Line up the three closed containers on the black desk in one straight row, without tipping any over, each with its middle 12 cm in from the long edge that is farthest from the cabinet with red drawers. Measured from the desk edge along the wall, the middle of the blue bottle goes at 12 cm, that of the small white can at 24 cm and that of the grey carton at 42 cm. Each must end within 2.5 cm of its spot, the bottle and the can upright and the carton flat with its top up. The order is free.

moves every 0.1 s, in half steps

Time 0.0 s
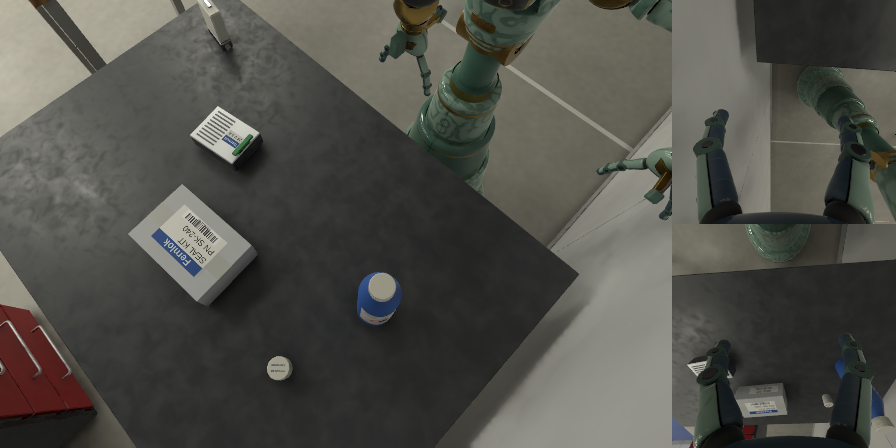C569 R522637367500600500570500428083t500451596i500549597e492602422 L599636312500600500430500572083t500550596i500451597e648615345

R501498504 L501498504
hold
hold
hold
R496500501498502501500t500506500i500491500 L492510500495500503500e499512498
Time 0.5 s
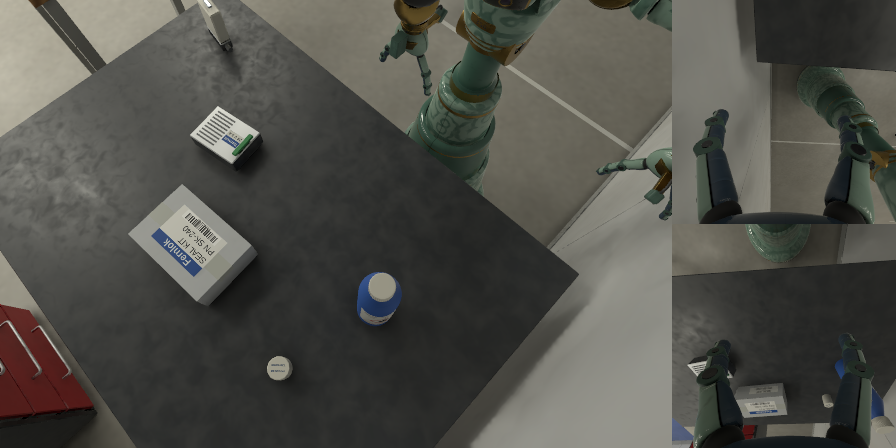C569 R522636367500600500570500428083t500451596i500549597e492602422 L599636311500600500430500572083t500550596i500451597e648615345

R492502500497502503500t500512500i500488500 L479526497490498509500e495520497
R487502497495504503500t500511500i500489500 L465538493485498514500e493528496
R484502496493506504500t500510499i500490499 L455548487482498517500
R482502494493508506500t500507500i500489500 L446556485478498520500
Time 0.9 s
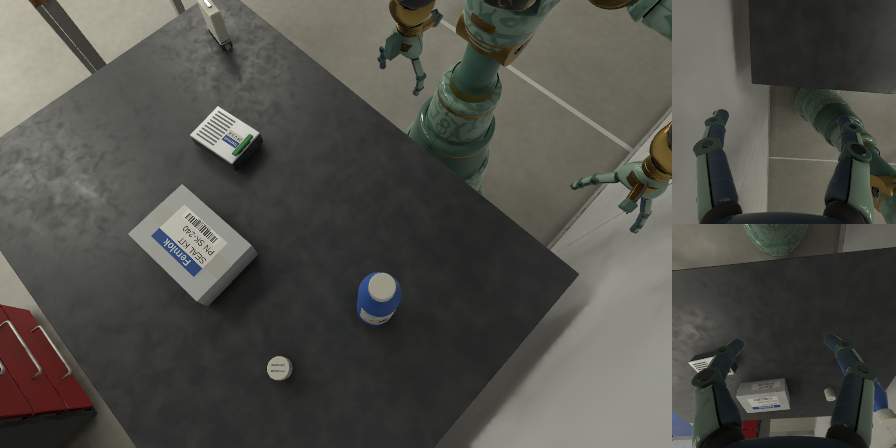C569 R519637365497600497567499426062t500463597i500536597e491602423 L591644308490599490429500571083t500550596i500451597e647620344

R481504492491508506500t500505500i500489500 L442558484476498525500
R481504492491508504500t500505500i500495500 L438554483476496525500
R480504493491508504500t500505500i500496500 L438550485476496525500e475562498
R479504491491508506500t500503500i500499500 L437542488476498525500
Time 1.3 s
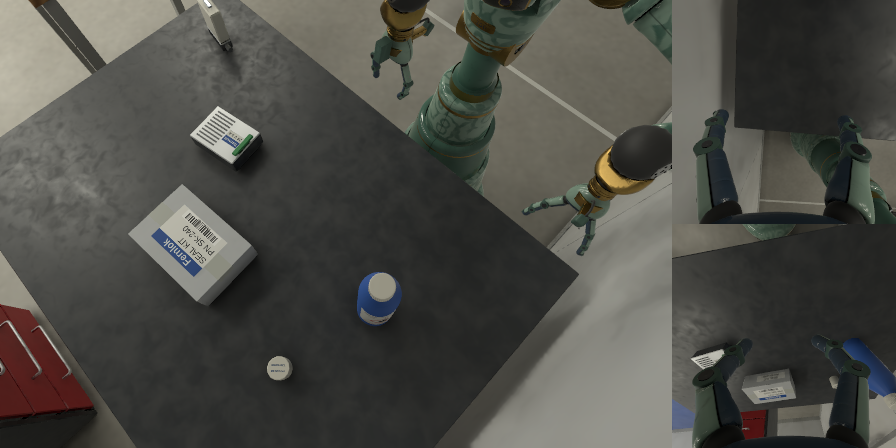C569 R515638363493599491563497422046t500470597i500527597e490603424 L577656304473592472427500569083t500550596i500451597e644632344

R480504493491508506500t500507500i500481496 L435536488476500525500
R480504493491508504500t500501500i500499500 L435530488476500525500
R481504492489508505500t500505499i500494499 L435528490476498525500
R481504492489506507500t500500499i500508501 L433524491476498525500
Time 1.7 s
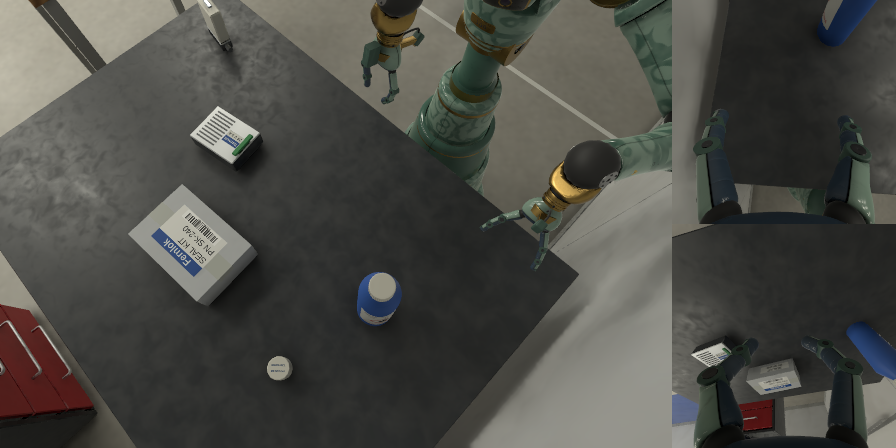C569 R511639361489598485558495419034t500474597i500519596e489603425 L564663301458581458427499569083t500550596i500451597e637645345

R480502493491506504500t500501500 L434520493476500525500
R480502493491508504500t500499500 L434514493473500524500
R481504492491508504500 L432510493473498524500
R481504492491508504500 L432508493475498523500
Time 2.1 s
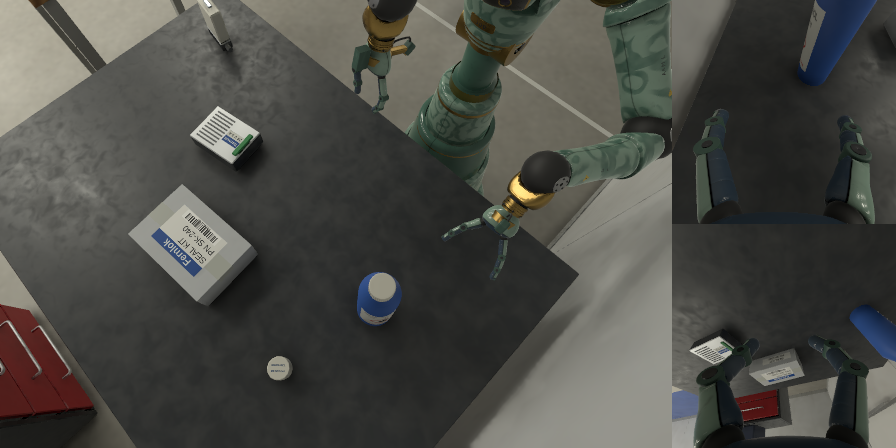C569 R506641358483596478554490416039t500475596i500525597e489604426 L547667298444559442427498568083t500550596i500451597e627657348

R480504493491508504500 L433504495475498523500
R480504493489508505500 L431498496473498524500
R480504493489508505500 L433498497473498522500
R484504494490506503500 L439496497476498519500
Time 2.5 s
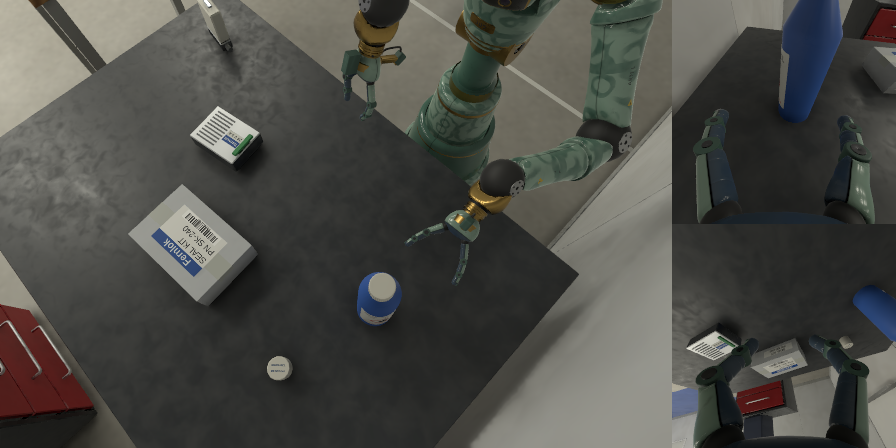C569 R501642356479594473549486414040t500474596i500525597e488606427 L533668296437539433427498568083t500550596i500451597e614666354

R486502495492504502500 L450496499479500516500
R491500496495504503500 L465496501486500510500
R496500499 L480496501491500506500
hold
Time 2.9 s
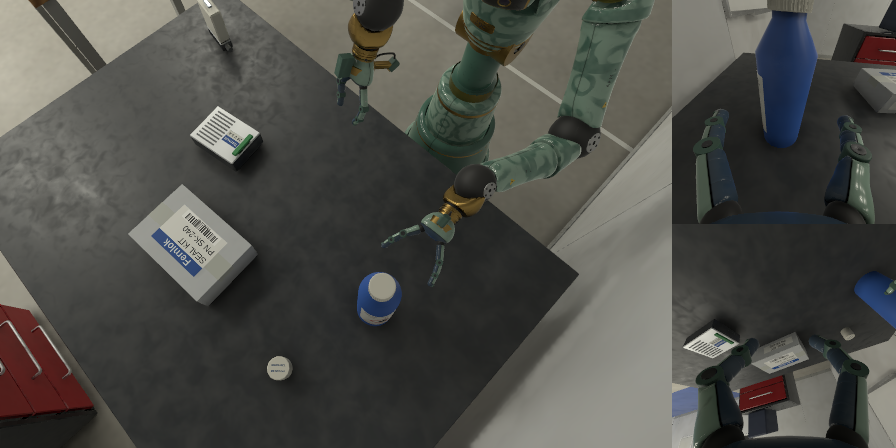C569 R498642354476592469547483413040t500474596i500525597e488606427 L523667295434523428427500568083t500550596i500451597e605670357

L499498502
hold
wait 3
R501498504 L503496503
R502496506
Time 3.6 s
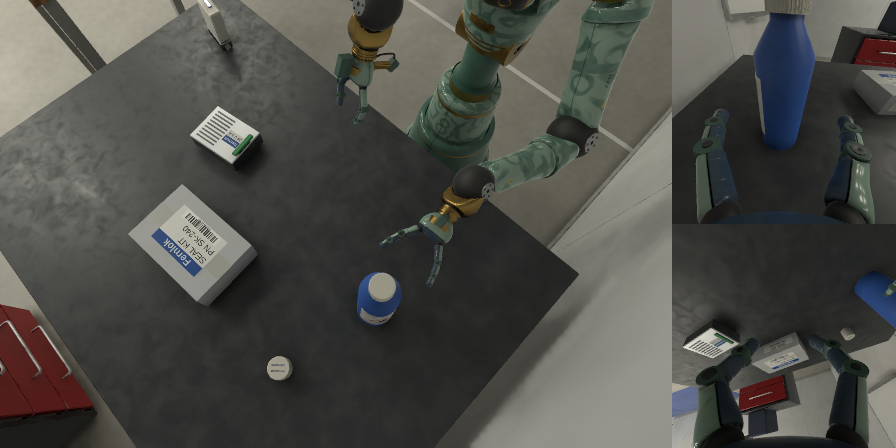C569 R498642354476592469547483413040t500474596i500525597e488606427 L522667295434522428427500568083t500550596i500451597e605670358

L503496503
hold
L501498504
hold
L495498495
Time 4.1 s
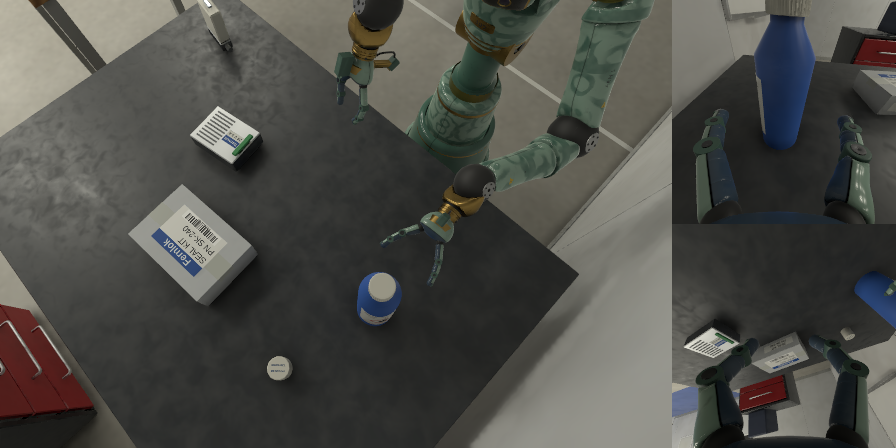C569 R498642354476592469547483413040t500474596i500525597e488606427 L523667295434522428427500568083t500550596i500451597e605670358

L485498483498500501500e480486487
L474498472e468480480
L465498460
L463498460
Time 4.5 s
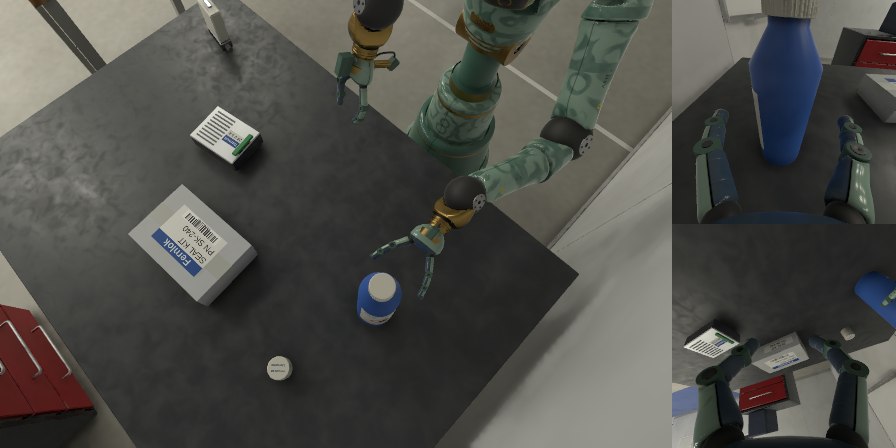C569 R498642354476592469547483413040t500474596i500525597e488606427 L517667289434521428426500568083t500550596i500451597e598666354

L469498469
L478496479
L486496485
L492496492
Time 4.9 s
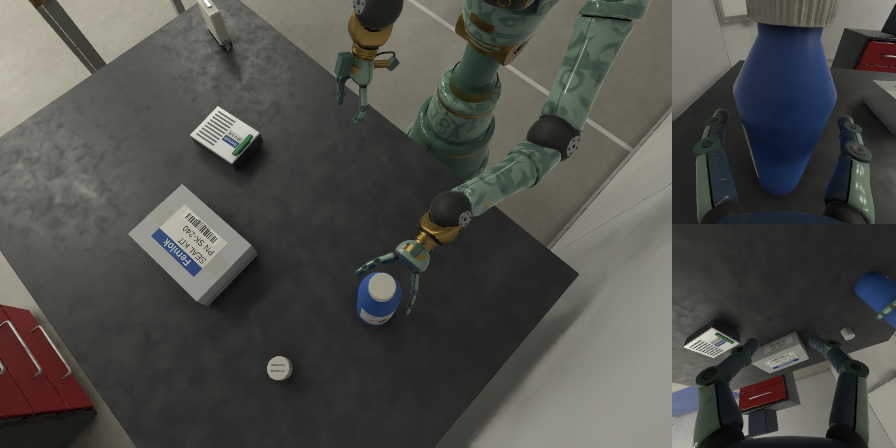C569 R498642354476592469547483413040t500474596i500525597e488606427 L511667283434522428426500568083t500550596i500451597e591662351

hold
hold
hold
Lt500491500i500512500
Lt500488500
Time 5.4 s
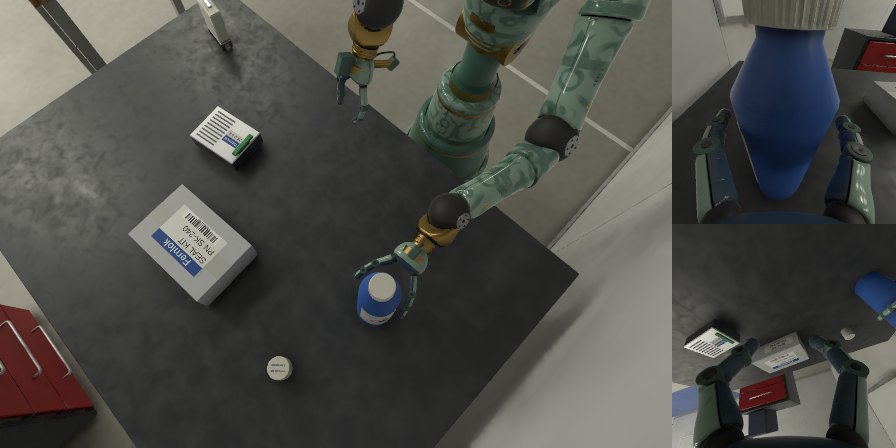C569 R498642354476592469547483413040t500474596i500525597e488606427 L511667282434521428427500568077t500545597i500457598e590662351

Lt500489500i500511500
Lt500491499i500510499
Lt500493500i500510500
Lt500494500i500499500
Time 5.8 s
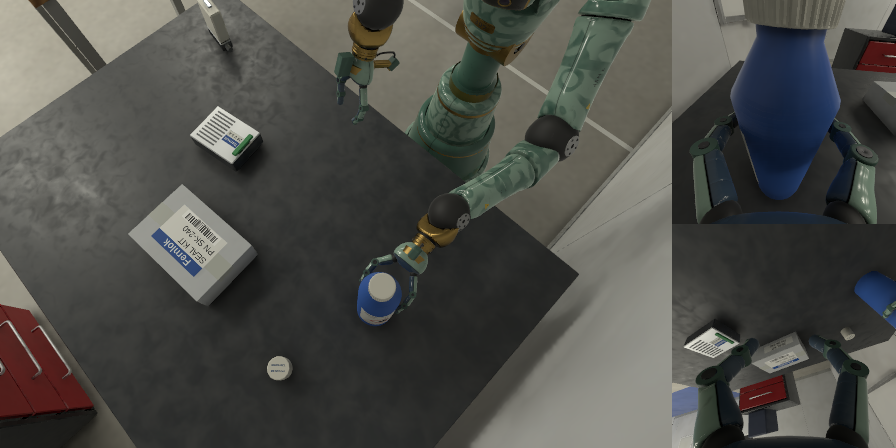C569 R498642354476592469547483413040t500474596i500525597e488606427 L511667282434522428427500568060t500535596i500464597e590662351

L501498504t500498501i500511500
Lt500483500i500533494
Lt500470494i500550480
Lt500465491i500549477
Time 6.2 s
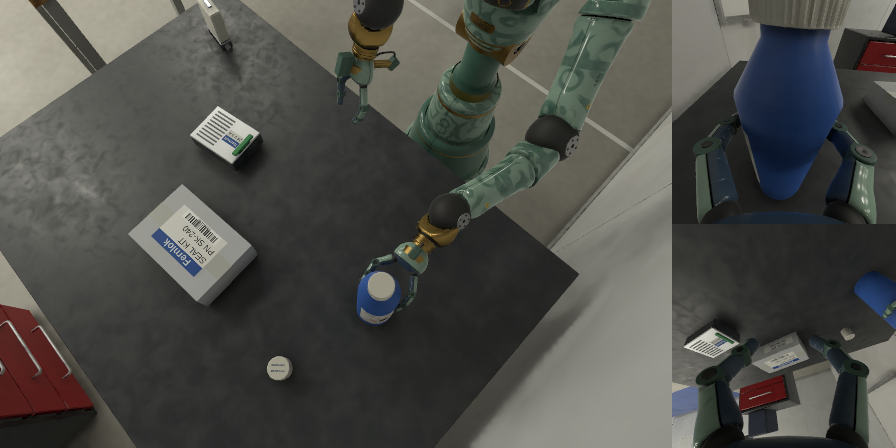C569 R498642354476592469547483413040t500474596i500525597e488606427 L511667282434521428427500568057t500536597i500468597e590662351

Lt500462489i500549474
Lt500462487
L501496504t500462488
L501492502t500463489
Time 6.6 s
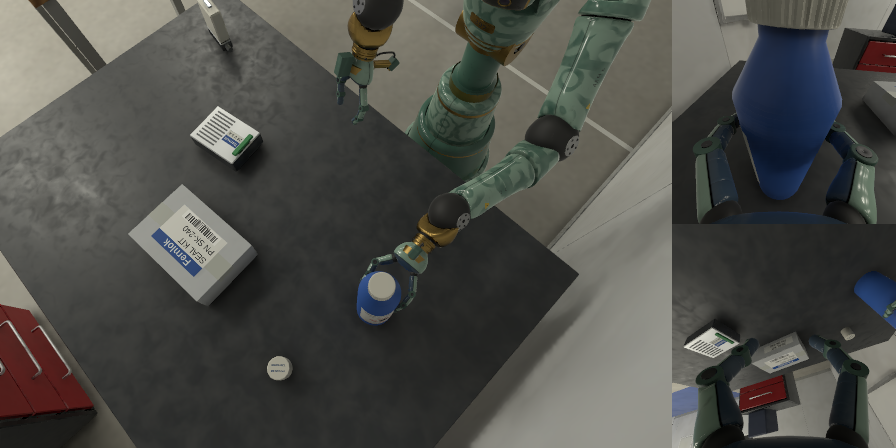C569 R498642354476592469547483413040t500474596i500525597e488606427 L511667282434522428427500568056t500535596i500467597e590662351

L501484502
L501472504
L503468505
L503470503
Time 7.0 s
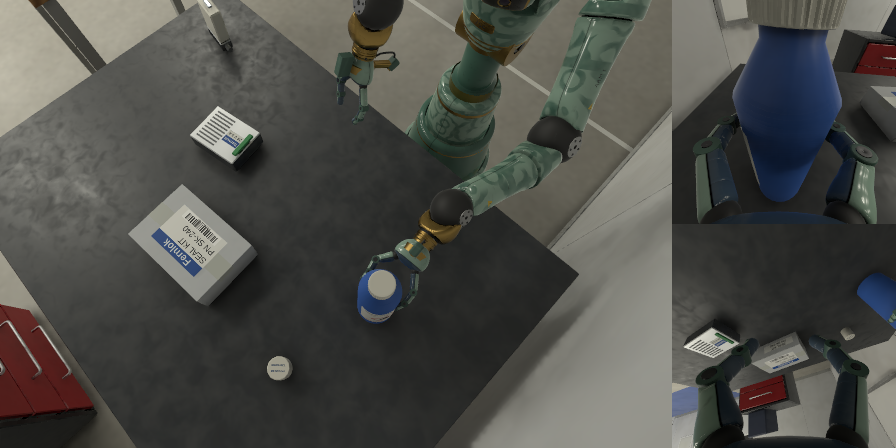C569 R498642354476592469547483413040t500474596i500525597e488606427 L511662282434522428426500568056t500535596i500467597e591661350

L501478504
hold
hold
hold
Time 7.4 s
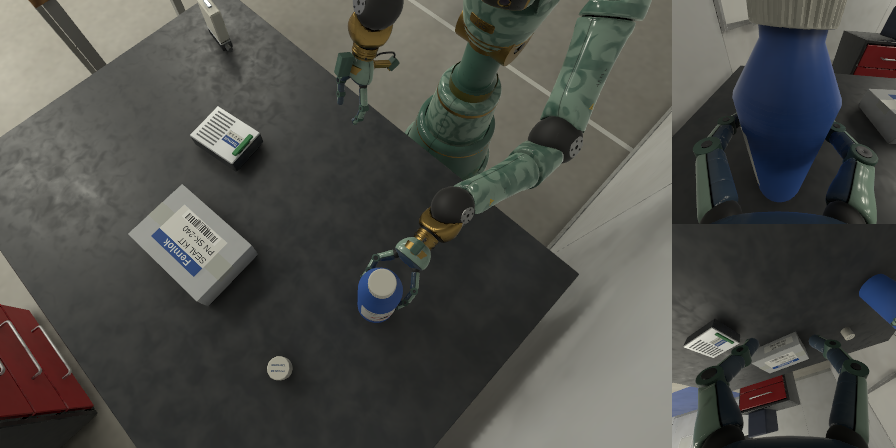C569 R498642354476592469547483413040t500474596i500525597e488606427 L511661282434522428427500568056t500535596i500467597e591660350

L518494506501498502500
L535494507501496502500
L554494510500492500500e542512503
L574494514498490501500e557516506
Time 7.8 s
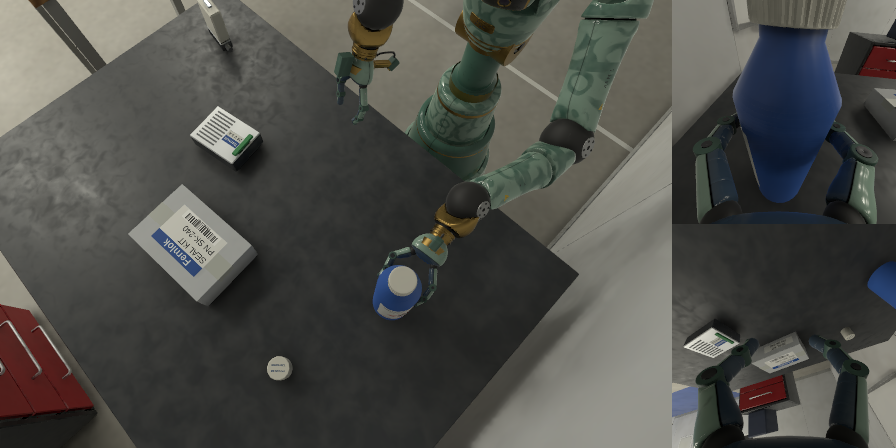C569 R498642354476592469547483413040t500474596i500525597e488606427 L520660283437521425424500565056t500535596i500467597e597663350

L589496518498488501500e568520515
L599496522500486500500e573520520
L600496525500484500500e575516524
L598496528500484500500
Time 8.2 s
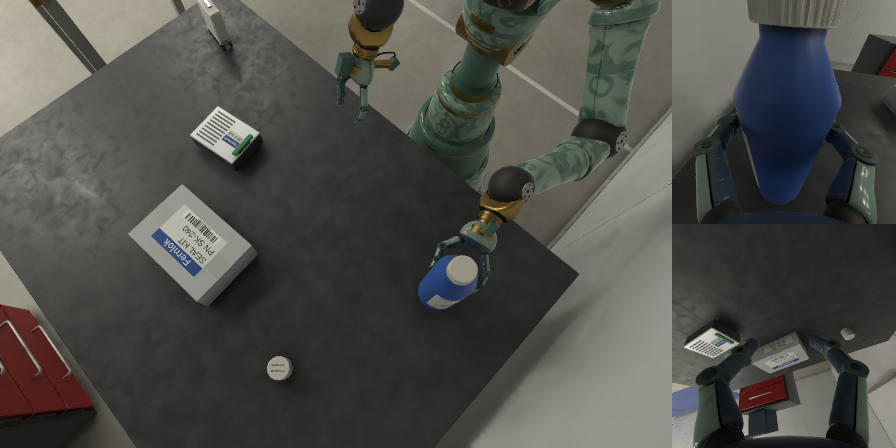C569 R499642354476592469547483413040t500474596i500525597e488606427 L539660287444521420418500557056t500535596i500467597e615667355

L597496532500486500500
L595498537500486500500
L587498539500488500500e565502543
L573500535500490500500e556498539
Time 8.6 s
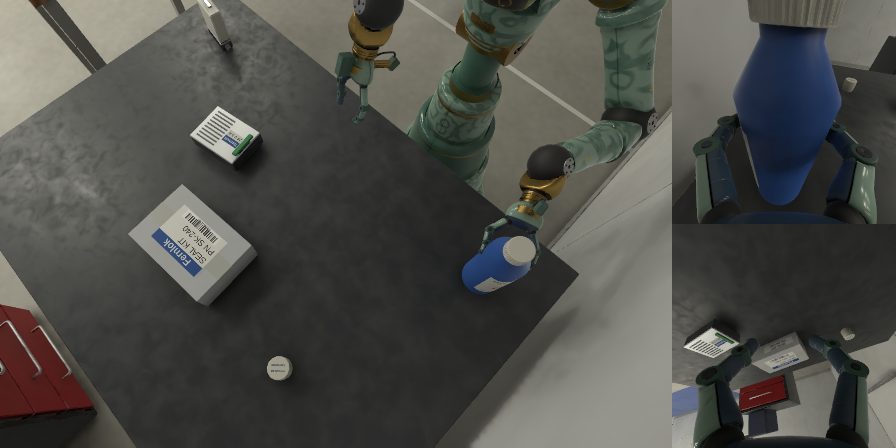C569 R499642354476592469547483413040t500474596i500525597e488606427 L562660295453522414412500548056t500535596i500467597e631668364

L552510526498492501500e536502536
L534520518498494501500
L518522512
L506520507
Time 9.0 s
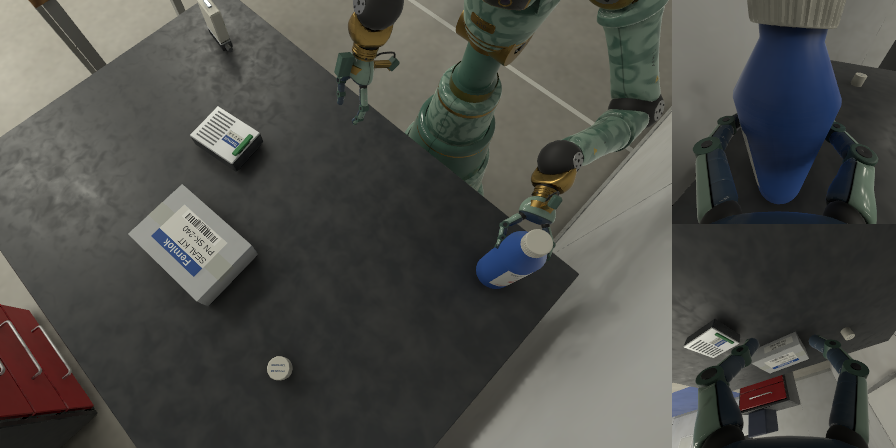C569 R498642354476592469547483413040t500474596i500525597e488606427 L568665298456521413411500545056t500535596i500467597e637669372

L501514504
L499508502
hold
hold
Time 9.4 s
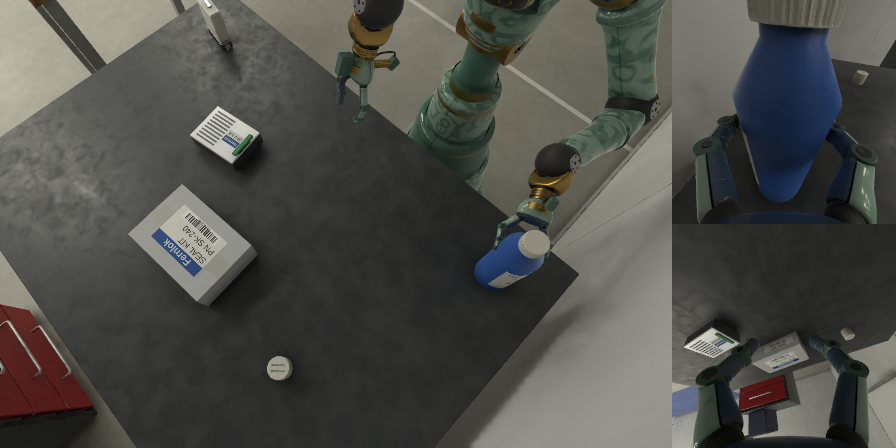C569 R499642354476592469547483413040t500474596i500525597e488606427 L568667298456521413411500545056t500535596i500467597e637671373

R501500502 L501500502
hold
L501496502
hold
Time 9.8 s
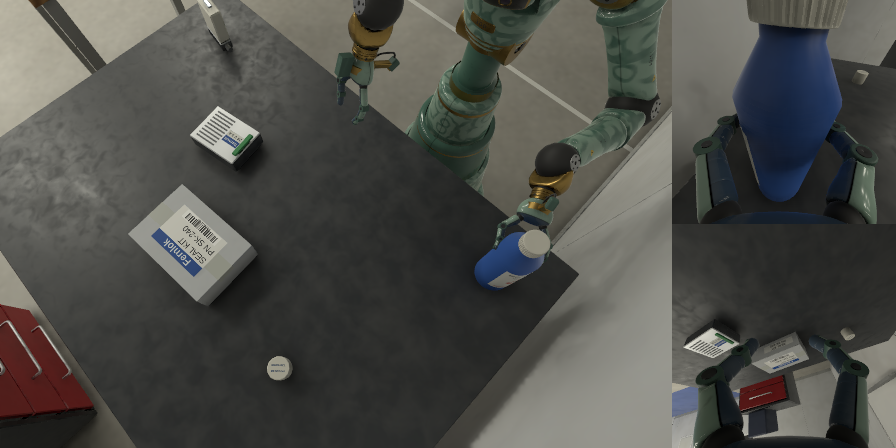C569 R498642354476592469547483413040t500474596i500525597e488606427 L568666298456521413411500545056t500535596i500467597e637670373

hold
hold
L501496504
hold
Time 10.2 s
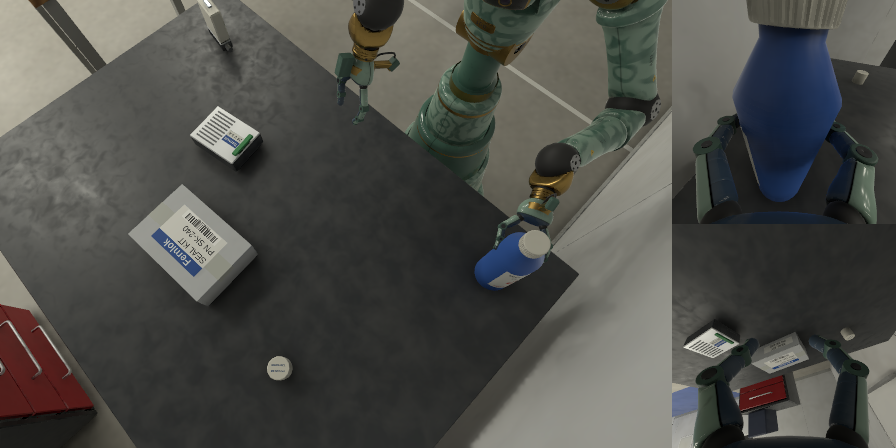C569 R499642354476592469547483413040t500474596i500525597e488606427 L568666298456521413411500545056t500535596i500467597e637670373

hold
hold
Rt500501500i500499500 Lt500464490i500548476
Rt500505500i500493499 L501498502t500482499i500527495
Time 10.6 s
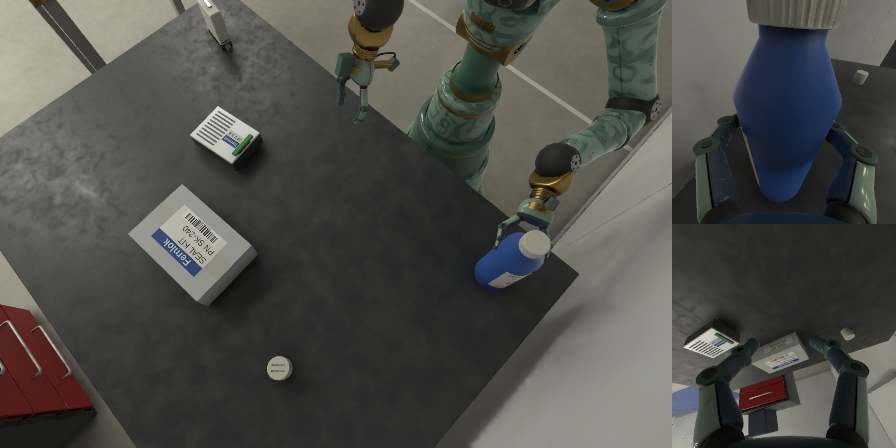C569 R499642354476592469547483413039t500475596i500525597e488606427 L568666298456521413411500545057t500535596i500467597e637670373

Rt500519495i500473491 Lt500501500i500500501
Rt500507499i500490498 Lt500502500i500498500
Rt500519493i500475488 Lt500504500i500496500
Rt500492503i500512504 Lt500510500i500489500
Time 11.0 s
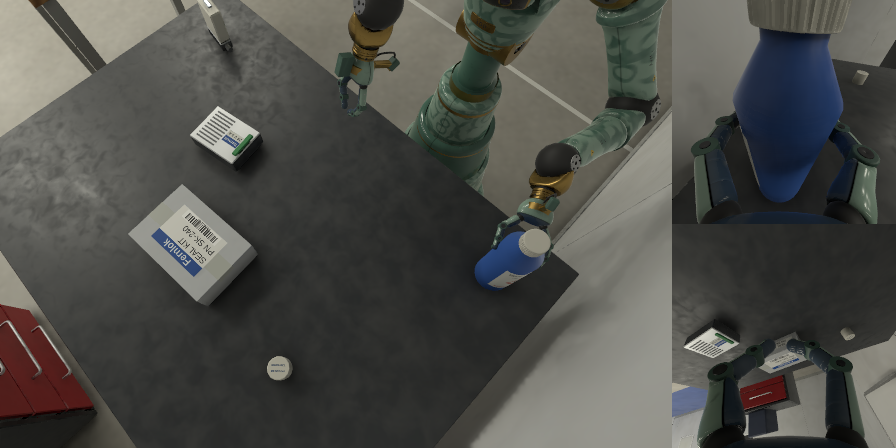C569 R498642354476592469547483413001t500492592i500503590e488606427 L568666298456521413411500545064t500539596i500464597e637670373

Lt500515499i500485500
Lt500510499i500489499
L499498504i500495499
Lt500499501
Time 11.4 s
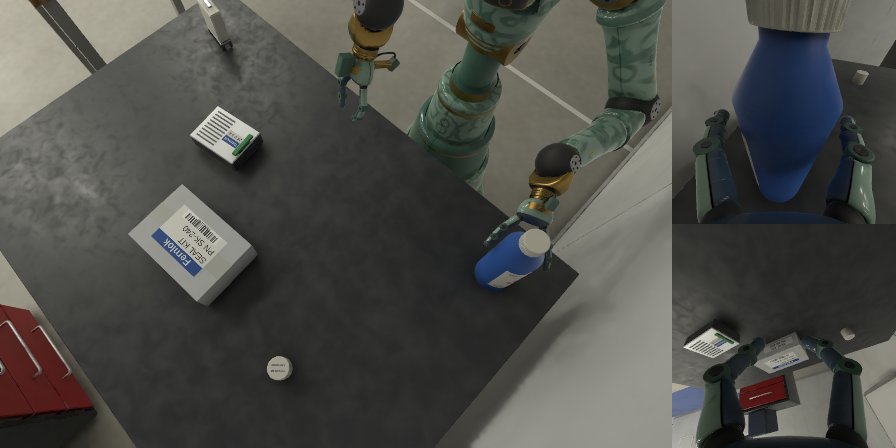C569 R499642354476592469547483413029t500479597i500520597e488606427 L568666298456521413411500545083t500551596i500451597e637670373

Lt500499501
R495498503496502501500 L505498513
R485500504494502502500 L513500527t500499500
R472504505491502504500 L523500548
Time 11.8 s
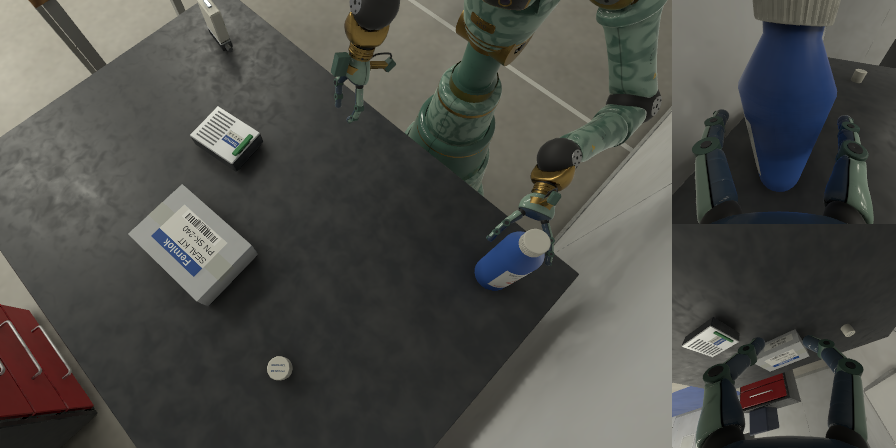C569 R496643354474591467546481413030t500479597i500520597e487607428 L570667302456521413411500545083t500550597i500451597e638671376

R462506506487504507500 L532496566
R454506506486504508500 L511494572494506500500e526500551
R447508504484504508500 L473494569485516500500
R443510503482506509500 L443494558481522499500
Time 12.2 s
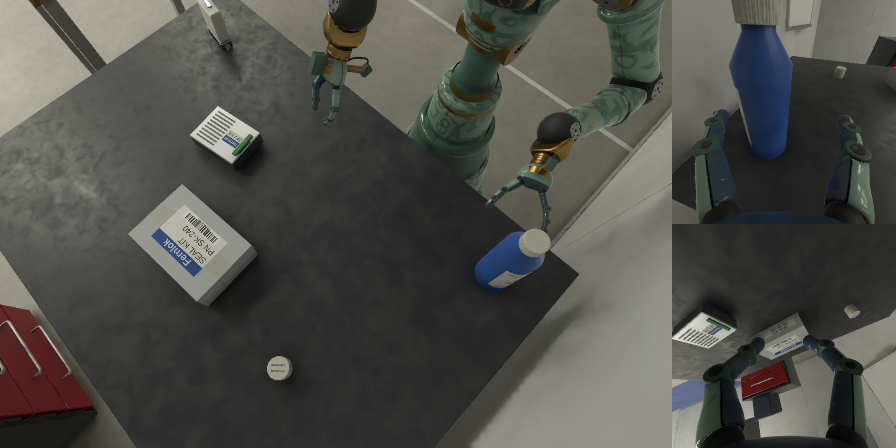C569 R485644354468584457544474414030t500479597i500520597e485609433 L569666317449515415414503552083t500550597i500451597e642672387

R441508505481506507500 L428494548477526500500
R443508505481504507500 L422494543476528502500
R445508504480504509500 L420496542478528502500e460518496
R445508504480504509500 L414492535477526500500e456516481
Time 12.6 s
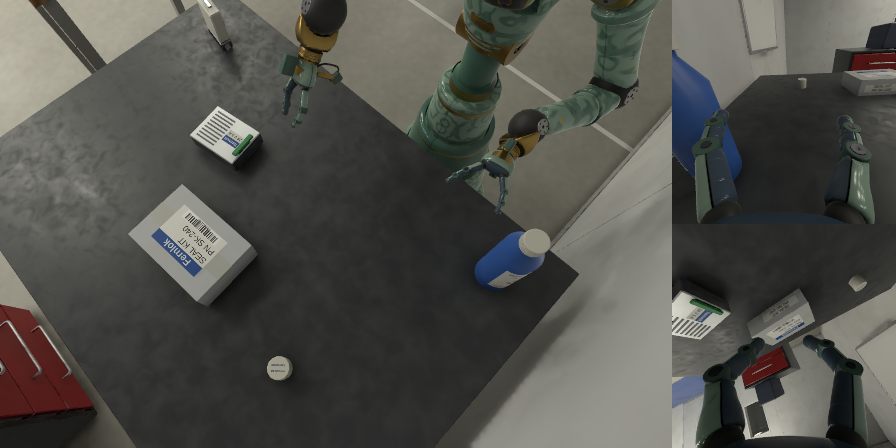C569 R472646355461575447543464417030t500479597i500520597e482613440 L551665326433501426427513567083t500550596i500451597e635676389

R445508504481504507500 L409490530477526498500e450514466
R445508504481504507500 L405488523478526493500e447508450
R445508504479504508500 L404486513479526491500e445500432
R445508504479504508500 L402484505478524487500e441490418
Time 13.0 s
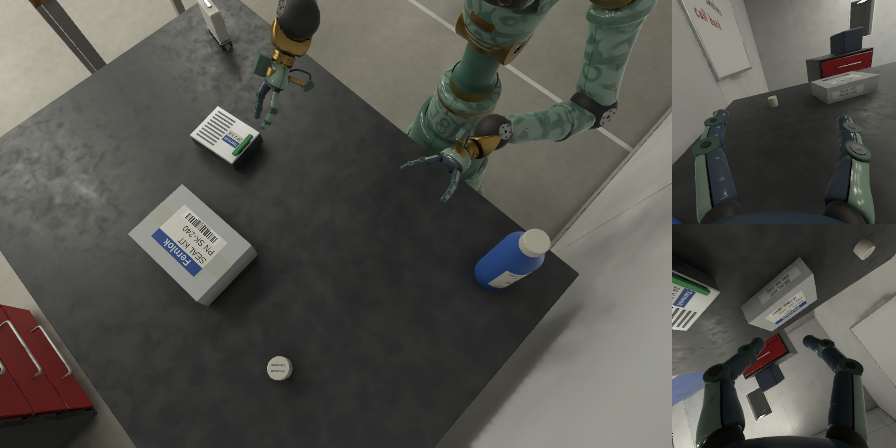C569 R459648355455564438543454422030t500479597i500520597e481617445 L529662330420493441442529576083t500550596i500451597e623678379

R447508504481504507500 L402480499479522485500
R445506504481504507500 L403478492481522482500
R445508504479502508500 L406478488480520480500
R447508502479502506500 L407478485478520479500
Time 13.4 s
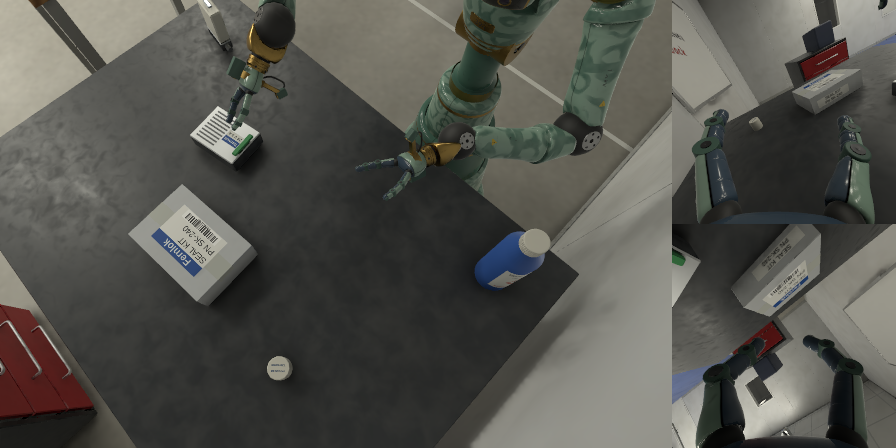C569 R446650355451552430544445429030t500479597i500520597e481622447 L506658328411497455460549577083t500550596i500451597e608672360

R447508504481502505500 L409476483478520479500
R447508504481502507500 L410476480480520478500
R447508504479502508500 L412476480478518479500
R451506503481502505500 L422476479479516483500
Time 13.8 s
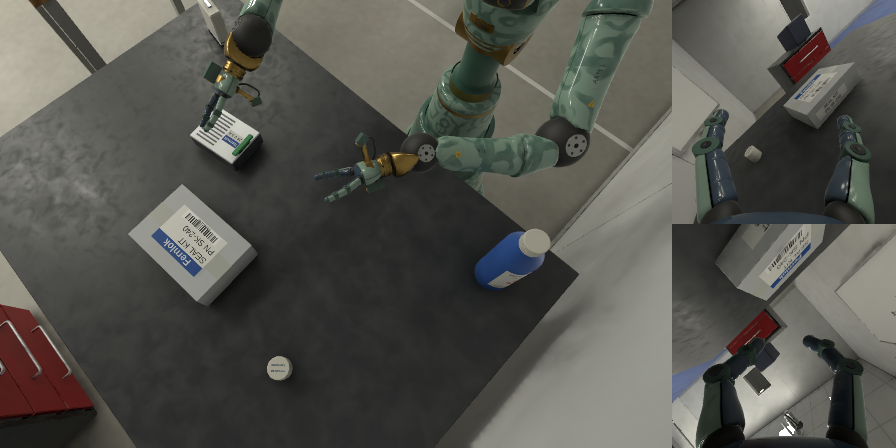C569 R434652355448538424545437437030t500479597i500520597e481627446 L486653324405505468480566572083t500550596i500451597e591657346

R457504503483502505500 L435478482483516484500
R470504504486500504500 L453484486486512487500
R484502502492500502500 L470488489492506492500
R495500503 L487492497497504497500
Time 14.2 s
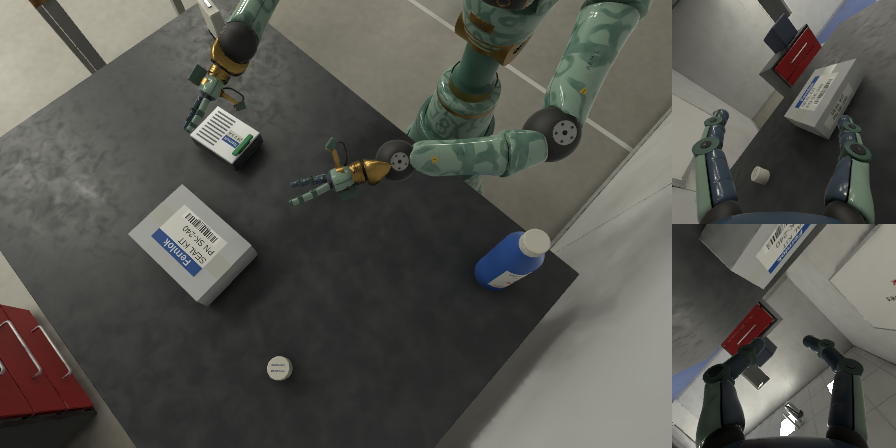C569 R427653355447531421546433442030t500479597i500520597e483629443 L476651321404511474490573567083t500550596i500451597e581644342

R501498502498500501500 L498496501
hold
R507498502
hold
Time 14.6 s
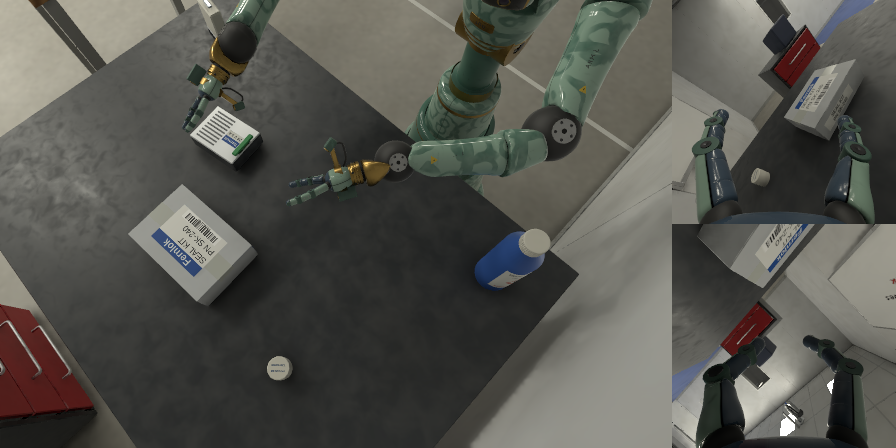C569 R427653355447530421547433443030t500479597i500520597e483629443 L476651320404511475491574567083t500550596i500451597e580643342

hold
R504498501
L502496501
Re498498494 Le495494495
hold
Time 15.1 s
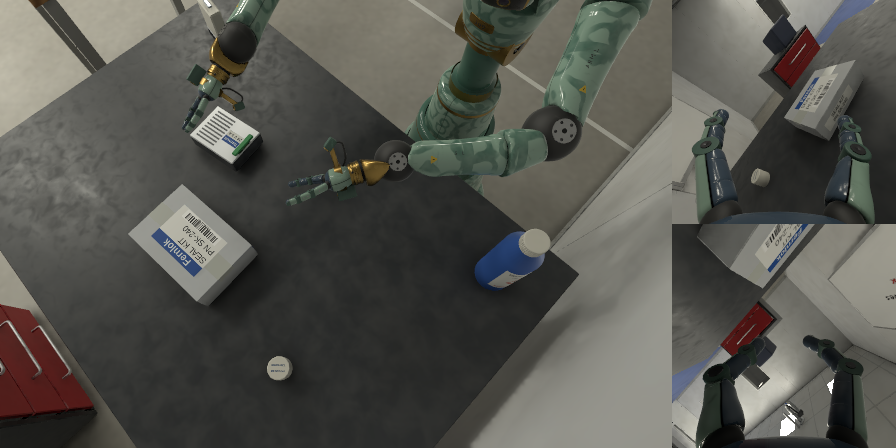C569 R427653355447530421547433443030t500479597i500520597e482629443 L475650321404511475491574567083t500550596i500451597e580643341

R505496503e497502497 Le497500495
Re497506497 L503496503498500501500e497504495
Re497508497 Le496504493
Re497506497 Le496504493
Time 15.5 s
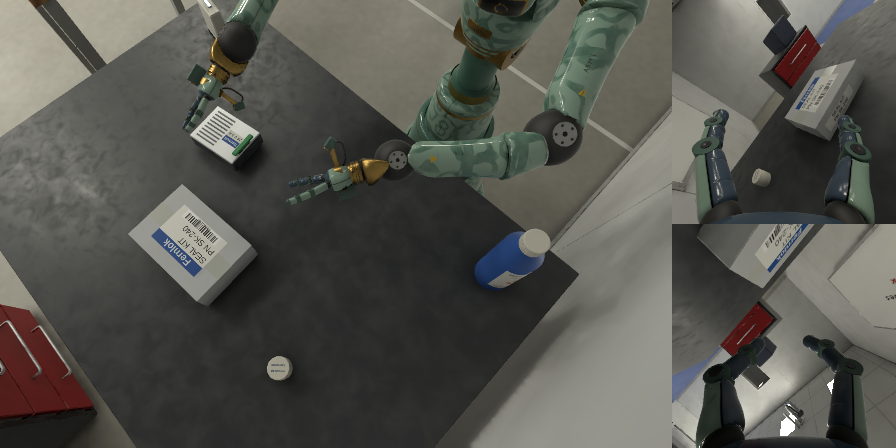C569 R427653355447530421547433443030t500479597i500520597e482630444 L475650321404511475491574567083t500550596i500451597e580643340

Re495508497 Le497506490
Re495510497 Le497506490
Re495510497 Le497506490
Re495510497 Le496508491
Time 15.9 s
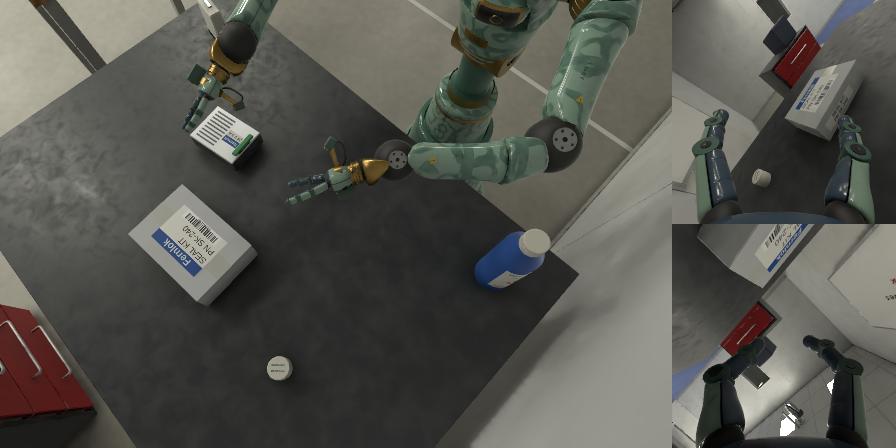C569 R427653355447530421547433443030t500479597i500520597e480633445 L475650321404511475491574567083t500550596i500451597e580645337

Re495512497 Le496508491
Re497514497 L504496501e497508490
R504496501e497516497 Le496508491
Re497516497 Le496508491
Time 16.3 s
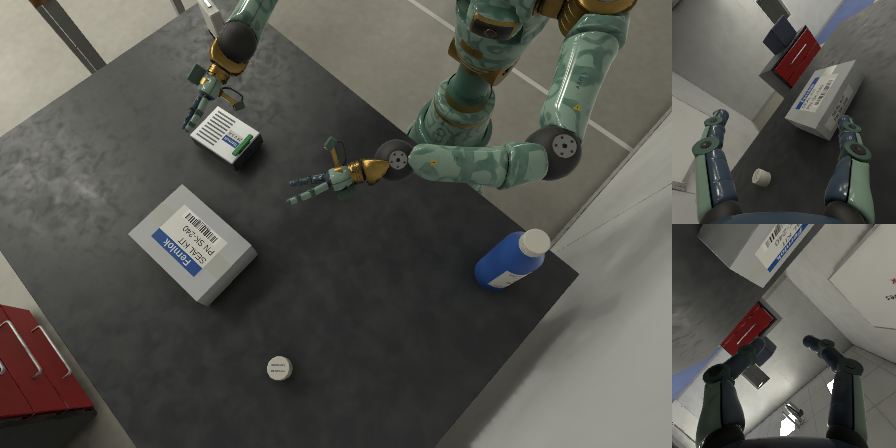C569 R427653355447530421547433443030t500479597i500520597e479636446 L476650321404511475491574567083t500550596i500451597e581647335

Re497518497 Le496510491
Re497520497 Le494510493
Re497518497 Le495510495
Re499516496 Le495510495
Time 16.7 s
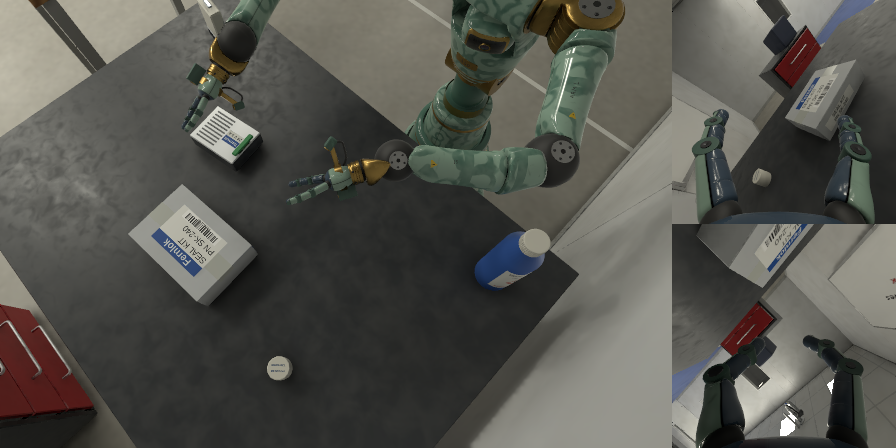C569 R427653355447530421547433443030t500479597i500520597e478640446 L476650321404511475491574567083t500550596i500451597e581650333

Re498518494 Le495510495
R505498503e498520494 Le495508495
Re498522494 Le495510495
Re498524492 Le493510496
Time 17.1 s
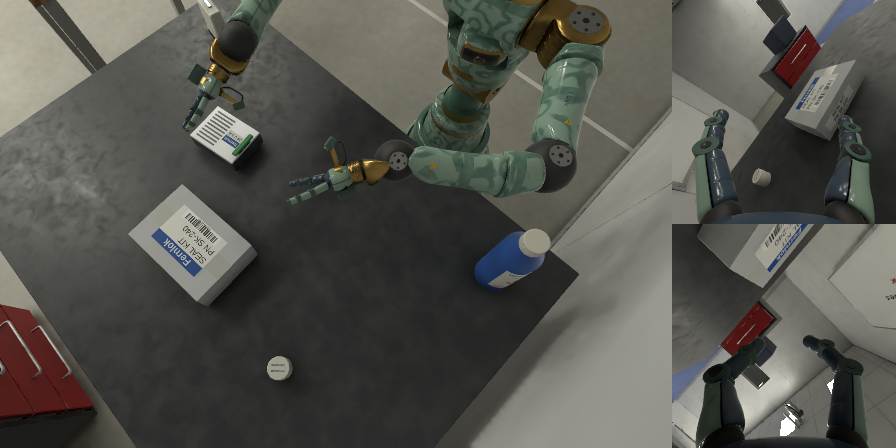C569 R427653355447531421547433443030t500479597i500520597e478644447 L476650321404511475491574567083t500550596i500451597e580652332

Re500526492 Le493512498
Re499526490 Le493514498
Re499526490 Le494514500
Re499526490 Le494512500
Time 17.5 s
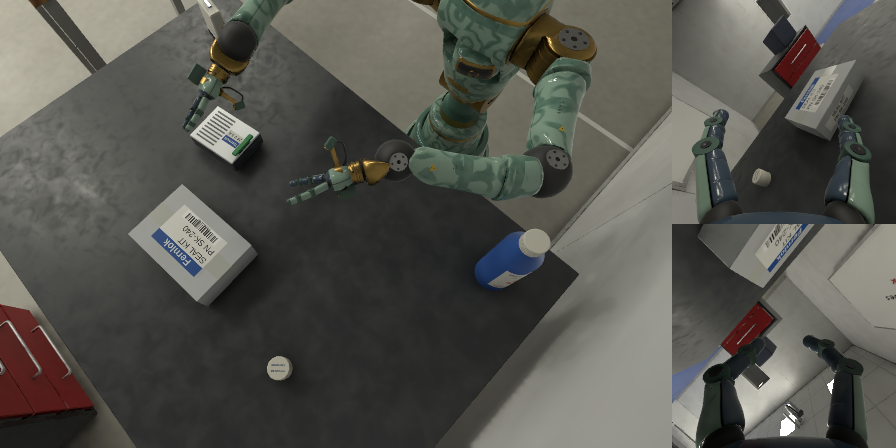C569 R427653355447530421547433443030t500479597i500520597e477649446 L476650321404511475491574567083t500550596i500451597e580655331

Re499526488 Le494512500
Re499524488 L502500501e492512502
Re501522487 Le492512502
Re500524485 Le492514502
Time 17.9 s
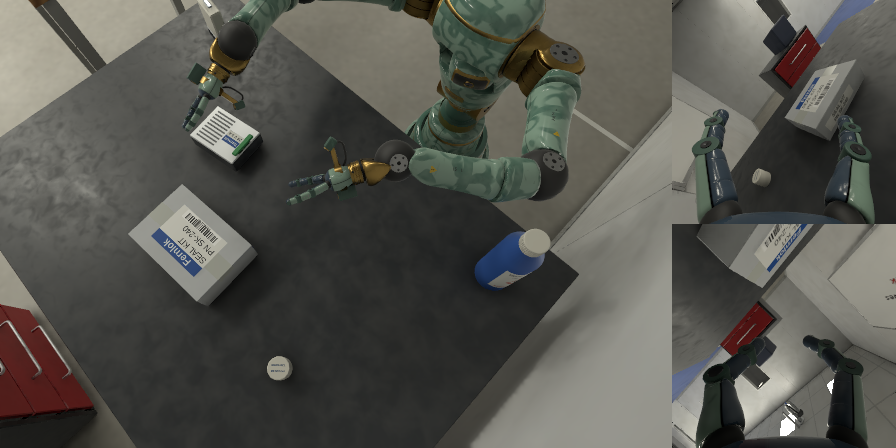C569 R427653355447530421547433443030t500479597i500520597e477654445 L476650321404511475491574567083t500550596i500451597e580657331

Re500528485 Le492516502
Re500528485 Le492516502
R502500501e500522485 Le492516502
Re501518487 Le492514502
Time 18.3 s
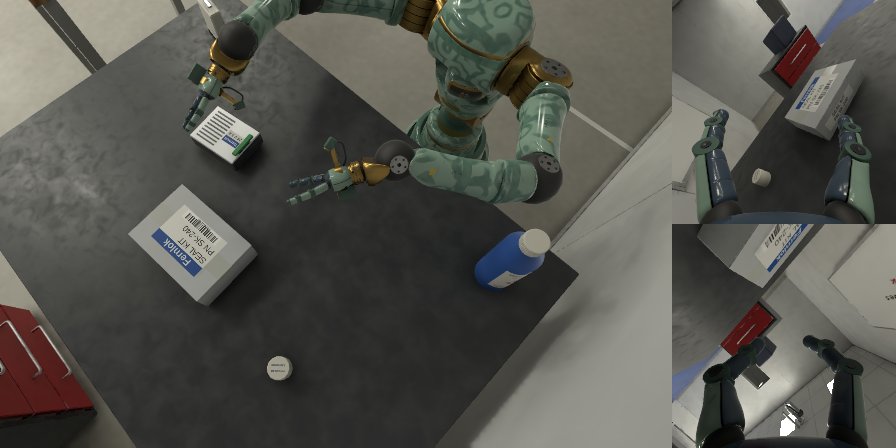C569 R427653355447530421547433443030t500479597i500520597e477660444 L476650321404511475491574567083t500550596i500451597e579661331

Re501518487 Le492512502
Re501516487 Le492512502
Re501514487 L502502501e492512502
Re501512489 Le492510502
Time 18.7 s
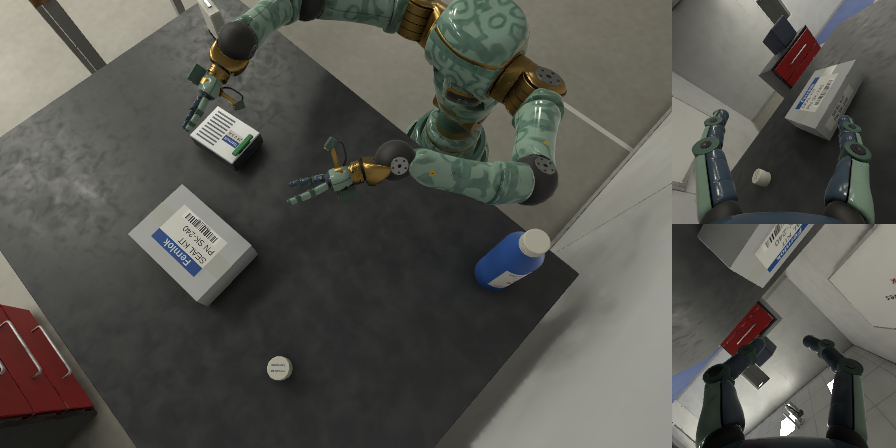C569 R427653355447530421547433443030t500479597i500520597e477663442 L476650321404510475491574567083t500550596i500451597e578663331

hold
Re501508489 Le494506502
hold
R502502501
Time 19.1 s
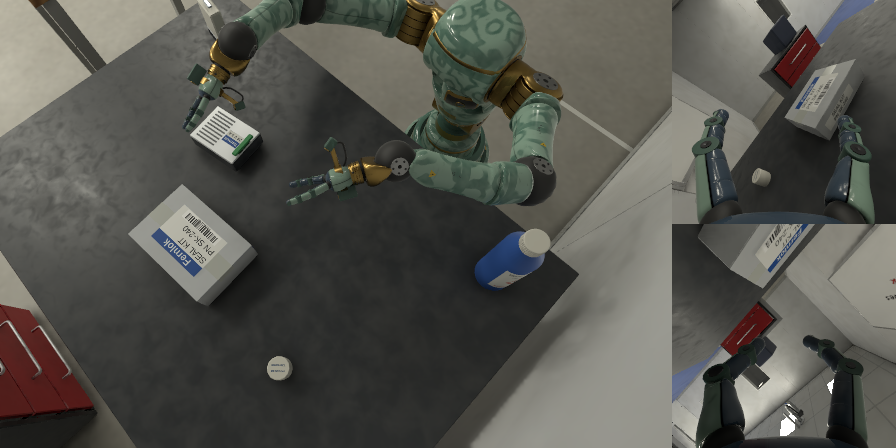C569 R427653355447530421547433443030t500479597i500520597e477664442 L476650320404510475491574567083t500550596i500451597e578664331

hold
hold
hold
hold
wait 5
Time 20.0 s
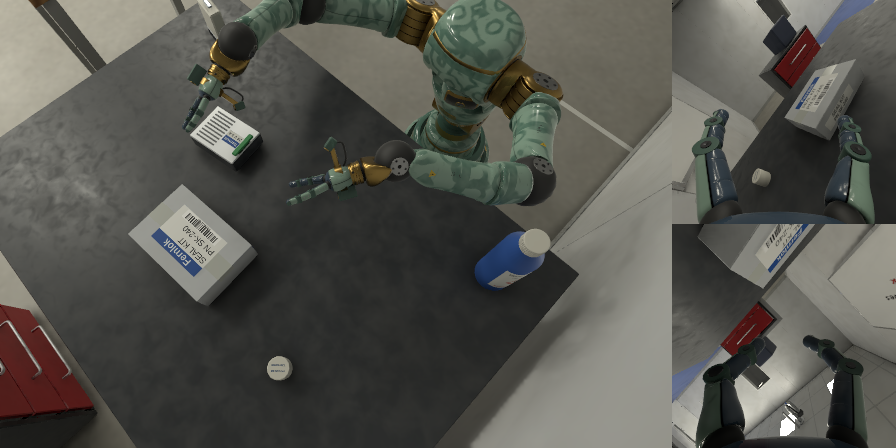C569 R427653355447530421547433443030t500479597i500520597e477664442 L476650321404510475491574567083t500550596i500451597e578664331

R502500499497504497500 L499504498496496499500
R501504496496510491500 L495510495491494498500
R498508492495512487500 L490514494489490497500
R497508488492514486500 L487518491484488496500
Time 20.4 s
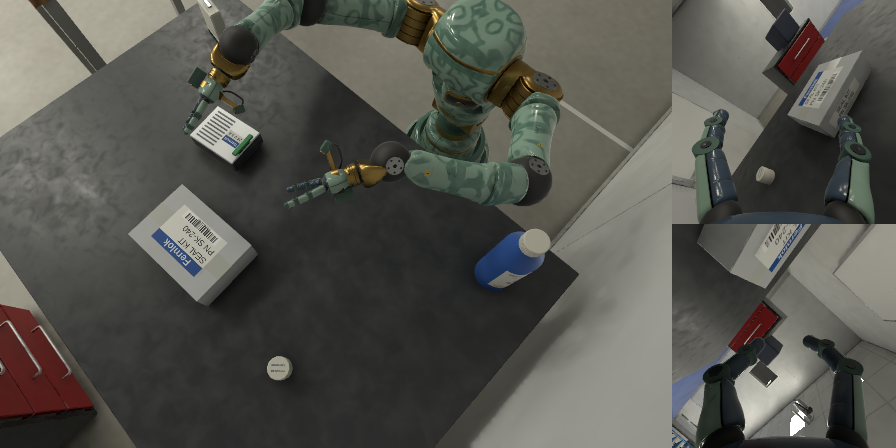C569 R426654354444531423539428442030t500479597i500520597e478664440 L474653319405511470489578562083t500550596i500451597e576665332

R495512487487520483500 L484522488480486495500
R494514485487524481500 L482528486476484494500
R494516485485524481500 L480530487473484493500
R492520484482522480500 L479530485473486493500
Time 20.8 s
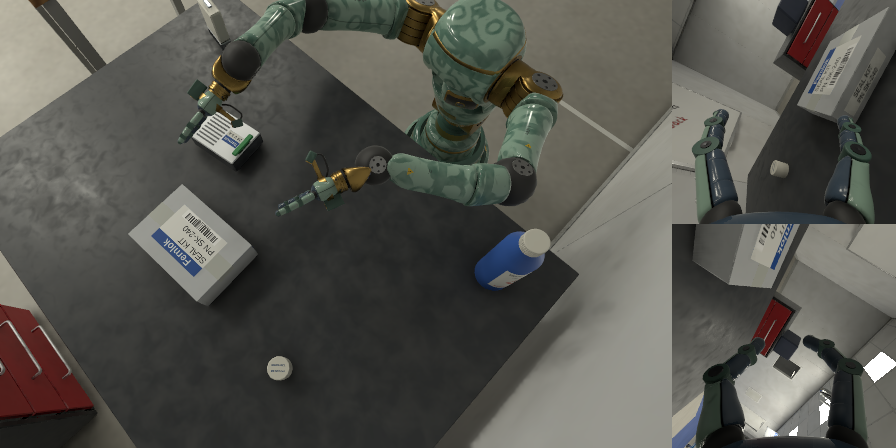C569 R424658351436532430519418445030t500479597i500520597e479664435 L469659316410509458487588546083t500550596i500451597e571667333

R487526483480522480500 L480530487473490493500
R487534483482520486500 L480530487473490491500
R484552488485510498500 L482532486471492491500
R480564495487500507500 L482532488471496491500
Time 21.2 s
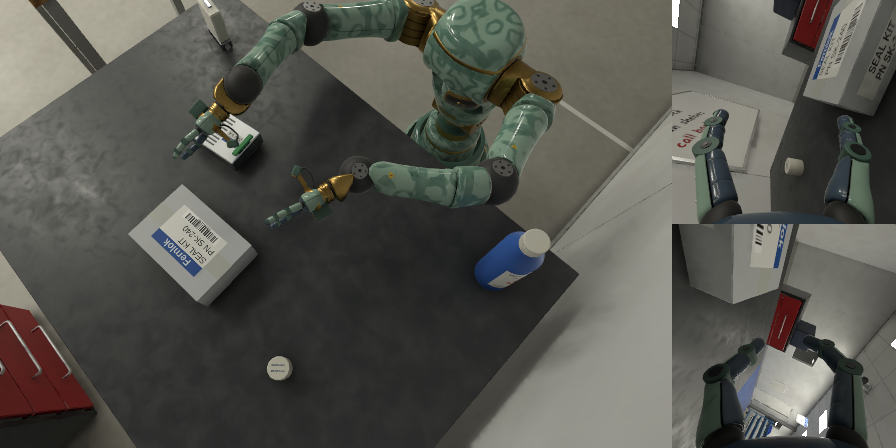C569 R420666347430530435504411455030t500479597i500520597e479669430 L465666312414504450491596525083t500550596i500451597e565671335

R484556500493492514500 L483528490475496492500
R493542504499486519500 L485522491478496495500
R495532503501486518500 L485520490480498495500
R491528498502488516500 L483518484484498496500
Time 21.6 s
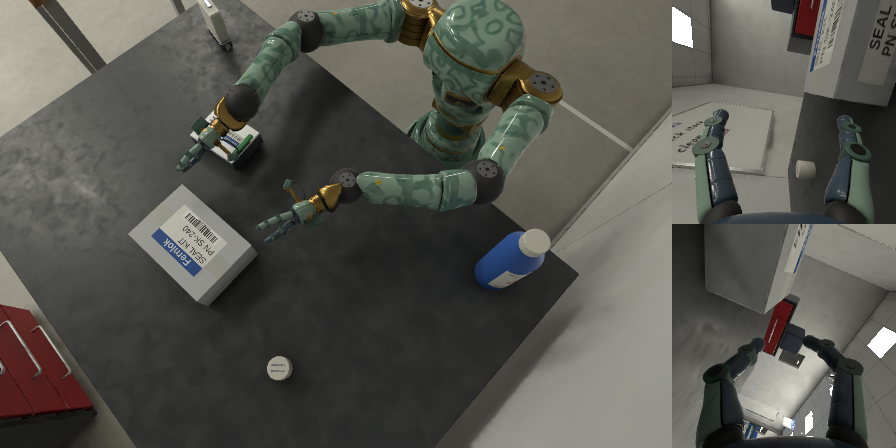C569 R417676347433519428518411459030t500479597i500520597e476676433 L460672309415500447495600507083t500550596i500451597e560675337

R486524487501492512500 L480514480489498497500
R484518479500494508500 L480510480
R486512477 L483504482498500501500
R491502482 L486500485498500501500
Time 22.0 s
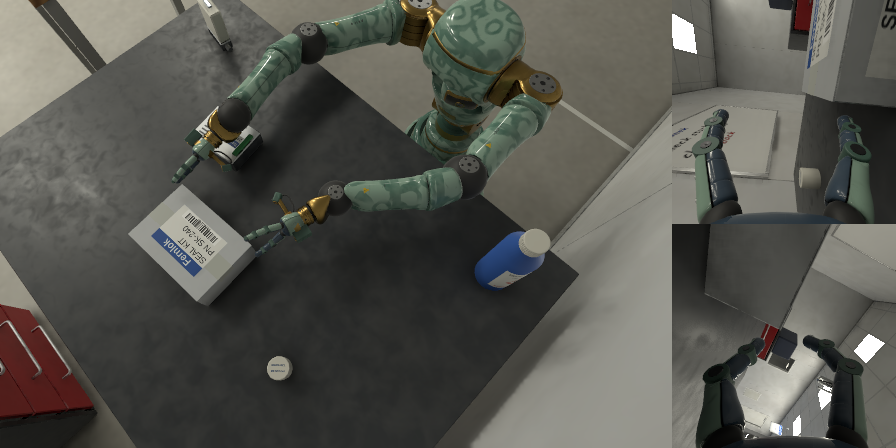C569 R412681342436516425526413459030t500479597i500520597e478679426 L455674305415498447497600502083t500550596i500451597e554678342

R497496488 L494500491
R500496494 L499500496
hold
L504498501
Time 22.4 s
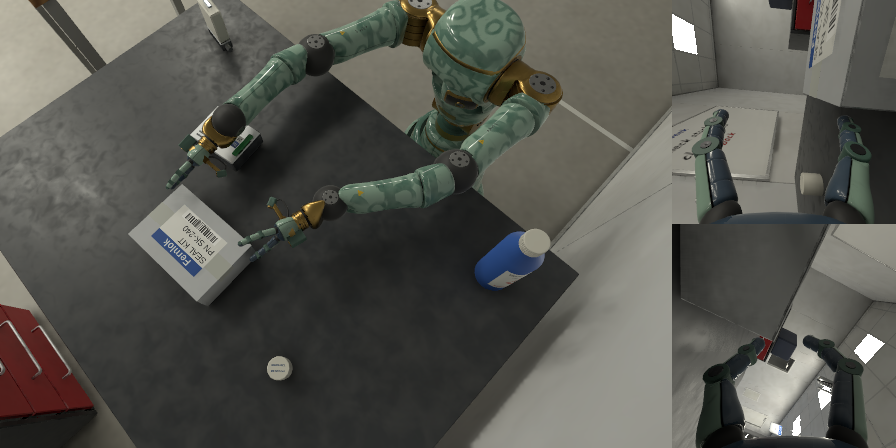C569 R410681340436516425526412459030t500479597i500520597e482679419 L453674303415498447497600501083t500550596i500451597e551678344

hold
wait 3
L505500503
L507500502
hold
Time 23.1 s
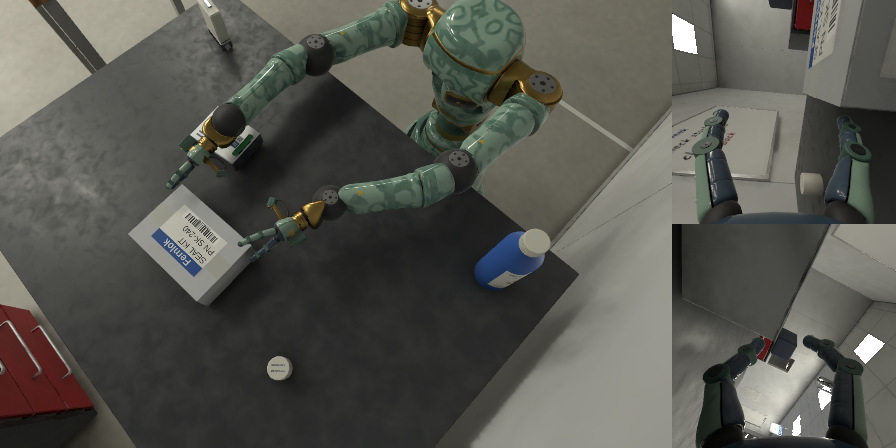C569 R410681340436516425526413459030t500479597i500520597e482679419 L453674303415498447497600501083t500550596i500451597e551679344

hold
R513500501 L502500506
R518500497 L499500511
R518498497e502492499 L497498511
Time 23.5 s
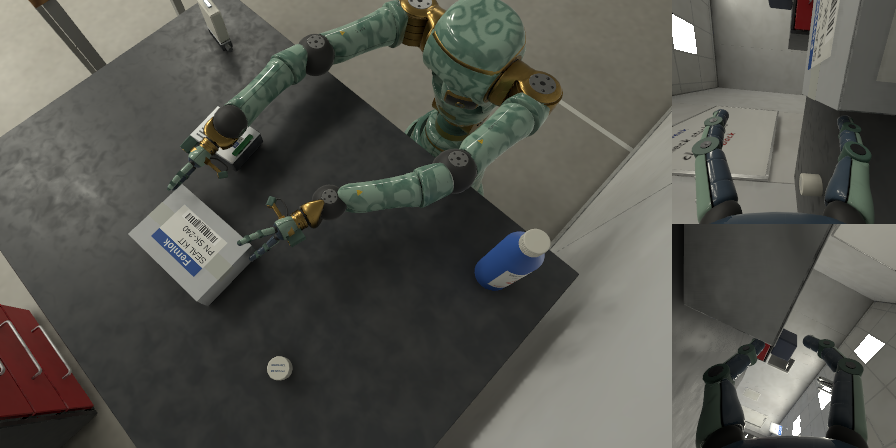C569 R411681339436516425526413459030t500479597i500520597e482679419 L453675304415498447497600501083t500550596i500451597e550679345

R516496498 L497498511
R516498498 L500498508
R516500498 L500498508
R515498500 L500498508
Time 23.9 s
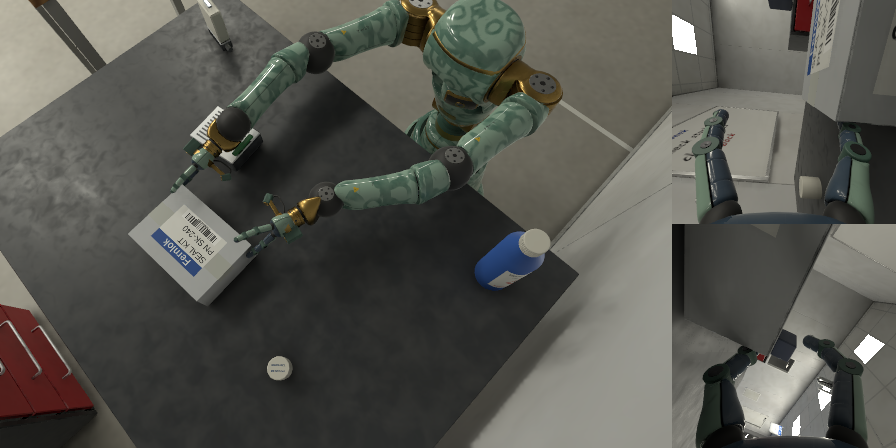C569 R413681338436516425526413459030t500479597i500520597e482677419 L451675305415498447497600501083t500550596i500451597e549679347

R513498501 L500498508
R515498500500498500500 L504498507
R518498499500496500500t500503499 L510498508
R524498498499494498500 L518498506498502501500
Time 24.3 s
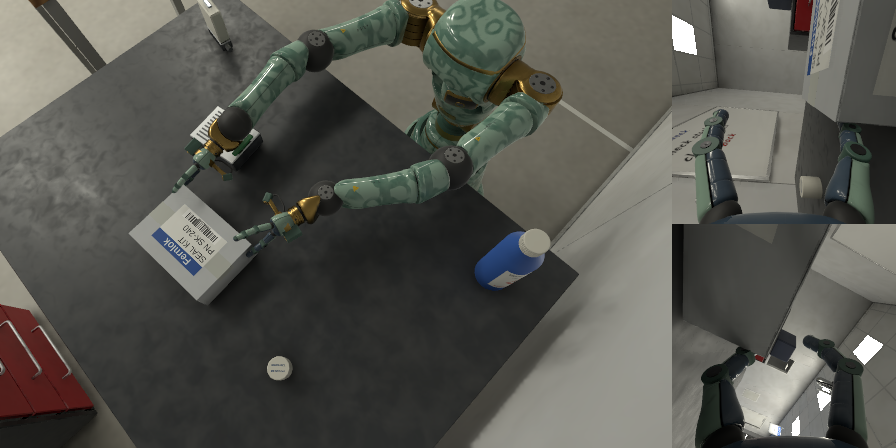C569 R414681338436516425526413459032t500477597i500520597e481677420 L451674306416498446497600501083t500550596i500451597e549679346

R532498496499494496500 L526498505e522494475
R538498496500492494500t500504499 L535498507498504501500
R543496497502488491500 L541496508496504501500
R549496497502484491500t500505499 L550496510494504502500
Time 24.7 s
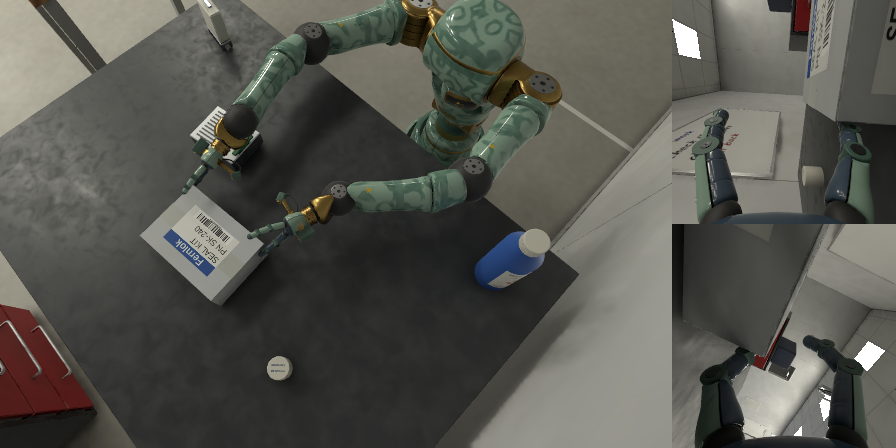C569 R420681337442519421525412460032t500477596i500520597e479675425 L458674306415497448498600498083t500550596i500451597e558677338

R557496497501482489500 L559496511492504502500
R565496502503478487500t500506499 L567496518492506502500
R570494506505476486500 L573496524490506501500e567500466
R571494512507476486500e492486533 L575496532490506501500e570498469
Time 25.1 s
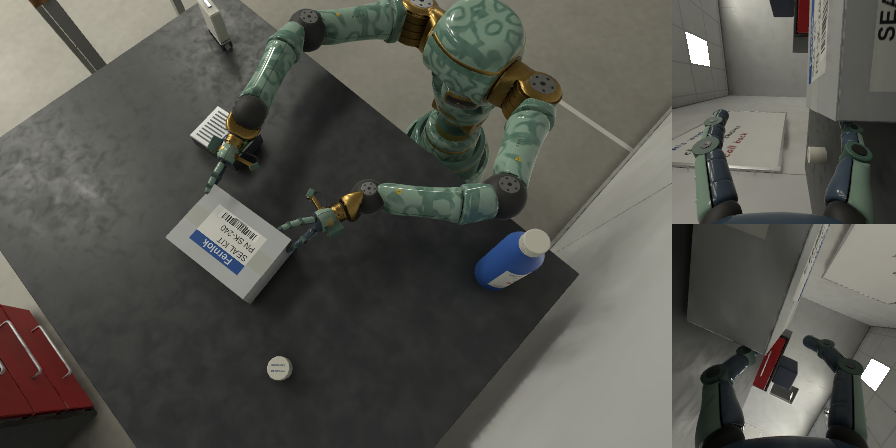C569 R432680337456526414523411461031t500479596i500520597e477673432 L472674309413494451498600490083t500551596i500451597e573677329

R569496519507474486500e492490533 L575496540490506503500t500498501e569498478
R567496526507474486500t500505500 L572498547488506503500t500497501
R562498531509476485500 L566500553488506501500t500496501
R554498531507478488500 L555500552492504500500
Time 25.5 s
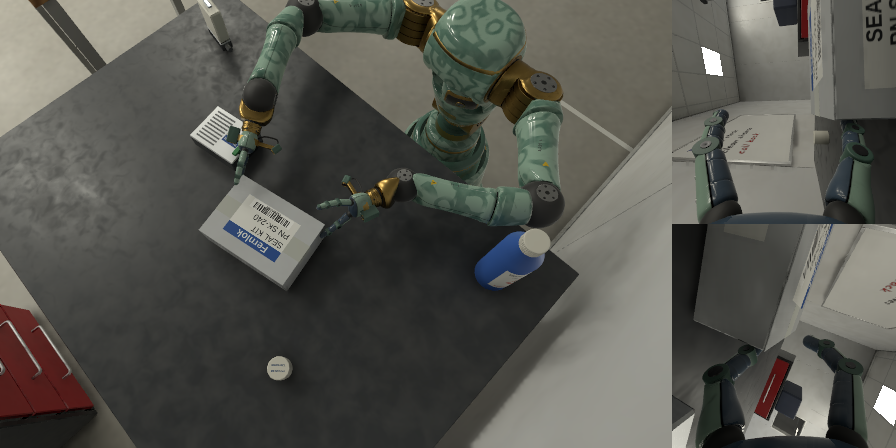C569 R445680342475535410521411460029t500480597i500520597e475671442 L488674318411489455497598482083t500552595i500451597e588677325

R544498528506482490500 L545498546492504502500t500495502
R535498522505486495500 L532498537495504503500
R524498514503490495500 L521500525497504503500t500494503
R516498506t500504499 L510498516
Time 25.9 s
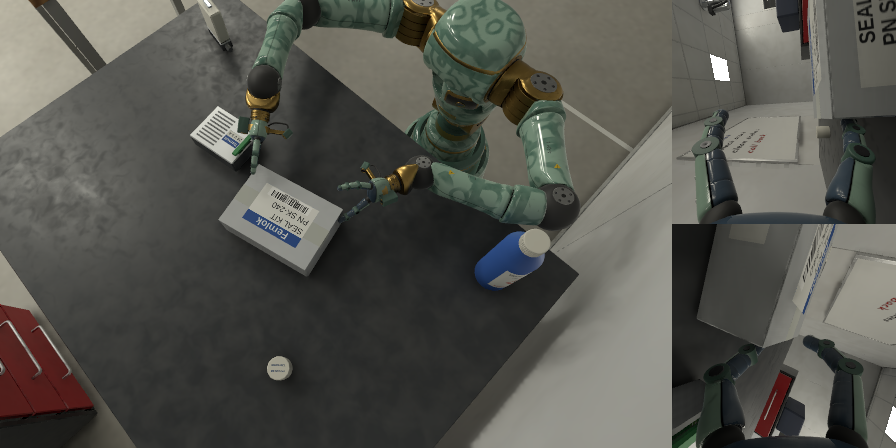C569 R451680347485539409521411458030t500480597i500520597e474673447 L495674325411487457497597478083t500552595i500451597e594678324

Lt500494502
Lt500493502
hold
L499498504t500493503
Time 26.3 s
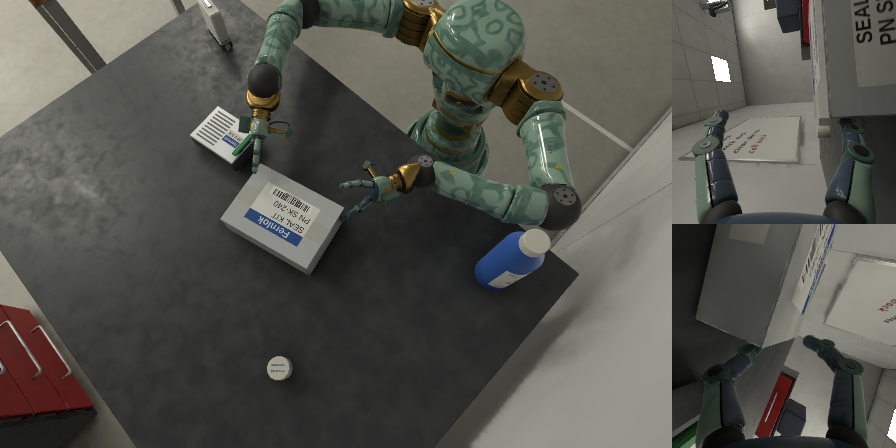C569 R452680348487540409520411458030t500479597i500520597e474673447 L496674326410487458497597477083t500550596i500451597e594678324

R506498498 Le494492500
R506500498
Rt500505499e502490493 L499498504e494500502
Re502486493 Le494500502
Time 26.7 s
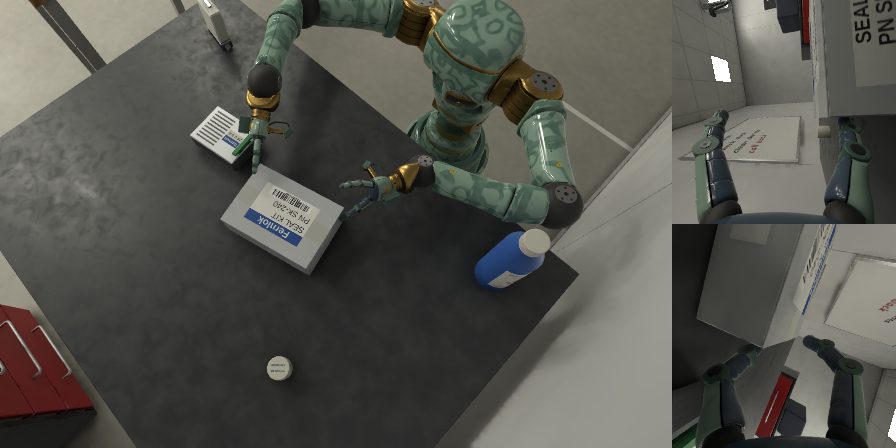C569 R452680348487540409520411458030t500479596i500520597e474672448 L496674326410487458497597477083t500549597i500451597e595676325

Re500490494 Le494494500
Re500492494 Le492494502
Re500490494 L497500505e492496500
Re502488493 Le491492504
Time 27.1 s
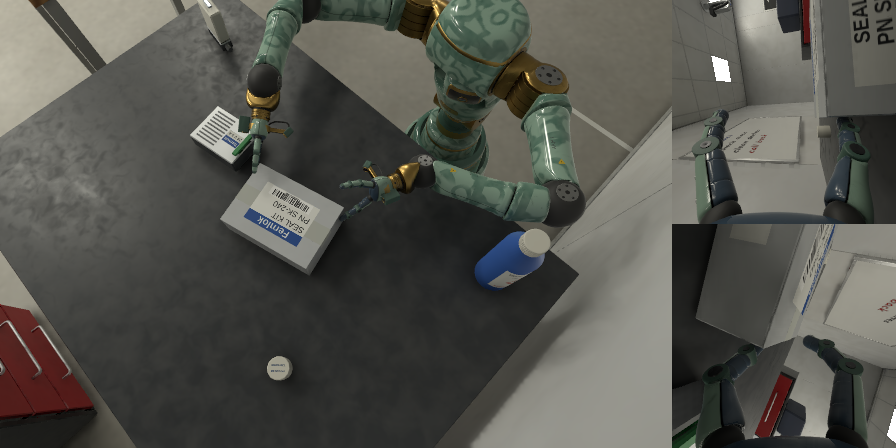C569 R452680348487540409520411458030t500479596i500520597e475669448 L496674326410487458497597477083t500549597i500451597e594674325

Rt500505499e502488493 Lt500495501e491490504
Re502484493 L499500504e493490504
R508502498e502484491 Le493490504
Re504482491 Lt500496502e493488504
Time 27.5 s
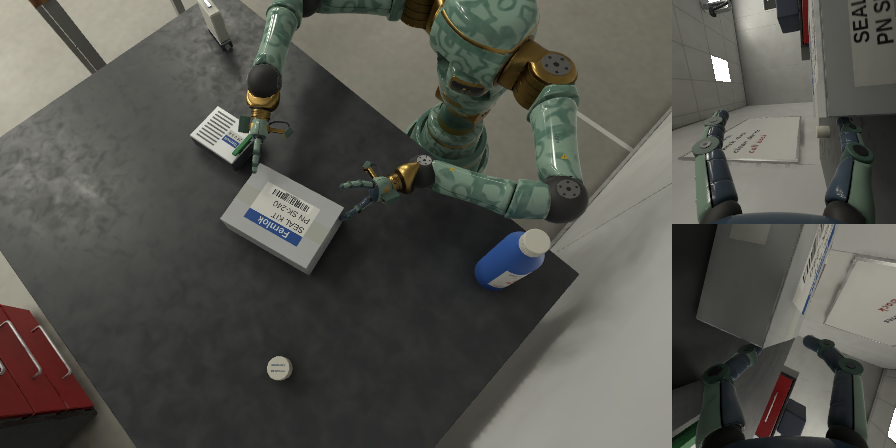C569 R452680348487540409520411458030t500479596i500520597e475665448 L496675326410487458497597477083t500549596i500451597e594671326

Re504482491 Le491488506
Re504482491 Le491488506
Re504482491 Le491486506
Re504486491 Le491488506
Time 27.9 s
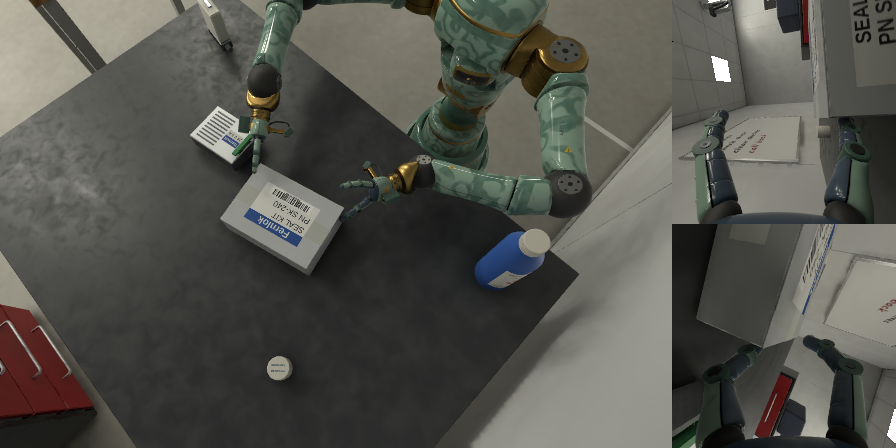C569 R452680348487540409520411458030t500479596i500520597e476659448 L496674326410487458497597477083t500550596i500451597e594667327

Re504488491 Le491488506
Re504488491 Le491488506
Re504490491 Le491490506
Re506492490 Lt500495501e492490508
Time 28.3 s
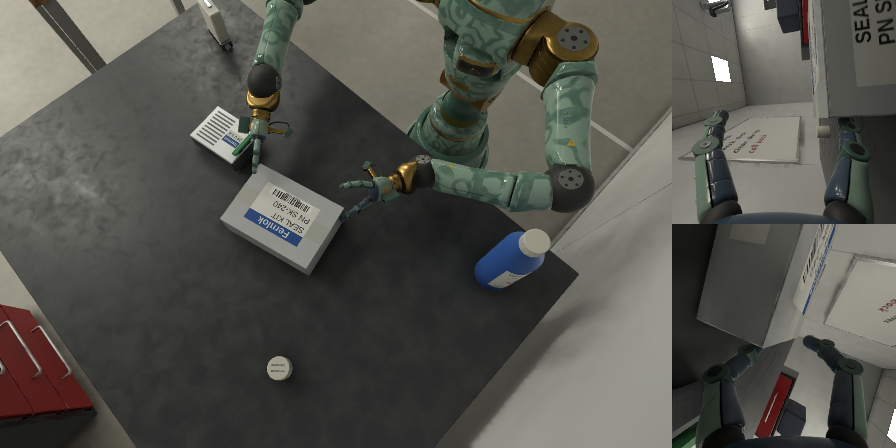C569 R452680348487540409520411458030t500479596i500520597e477656447 L496675326410487458497597477083t500550597i500451597e593664328

Re506490490 Le490488509
Re506490490 Lt500496501e490486509
Re508492490 L499498504e490488509
Rt500504499e508492490 Le490486511
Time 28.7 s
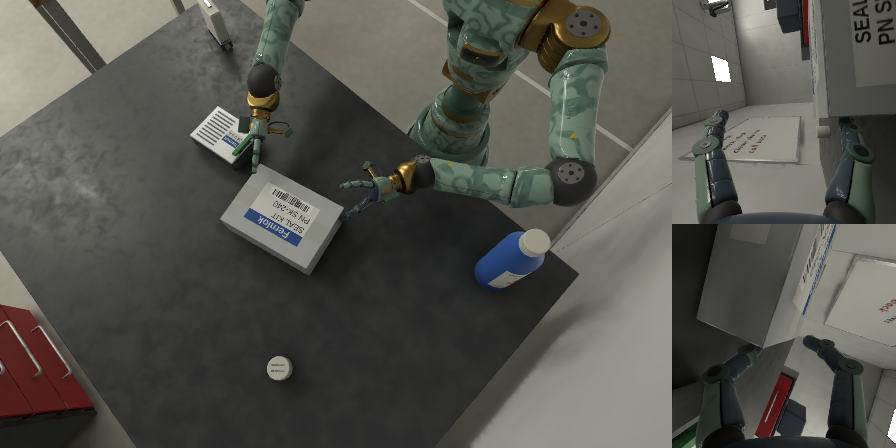C569 R452680348487540409520411458030t500480596i500520597e478653446 L496675326410487458497597477083t500550596i500451597e593660329

R508498500500500500500e510492489 Le488484511
Re509494487 Le488482511
Re511496487 Le488484511
Re513498486 L499498504e488484511
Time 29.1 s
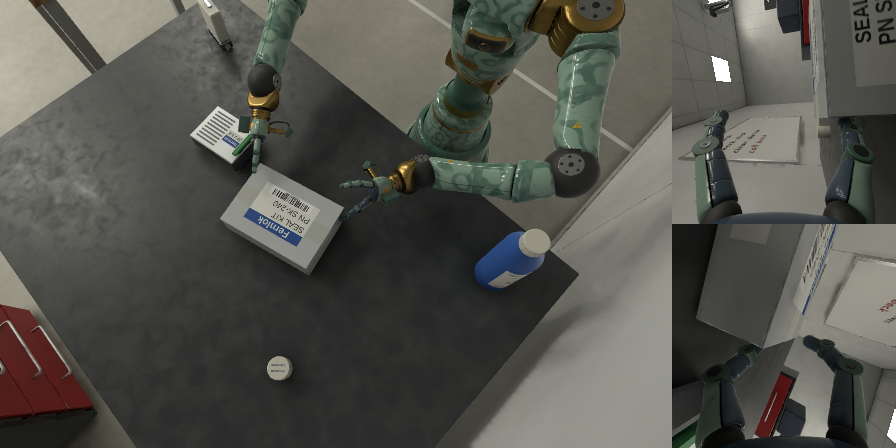C569 R452680348487540409521412458030t500479596i500520597e479650445 L496674326410487458497597477083t500550596i500451597e592656332

Re513498486 Le487482512
Re513498486 Le487484512
Re513500486 Le488490511
Re512502489 Le490492509
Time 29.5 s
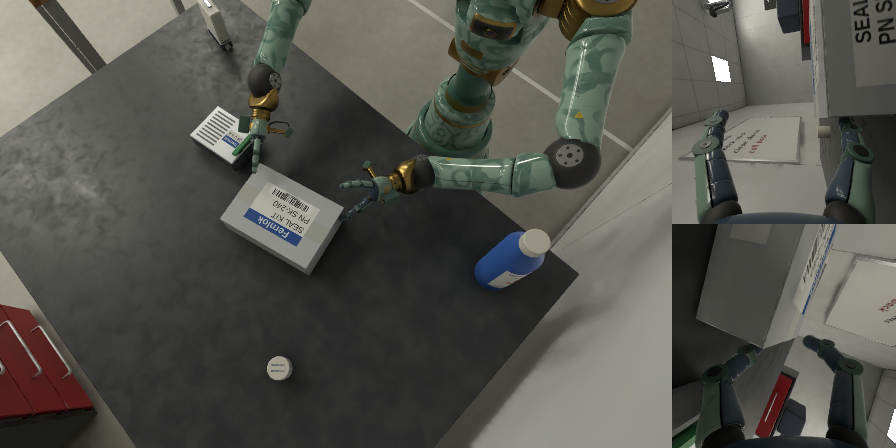C569 R452680348487540409521412458030t500479596i500520597e482649444 L496674326410487458497597477083t500550596i500451597e590652334

Re510502489 Lt500495502e490492509
R508496498 L499496504
Rt500504500e508502490 Le491496506
Lt500495502
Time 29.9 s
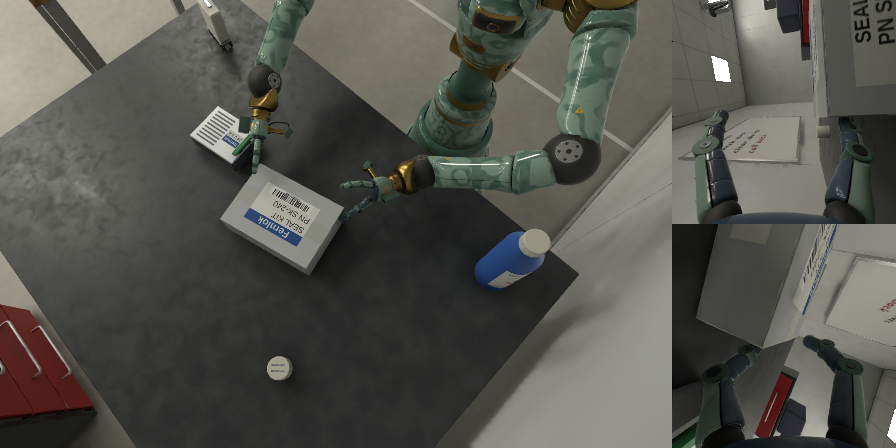C569 R452680348487540409520412458030t500479596i500520597e483648443 L496675326410487458497597477083t500549596i500451597e590650335

Lt500494502
hold
Rt500505499
Lt500494502
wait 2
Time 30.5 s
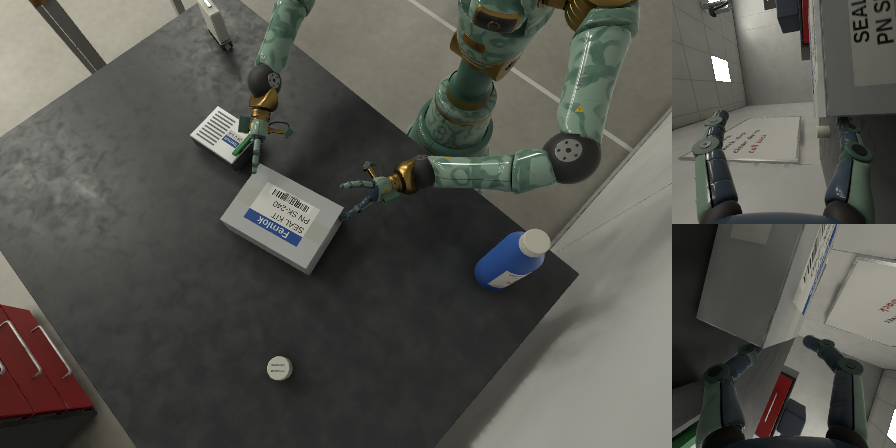C569 R452680348486540409521412458030t500479596i500520597e483648443 L496675326410487458497597477083t500549597i500451597e589650335

R518498506494494502500 L509496510508504506500t500494503
R533498514490490503500 L522498515513508511500
R545496523490488501500 L538498525511510512500t500493503
R558496530491486498500 L549496537508510508500e536500497
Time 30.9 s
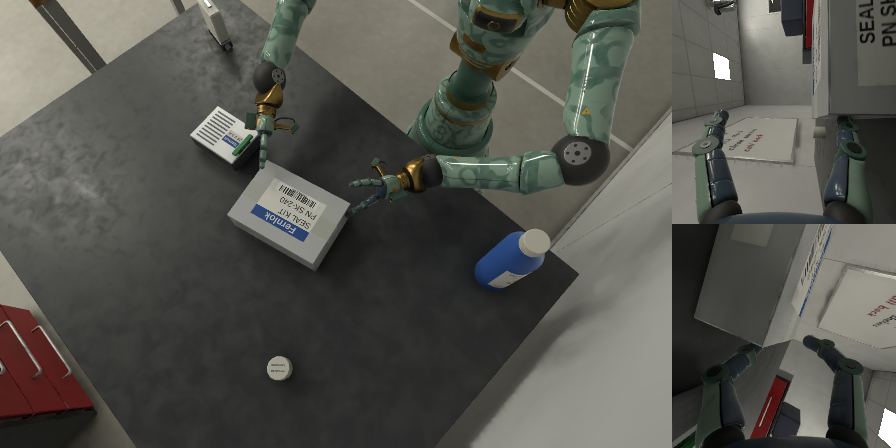C569 R455680350490536407524410463031t500478597i500520597e483651449 L500675327410486459493598482083t500549597i500451597e595651334

R570496539491482498500 L561496544506510507500t500494502e547496496
R580496545491478496500 L571496550506510507500e555498496
R584498546491478496500t500507499 L577496550508512506500t500495501e559496497
R584498544491478496500 L577496548508512506500t500496501
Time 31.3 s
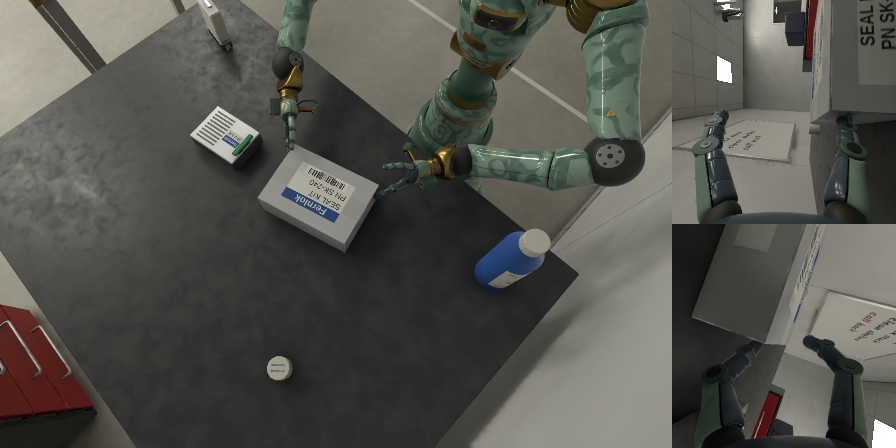C569 R471680361505530405528408472031t500478597i500520597e484654462 L517675338407485466489599488083t500549597i500451597e608649333

R584498544490478494500 L577496548506512507500
R586498544490480494500t500508499 L579498548506512507500
R587498541490480494500 L580498545508512508500t500496501
R587500539492478494500e522520536 L580498543508512508500e557486512
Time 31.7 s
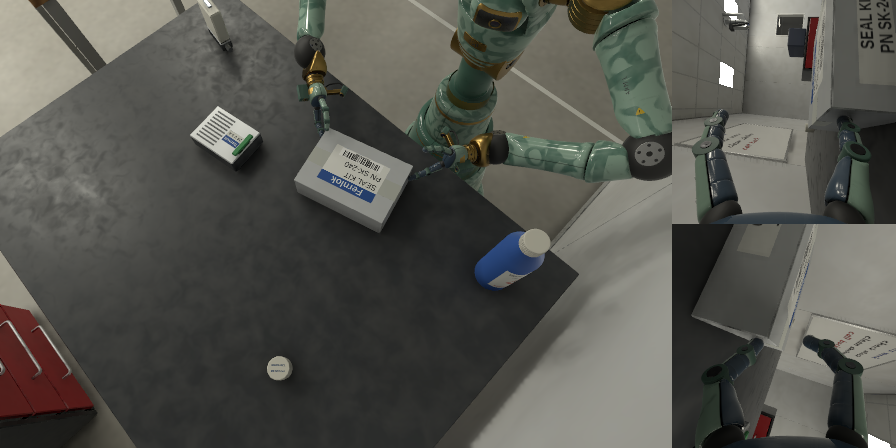C569 R486680370517525405528406481031t500478597i500520597e489659474 L532675346406485471486599492083t500549597i500451597e623648335

R587500539492478492500t500508498e521518532 L578496544508512506500t500497501
R586500537492478492500 L577498542508512506500
R581500532492480494500 L570498539508512506500
R571498527492482494500t500507499 L561498534508510506500
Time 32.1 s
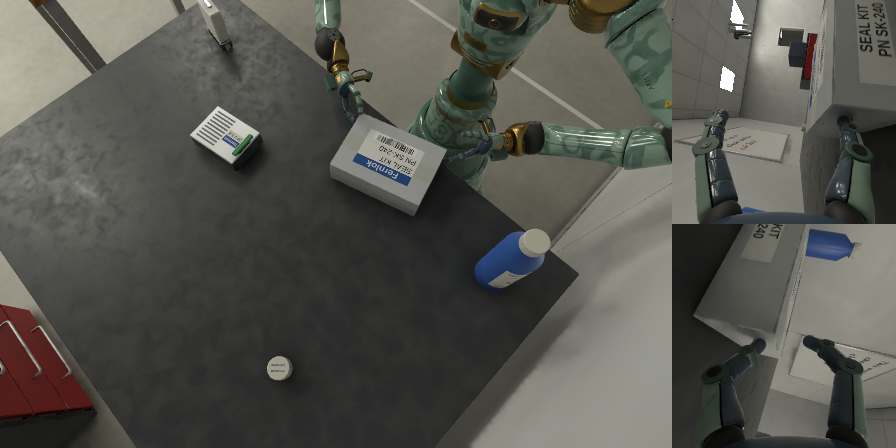C569 R505681379534518408527404491029t500480595i500520597e493662481 L552675355404484478484599498083t500549596i500451597e637643339

R559498522494484493500 L548498527506508507500
R548500516495488495500t500505500 L537498521504506507500
R536500511495492495500 L523498517503506505500
R528498505497494497500t500503501 L512496513
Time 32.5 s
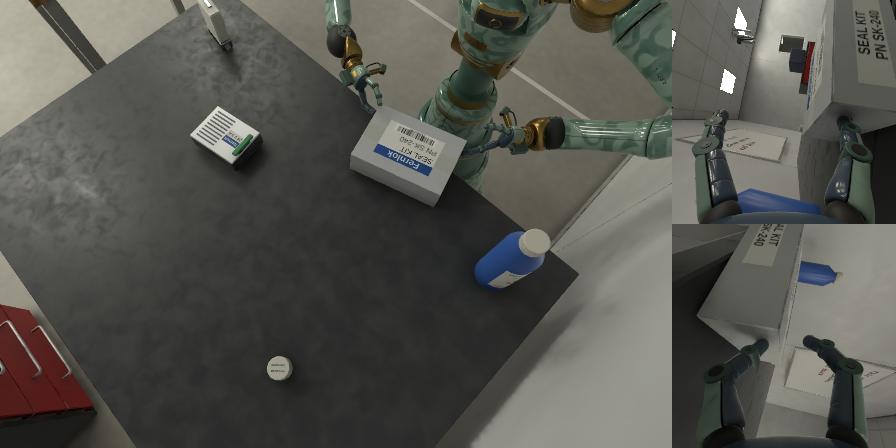C569 R514681384541515410525403496027t500483595i500520597e496664485 L562676359403483482483599501083t500549597i500451597e643640343

Rt500502501 L504496509
R512498499t500501501 L498498507503502505500t500496502
Lt500495502
hold
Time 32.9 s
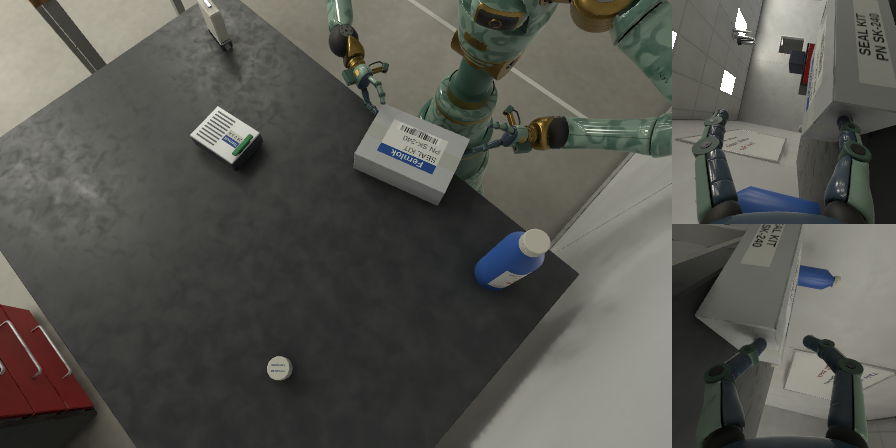C569 R515681384542515411525403496029t500480596i500520597e496664485 L563676359403483482483598502083t500549597i500451597e644640343

Rt500502500
hold
hold
Lt500497501
L495496503
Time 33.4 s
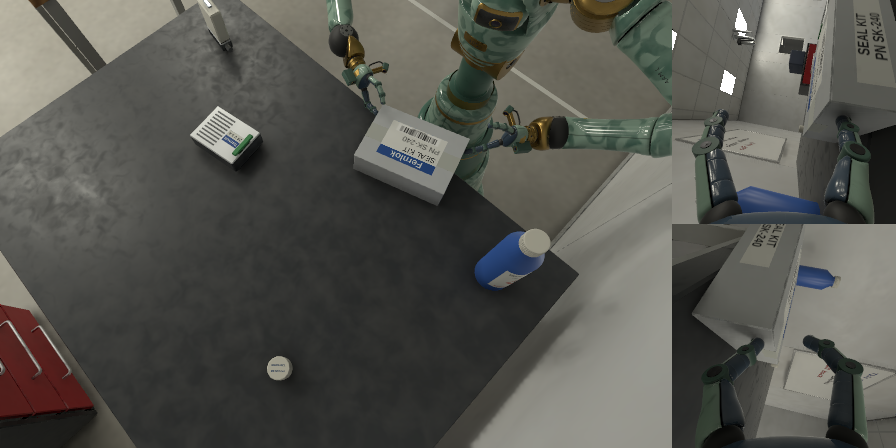C569 R515681384542515411525403496031t500479596i500520597e496664485 L563676359403483482483598502083t500548597i500451597e644640343

R502498501 L502496501
R493498506 L512496499503502503500
R480496511t500503500 L523502508501502498500
R472492518t500499500 L530510521499502490500t500502499
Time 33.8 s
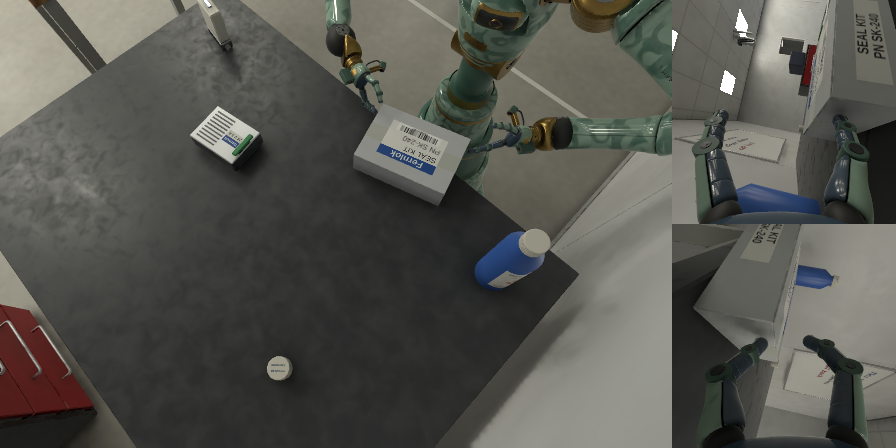C569 R513680385543514411524403496027t500482596i500520597e497664486 L566676360403484483483599503083t500546598i500451597e646639344

R471480522498500499500t500498500e496482518 L528520528498504486500t500504499
R475470523 L520532530496504485500
R477468523499500498500 L509544520496504485500t500502499
R481470522499500498500t500499500 L500548508499504488500
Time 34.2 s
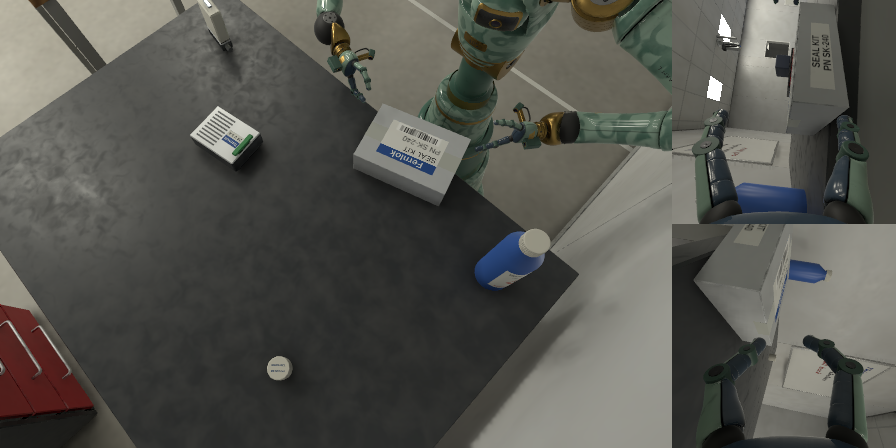C569 R508676389543513411524403497029t500480596i500520597e496659490 L570682365401494486493600501083t500549597i500451597e647639345

R482470519 L485540500497502490500
R484472517 L472528497498500492500
R486474516498500499500e505492511 L466514497
R488476516e509500510 L462502498
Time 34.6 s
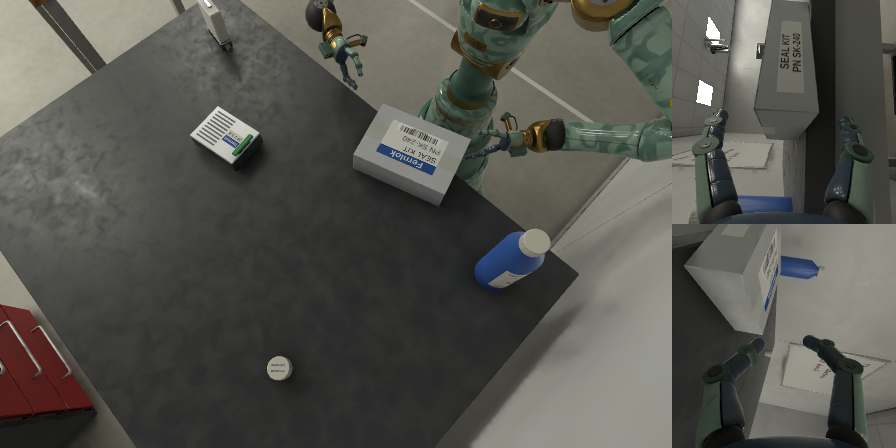C569 R503670393543512411523403498030t500479596i500520597e496656494 L565690365401500487500600500083t500550596i500451597e641645342

R491482513e506502507 L462498498
R494488508e503502503 L466498497
R497492505 L474498496
L483498498
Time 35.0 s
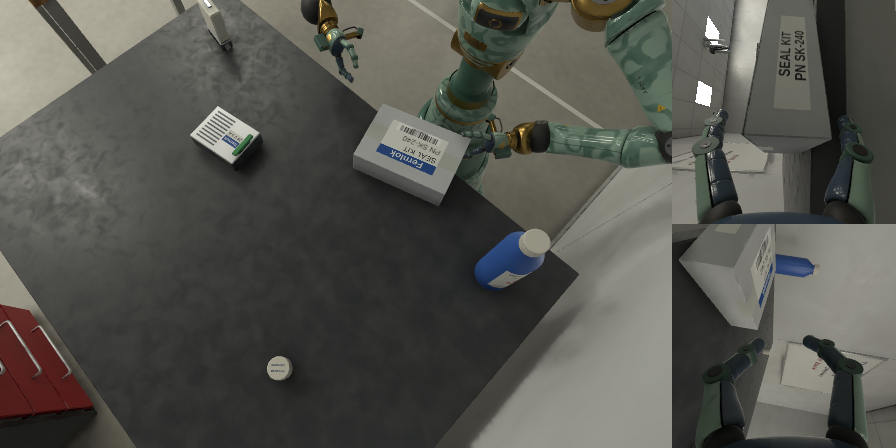C569 R501666395543511411522403498030t500479596i500520597e497656495 L557690363401500487500600500083t500550596i500451597e636647340

hold
hold
L502500501
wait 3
L500498500
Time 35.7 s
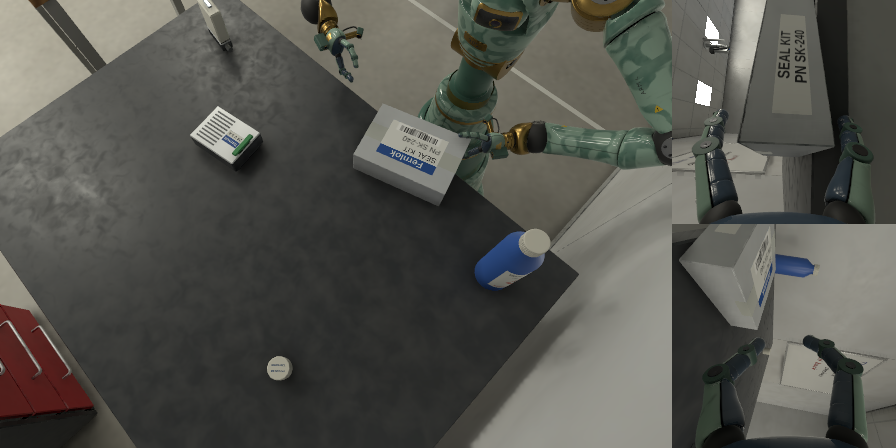C569 R501666395543511411522403498030t500479596i500520597e497656495 L556690363401500487500600500083t500550596i500451597e635648340

L498498499
hold
hold
hold
L498500499t500491500i500512500
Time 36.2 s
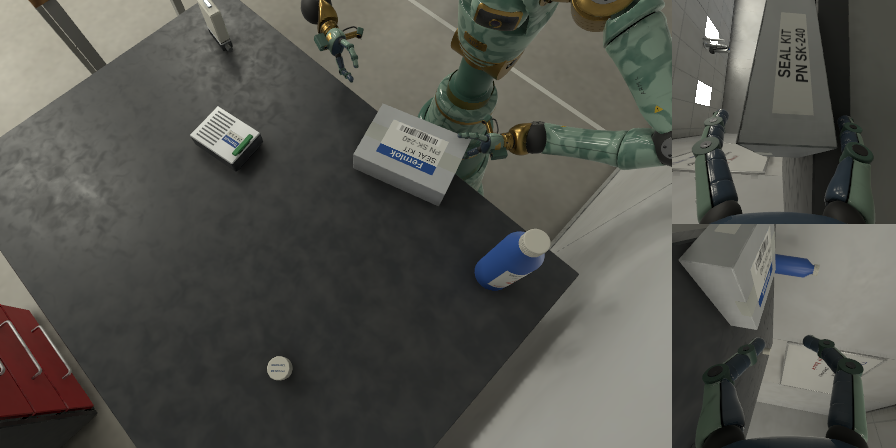C569 R501666395543511411522403498030t500479596i500520597e497656495 L555690363401500487500600500083t500549596i500451597e635648340

L495500495t500487500
L495500497t500488500i500511500
Lt500491500i500511500
Lt500494500i500510500
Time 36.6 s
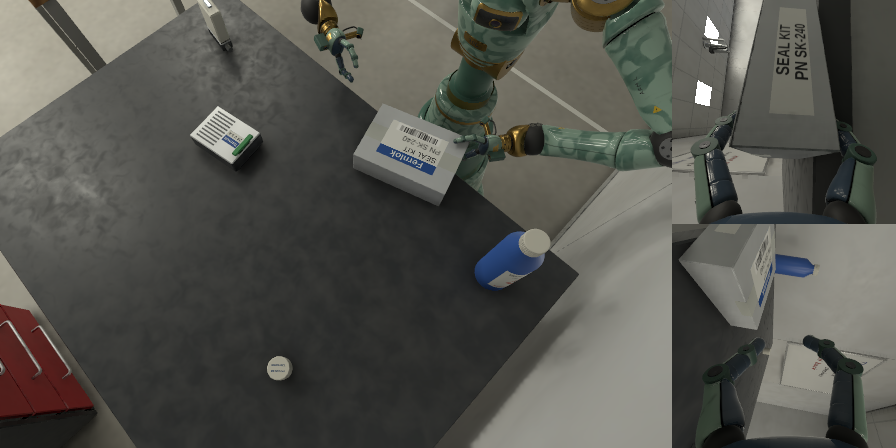C569 R501666395543511411522403498030t500479596i500520597e497656495 L554690362401500487500600500058t500535597i500466597e634648340

Lt500495500i500504500
Lt500499501i500509500
Lt500483500i500532493
Lt500468493i500547478
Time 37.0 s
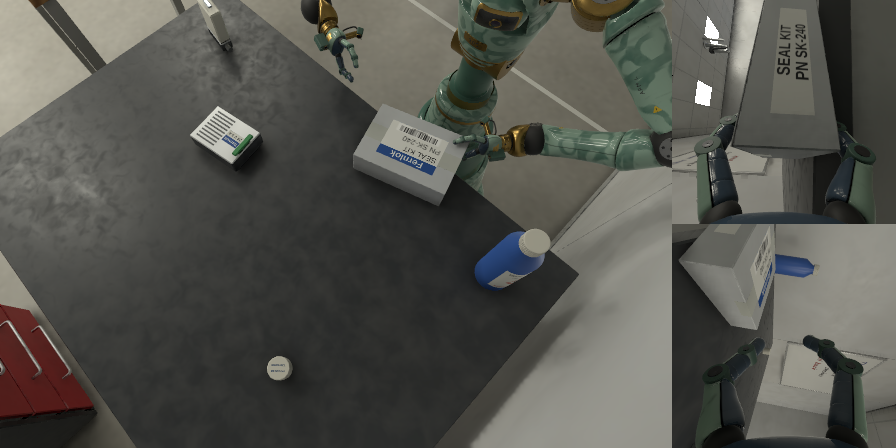C569 R501666395543511411522403498030t500479596i500520597e497656495 L554690362401500487500600500054t500534597i500469597e634648340

Lt500463489i500549472
Lt500462487i500549468
Lt500461485
hold
L502498501i500550468
L502492501
L502486501
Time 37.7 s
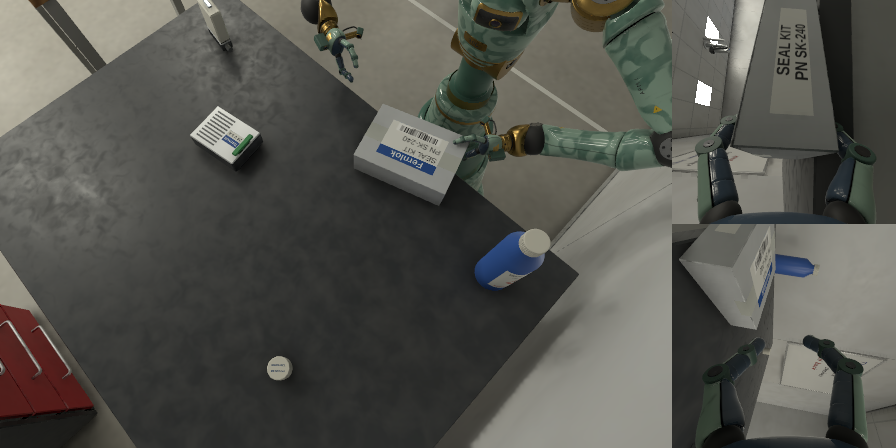C569 R501666395543511411522403498030t500479596i500520597e497656495 L554690362401500487500600500052t500533597i500470597e635648340

L502480499
L500472500
L500466500t500463487i500549469
L499466498501498502500
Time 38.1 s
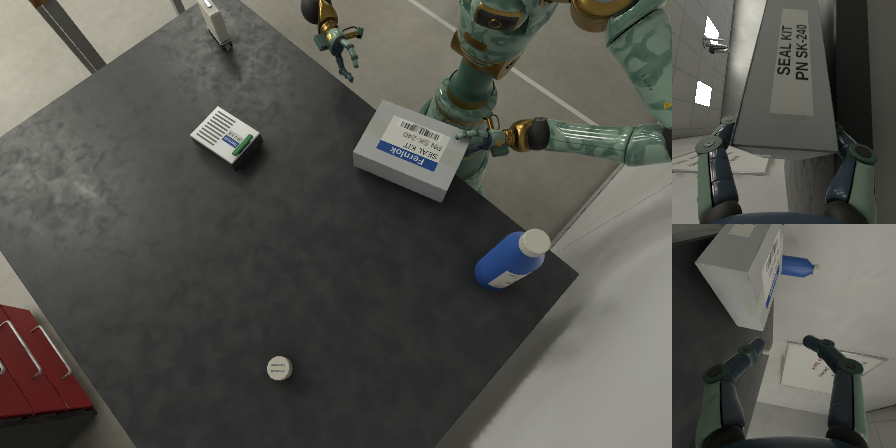C569 R501666395543511411522403498030t500479596i500520597e497656495 L554684362401501487501600500052t500533596i500470597e638645340

L493472489499494502500
L484480477498490501500t500464488i500548471
L477490469500488500500
L474496463500486500500t500465489i500548473
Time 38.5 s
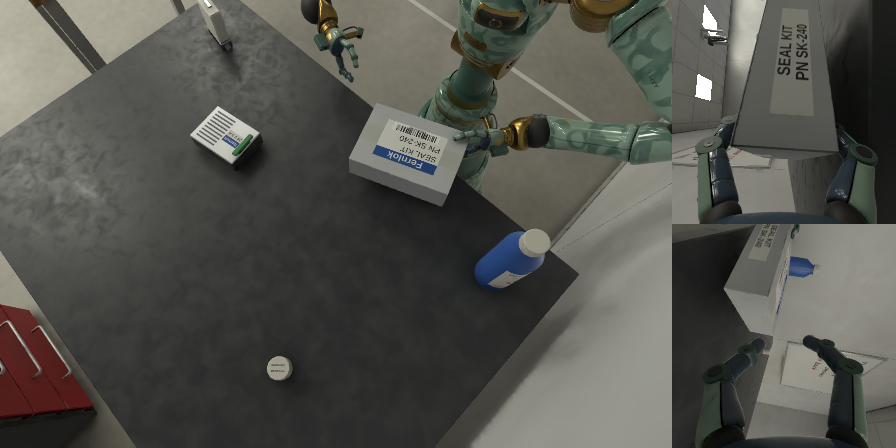C569 R501666395543511411522403498030t500479596i500520597e497656495 L551680357402501481501600500052t500533596i500470597e637643340

L468498459500484500500
L465498453500482500500i500547473
L464496451498480501500
L464496451498480501500
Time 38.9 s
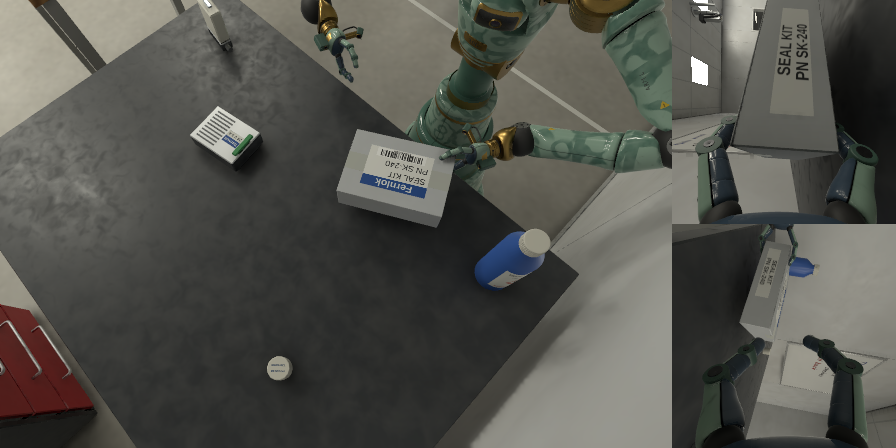C569 R501666395543511411522403498030t500479596i500520597e497656495 L543680347405501467501600500052t500533596i500470597e631646337

L463498452500482500500
L462498450500482500500
L462496450499480498500
L463496452499480498500
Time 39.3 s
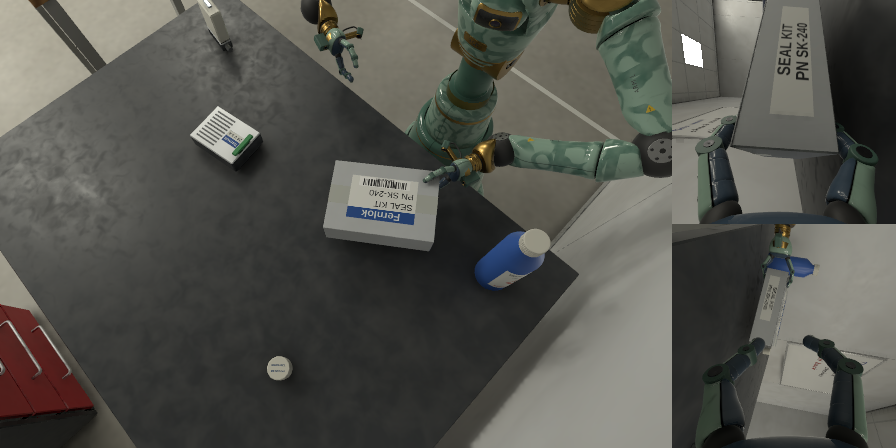C569 R501666395543511411522403498030t500479596i500520597e497656495 L535680336410502456502600500052t500533596i500470597e624648335

L465498455500484500500e458504490
L469498461500486500500
L475496469498488501500
R502498501 L481496476498490501500
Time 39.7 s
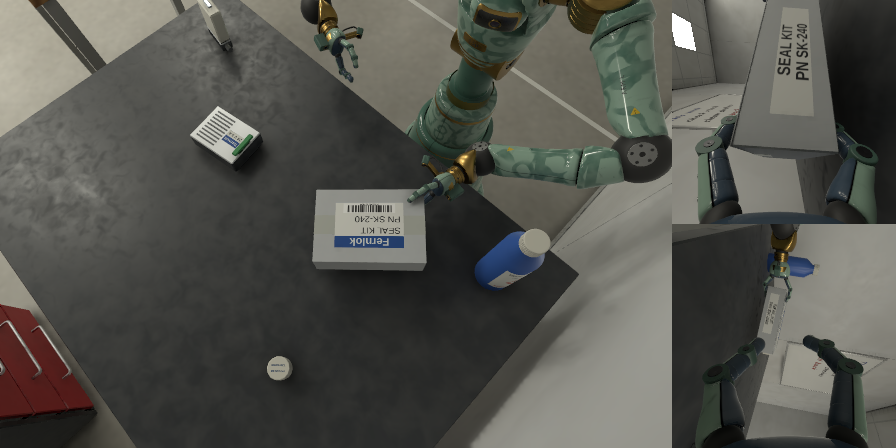C569 R501666395543511411522403498030t500479596i500520597e497656495 L527680326417503444503600500052t500533596i500470597e616649334

L485498483500492500500
L491498488500494500500
hold
hold
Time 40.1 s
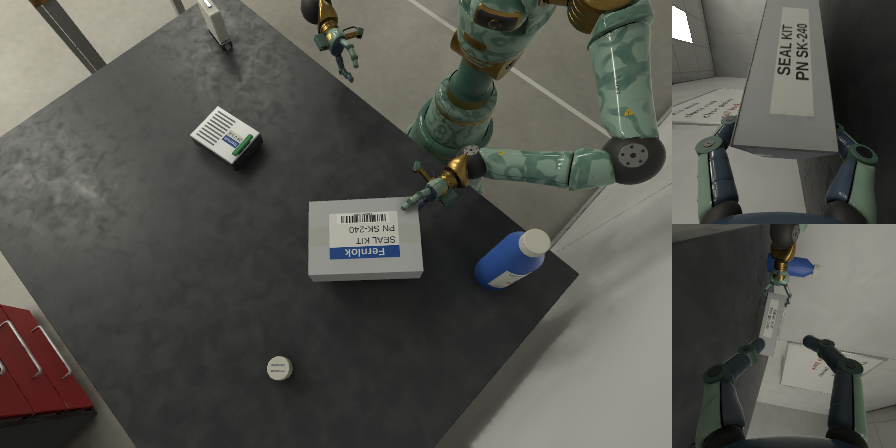C569 R501666395543511411522403498030t500479596i500520597e497656495 L524680323420503441504600500052t500533596i500470597e613649334

hold
hold
hold
Re496506499 L502496499e501504496
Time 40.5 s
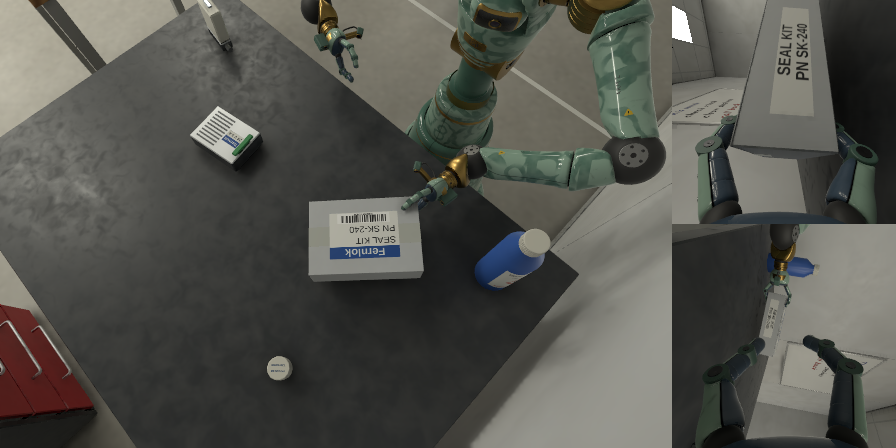C569 R501666395543511411522403498030t500479596i500520597e497656495 L524679323420503441504600500052t500533596i500470597e613649334

R502496501e492510500 Le503510495
Re492512500 Le505514495
Re492512500 Le505516495
Re490512501 Le505518495
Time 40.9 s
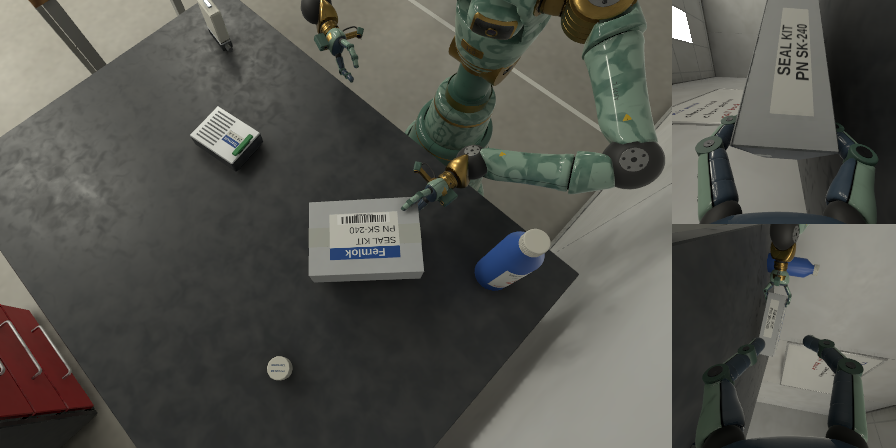C569 R501666395543512411522403498030t500479596i500520597e496658496 L524679322420503441504600500052t500533596i500470597e614652332

Re490514501 Le507520494
Re490516501 Le505522495
Re490516501 Le505522495
Re490516501 Le505522495
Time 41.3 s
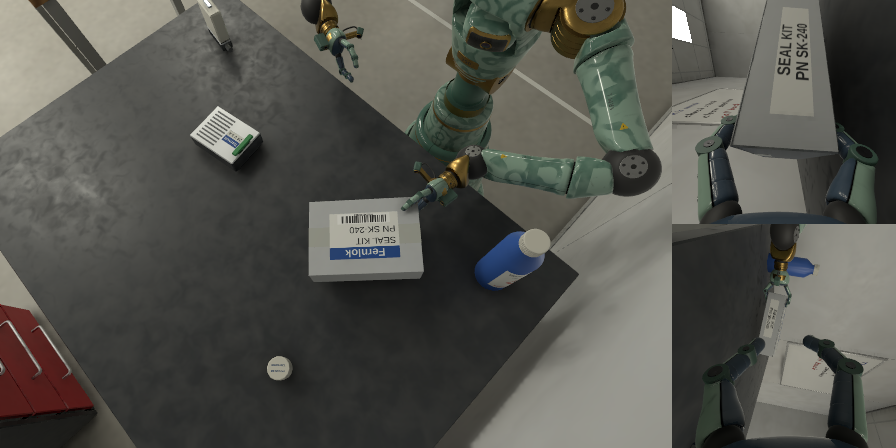C569 R501666395543512411522403498030t500479596i500520597e494661496 L524679322420503441504600500052t500533596i500470597e616657331

Re491518498 Le505524495
Re491520498 Le505524495
Re491518498 Le503522495
Re493516498 L502498501e503520495
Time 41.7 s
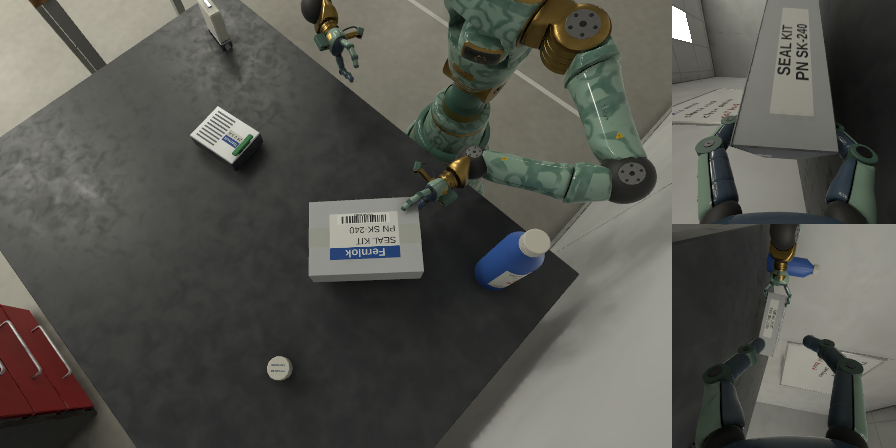C569 R501666395543512411522403498030t500479596i500520597e492664496 L524679322419503441504600500052t500533596i500470597e617662330

R501500504e496514499 Le501516498
Re498512499 L501498502e499514498
L501500502e498510499
hold
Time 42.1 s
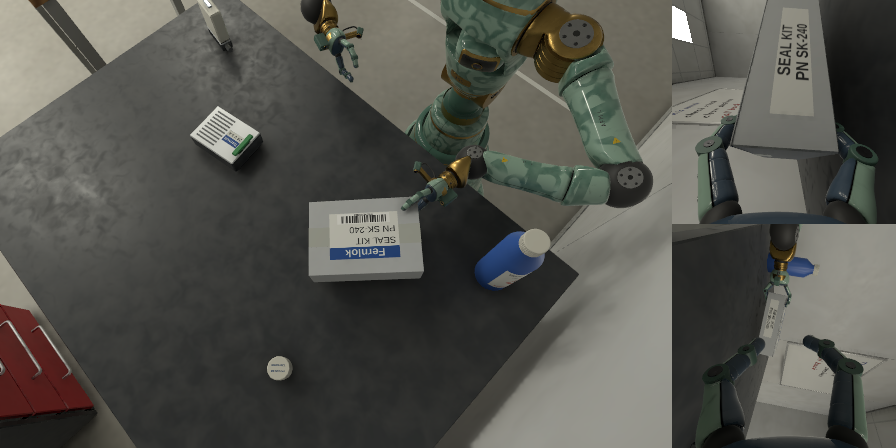C569 R501666395543512411522403498030t500479596i500520597e491666496 L524679323420503441504600500052t500533596i500470597e618665330

hold
hold
hold
L500496494498494501500
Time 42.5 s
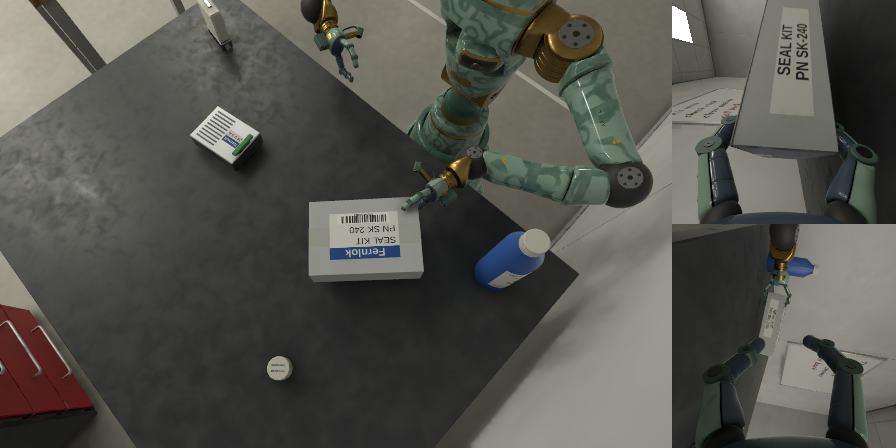C569 R501666395543512411522403498030t500479596i500520597e491666496 L524679323420503441504600500052t500533596i500470597e618665330

L496492485498488501500
L491486473501484502500
L490482461501482502500
L485480452500478500500
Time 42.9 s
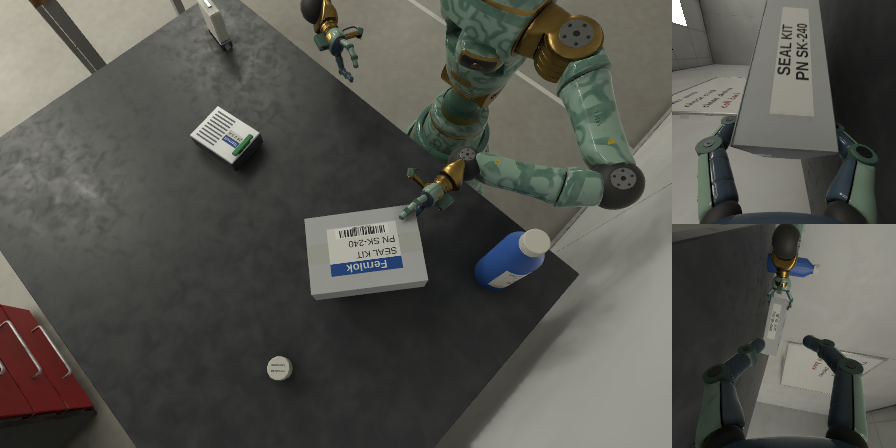C569 R501666395543512411522403498030t500479596i500520597e491666496 L522677316427503432503600501052t500533596i500470597e614664329

L483476442500474500500
L480476439500472500500
L479476437498472501500e449486495
L479478435498474501500e451486496
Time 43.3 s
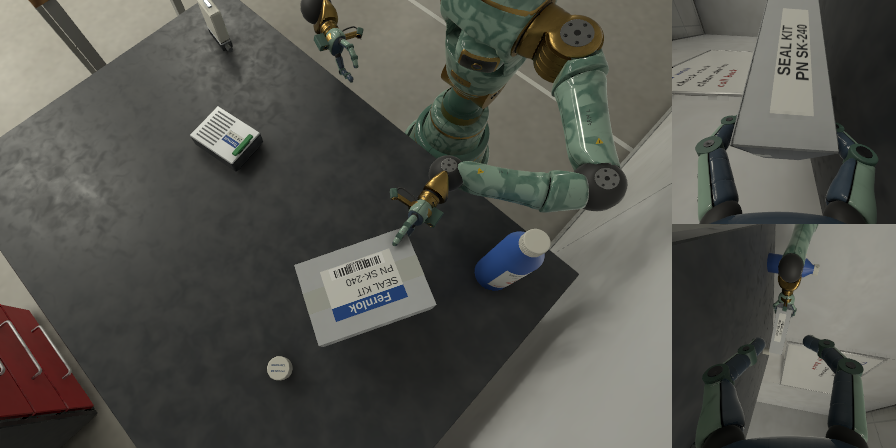C569 R501666395543512411522403498030t500479596i500520597e491666496 L518672302442503418504600501052t500533596i500470597e605662328

L478480433500476500500
L478482431500476500500
L477484429500476500500
L477490429500478500500
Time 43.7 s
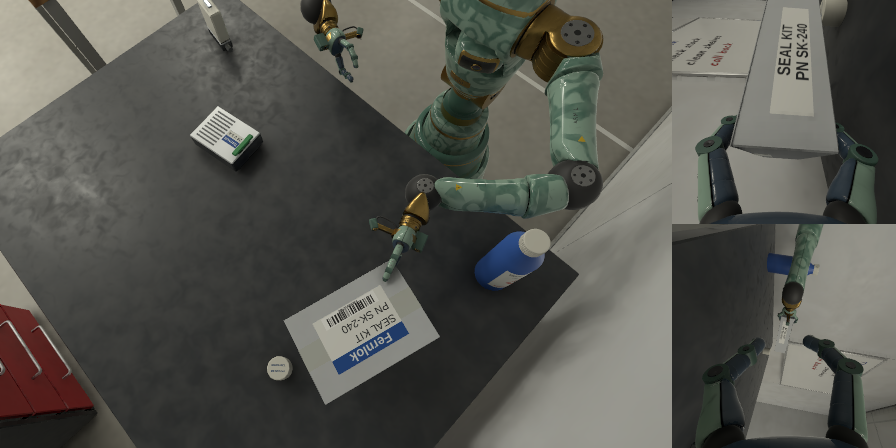C569 R501666395543512411522403498030t500479596i500520597e491666496 L512669286459504409504600502052t500533596i500470597e593661328

L477494428500482500500
L477502428500486500500e436498517
L479510429499490498500e431500520
L486520438
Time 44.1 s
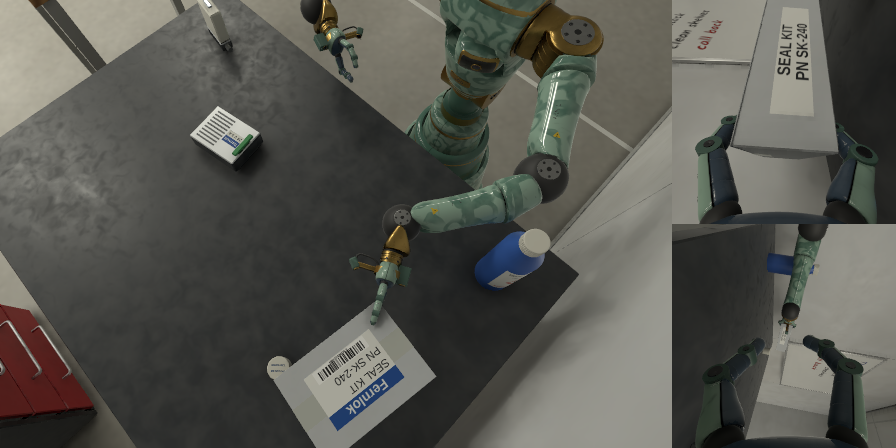C569 R501666395543512411522403498030t500479596i500520597e491666496 L507669269470505405505600503052t500533596i500470597e580661331

L491530449500502500500
L494534462500508500500
L499532473500512500500
L502530483500512500500
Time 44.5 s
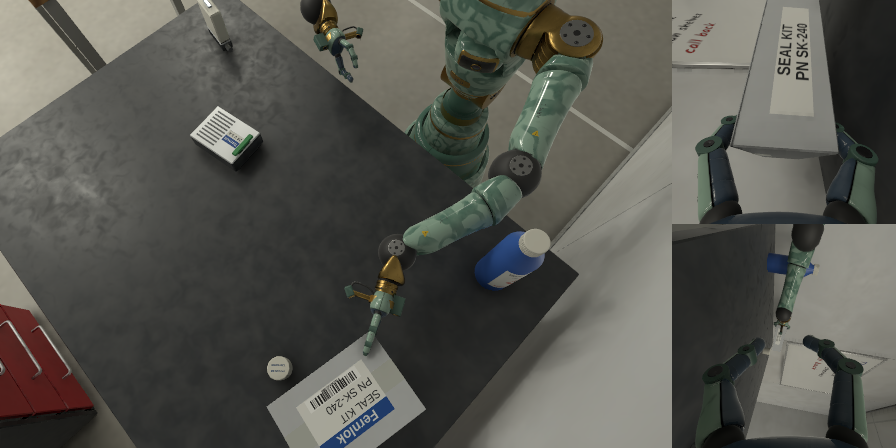C569 R501666395543511411522403498030t500479596i500520597e491666496 L505676261466505406505600504052t500533596i500470597e572665335

L504524491500510500500
L505518495500508500500
L504510499498506501500
L502502501
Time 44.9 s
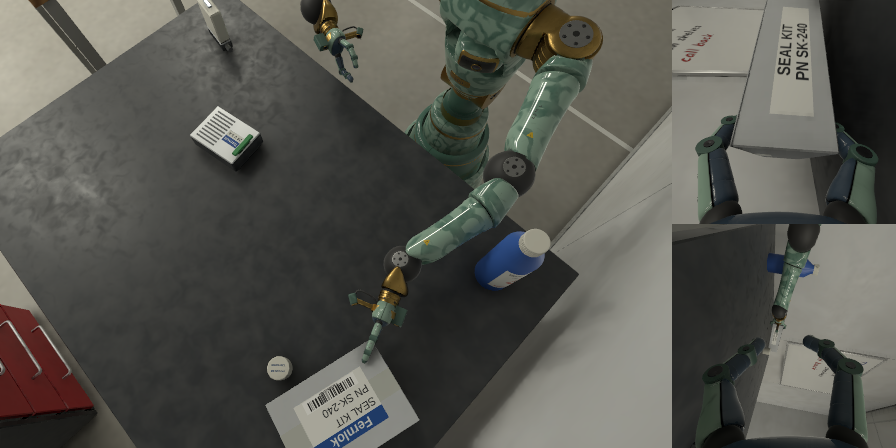C569 R501666395543512411522403498030t500479596i500520597e491666496 L505682258459506409506600504052t500533596i500470597e571667336

hold
L505498503500500500500
hold
hold
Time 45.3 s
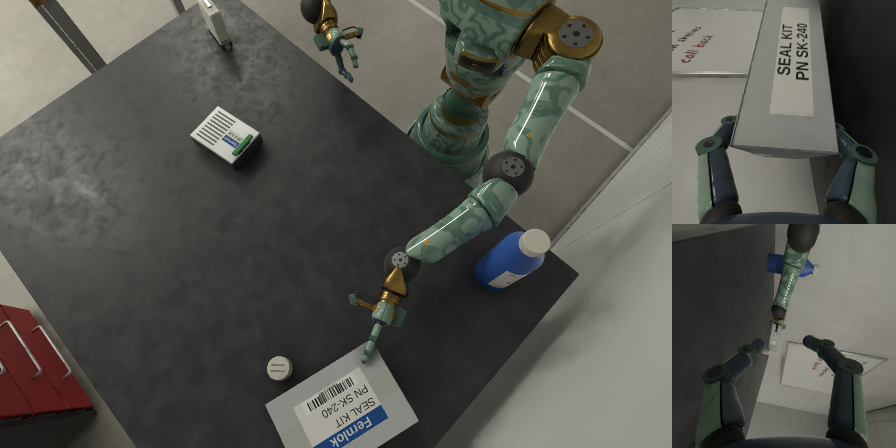C569 R501666395543511411522403498030t500479596i500520597e491666496 L505682258459506409506600504052t500533596i500470597e571667336

hold
hold
L505494505
hold
hold
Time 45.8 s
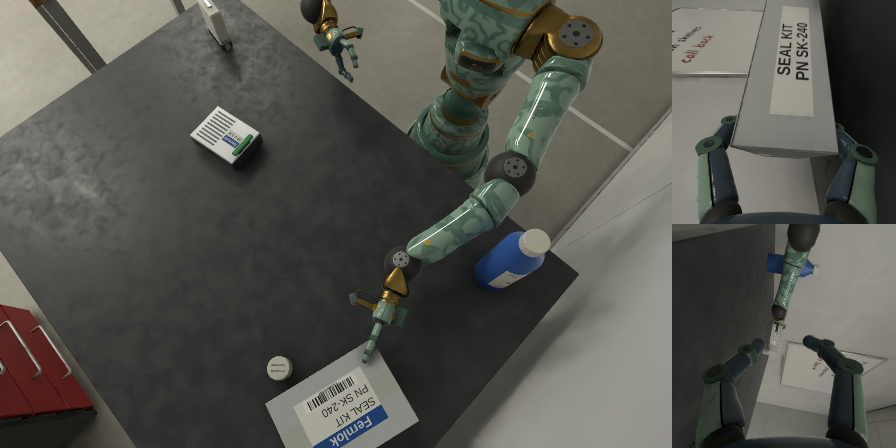C569 R501666395543511411522403498030t500479596i500520597e491666496 L505682258459506409506600504052t500533596i500470597e572667336

hold
L503498510
L498500515
L496500518
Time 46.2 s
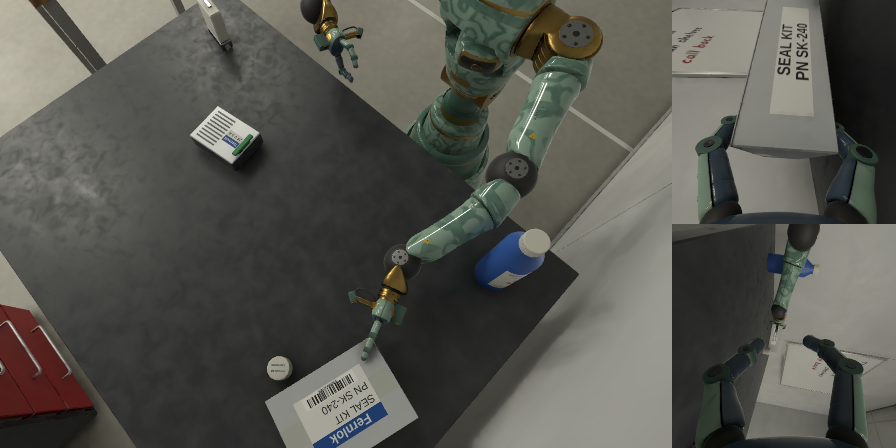C569 R501666395543511411522403498030t500479596i500520597e491666496 L504682259459506409506600504052t500533596i500470597e572667336

L493502520498502501500
L493502520
L495500520500504500500
L493500520500506500500
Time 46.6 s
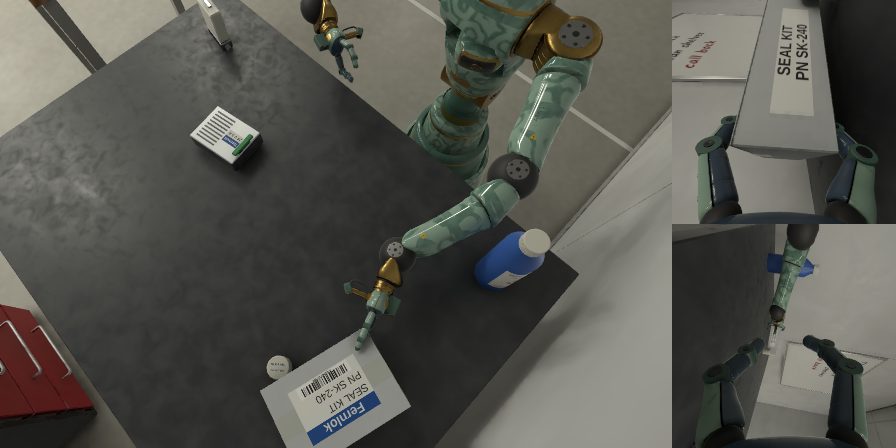C569 R501666395543511411522403498030t500479596i500520597e491666496 L502683263458506409506600503052t500533596i500470597e574668335

L493500520498506501500
L493498520498508501500
L492498519500510500500
L492498519501510502500
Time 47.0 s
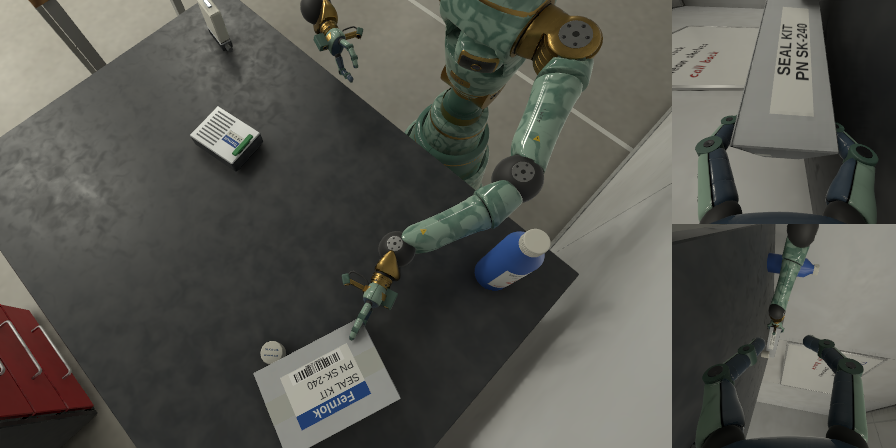C569 R501666395543511411522403498030t500479596i500520597e491666496 L499683267452506412507600503052t500533596i500470597e575668334

L492498519499510502500e502494499
L492496519498512501500
L493496520500512500500
L493496522500512500500
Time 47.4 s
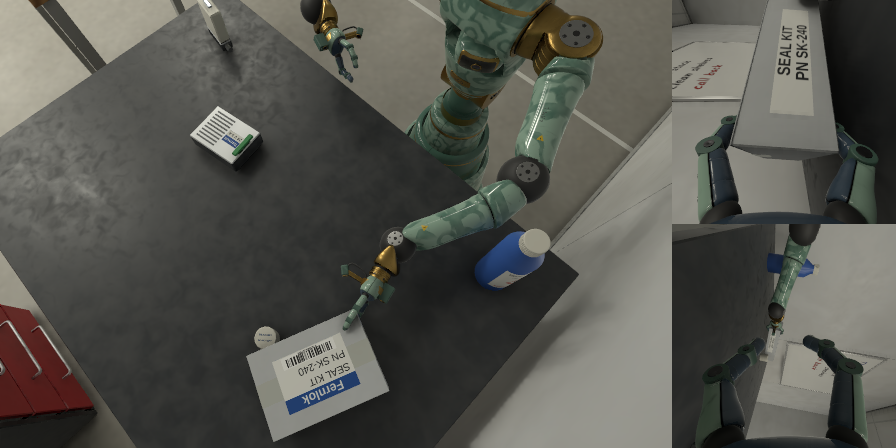C569 R501666395543511411522403498030t500479596i500520597e491666496 L497683271446506416507600502052t500533596i500470597e577667333

L492496525498514501500
L492496525499514502500
L494498524501514502500
L493498527500514500500
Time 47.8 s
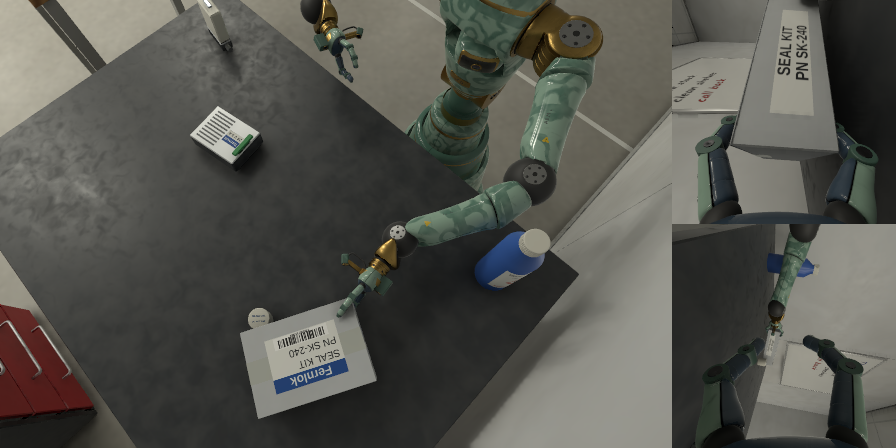C569 R501666395543511411522403498030t500479596i500520597e491666496 L495683277436506423507600502052t500533596i500470597e580667332

L493498529498514501500
L494498531498516501500
L494498533500516500500
L495496535500514500500
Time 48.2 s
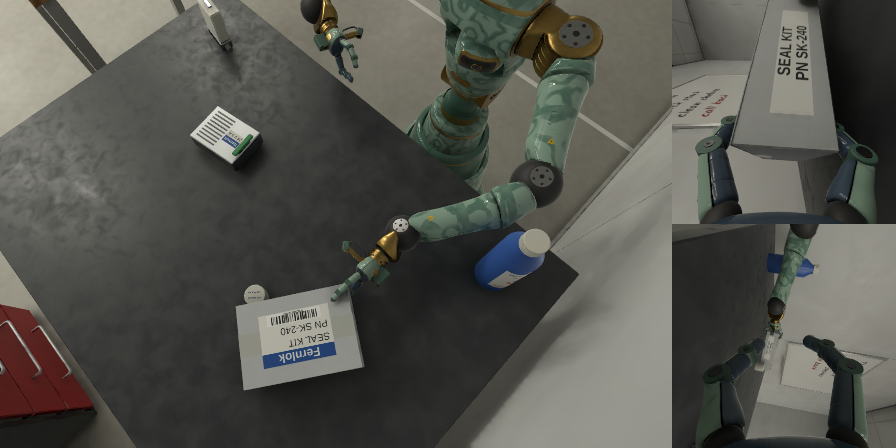C569 R501666395543511411522403498030t500479596i500520597e491666496 L492683283428506431507600501052t500533596i500470597e583667331

L497496536499514502500
L497498536499516502500
L497498536500516500500
L498496538500516500500
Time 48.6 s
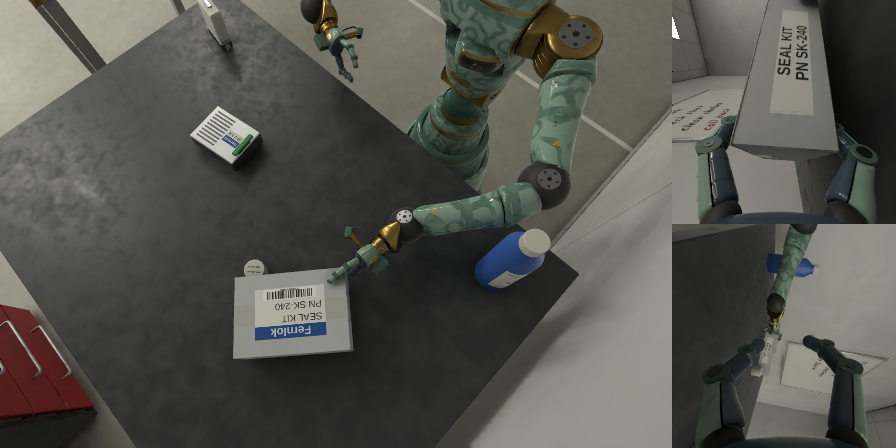C569 R501666395543511411522403498030t500479596i500520597e491666496 L491683291421506440507600500052t500533596i500470597e586668330

L498496540499516502500e510496497
L500496539499516502500e510496497
L502496539500516500500
L502498539500516500500
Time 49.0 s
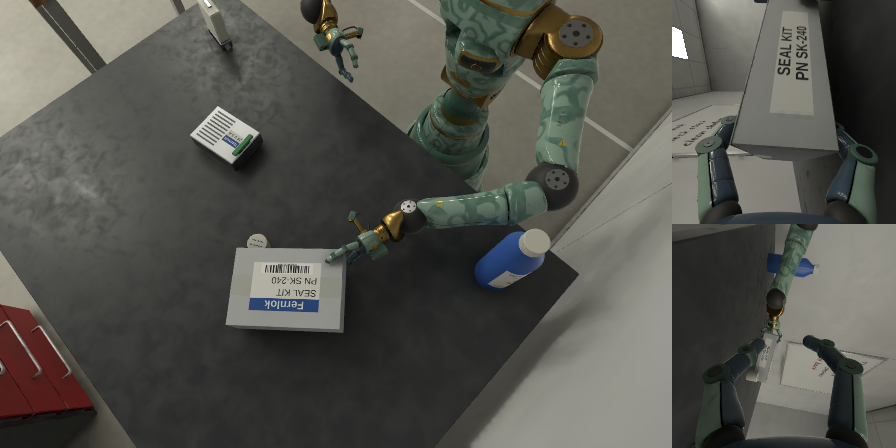C569 R501666395543511411522403498030t500479596i500520597e491666496 L490683300414506450507600499052t500533596i500470597e589667330

L502498541500516500500
L505498542501516502500
L506498540499518502500
L508496539498518501500
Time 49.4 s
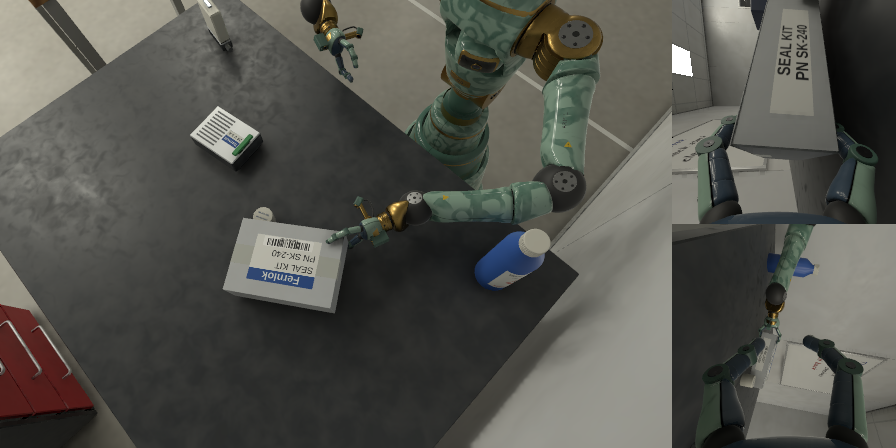C569 R501666395543511411522403498030t500479596i500520597e491666496 L491683309408505461507600498052t500533596i500470597e592668329

L508496539500516500500
L509498535501514502500
L508498529501512502500
L506498521500508500500
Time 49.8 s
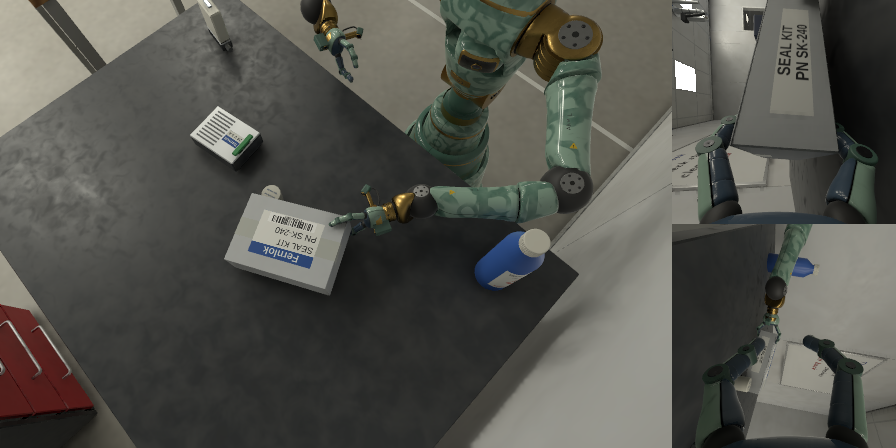C569 R501666395543511411522403498030t500479596i500520597e491666496 L492683317404506472507600498052t500533596i500470597e595668329

L504496515498506501500
hold
hold
L502498501501500502500
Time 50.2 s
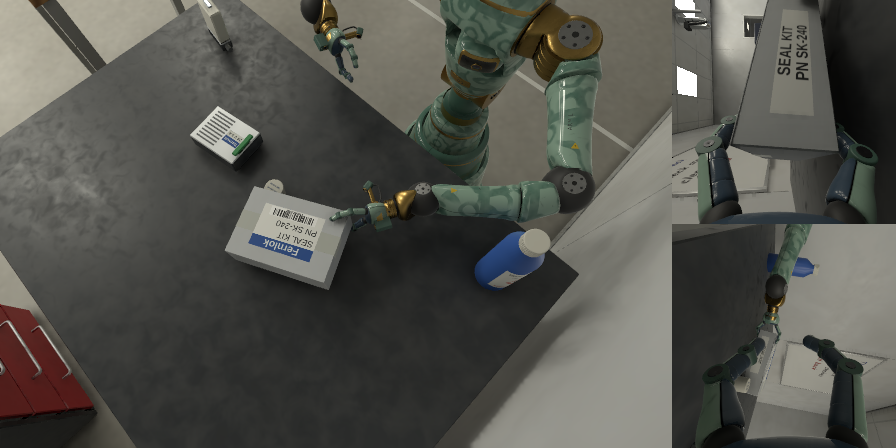C569 R501666395543511411522403498030t500479596i500520597e491666496 L492683319404506474507600497052t500533596i500470597e596668329

hold
hold
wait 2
L501498502
L500498500
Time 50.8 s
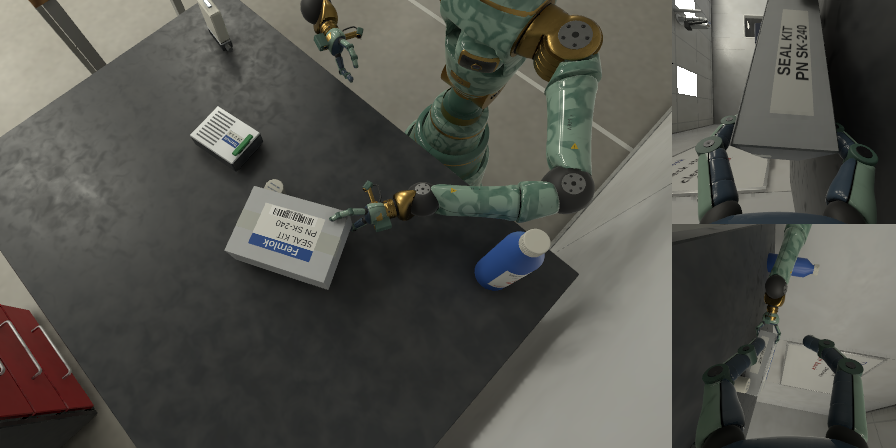C569 R501666395543511411522403498030t500479596i500520597e491666496 L492683319404506474506600497052t500533596i500470597e596669329

hold
hold
hold
R502500501 L502498501
Re499502498 Le494496502
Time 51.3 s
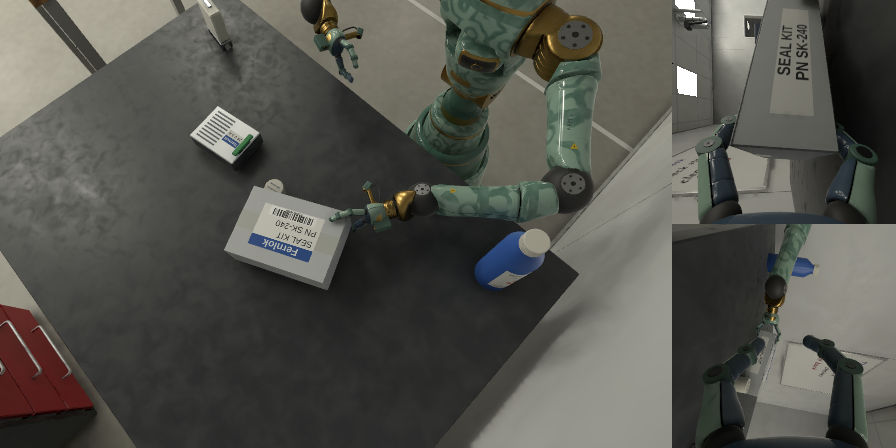C569 R501666395543511411522403498030t500479596i500520597e491666496 L492683318404506474507600497052t500533596i500470597e596669329

R503500503e501496498 Le495494503
Re504494499 L502498501e496498507
Re503492497 Le496500509
Re505490497 Le495498512
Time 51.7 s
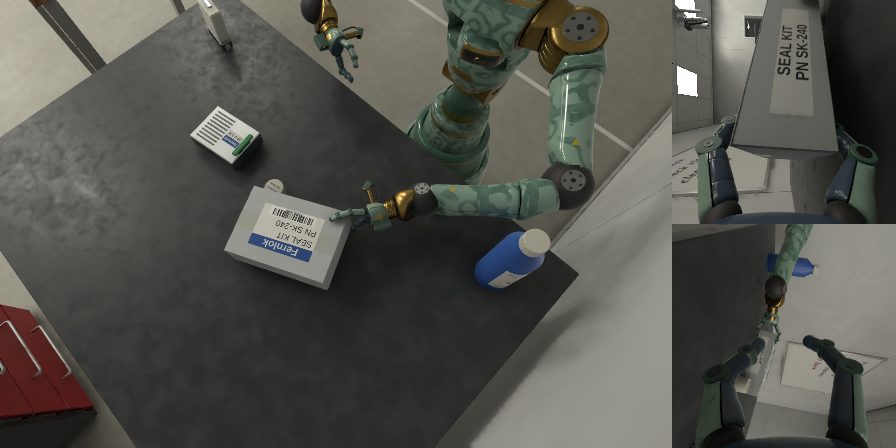C569 R501666395543511411522403498030t500479596i500520597e492664496 L492683318404506474507600497052t500533596i500470597e595667330

Re505490497 Le495498514
Re507490496 Le496498516
Re507490496 Le494498518
Re507488496 Le495498520
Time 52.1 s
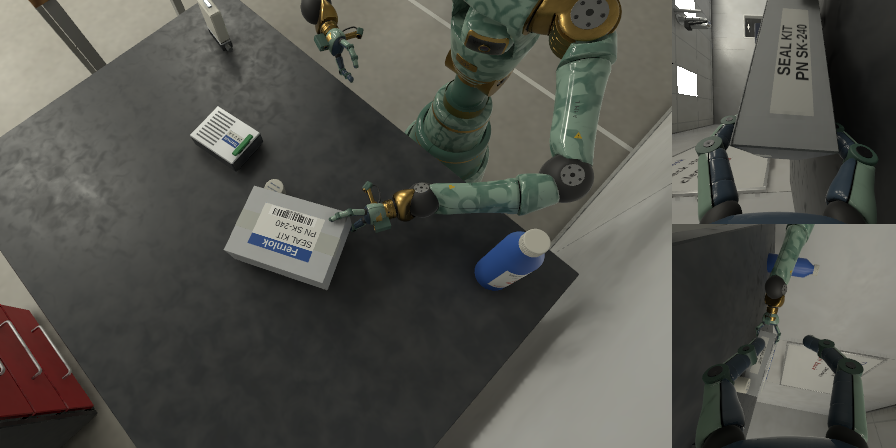C569 R501666395543511411522403498030t500479596i500520597e494661496 L492683318404506474507600497052t500533596i500470597e595666333

Re507488496 L502498501e495500520
Re507490494 Le495500520
Re507492494 L502496501e494500518
R502498501e505494495 Le495500514
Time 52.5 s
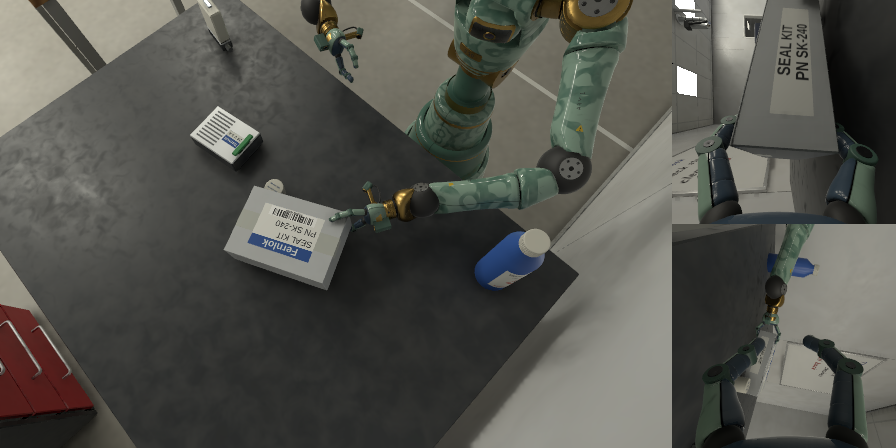C569 R501666395543511411522403498030t500479596i500520597e495659496 L492683318404506474507600497052t500533596i500470597e594665337

Re501494496
R502496501
R502496501
hold
hold
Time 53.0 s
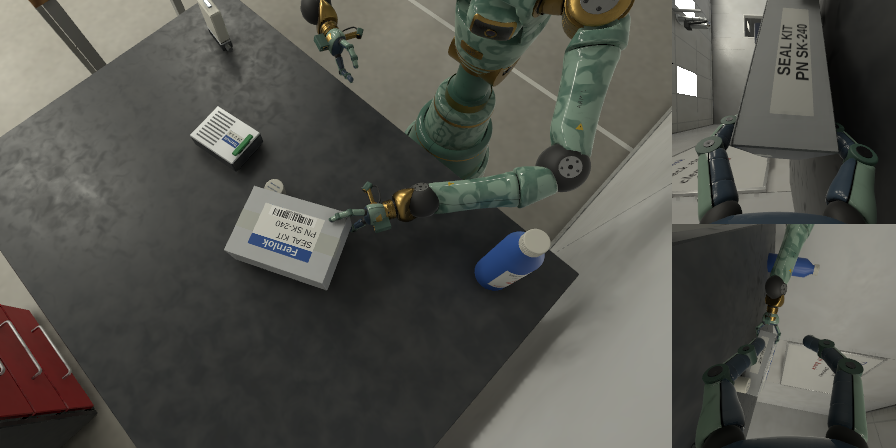C569 R501666395543511411522403498030t500479596i500520597e496658496 L492684318404506474507600497052t500533596i500470597e594665338

L504484499501504502500
L505470495501506502500
L505456488
L509444487
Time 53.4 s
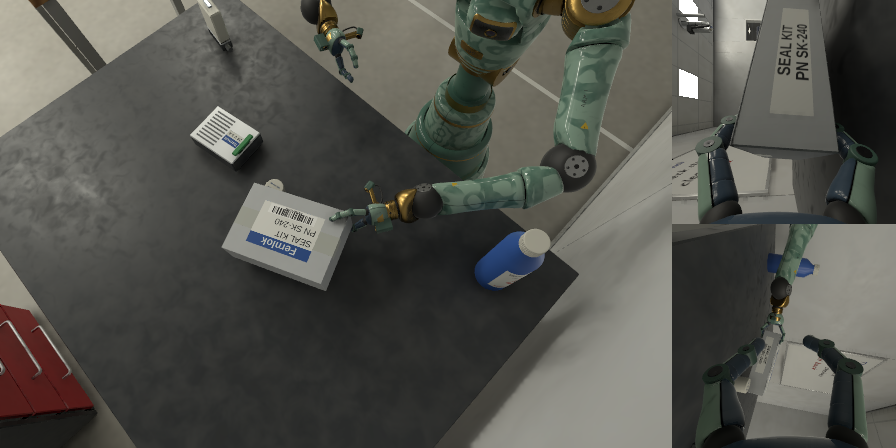C569 R501666395543511411522403498030t500479596i500520597e496657496 L492678317403506477506600498052t500533596i500470597e595662336

L527444501500502500500
L546454519501506502500
L563472533499508502500
L571488543501508502500
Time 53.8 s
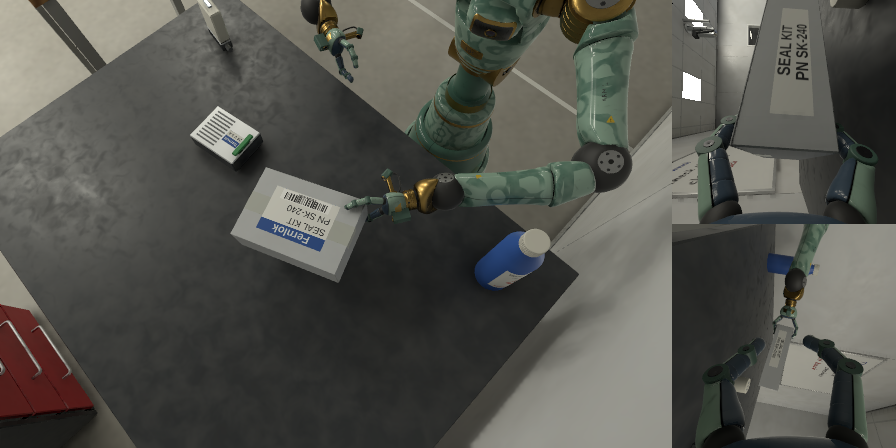C569 R501666395543511411522403498030t500479596i500520597e496657496 L499670319402505479506600498052t500533596i500470597e605654332

L573496549501508504500e567490503
L571498550501508504500e566490507
L571500550501508502500e565494512
L571502550501508502500e564498516
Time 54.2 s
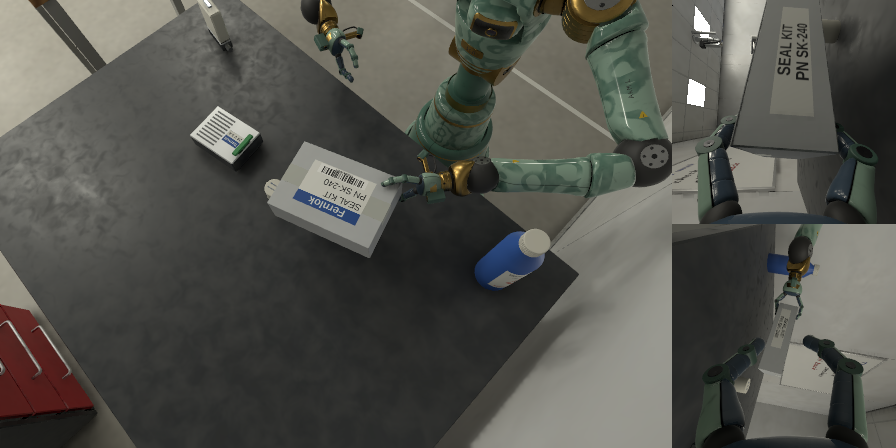C569 R501666395543511411522403498030t500479596i500520597e496657496 L517669330401504486505600498052t500533596i500470597e621651334

L571506550501506502500
L571510550499506504500
L569514550501506504500
L569516550501506502500
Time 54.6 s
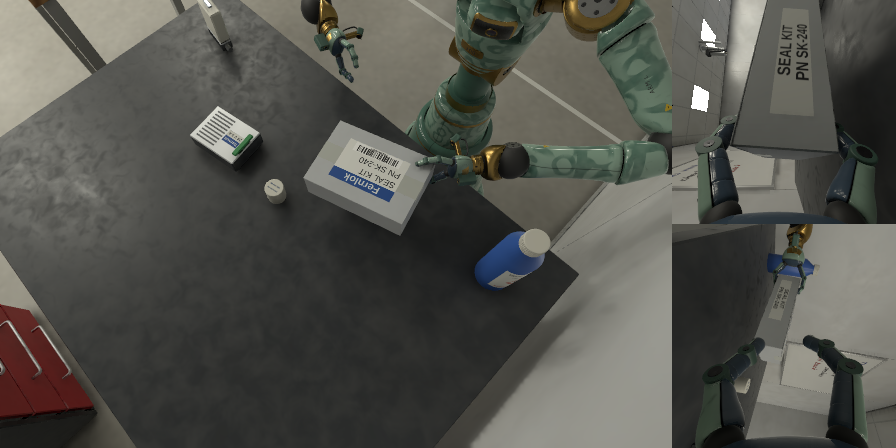C569 R501666395543511411522403498030t500479596i500520597e496657495 L533672341400503490503600498052t500533596i500470597e635650339

L569518550501506502500
L569520550501506502500
L567520551501506502500
L565522549501506504500
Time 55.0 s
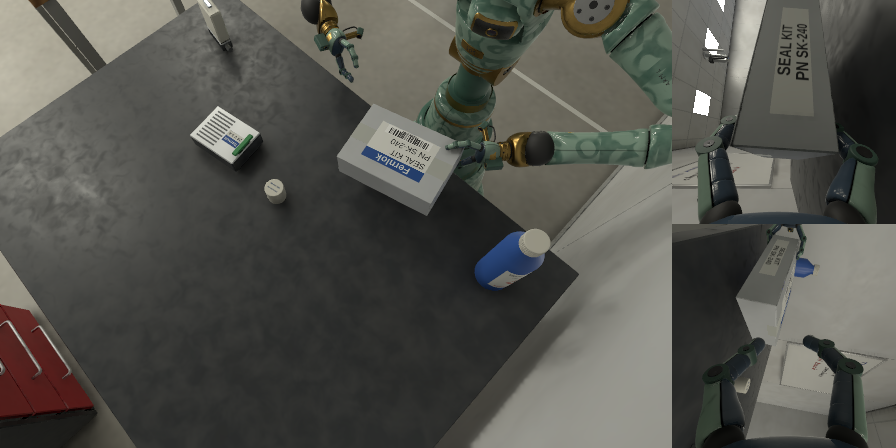C569 R501666395543511411522403498030t500479596i500520597e496657495 L546676351400503494503600499052t500533596i500470597e645644343

L554528542501506504500
L541534531
L523536517501502502500
L508536506
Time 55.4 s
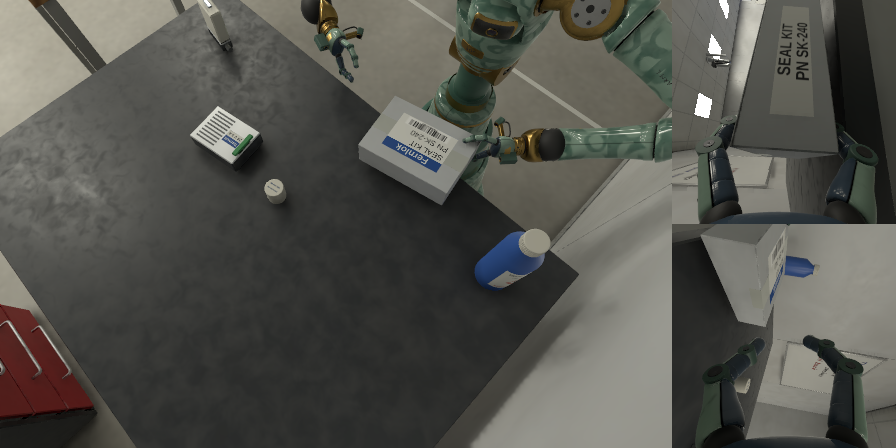C569 R501666395543511411522403498030t500479596i500520597e496657495 L557684359400501498501600499052t500533596i500470597e647644345

L502530501501500502500
L502522501
L501512502501500502500
L500508500
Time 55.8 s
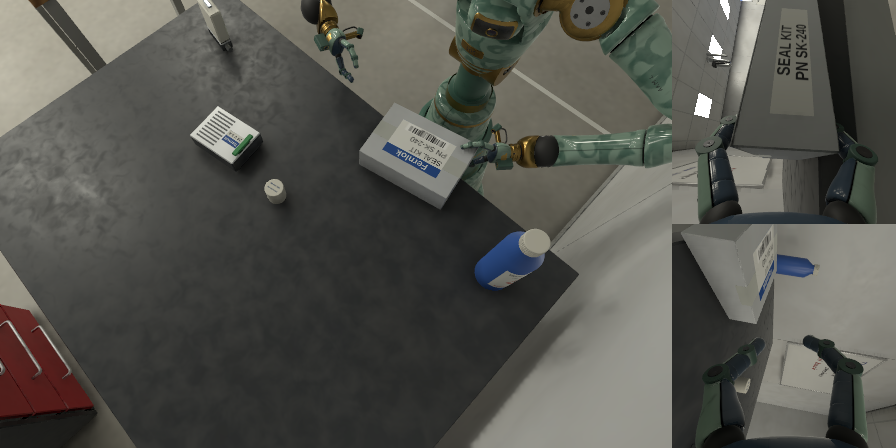C569 R501666395543511411522403498030t500479596i500520597e496657495 L558689359400500498500600500052t500533596i500470597e646648345

hold
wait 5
L501500502
hold
hold
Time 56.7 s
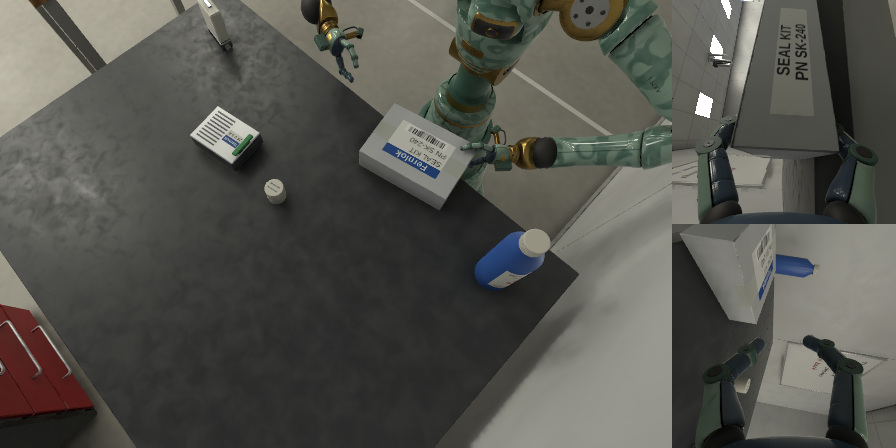C569 R501666395543511411522403498030t500479596i500520597e496657495 L557690359400500498500600500052t500533596i500470597e645649345

hold
Lt500481498i500528493
Lt500500499i500500501
Lt500502500i500498500
Lt500504500i500497500
Lt500509500i500491500
Lt500516500i500482499
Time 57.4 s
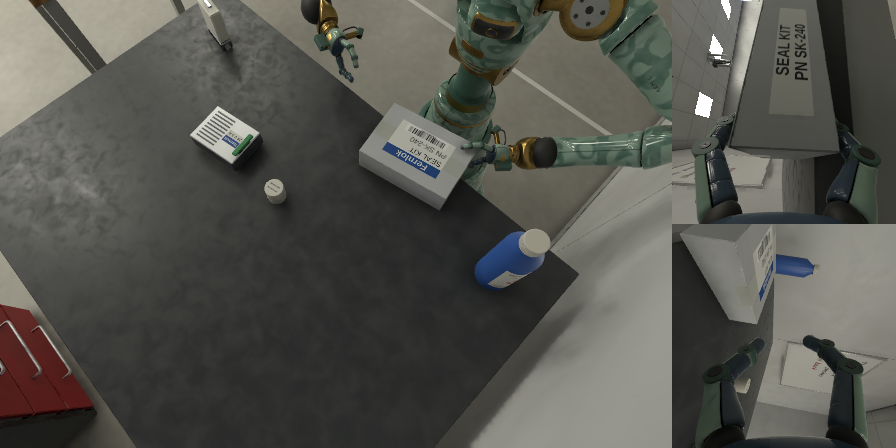C569 R501666395543511411522403498030t500479596i500520597e496657495 L557690359400500498500600500063t500538596i500464597e645649345

Lt500512500i500485499
Li500492499
hold
hold
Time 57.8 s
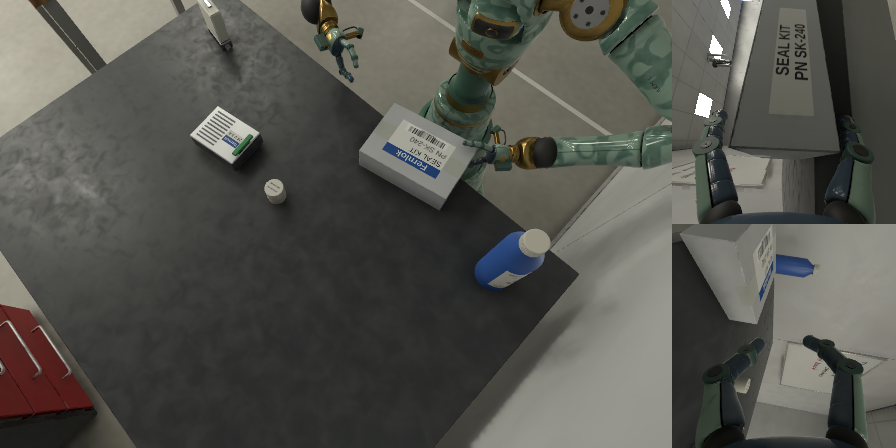C569 R501666395543511411522403498030t500479596i500520597e496657495 L557690359400500498500600500083t500550596i500450596e645649345

R502500501 L504498501
R505504497501500502500 L515498500
R509508494503500503500 L525500502
R510512491503502505500 L534500503
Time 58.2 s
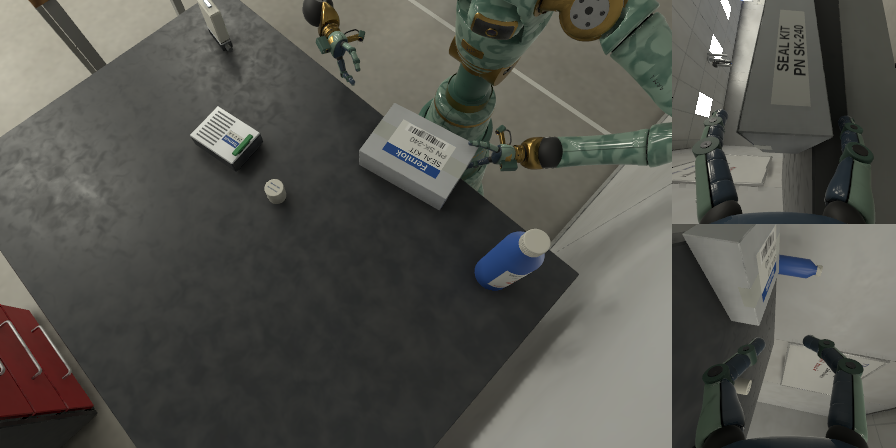C569 R502667394543513411523403497030t500479596i500520597e495658495 L560690359400500498500600500083t500550596i500450596e646647345

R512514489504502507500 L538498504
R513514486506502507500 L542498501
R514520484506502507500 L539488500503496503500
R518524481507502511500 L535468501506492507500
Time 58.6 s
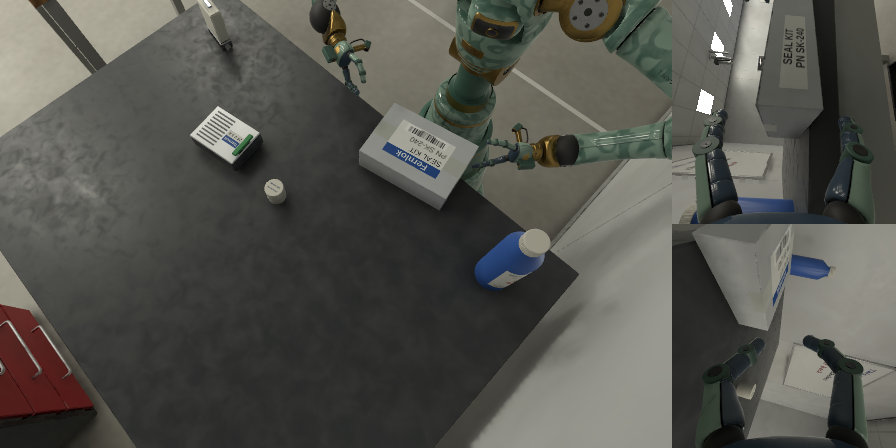C569 R505672390541520411529405492030t500479596i500520597e494659492 L570688359400499496498600502083t500550596i500450596e650641347

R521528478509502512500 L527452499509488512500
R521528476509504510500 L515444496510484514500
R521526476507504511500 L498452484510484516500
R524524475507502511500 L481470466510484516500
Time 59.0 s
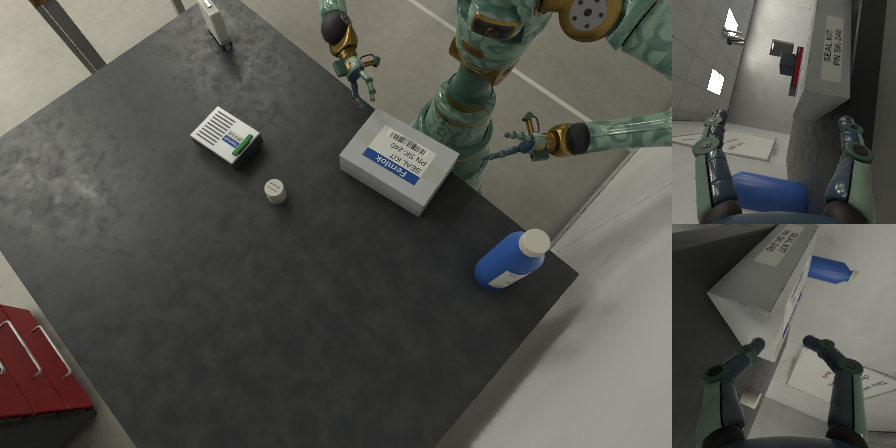C569 R510679384536528411537408486030t500479596i500520597e491660486 L571678355402489484487599509083t500550596i500450596e652635348

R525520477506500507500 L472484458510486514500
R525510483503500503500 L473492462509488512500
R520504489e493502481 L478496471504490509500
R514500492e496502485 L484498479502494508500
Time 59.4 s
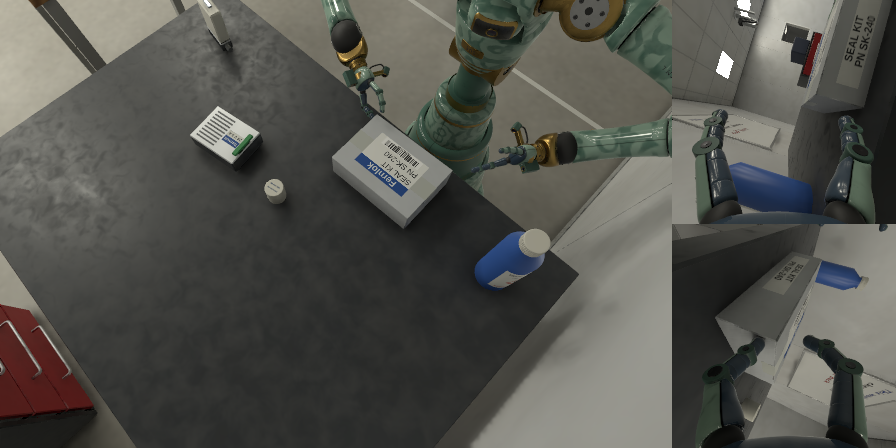C569 R514681380536531412539409484030t500479596i500520597e489661481 L565676347405482475478597513083t500550596i500450596e650639346

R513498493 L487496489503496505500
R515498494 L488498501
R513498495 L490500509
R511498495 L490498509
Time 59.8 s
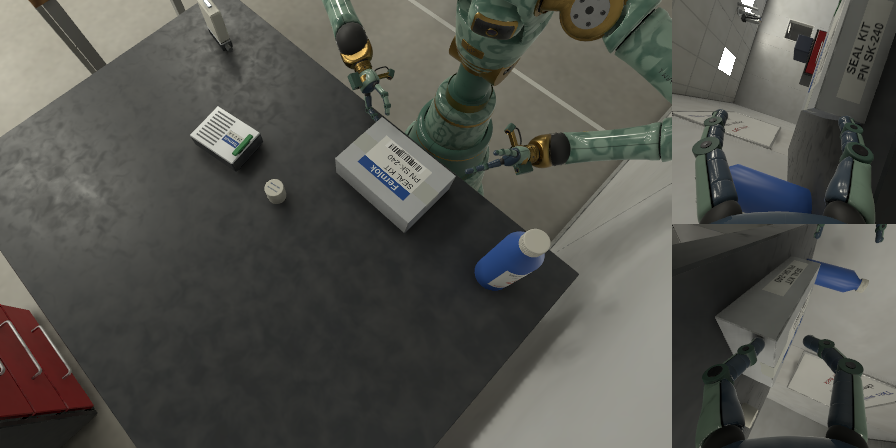C569 R516681379536531412539409484030t500479596i500520597e489663479 L563676347406481473477596514083t500550596i500450596e648642346

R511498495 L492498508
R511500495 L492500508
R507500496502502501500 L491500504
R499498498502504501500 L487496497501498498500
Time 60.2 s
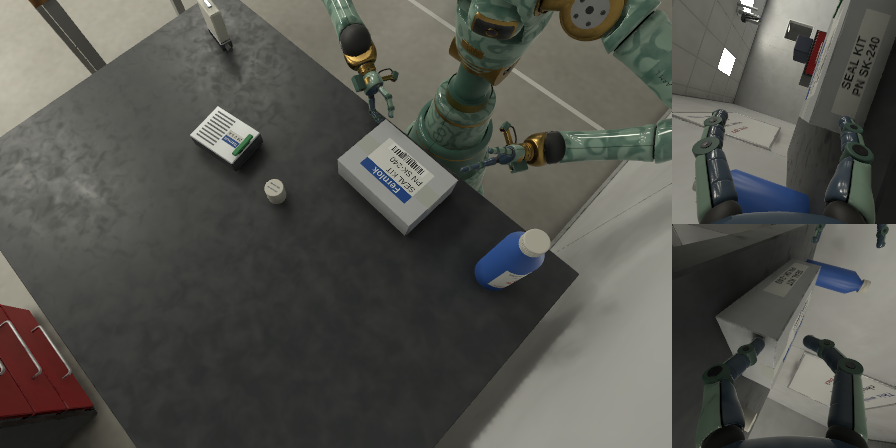C569 R518681377534532412539410482030t500479596i500520597e490665477 L560676348406481473477596514083t500550596i500450596e647644345

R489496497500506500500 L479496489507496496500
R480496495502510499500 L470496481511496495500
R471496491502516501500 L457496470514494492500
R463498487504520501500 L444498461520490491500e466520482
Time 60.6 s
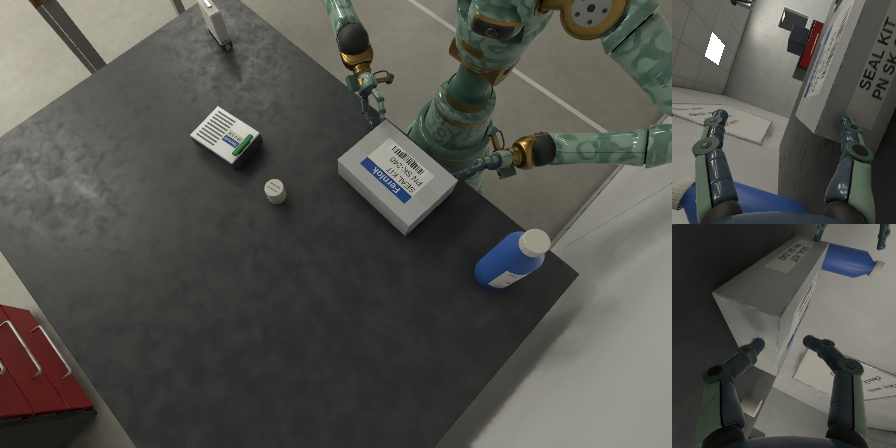C569 R512681375526534410538410477030t500479596i500520597e491667477 L552676342406489467481596523083t500550596i500450596e645646344

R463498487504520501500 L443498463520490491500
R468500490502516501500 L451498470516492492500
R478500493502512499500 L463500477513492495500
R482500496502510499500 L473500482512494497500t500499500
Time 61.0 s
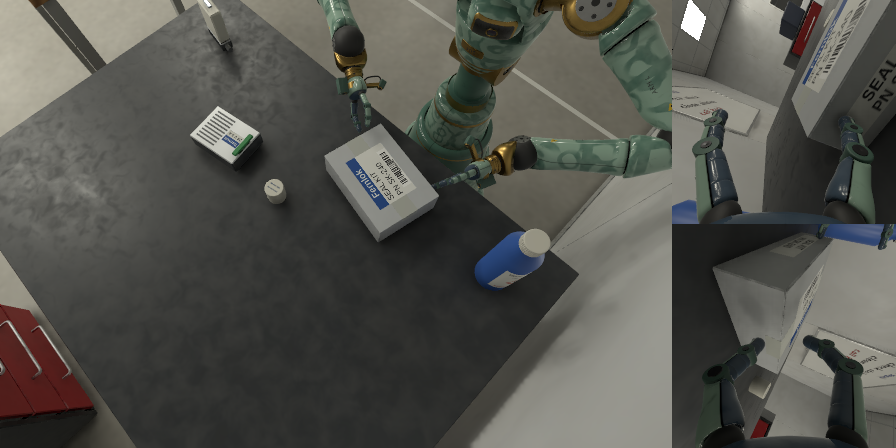C569 R506681373515536408535411471030t500479596i500520597e492670475 L542676335408498461484593533083t500550596i500450596e638650340

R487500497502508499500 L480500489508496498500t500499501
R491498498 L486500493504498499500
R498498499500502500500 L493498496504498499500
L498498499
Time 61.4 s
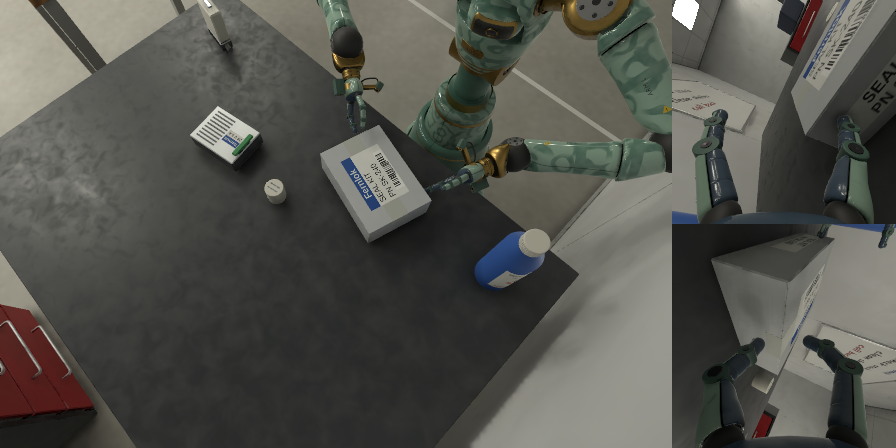C569 R504681372512537408534411469030t500479596i500520597e492670474 L539676333409501459484592536083t500550597i500450596e635651339

hold
hold
L513498501499502498500
L524496496
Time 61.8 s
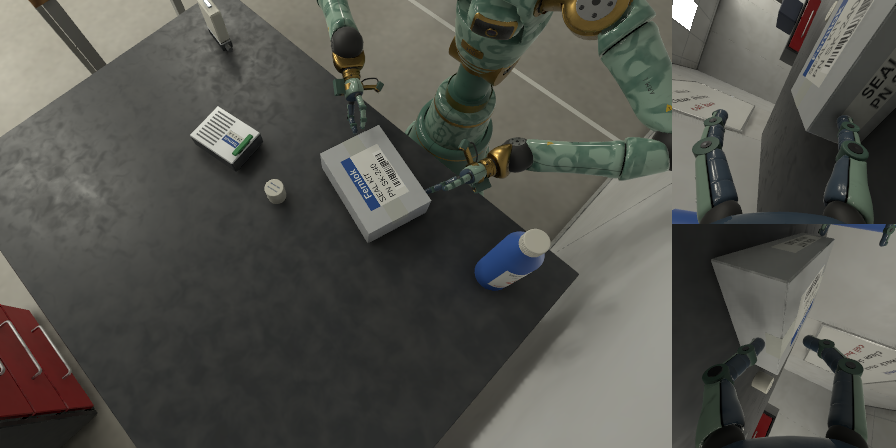C569 R504681372512537408534411469030t500479596i500520597e492671474 L541676333409502460486592536083t500549597i500450596e636651340

R503500503 L529496486501502498500
R505500503 L531496475503504495500
R505500503500498500500 L526496464503506495500
L518496458503506495500
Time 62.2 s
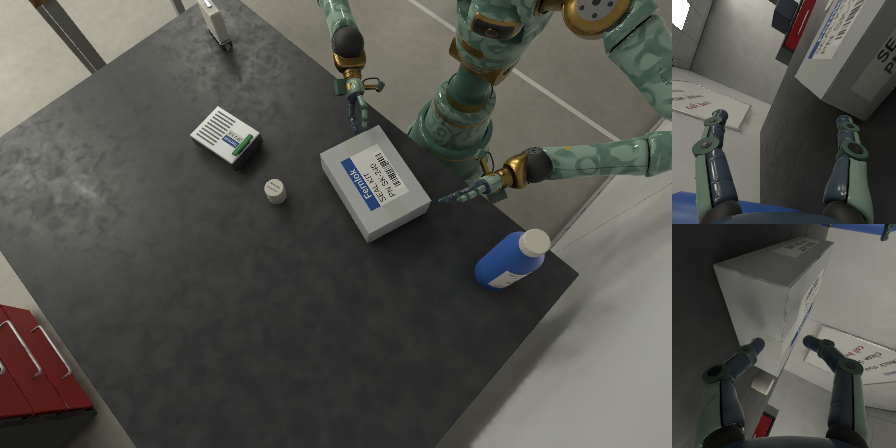C569 R505681372513537408534411469030t500479596i500520597e492671474 L546676327407505462489592538083t500549597i500450596e642645341

R502498501 L499498459502504493500
R504498501 L480498464502504493500
R505500503502498499500 L466498472503506495500
L458498480503504495500
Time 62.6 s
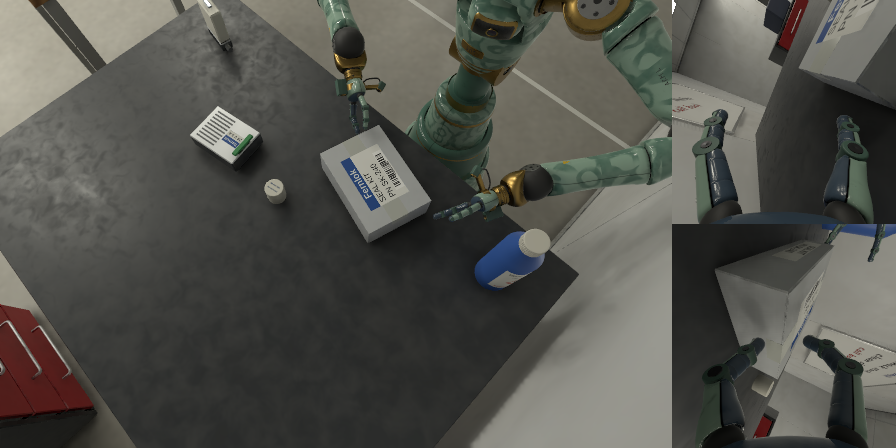C569 R505681372514538408534411469030t500479596i500520597e492670474 L541676318406511466496591541083t500549597i500450596e640645340

R503498503 L456498489503504495500
L460498496501504496500
L469498500
R502498501 L480498503
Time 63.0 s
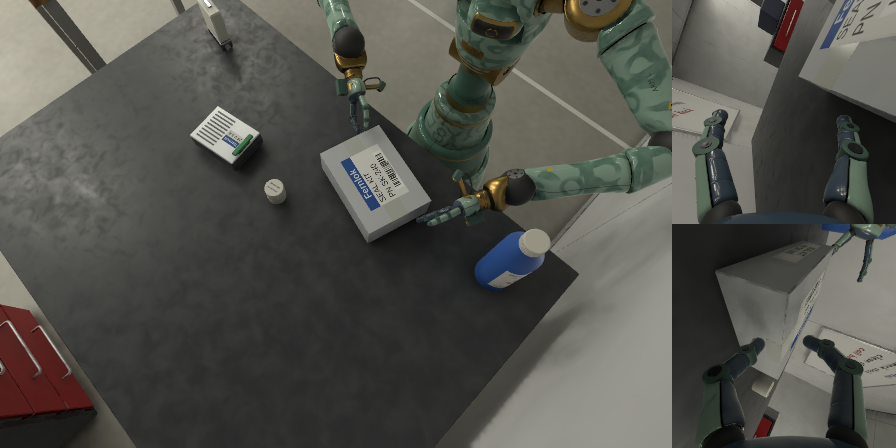C569 R505681372514538408534411469030t500479596i500520597e492670474 L533676317406513468499591542083t500549597i500450596e633649337

L490498503
hold
hold
hold
R505498497 L498498509
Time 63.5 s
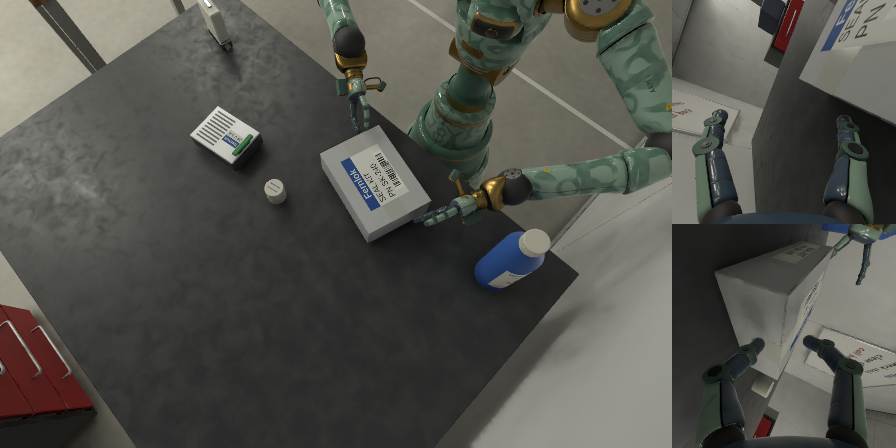C569 R506681372514538408534411469030t500479596i500520597e492671474 L532676317406513468498591542083t500549597i500450596e632649337

R508498492 L495498514
R508500490 L495498514
R506500492 L495498512
R507498494 L495498512
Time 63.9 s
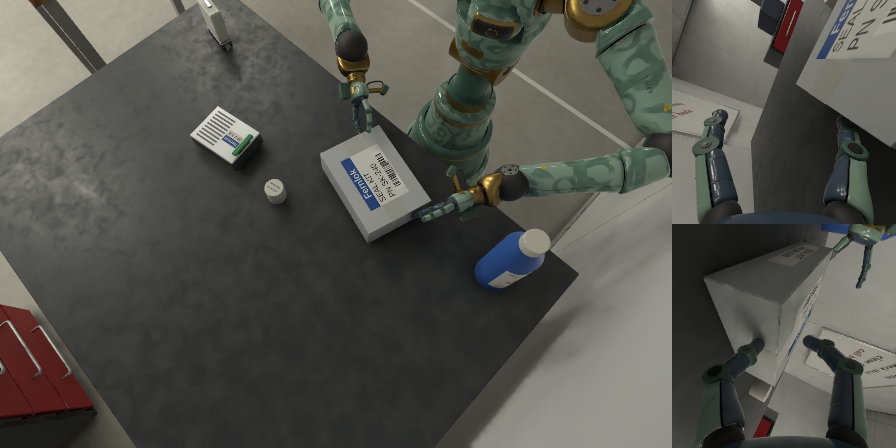C569 R507682370514538408534411469030t500479596i500520597e493672472 L531676319406513468499591542083t500549597i500450596e631649337

R505498495 L497498511502500499500t500500499
L499498513504500499500t500502499
R502498499t500502500 L504498515506500498500t500504498
R501498504499498498500 L509498520510498499500
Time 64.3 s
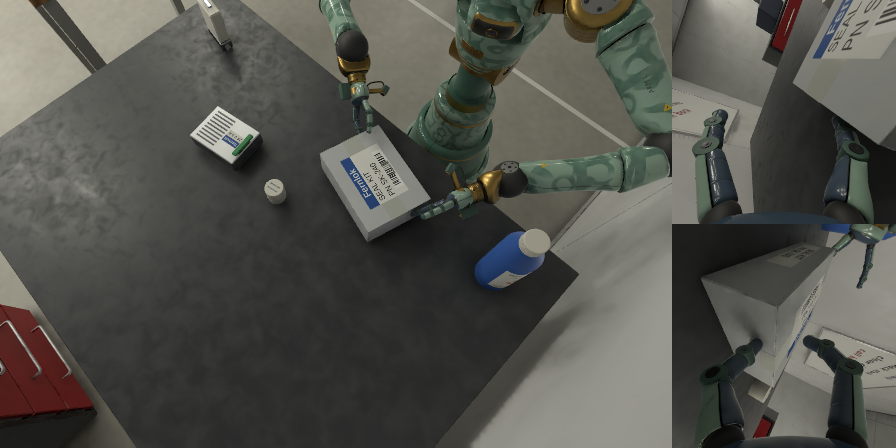C569 R507681369514538409534412468032t500478596i500520597e493672471 L531676320407514468499591542083t500546598i500450596e631649337

R500496506t500503500 L513498526516498500500t500506497
R499496511502498499500t500504500 L518500530520496499500t500507497
R497498511502498499500t500505500 L522500536522494496500t500508497
R496500509501498498500t500506500 L519500534522494496500t500507497
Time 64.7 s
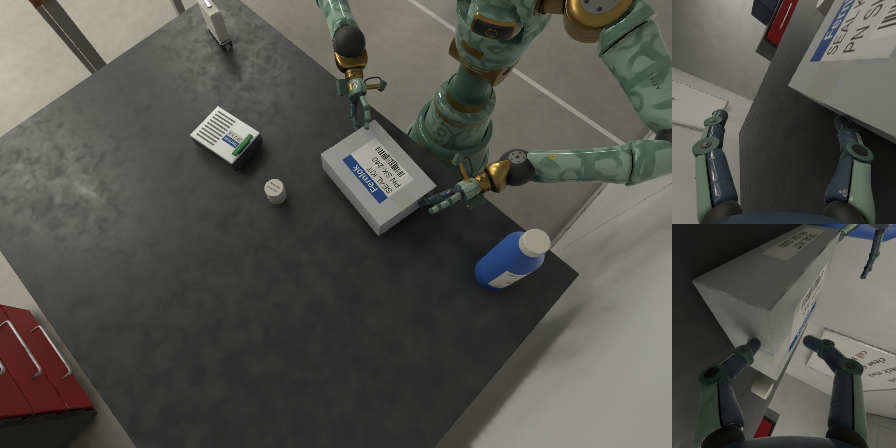C569 R506681372515540410534412467033t500476596i500520597e492670473 L536676325408521466500585553083t500548597i500450596e635646338

R498500507t500507500 L514502529518496499500t500507497
R501500504499500498500t500507500 L510502524515496500500
R503500503t500508499 L508502521513498501500
R504500501499498498500 L504500515509498502500
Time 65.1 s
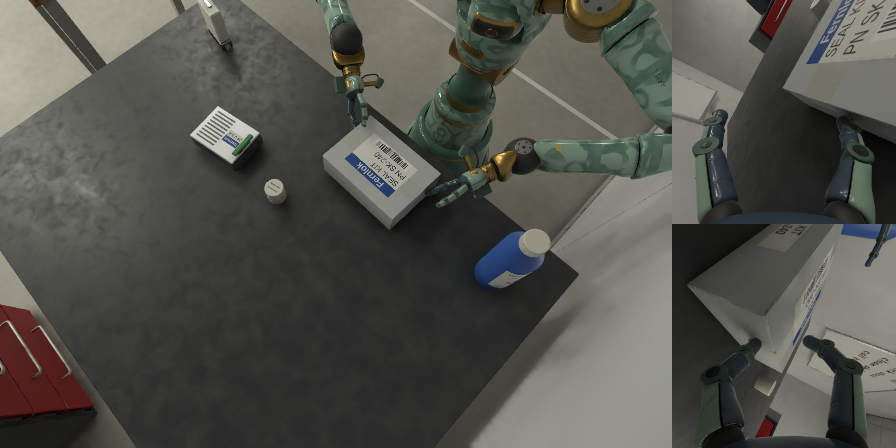C569 R505681373515541410534413466033t500477597i500520597e491668475 L539677329410526465499580561083t500549596i500450596e637645338

R504500499t500509499 L501498512
L499498511504500501500t500506498
R506500498t500509499
Rt500509499
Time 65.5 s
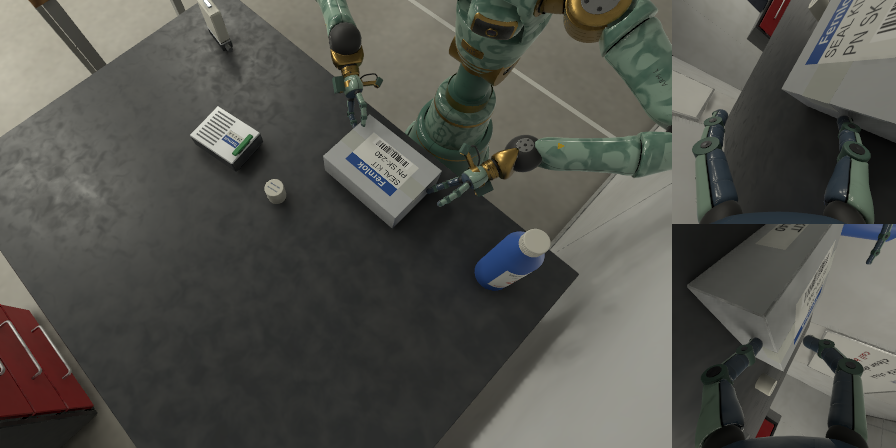C569 R504681374516542410534413466032t500477597i500520597e491668475 L539677330410527465500578562083t500549597i500450596e637645339

Rt500510499 L496498507
R504500501t500503499i500507500 L497498505t500500498i500507500
R497498511t500489501i500519500 L507496494t500491500i500511501
R483494523t500475500i500528500 L516490481t500488503i500516504
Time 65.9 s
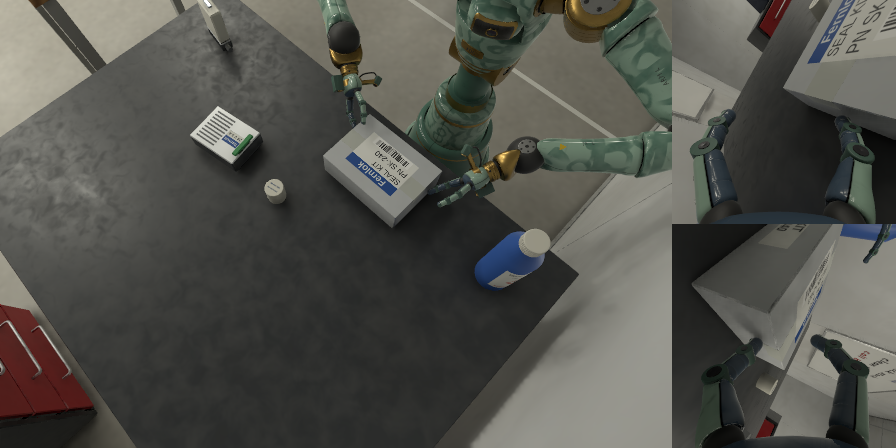C569 R503681375516541410534412466046t500473598i500531597e491667476 L540677329410527466499578563076t500545597i500458597e638644339

R473472530t500472499 L517466477t500473502i500537499
R469444531t500482498 L508440483502500501500t500461494i500553483
R468422527 L486430493507498502500t500505497i500493497
R471412522 L460436504515496500500t500516498i500477500
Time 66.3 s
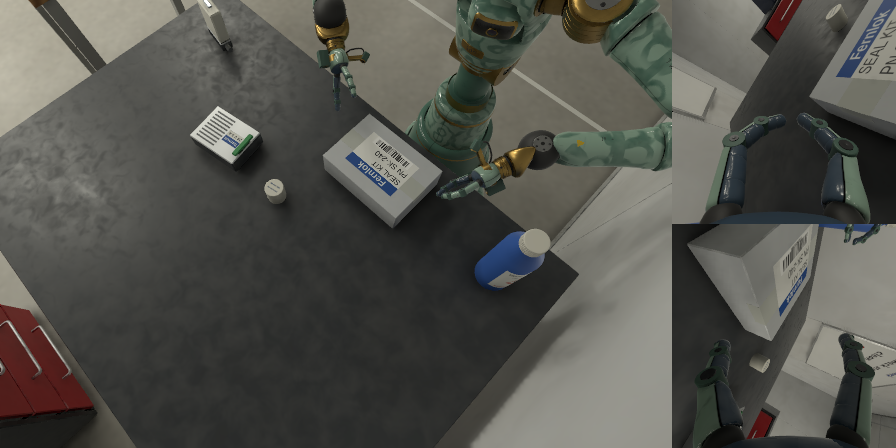C569 R496668381516541410534412466083t500450596i500549597e488656482 L539664326410527466498575566025t500524598i500488596e640640340

R474418517 L434462515523496500500t500521500i500467504e433500466
R477432516 L415488522529496501500t500508499i500483499
R485452512 L409498524531494500500t500503499
R492468508 L409504524533492500500
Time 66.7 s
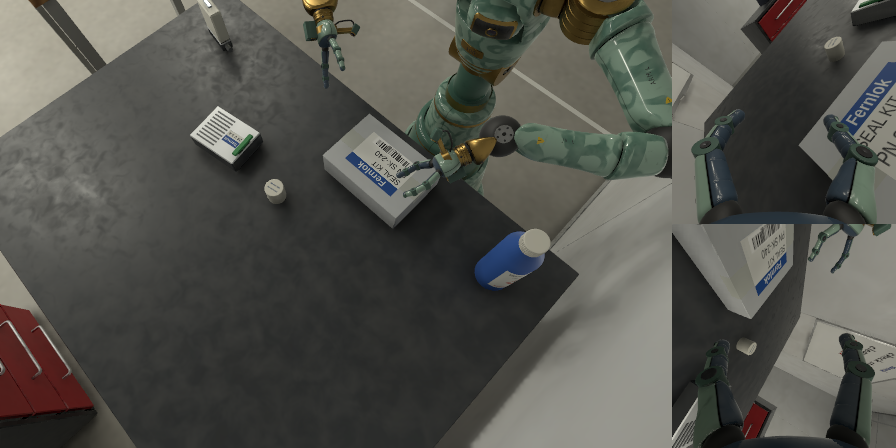C569 R492655384516541410534412466083t500450596i500549597e486649485 L520662330412535469495558581064t500538597i500463597e623641332

R497484505 L411510523533492500500
L413516525532494498500
R502498501 L415522524532494496500e405512500
L417526522532494496500e406506506
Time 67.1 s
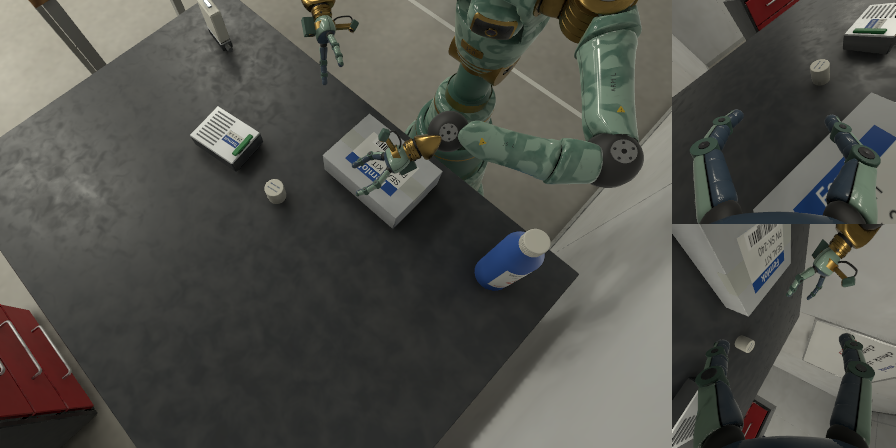C569 R491654384516541410534412466083t500450596i500549597e486648485 L503666334414543474492539592066t500539596i500462597e601645330

L417530522531494494500e407510514
L417534524531494492500
L419538523530492490500
L423538520529492490500
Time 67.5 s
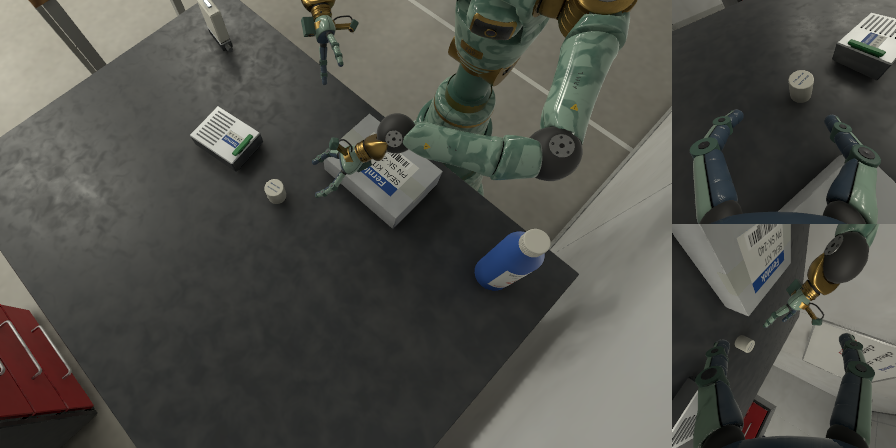C569 R491654384516541410534412466083t500450596i500549597e486648485 L484674339418554481489517598066t500539596i500462597e581648335

L431534520525492491500
L444530517520494491500
L461520510515496494500
L479510506508496498500e468494521
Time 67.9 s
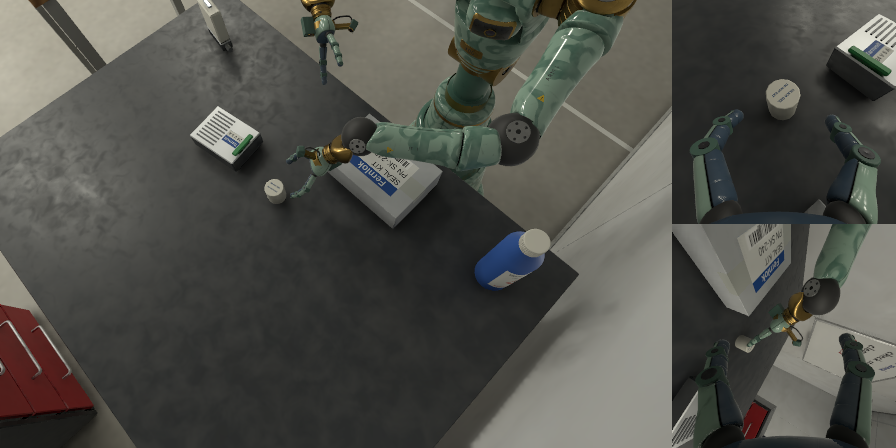C569 R491654384516541410534412466083t500450596i500549597e486648485 L470681343422562487485501599066t500539596i500462597e567649343

L493504504504498499500
hold
hold
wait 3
R504498499 L506498498
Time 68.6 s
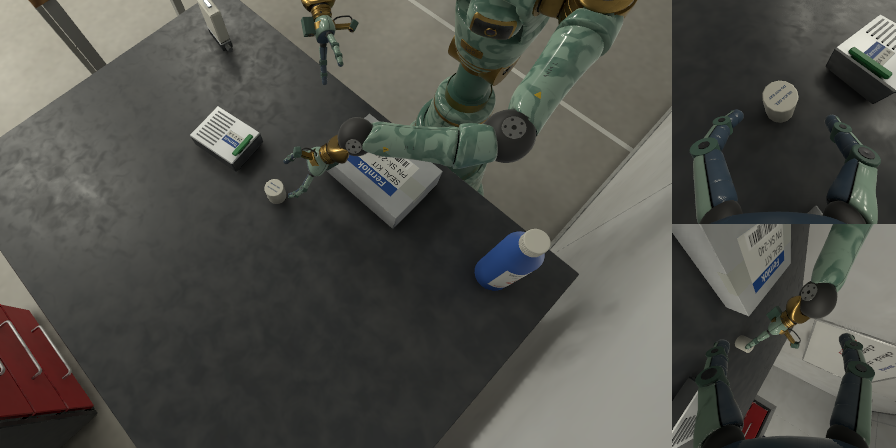C569 R491654384516541410534412466083t500450596i500549597e486648485 L469682343423562487484500599066t500539596i500462597e565649344

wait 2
R504498499
hold
L502500499
L493516496
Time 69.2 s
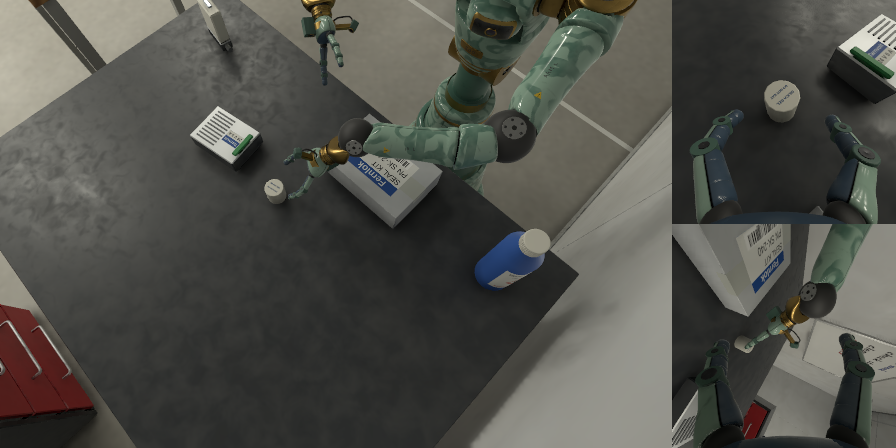C569 R491654384516541410534412466083t500450596i500549597e486648485 L469682343423562487484500599066t500539596i500462597e565649344

L480530495
L474534495
L471534493
L478526495
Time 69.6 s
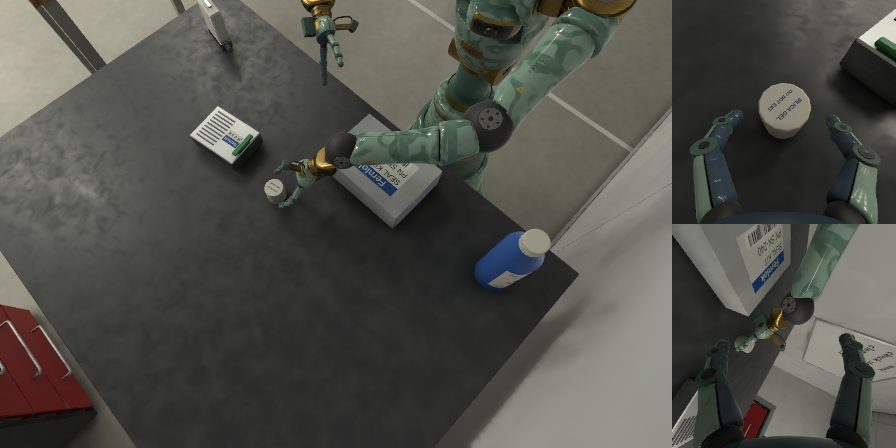C569 R491654384516541410534412466083t500450596i500549597e486648485 L462690341423563488484500599066t500539596i500462597e558652351

L487514499
hold
L502500501
hold
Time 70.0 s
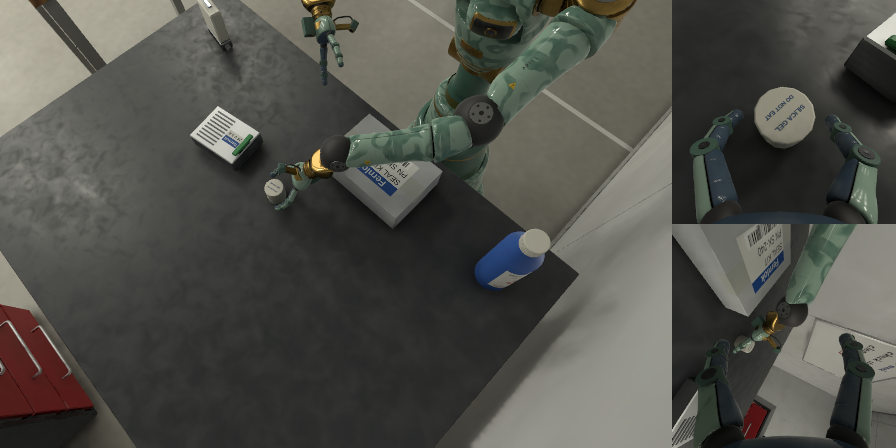C569 R491654384516541410534412466083t500450596i500549597e486648485 L460692341423562487484500599066t500539596i500462597e556652355

hold
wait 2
L507496502
hold
hold
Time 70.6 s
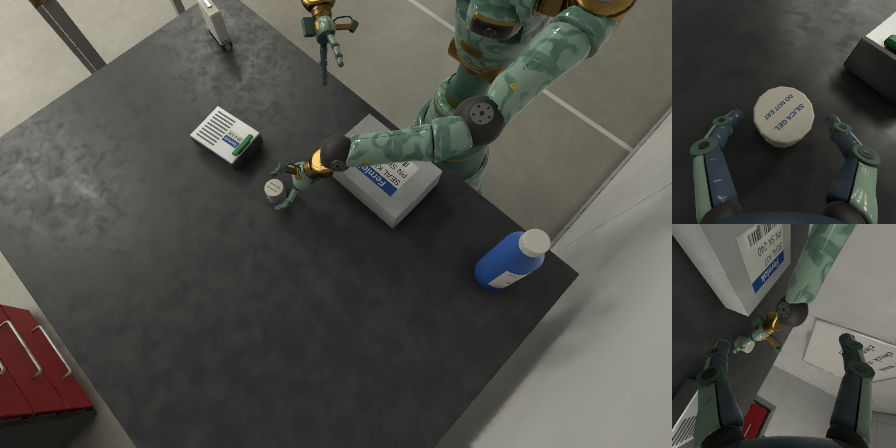C569 R491654384516541410534412466083t500450596i500549597e486648485 L460692341423562487484500599066t500539596i500462597e556652354

hold
Lt500486500i500511500
hold
Li500511500
Li500511500
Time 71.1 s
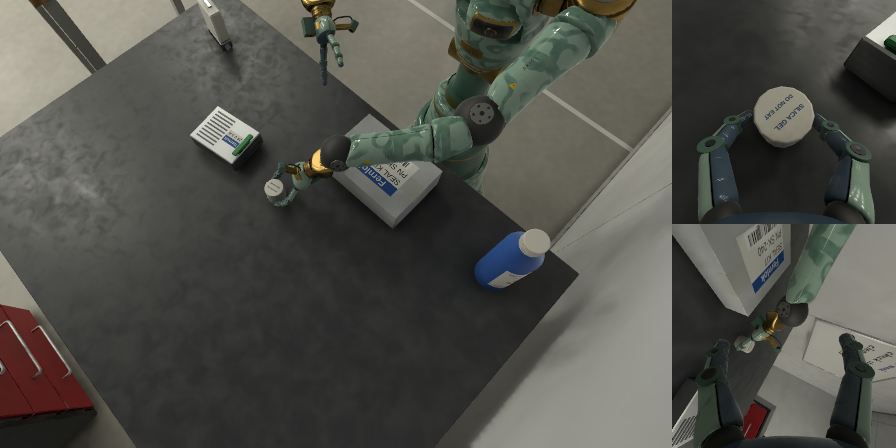C569 R491654384516541410534412466083t500450596i500549597e486648485 L460692341423562487484500599043t500526596i500472597e556652354

Li500512500
Lt500498500i500511500
Lt500499500i500501499
Lt500490498i500510496
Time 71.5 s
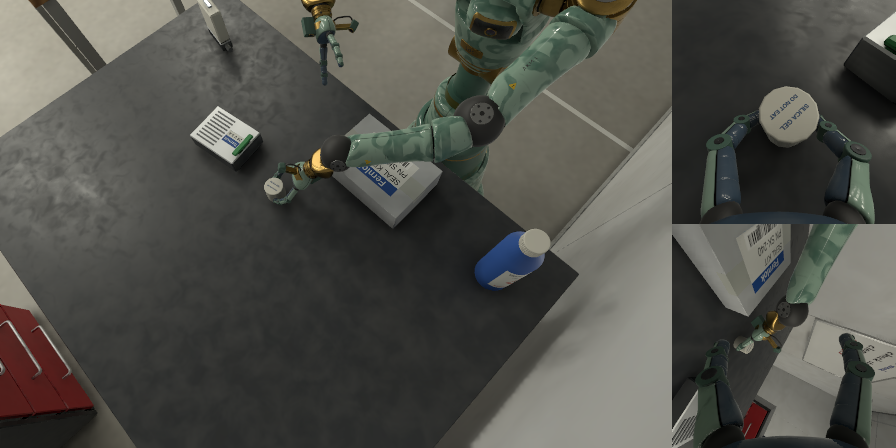C569 R491654384516541410534412466083t500450596i500549597e486648485 L460692341423562487484500599036t500526596i500479597e556652354

Lt500482496i500521492
Lt500478493i500528487
Lt500480494i500528488
Lt500479493i500529487
L507494502
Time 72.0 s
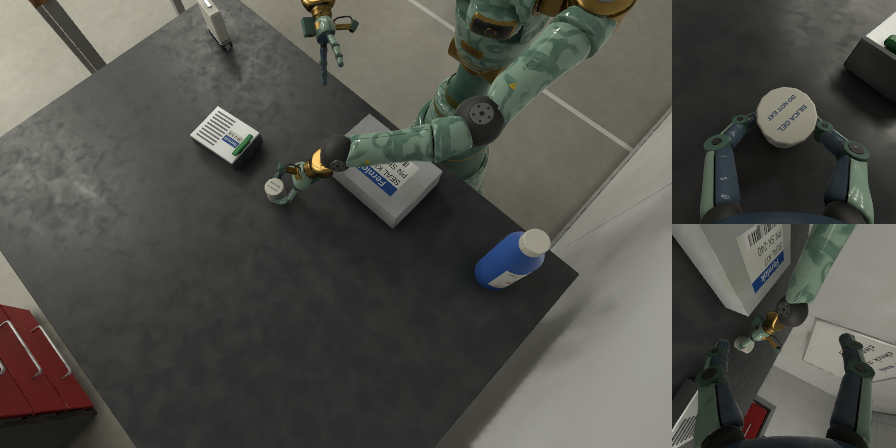C569 R491654384516541410534412466083t500450596i500549597e486648485 L461692341423562487484500599033t500523596i500479596e556652354

L507488502
L504480501
L504468501
L504456501
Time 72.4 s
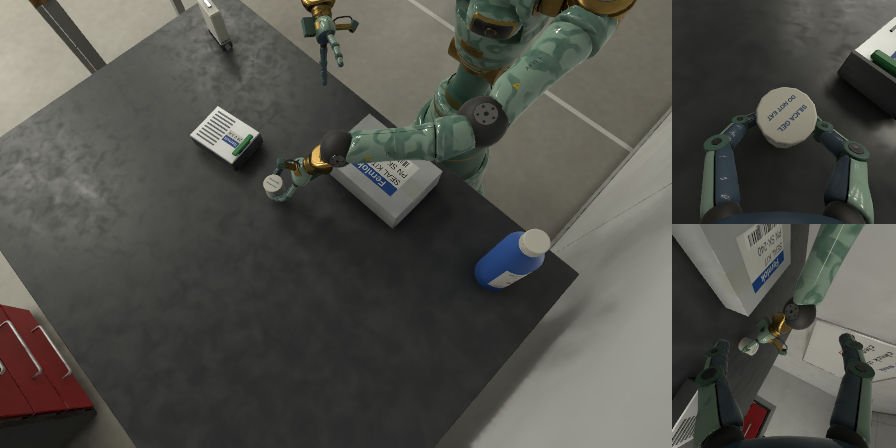C569 R491654384516541410534412466083t500450596i500549597e486648485 L461686341423562487484500599033t500523596i500479596e556651353

L504444501
L504446501
L505460503
L505476503
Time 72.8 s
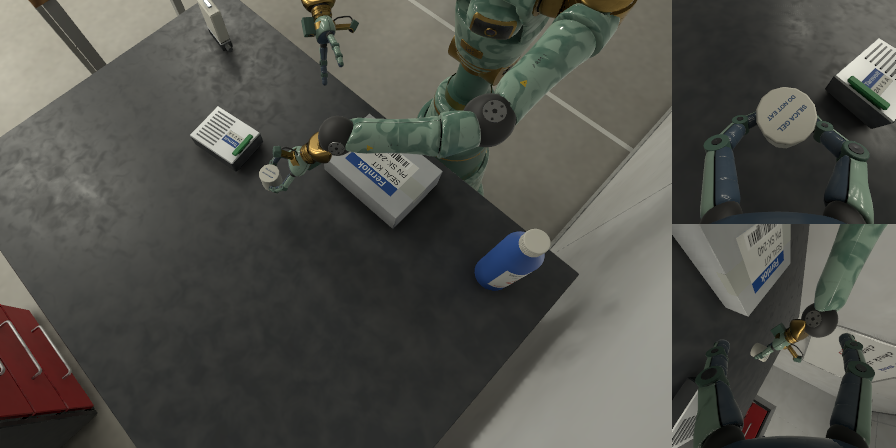C569 R491654384516541410534412466083t500450596i500549597e486648485 L461677341423562487484500599033t500523596i500479596e557646350

hold
hold
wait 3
L504498499
hold
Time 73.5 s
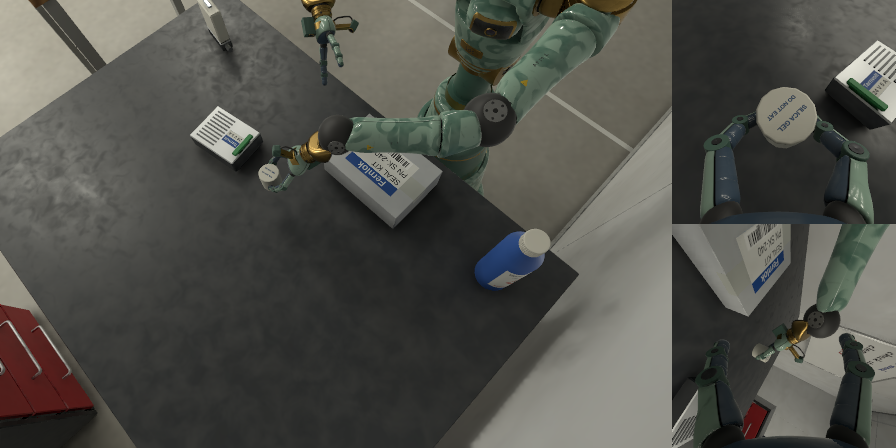C569 R491654384516541410534412466083t500450596i500549597e486648485 L461676341423562487484500599033t500523596i500479596e557646350

hold
hold
L517496495e509492487
L534492487500502500500
L552486476
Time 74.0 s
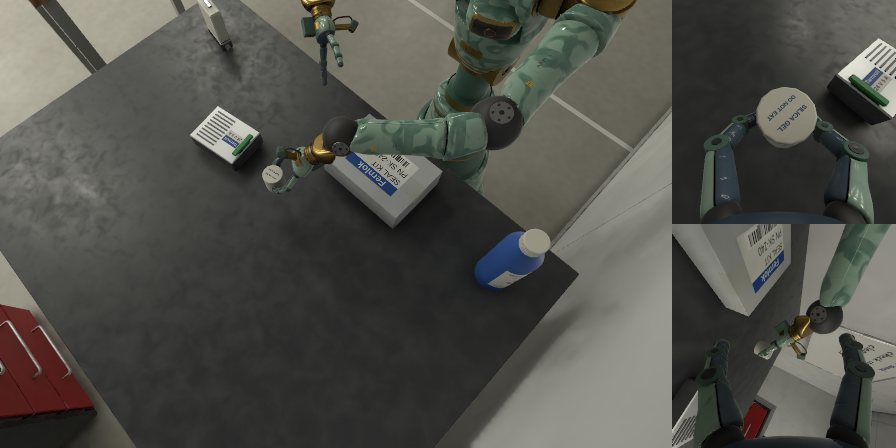C569 R491654384516541410534412466083t500450596i500549597e486649485 L464676339423563488484500599033t500523596i500479596e560644347

L564484469500502500500
L577484463500502500500
L586484459500502500500
L593484459500502500500e582490460
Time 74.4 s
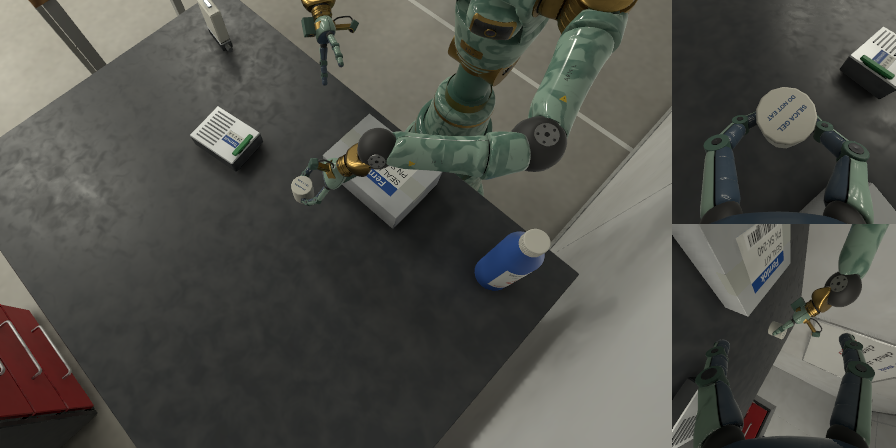C569 R491654384516541410534412466083t500450596i500549597e486649485 L480673331423562489486500599033t500523596i500479596e576644336

L595484461500504500500
L596488462
L595492467
L596494471
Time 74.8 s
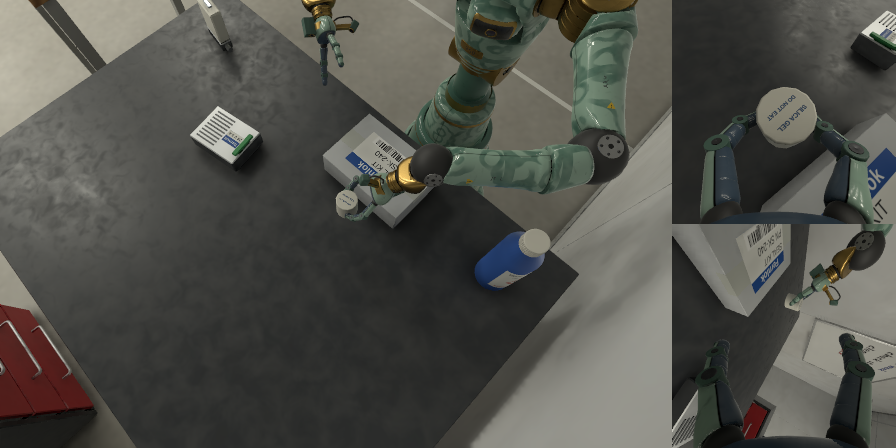C569 R491654384516541410534412466083t500450596i500549597e486649485 L500670323423562490487500599033t500523596i500479596e597642330

L597496476
L599504482e590490503
L598508489e587490510
L598512497e589492518
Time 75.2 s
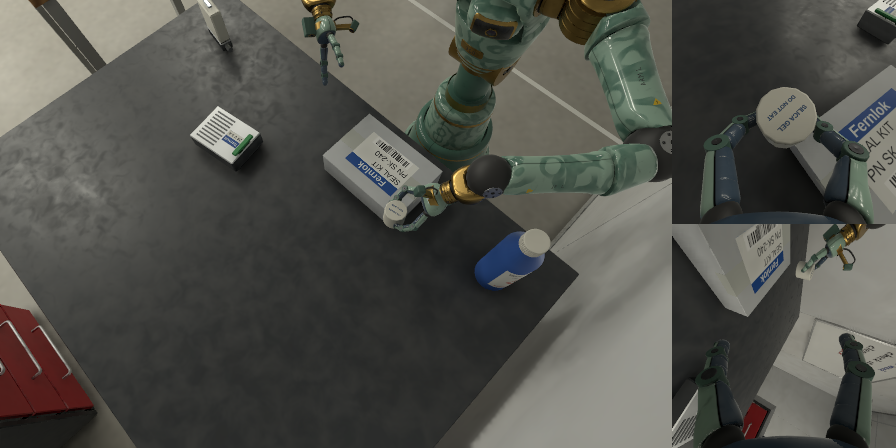C569 R492654384516541410534412466083t500450596i500549597e486648485 L522671318423562490487500599033t500523596i500479596e618641331

L598518501500498500500e589488524
L598520503
L592524505500498500500
L566542506
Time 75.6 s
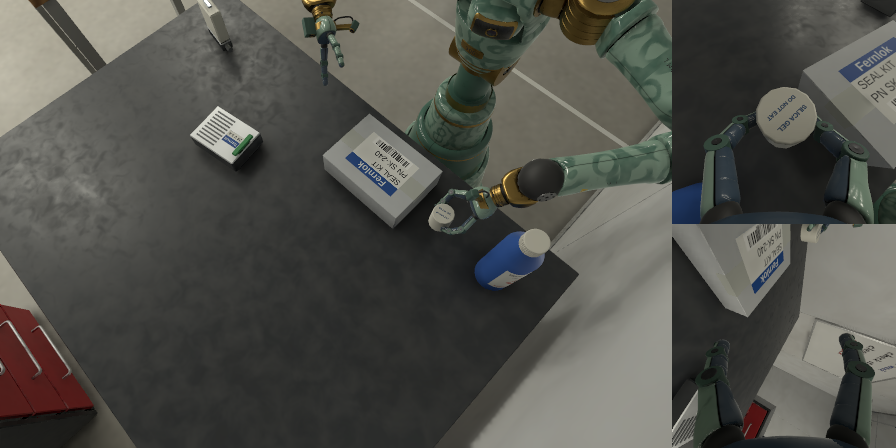C569 R492654384516541410534412466083t500450596i500549597e486649484 L541675318423562489486500599033t500523596i500479596e637638338

L534556503
L513554503
R501500502 L502546501
L501534502
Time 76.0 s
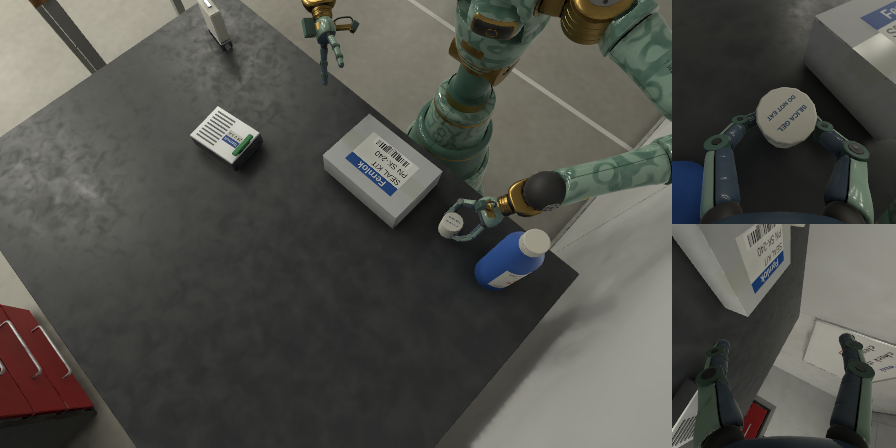C569 R491654384516541410534412466083t500450596i500549597e486649484 L548688318423562489486500599033t500523596i500479596e639640339

L501524504
L501516502
L501508502
hold
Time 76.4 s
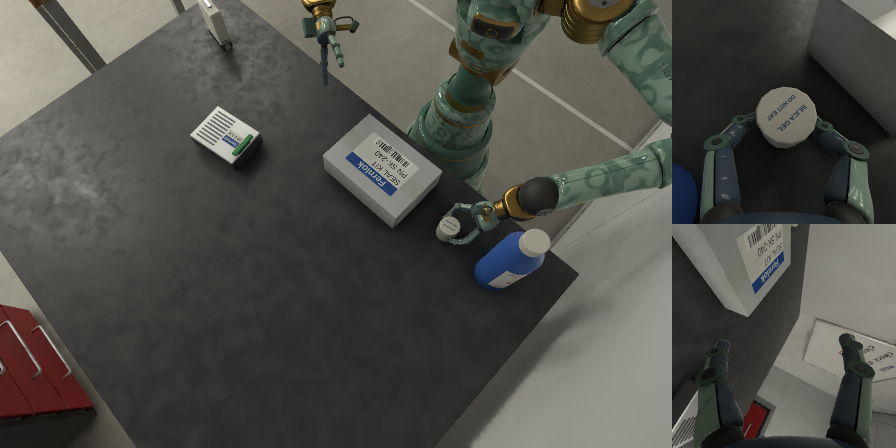C569 R492654384516541410534412466083t500450596i500549597e486649484 L548692319423562489486500599033t500523596i500479596e638641338

hold
L501500502t500484495i500523492
Lt500495499i500508499
Lt500501500i500499500
Lt500503500i500497500
Lt500505500i500496500
Lt500516500i500483500
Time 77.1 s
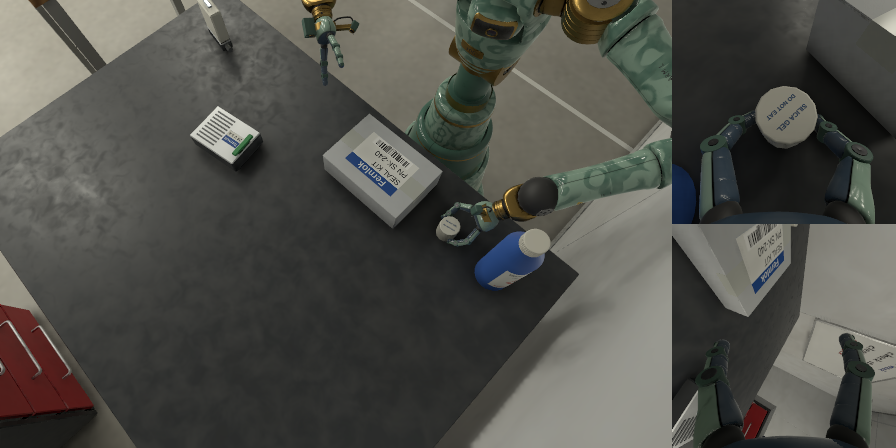C569 R491654384516541410534412466083t500450596i500549597e486649484 L548692319423562489486500599042t500527596i500475597e638641338

Lt500513500i500485500
hold
Lt500502500i500496499
hold
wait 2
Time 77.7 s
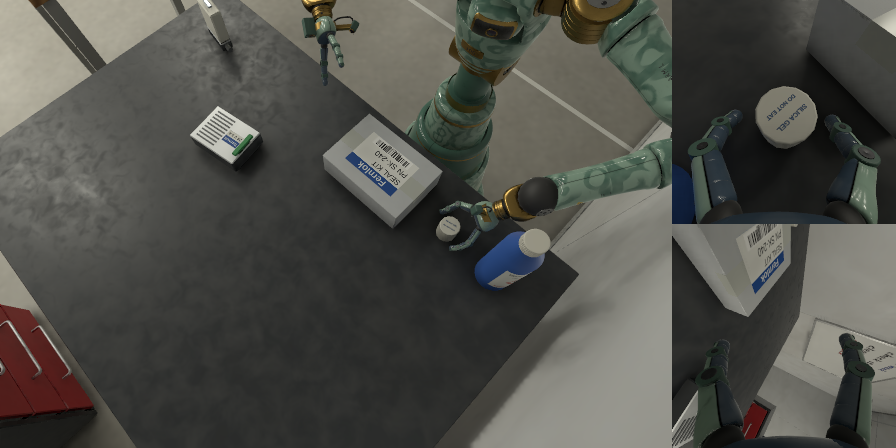C569 R492654384516541410534412466083t500450596i500549597e486649484 L548692319423562489486500599066t500539596i500462597e638641338

L502496501
L502484501
L501468504
L501450504
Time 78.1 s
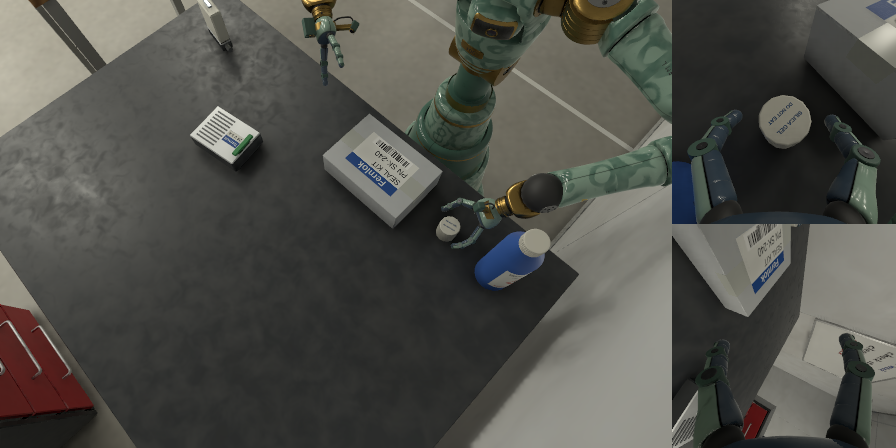C569 R492654384516541410534412466083t500450596i500549597e486649484 L548687319423562489486500599066t500539596i500462596e639640339

L502436501
L502426501
L502420501
L501424502
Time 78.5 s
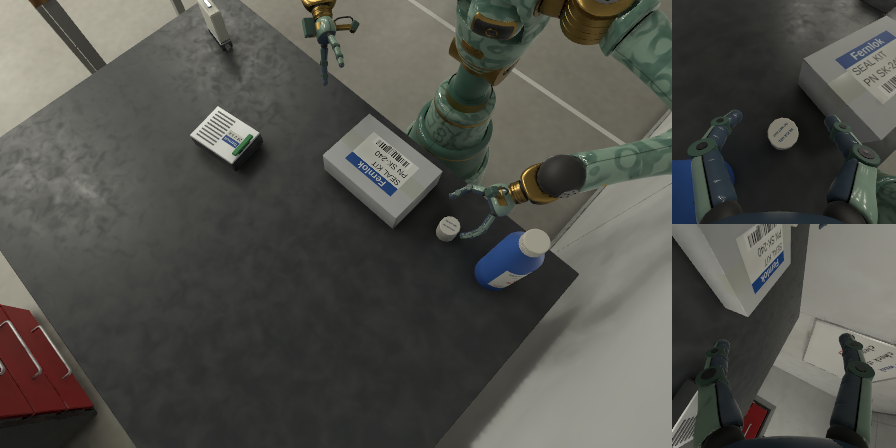C569 R492654384516541410534412466083t500450596i500549597e486649484 L548673318423562488486500599066t500539596i500462596e642636340

L501436502
L501454504
L501470504
L501484502
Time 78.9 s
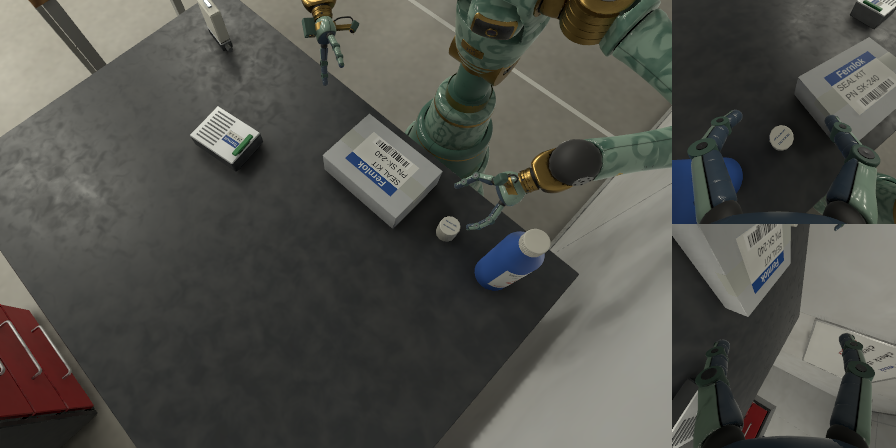C569 R492654384516541410534412466083t500450596i500549597e486649484 L548662319423562489486500599066t500539596i500462596e642634340

hold
hold
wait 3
L499500502
hold
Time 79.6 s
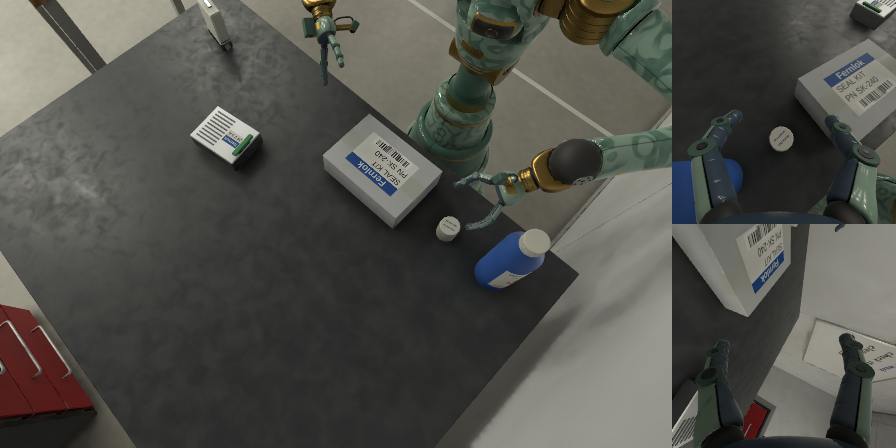C569 R492654384516541410534412466083t500450596i500549597e486649484 L548662319423562489486500599066t500539596i500462596e642634340

hold
hold
hold
hold
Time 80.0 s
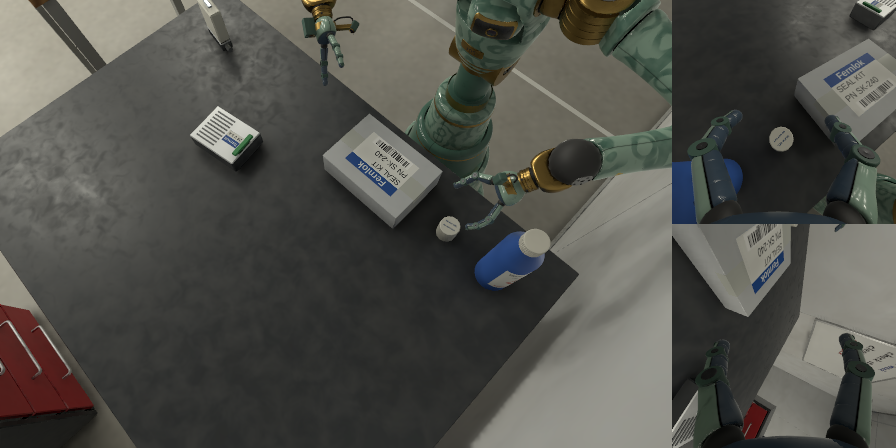C569 R492654384516541410534412466083t500450596i500549597e486649484 L548662319423562489486500599066t500539596i500462596e642635340

hold
hold
hold
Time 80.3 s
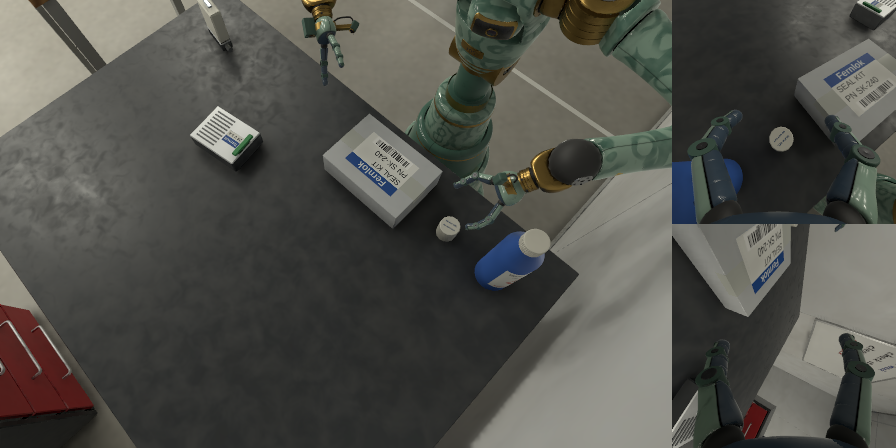C569 R492654384516541410534412466083t500450596i500549597e486649484 L548662319423562489486500599066t500539596i500462596e642635340

L501498502
done
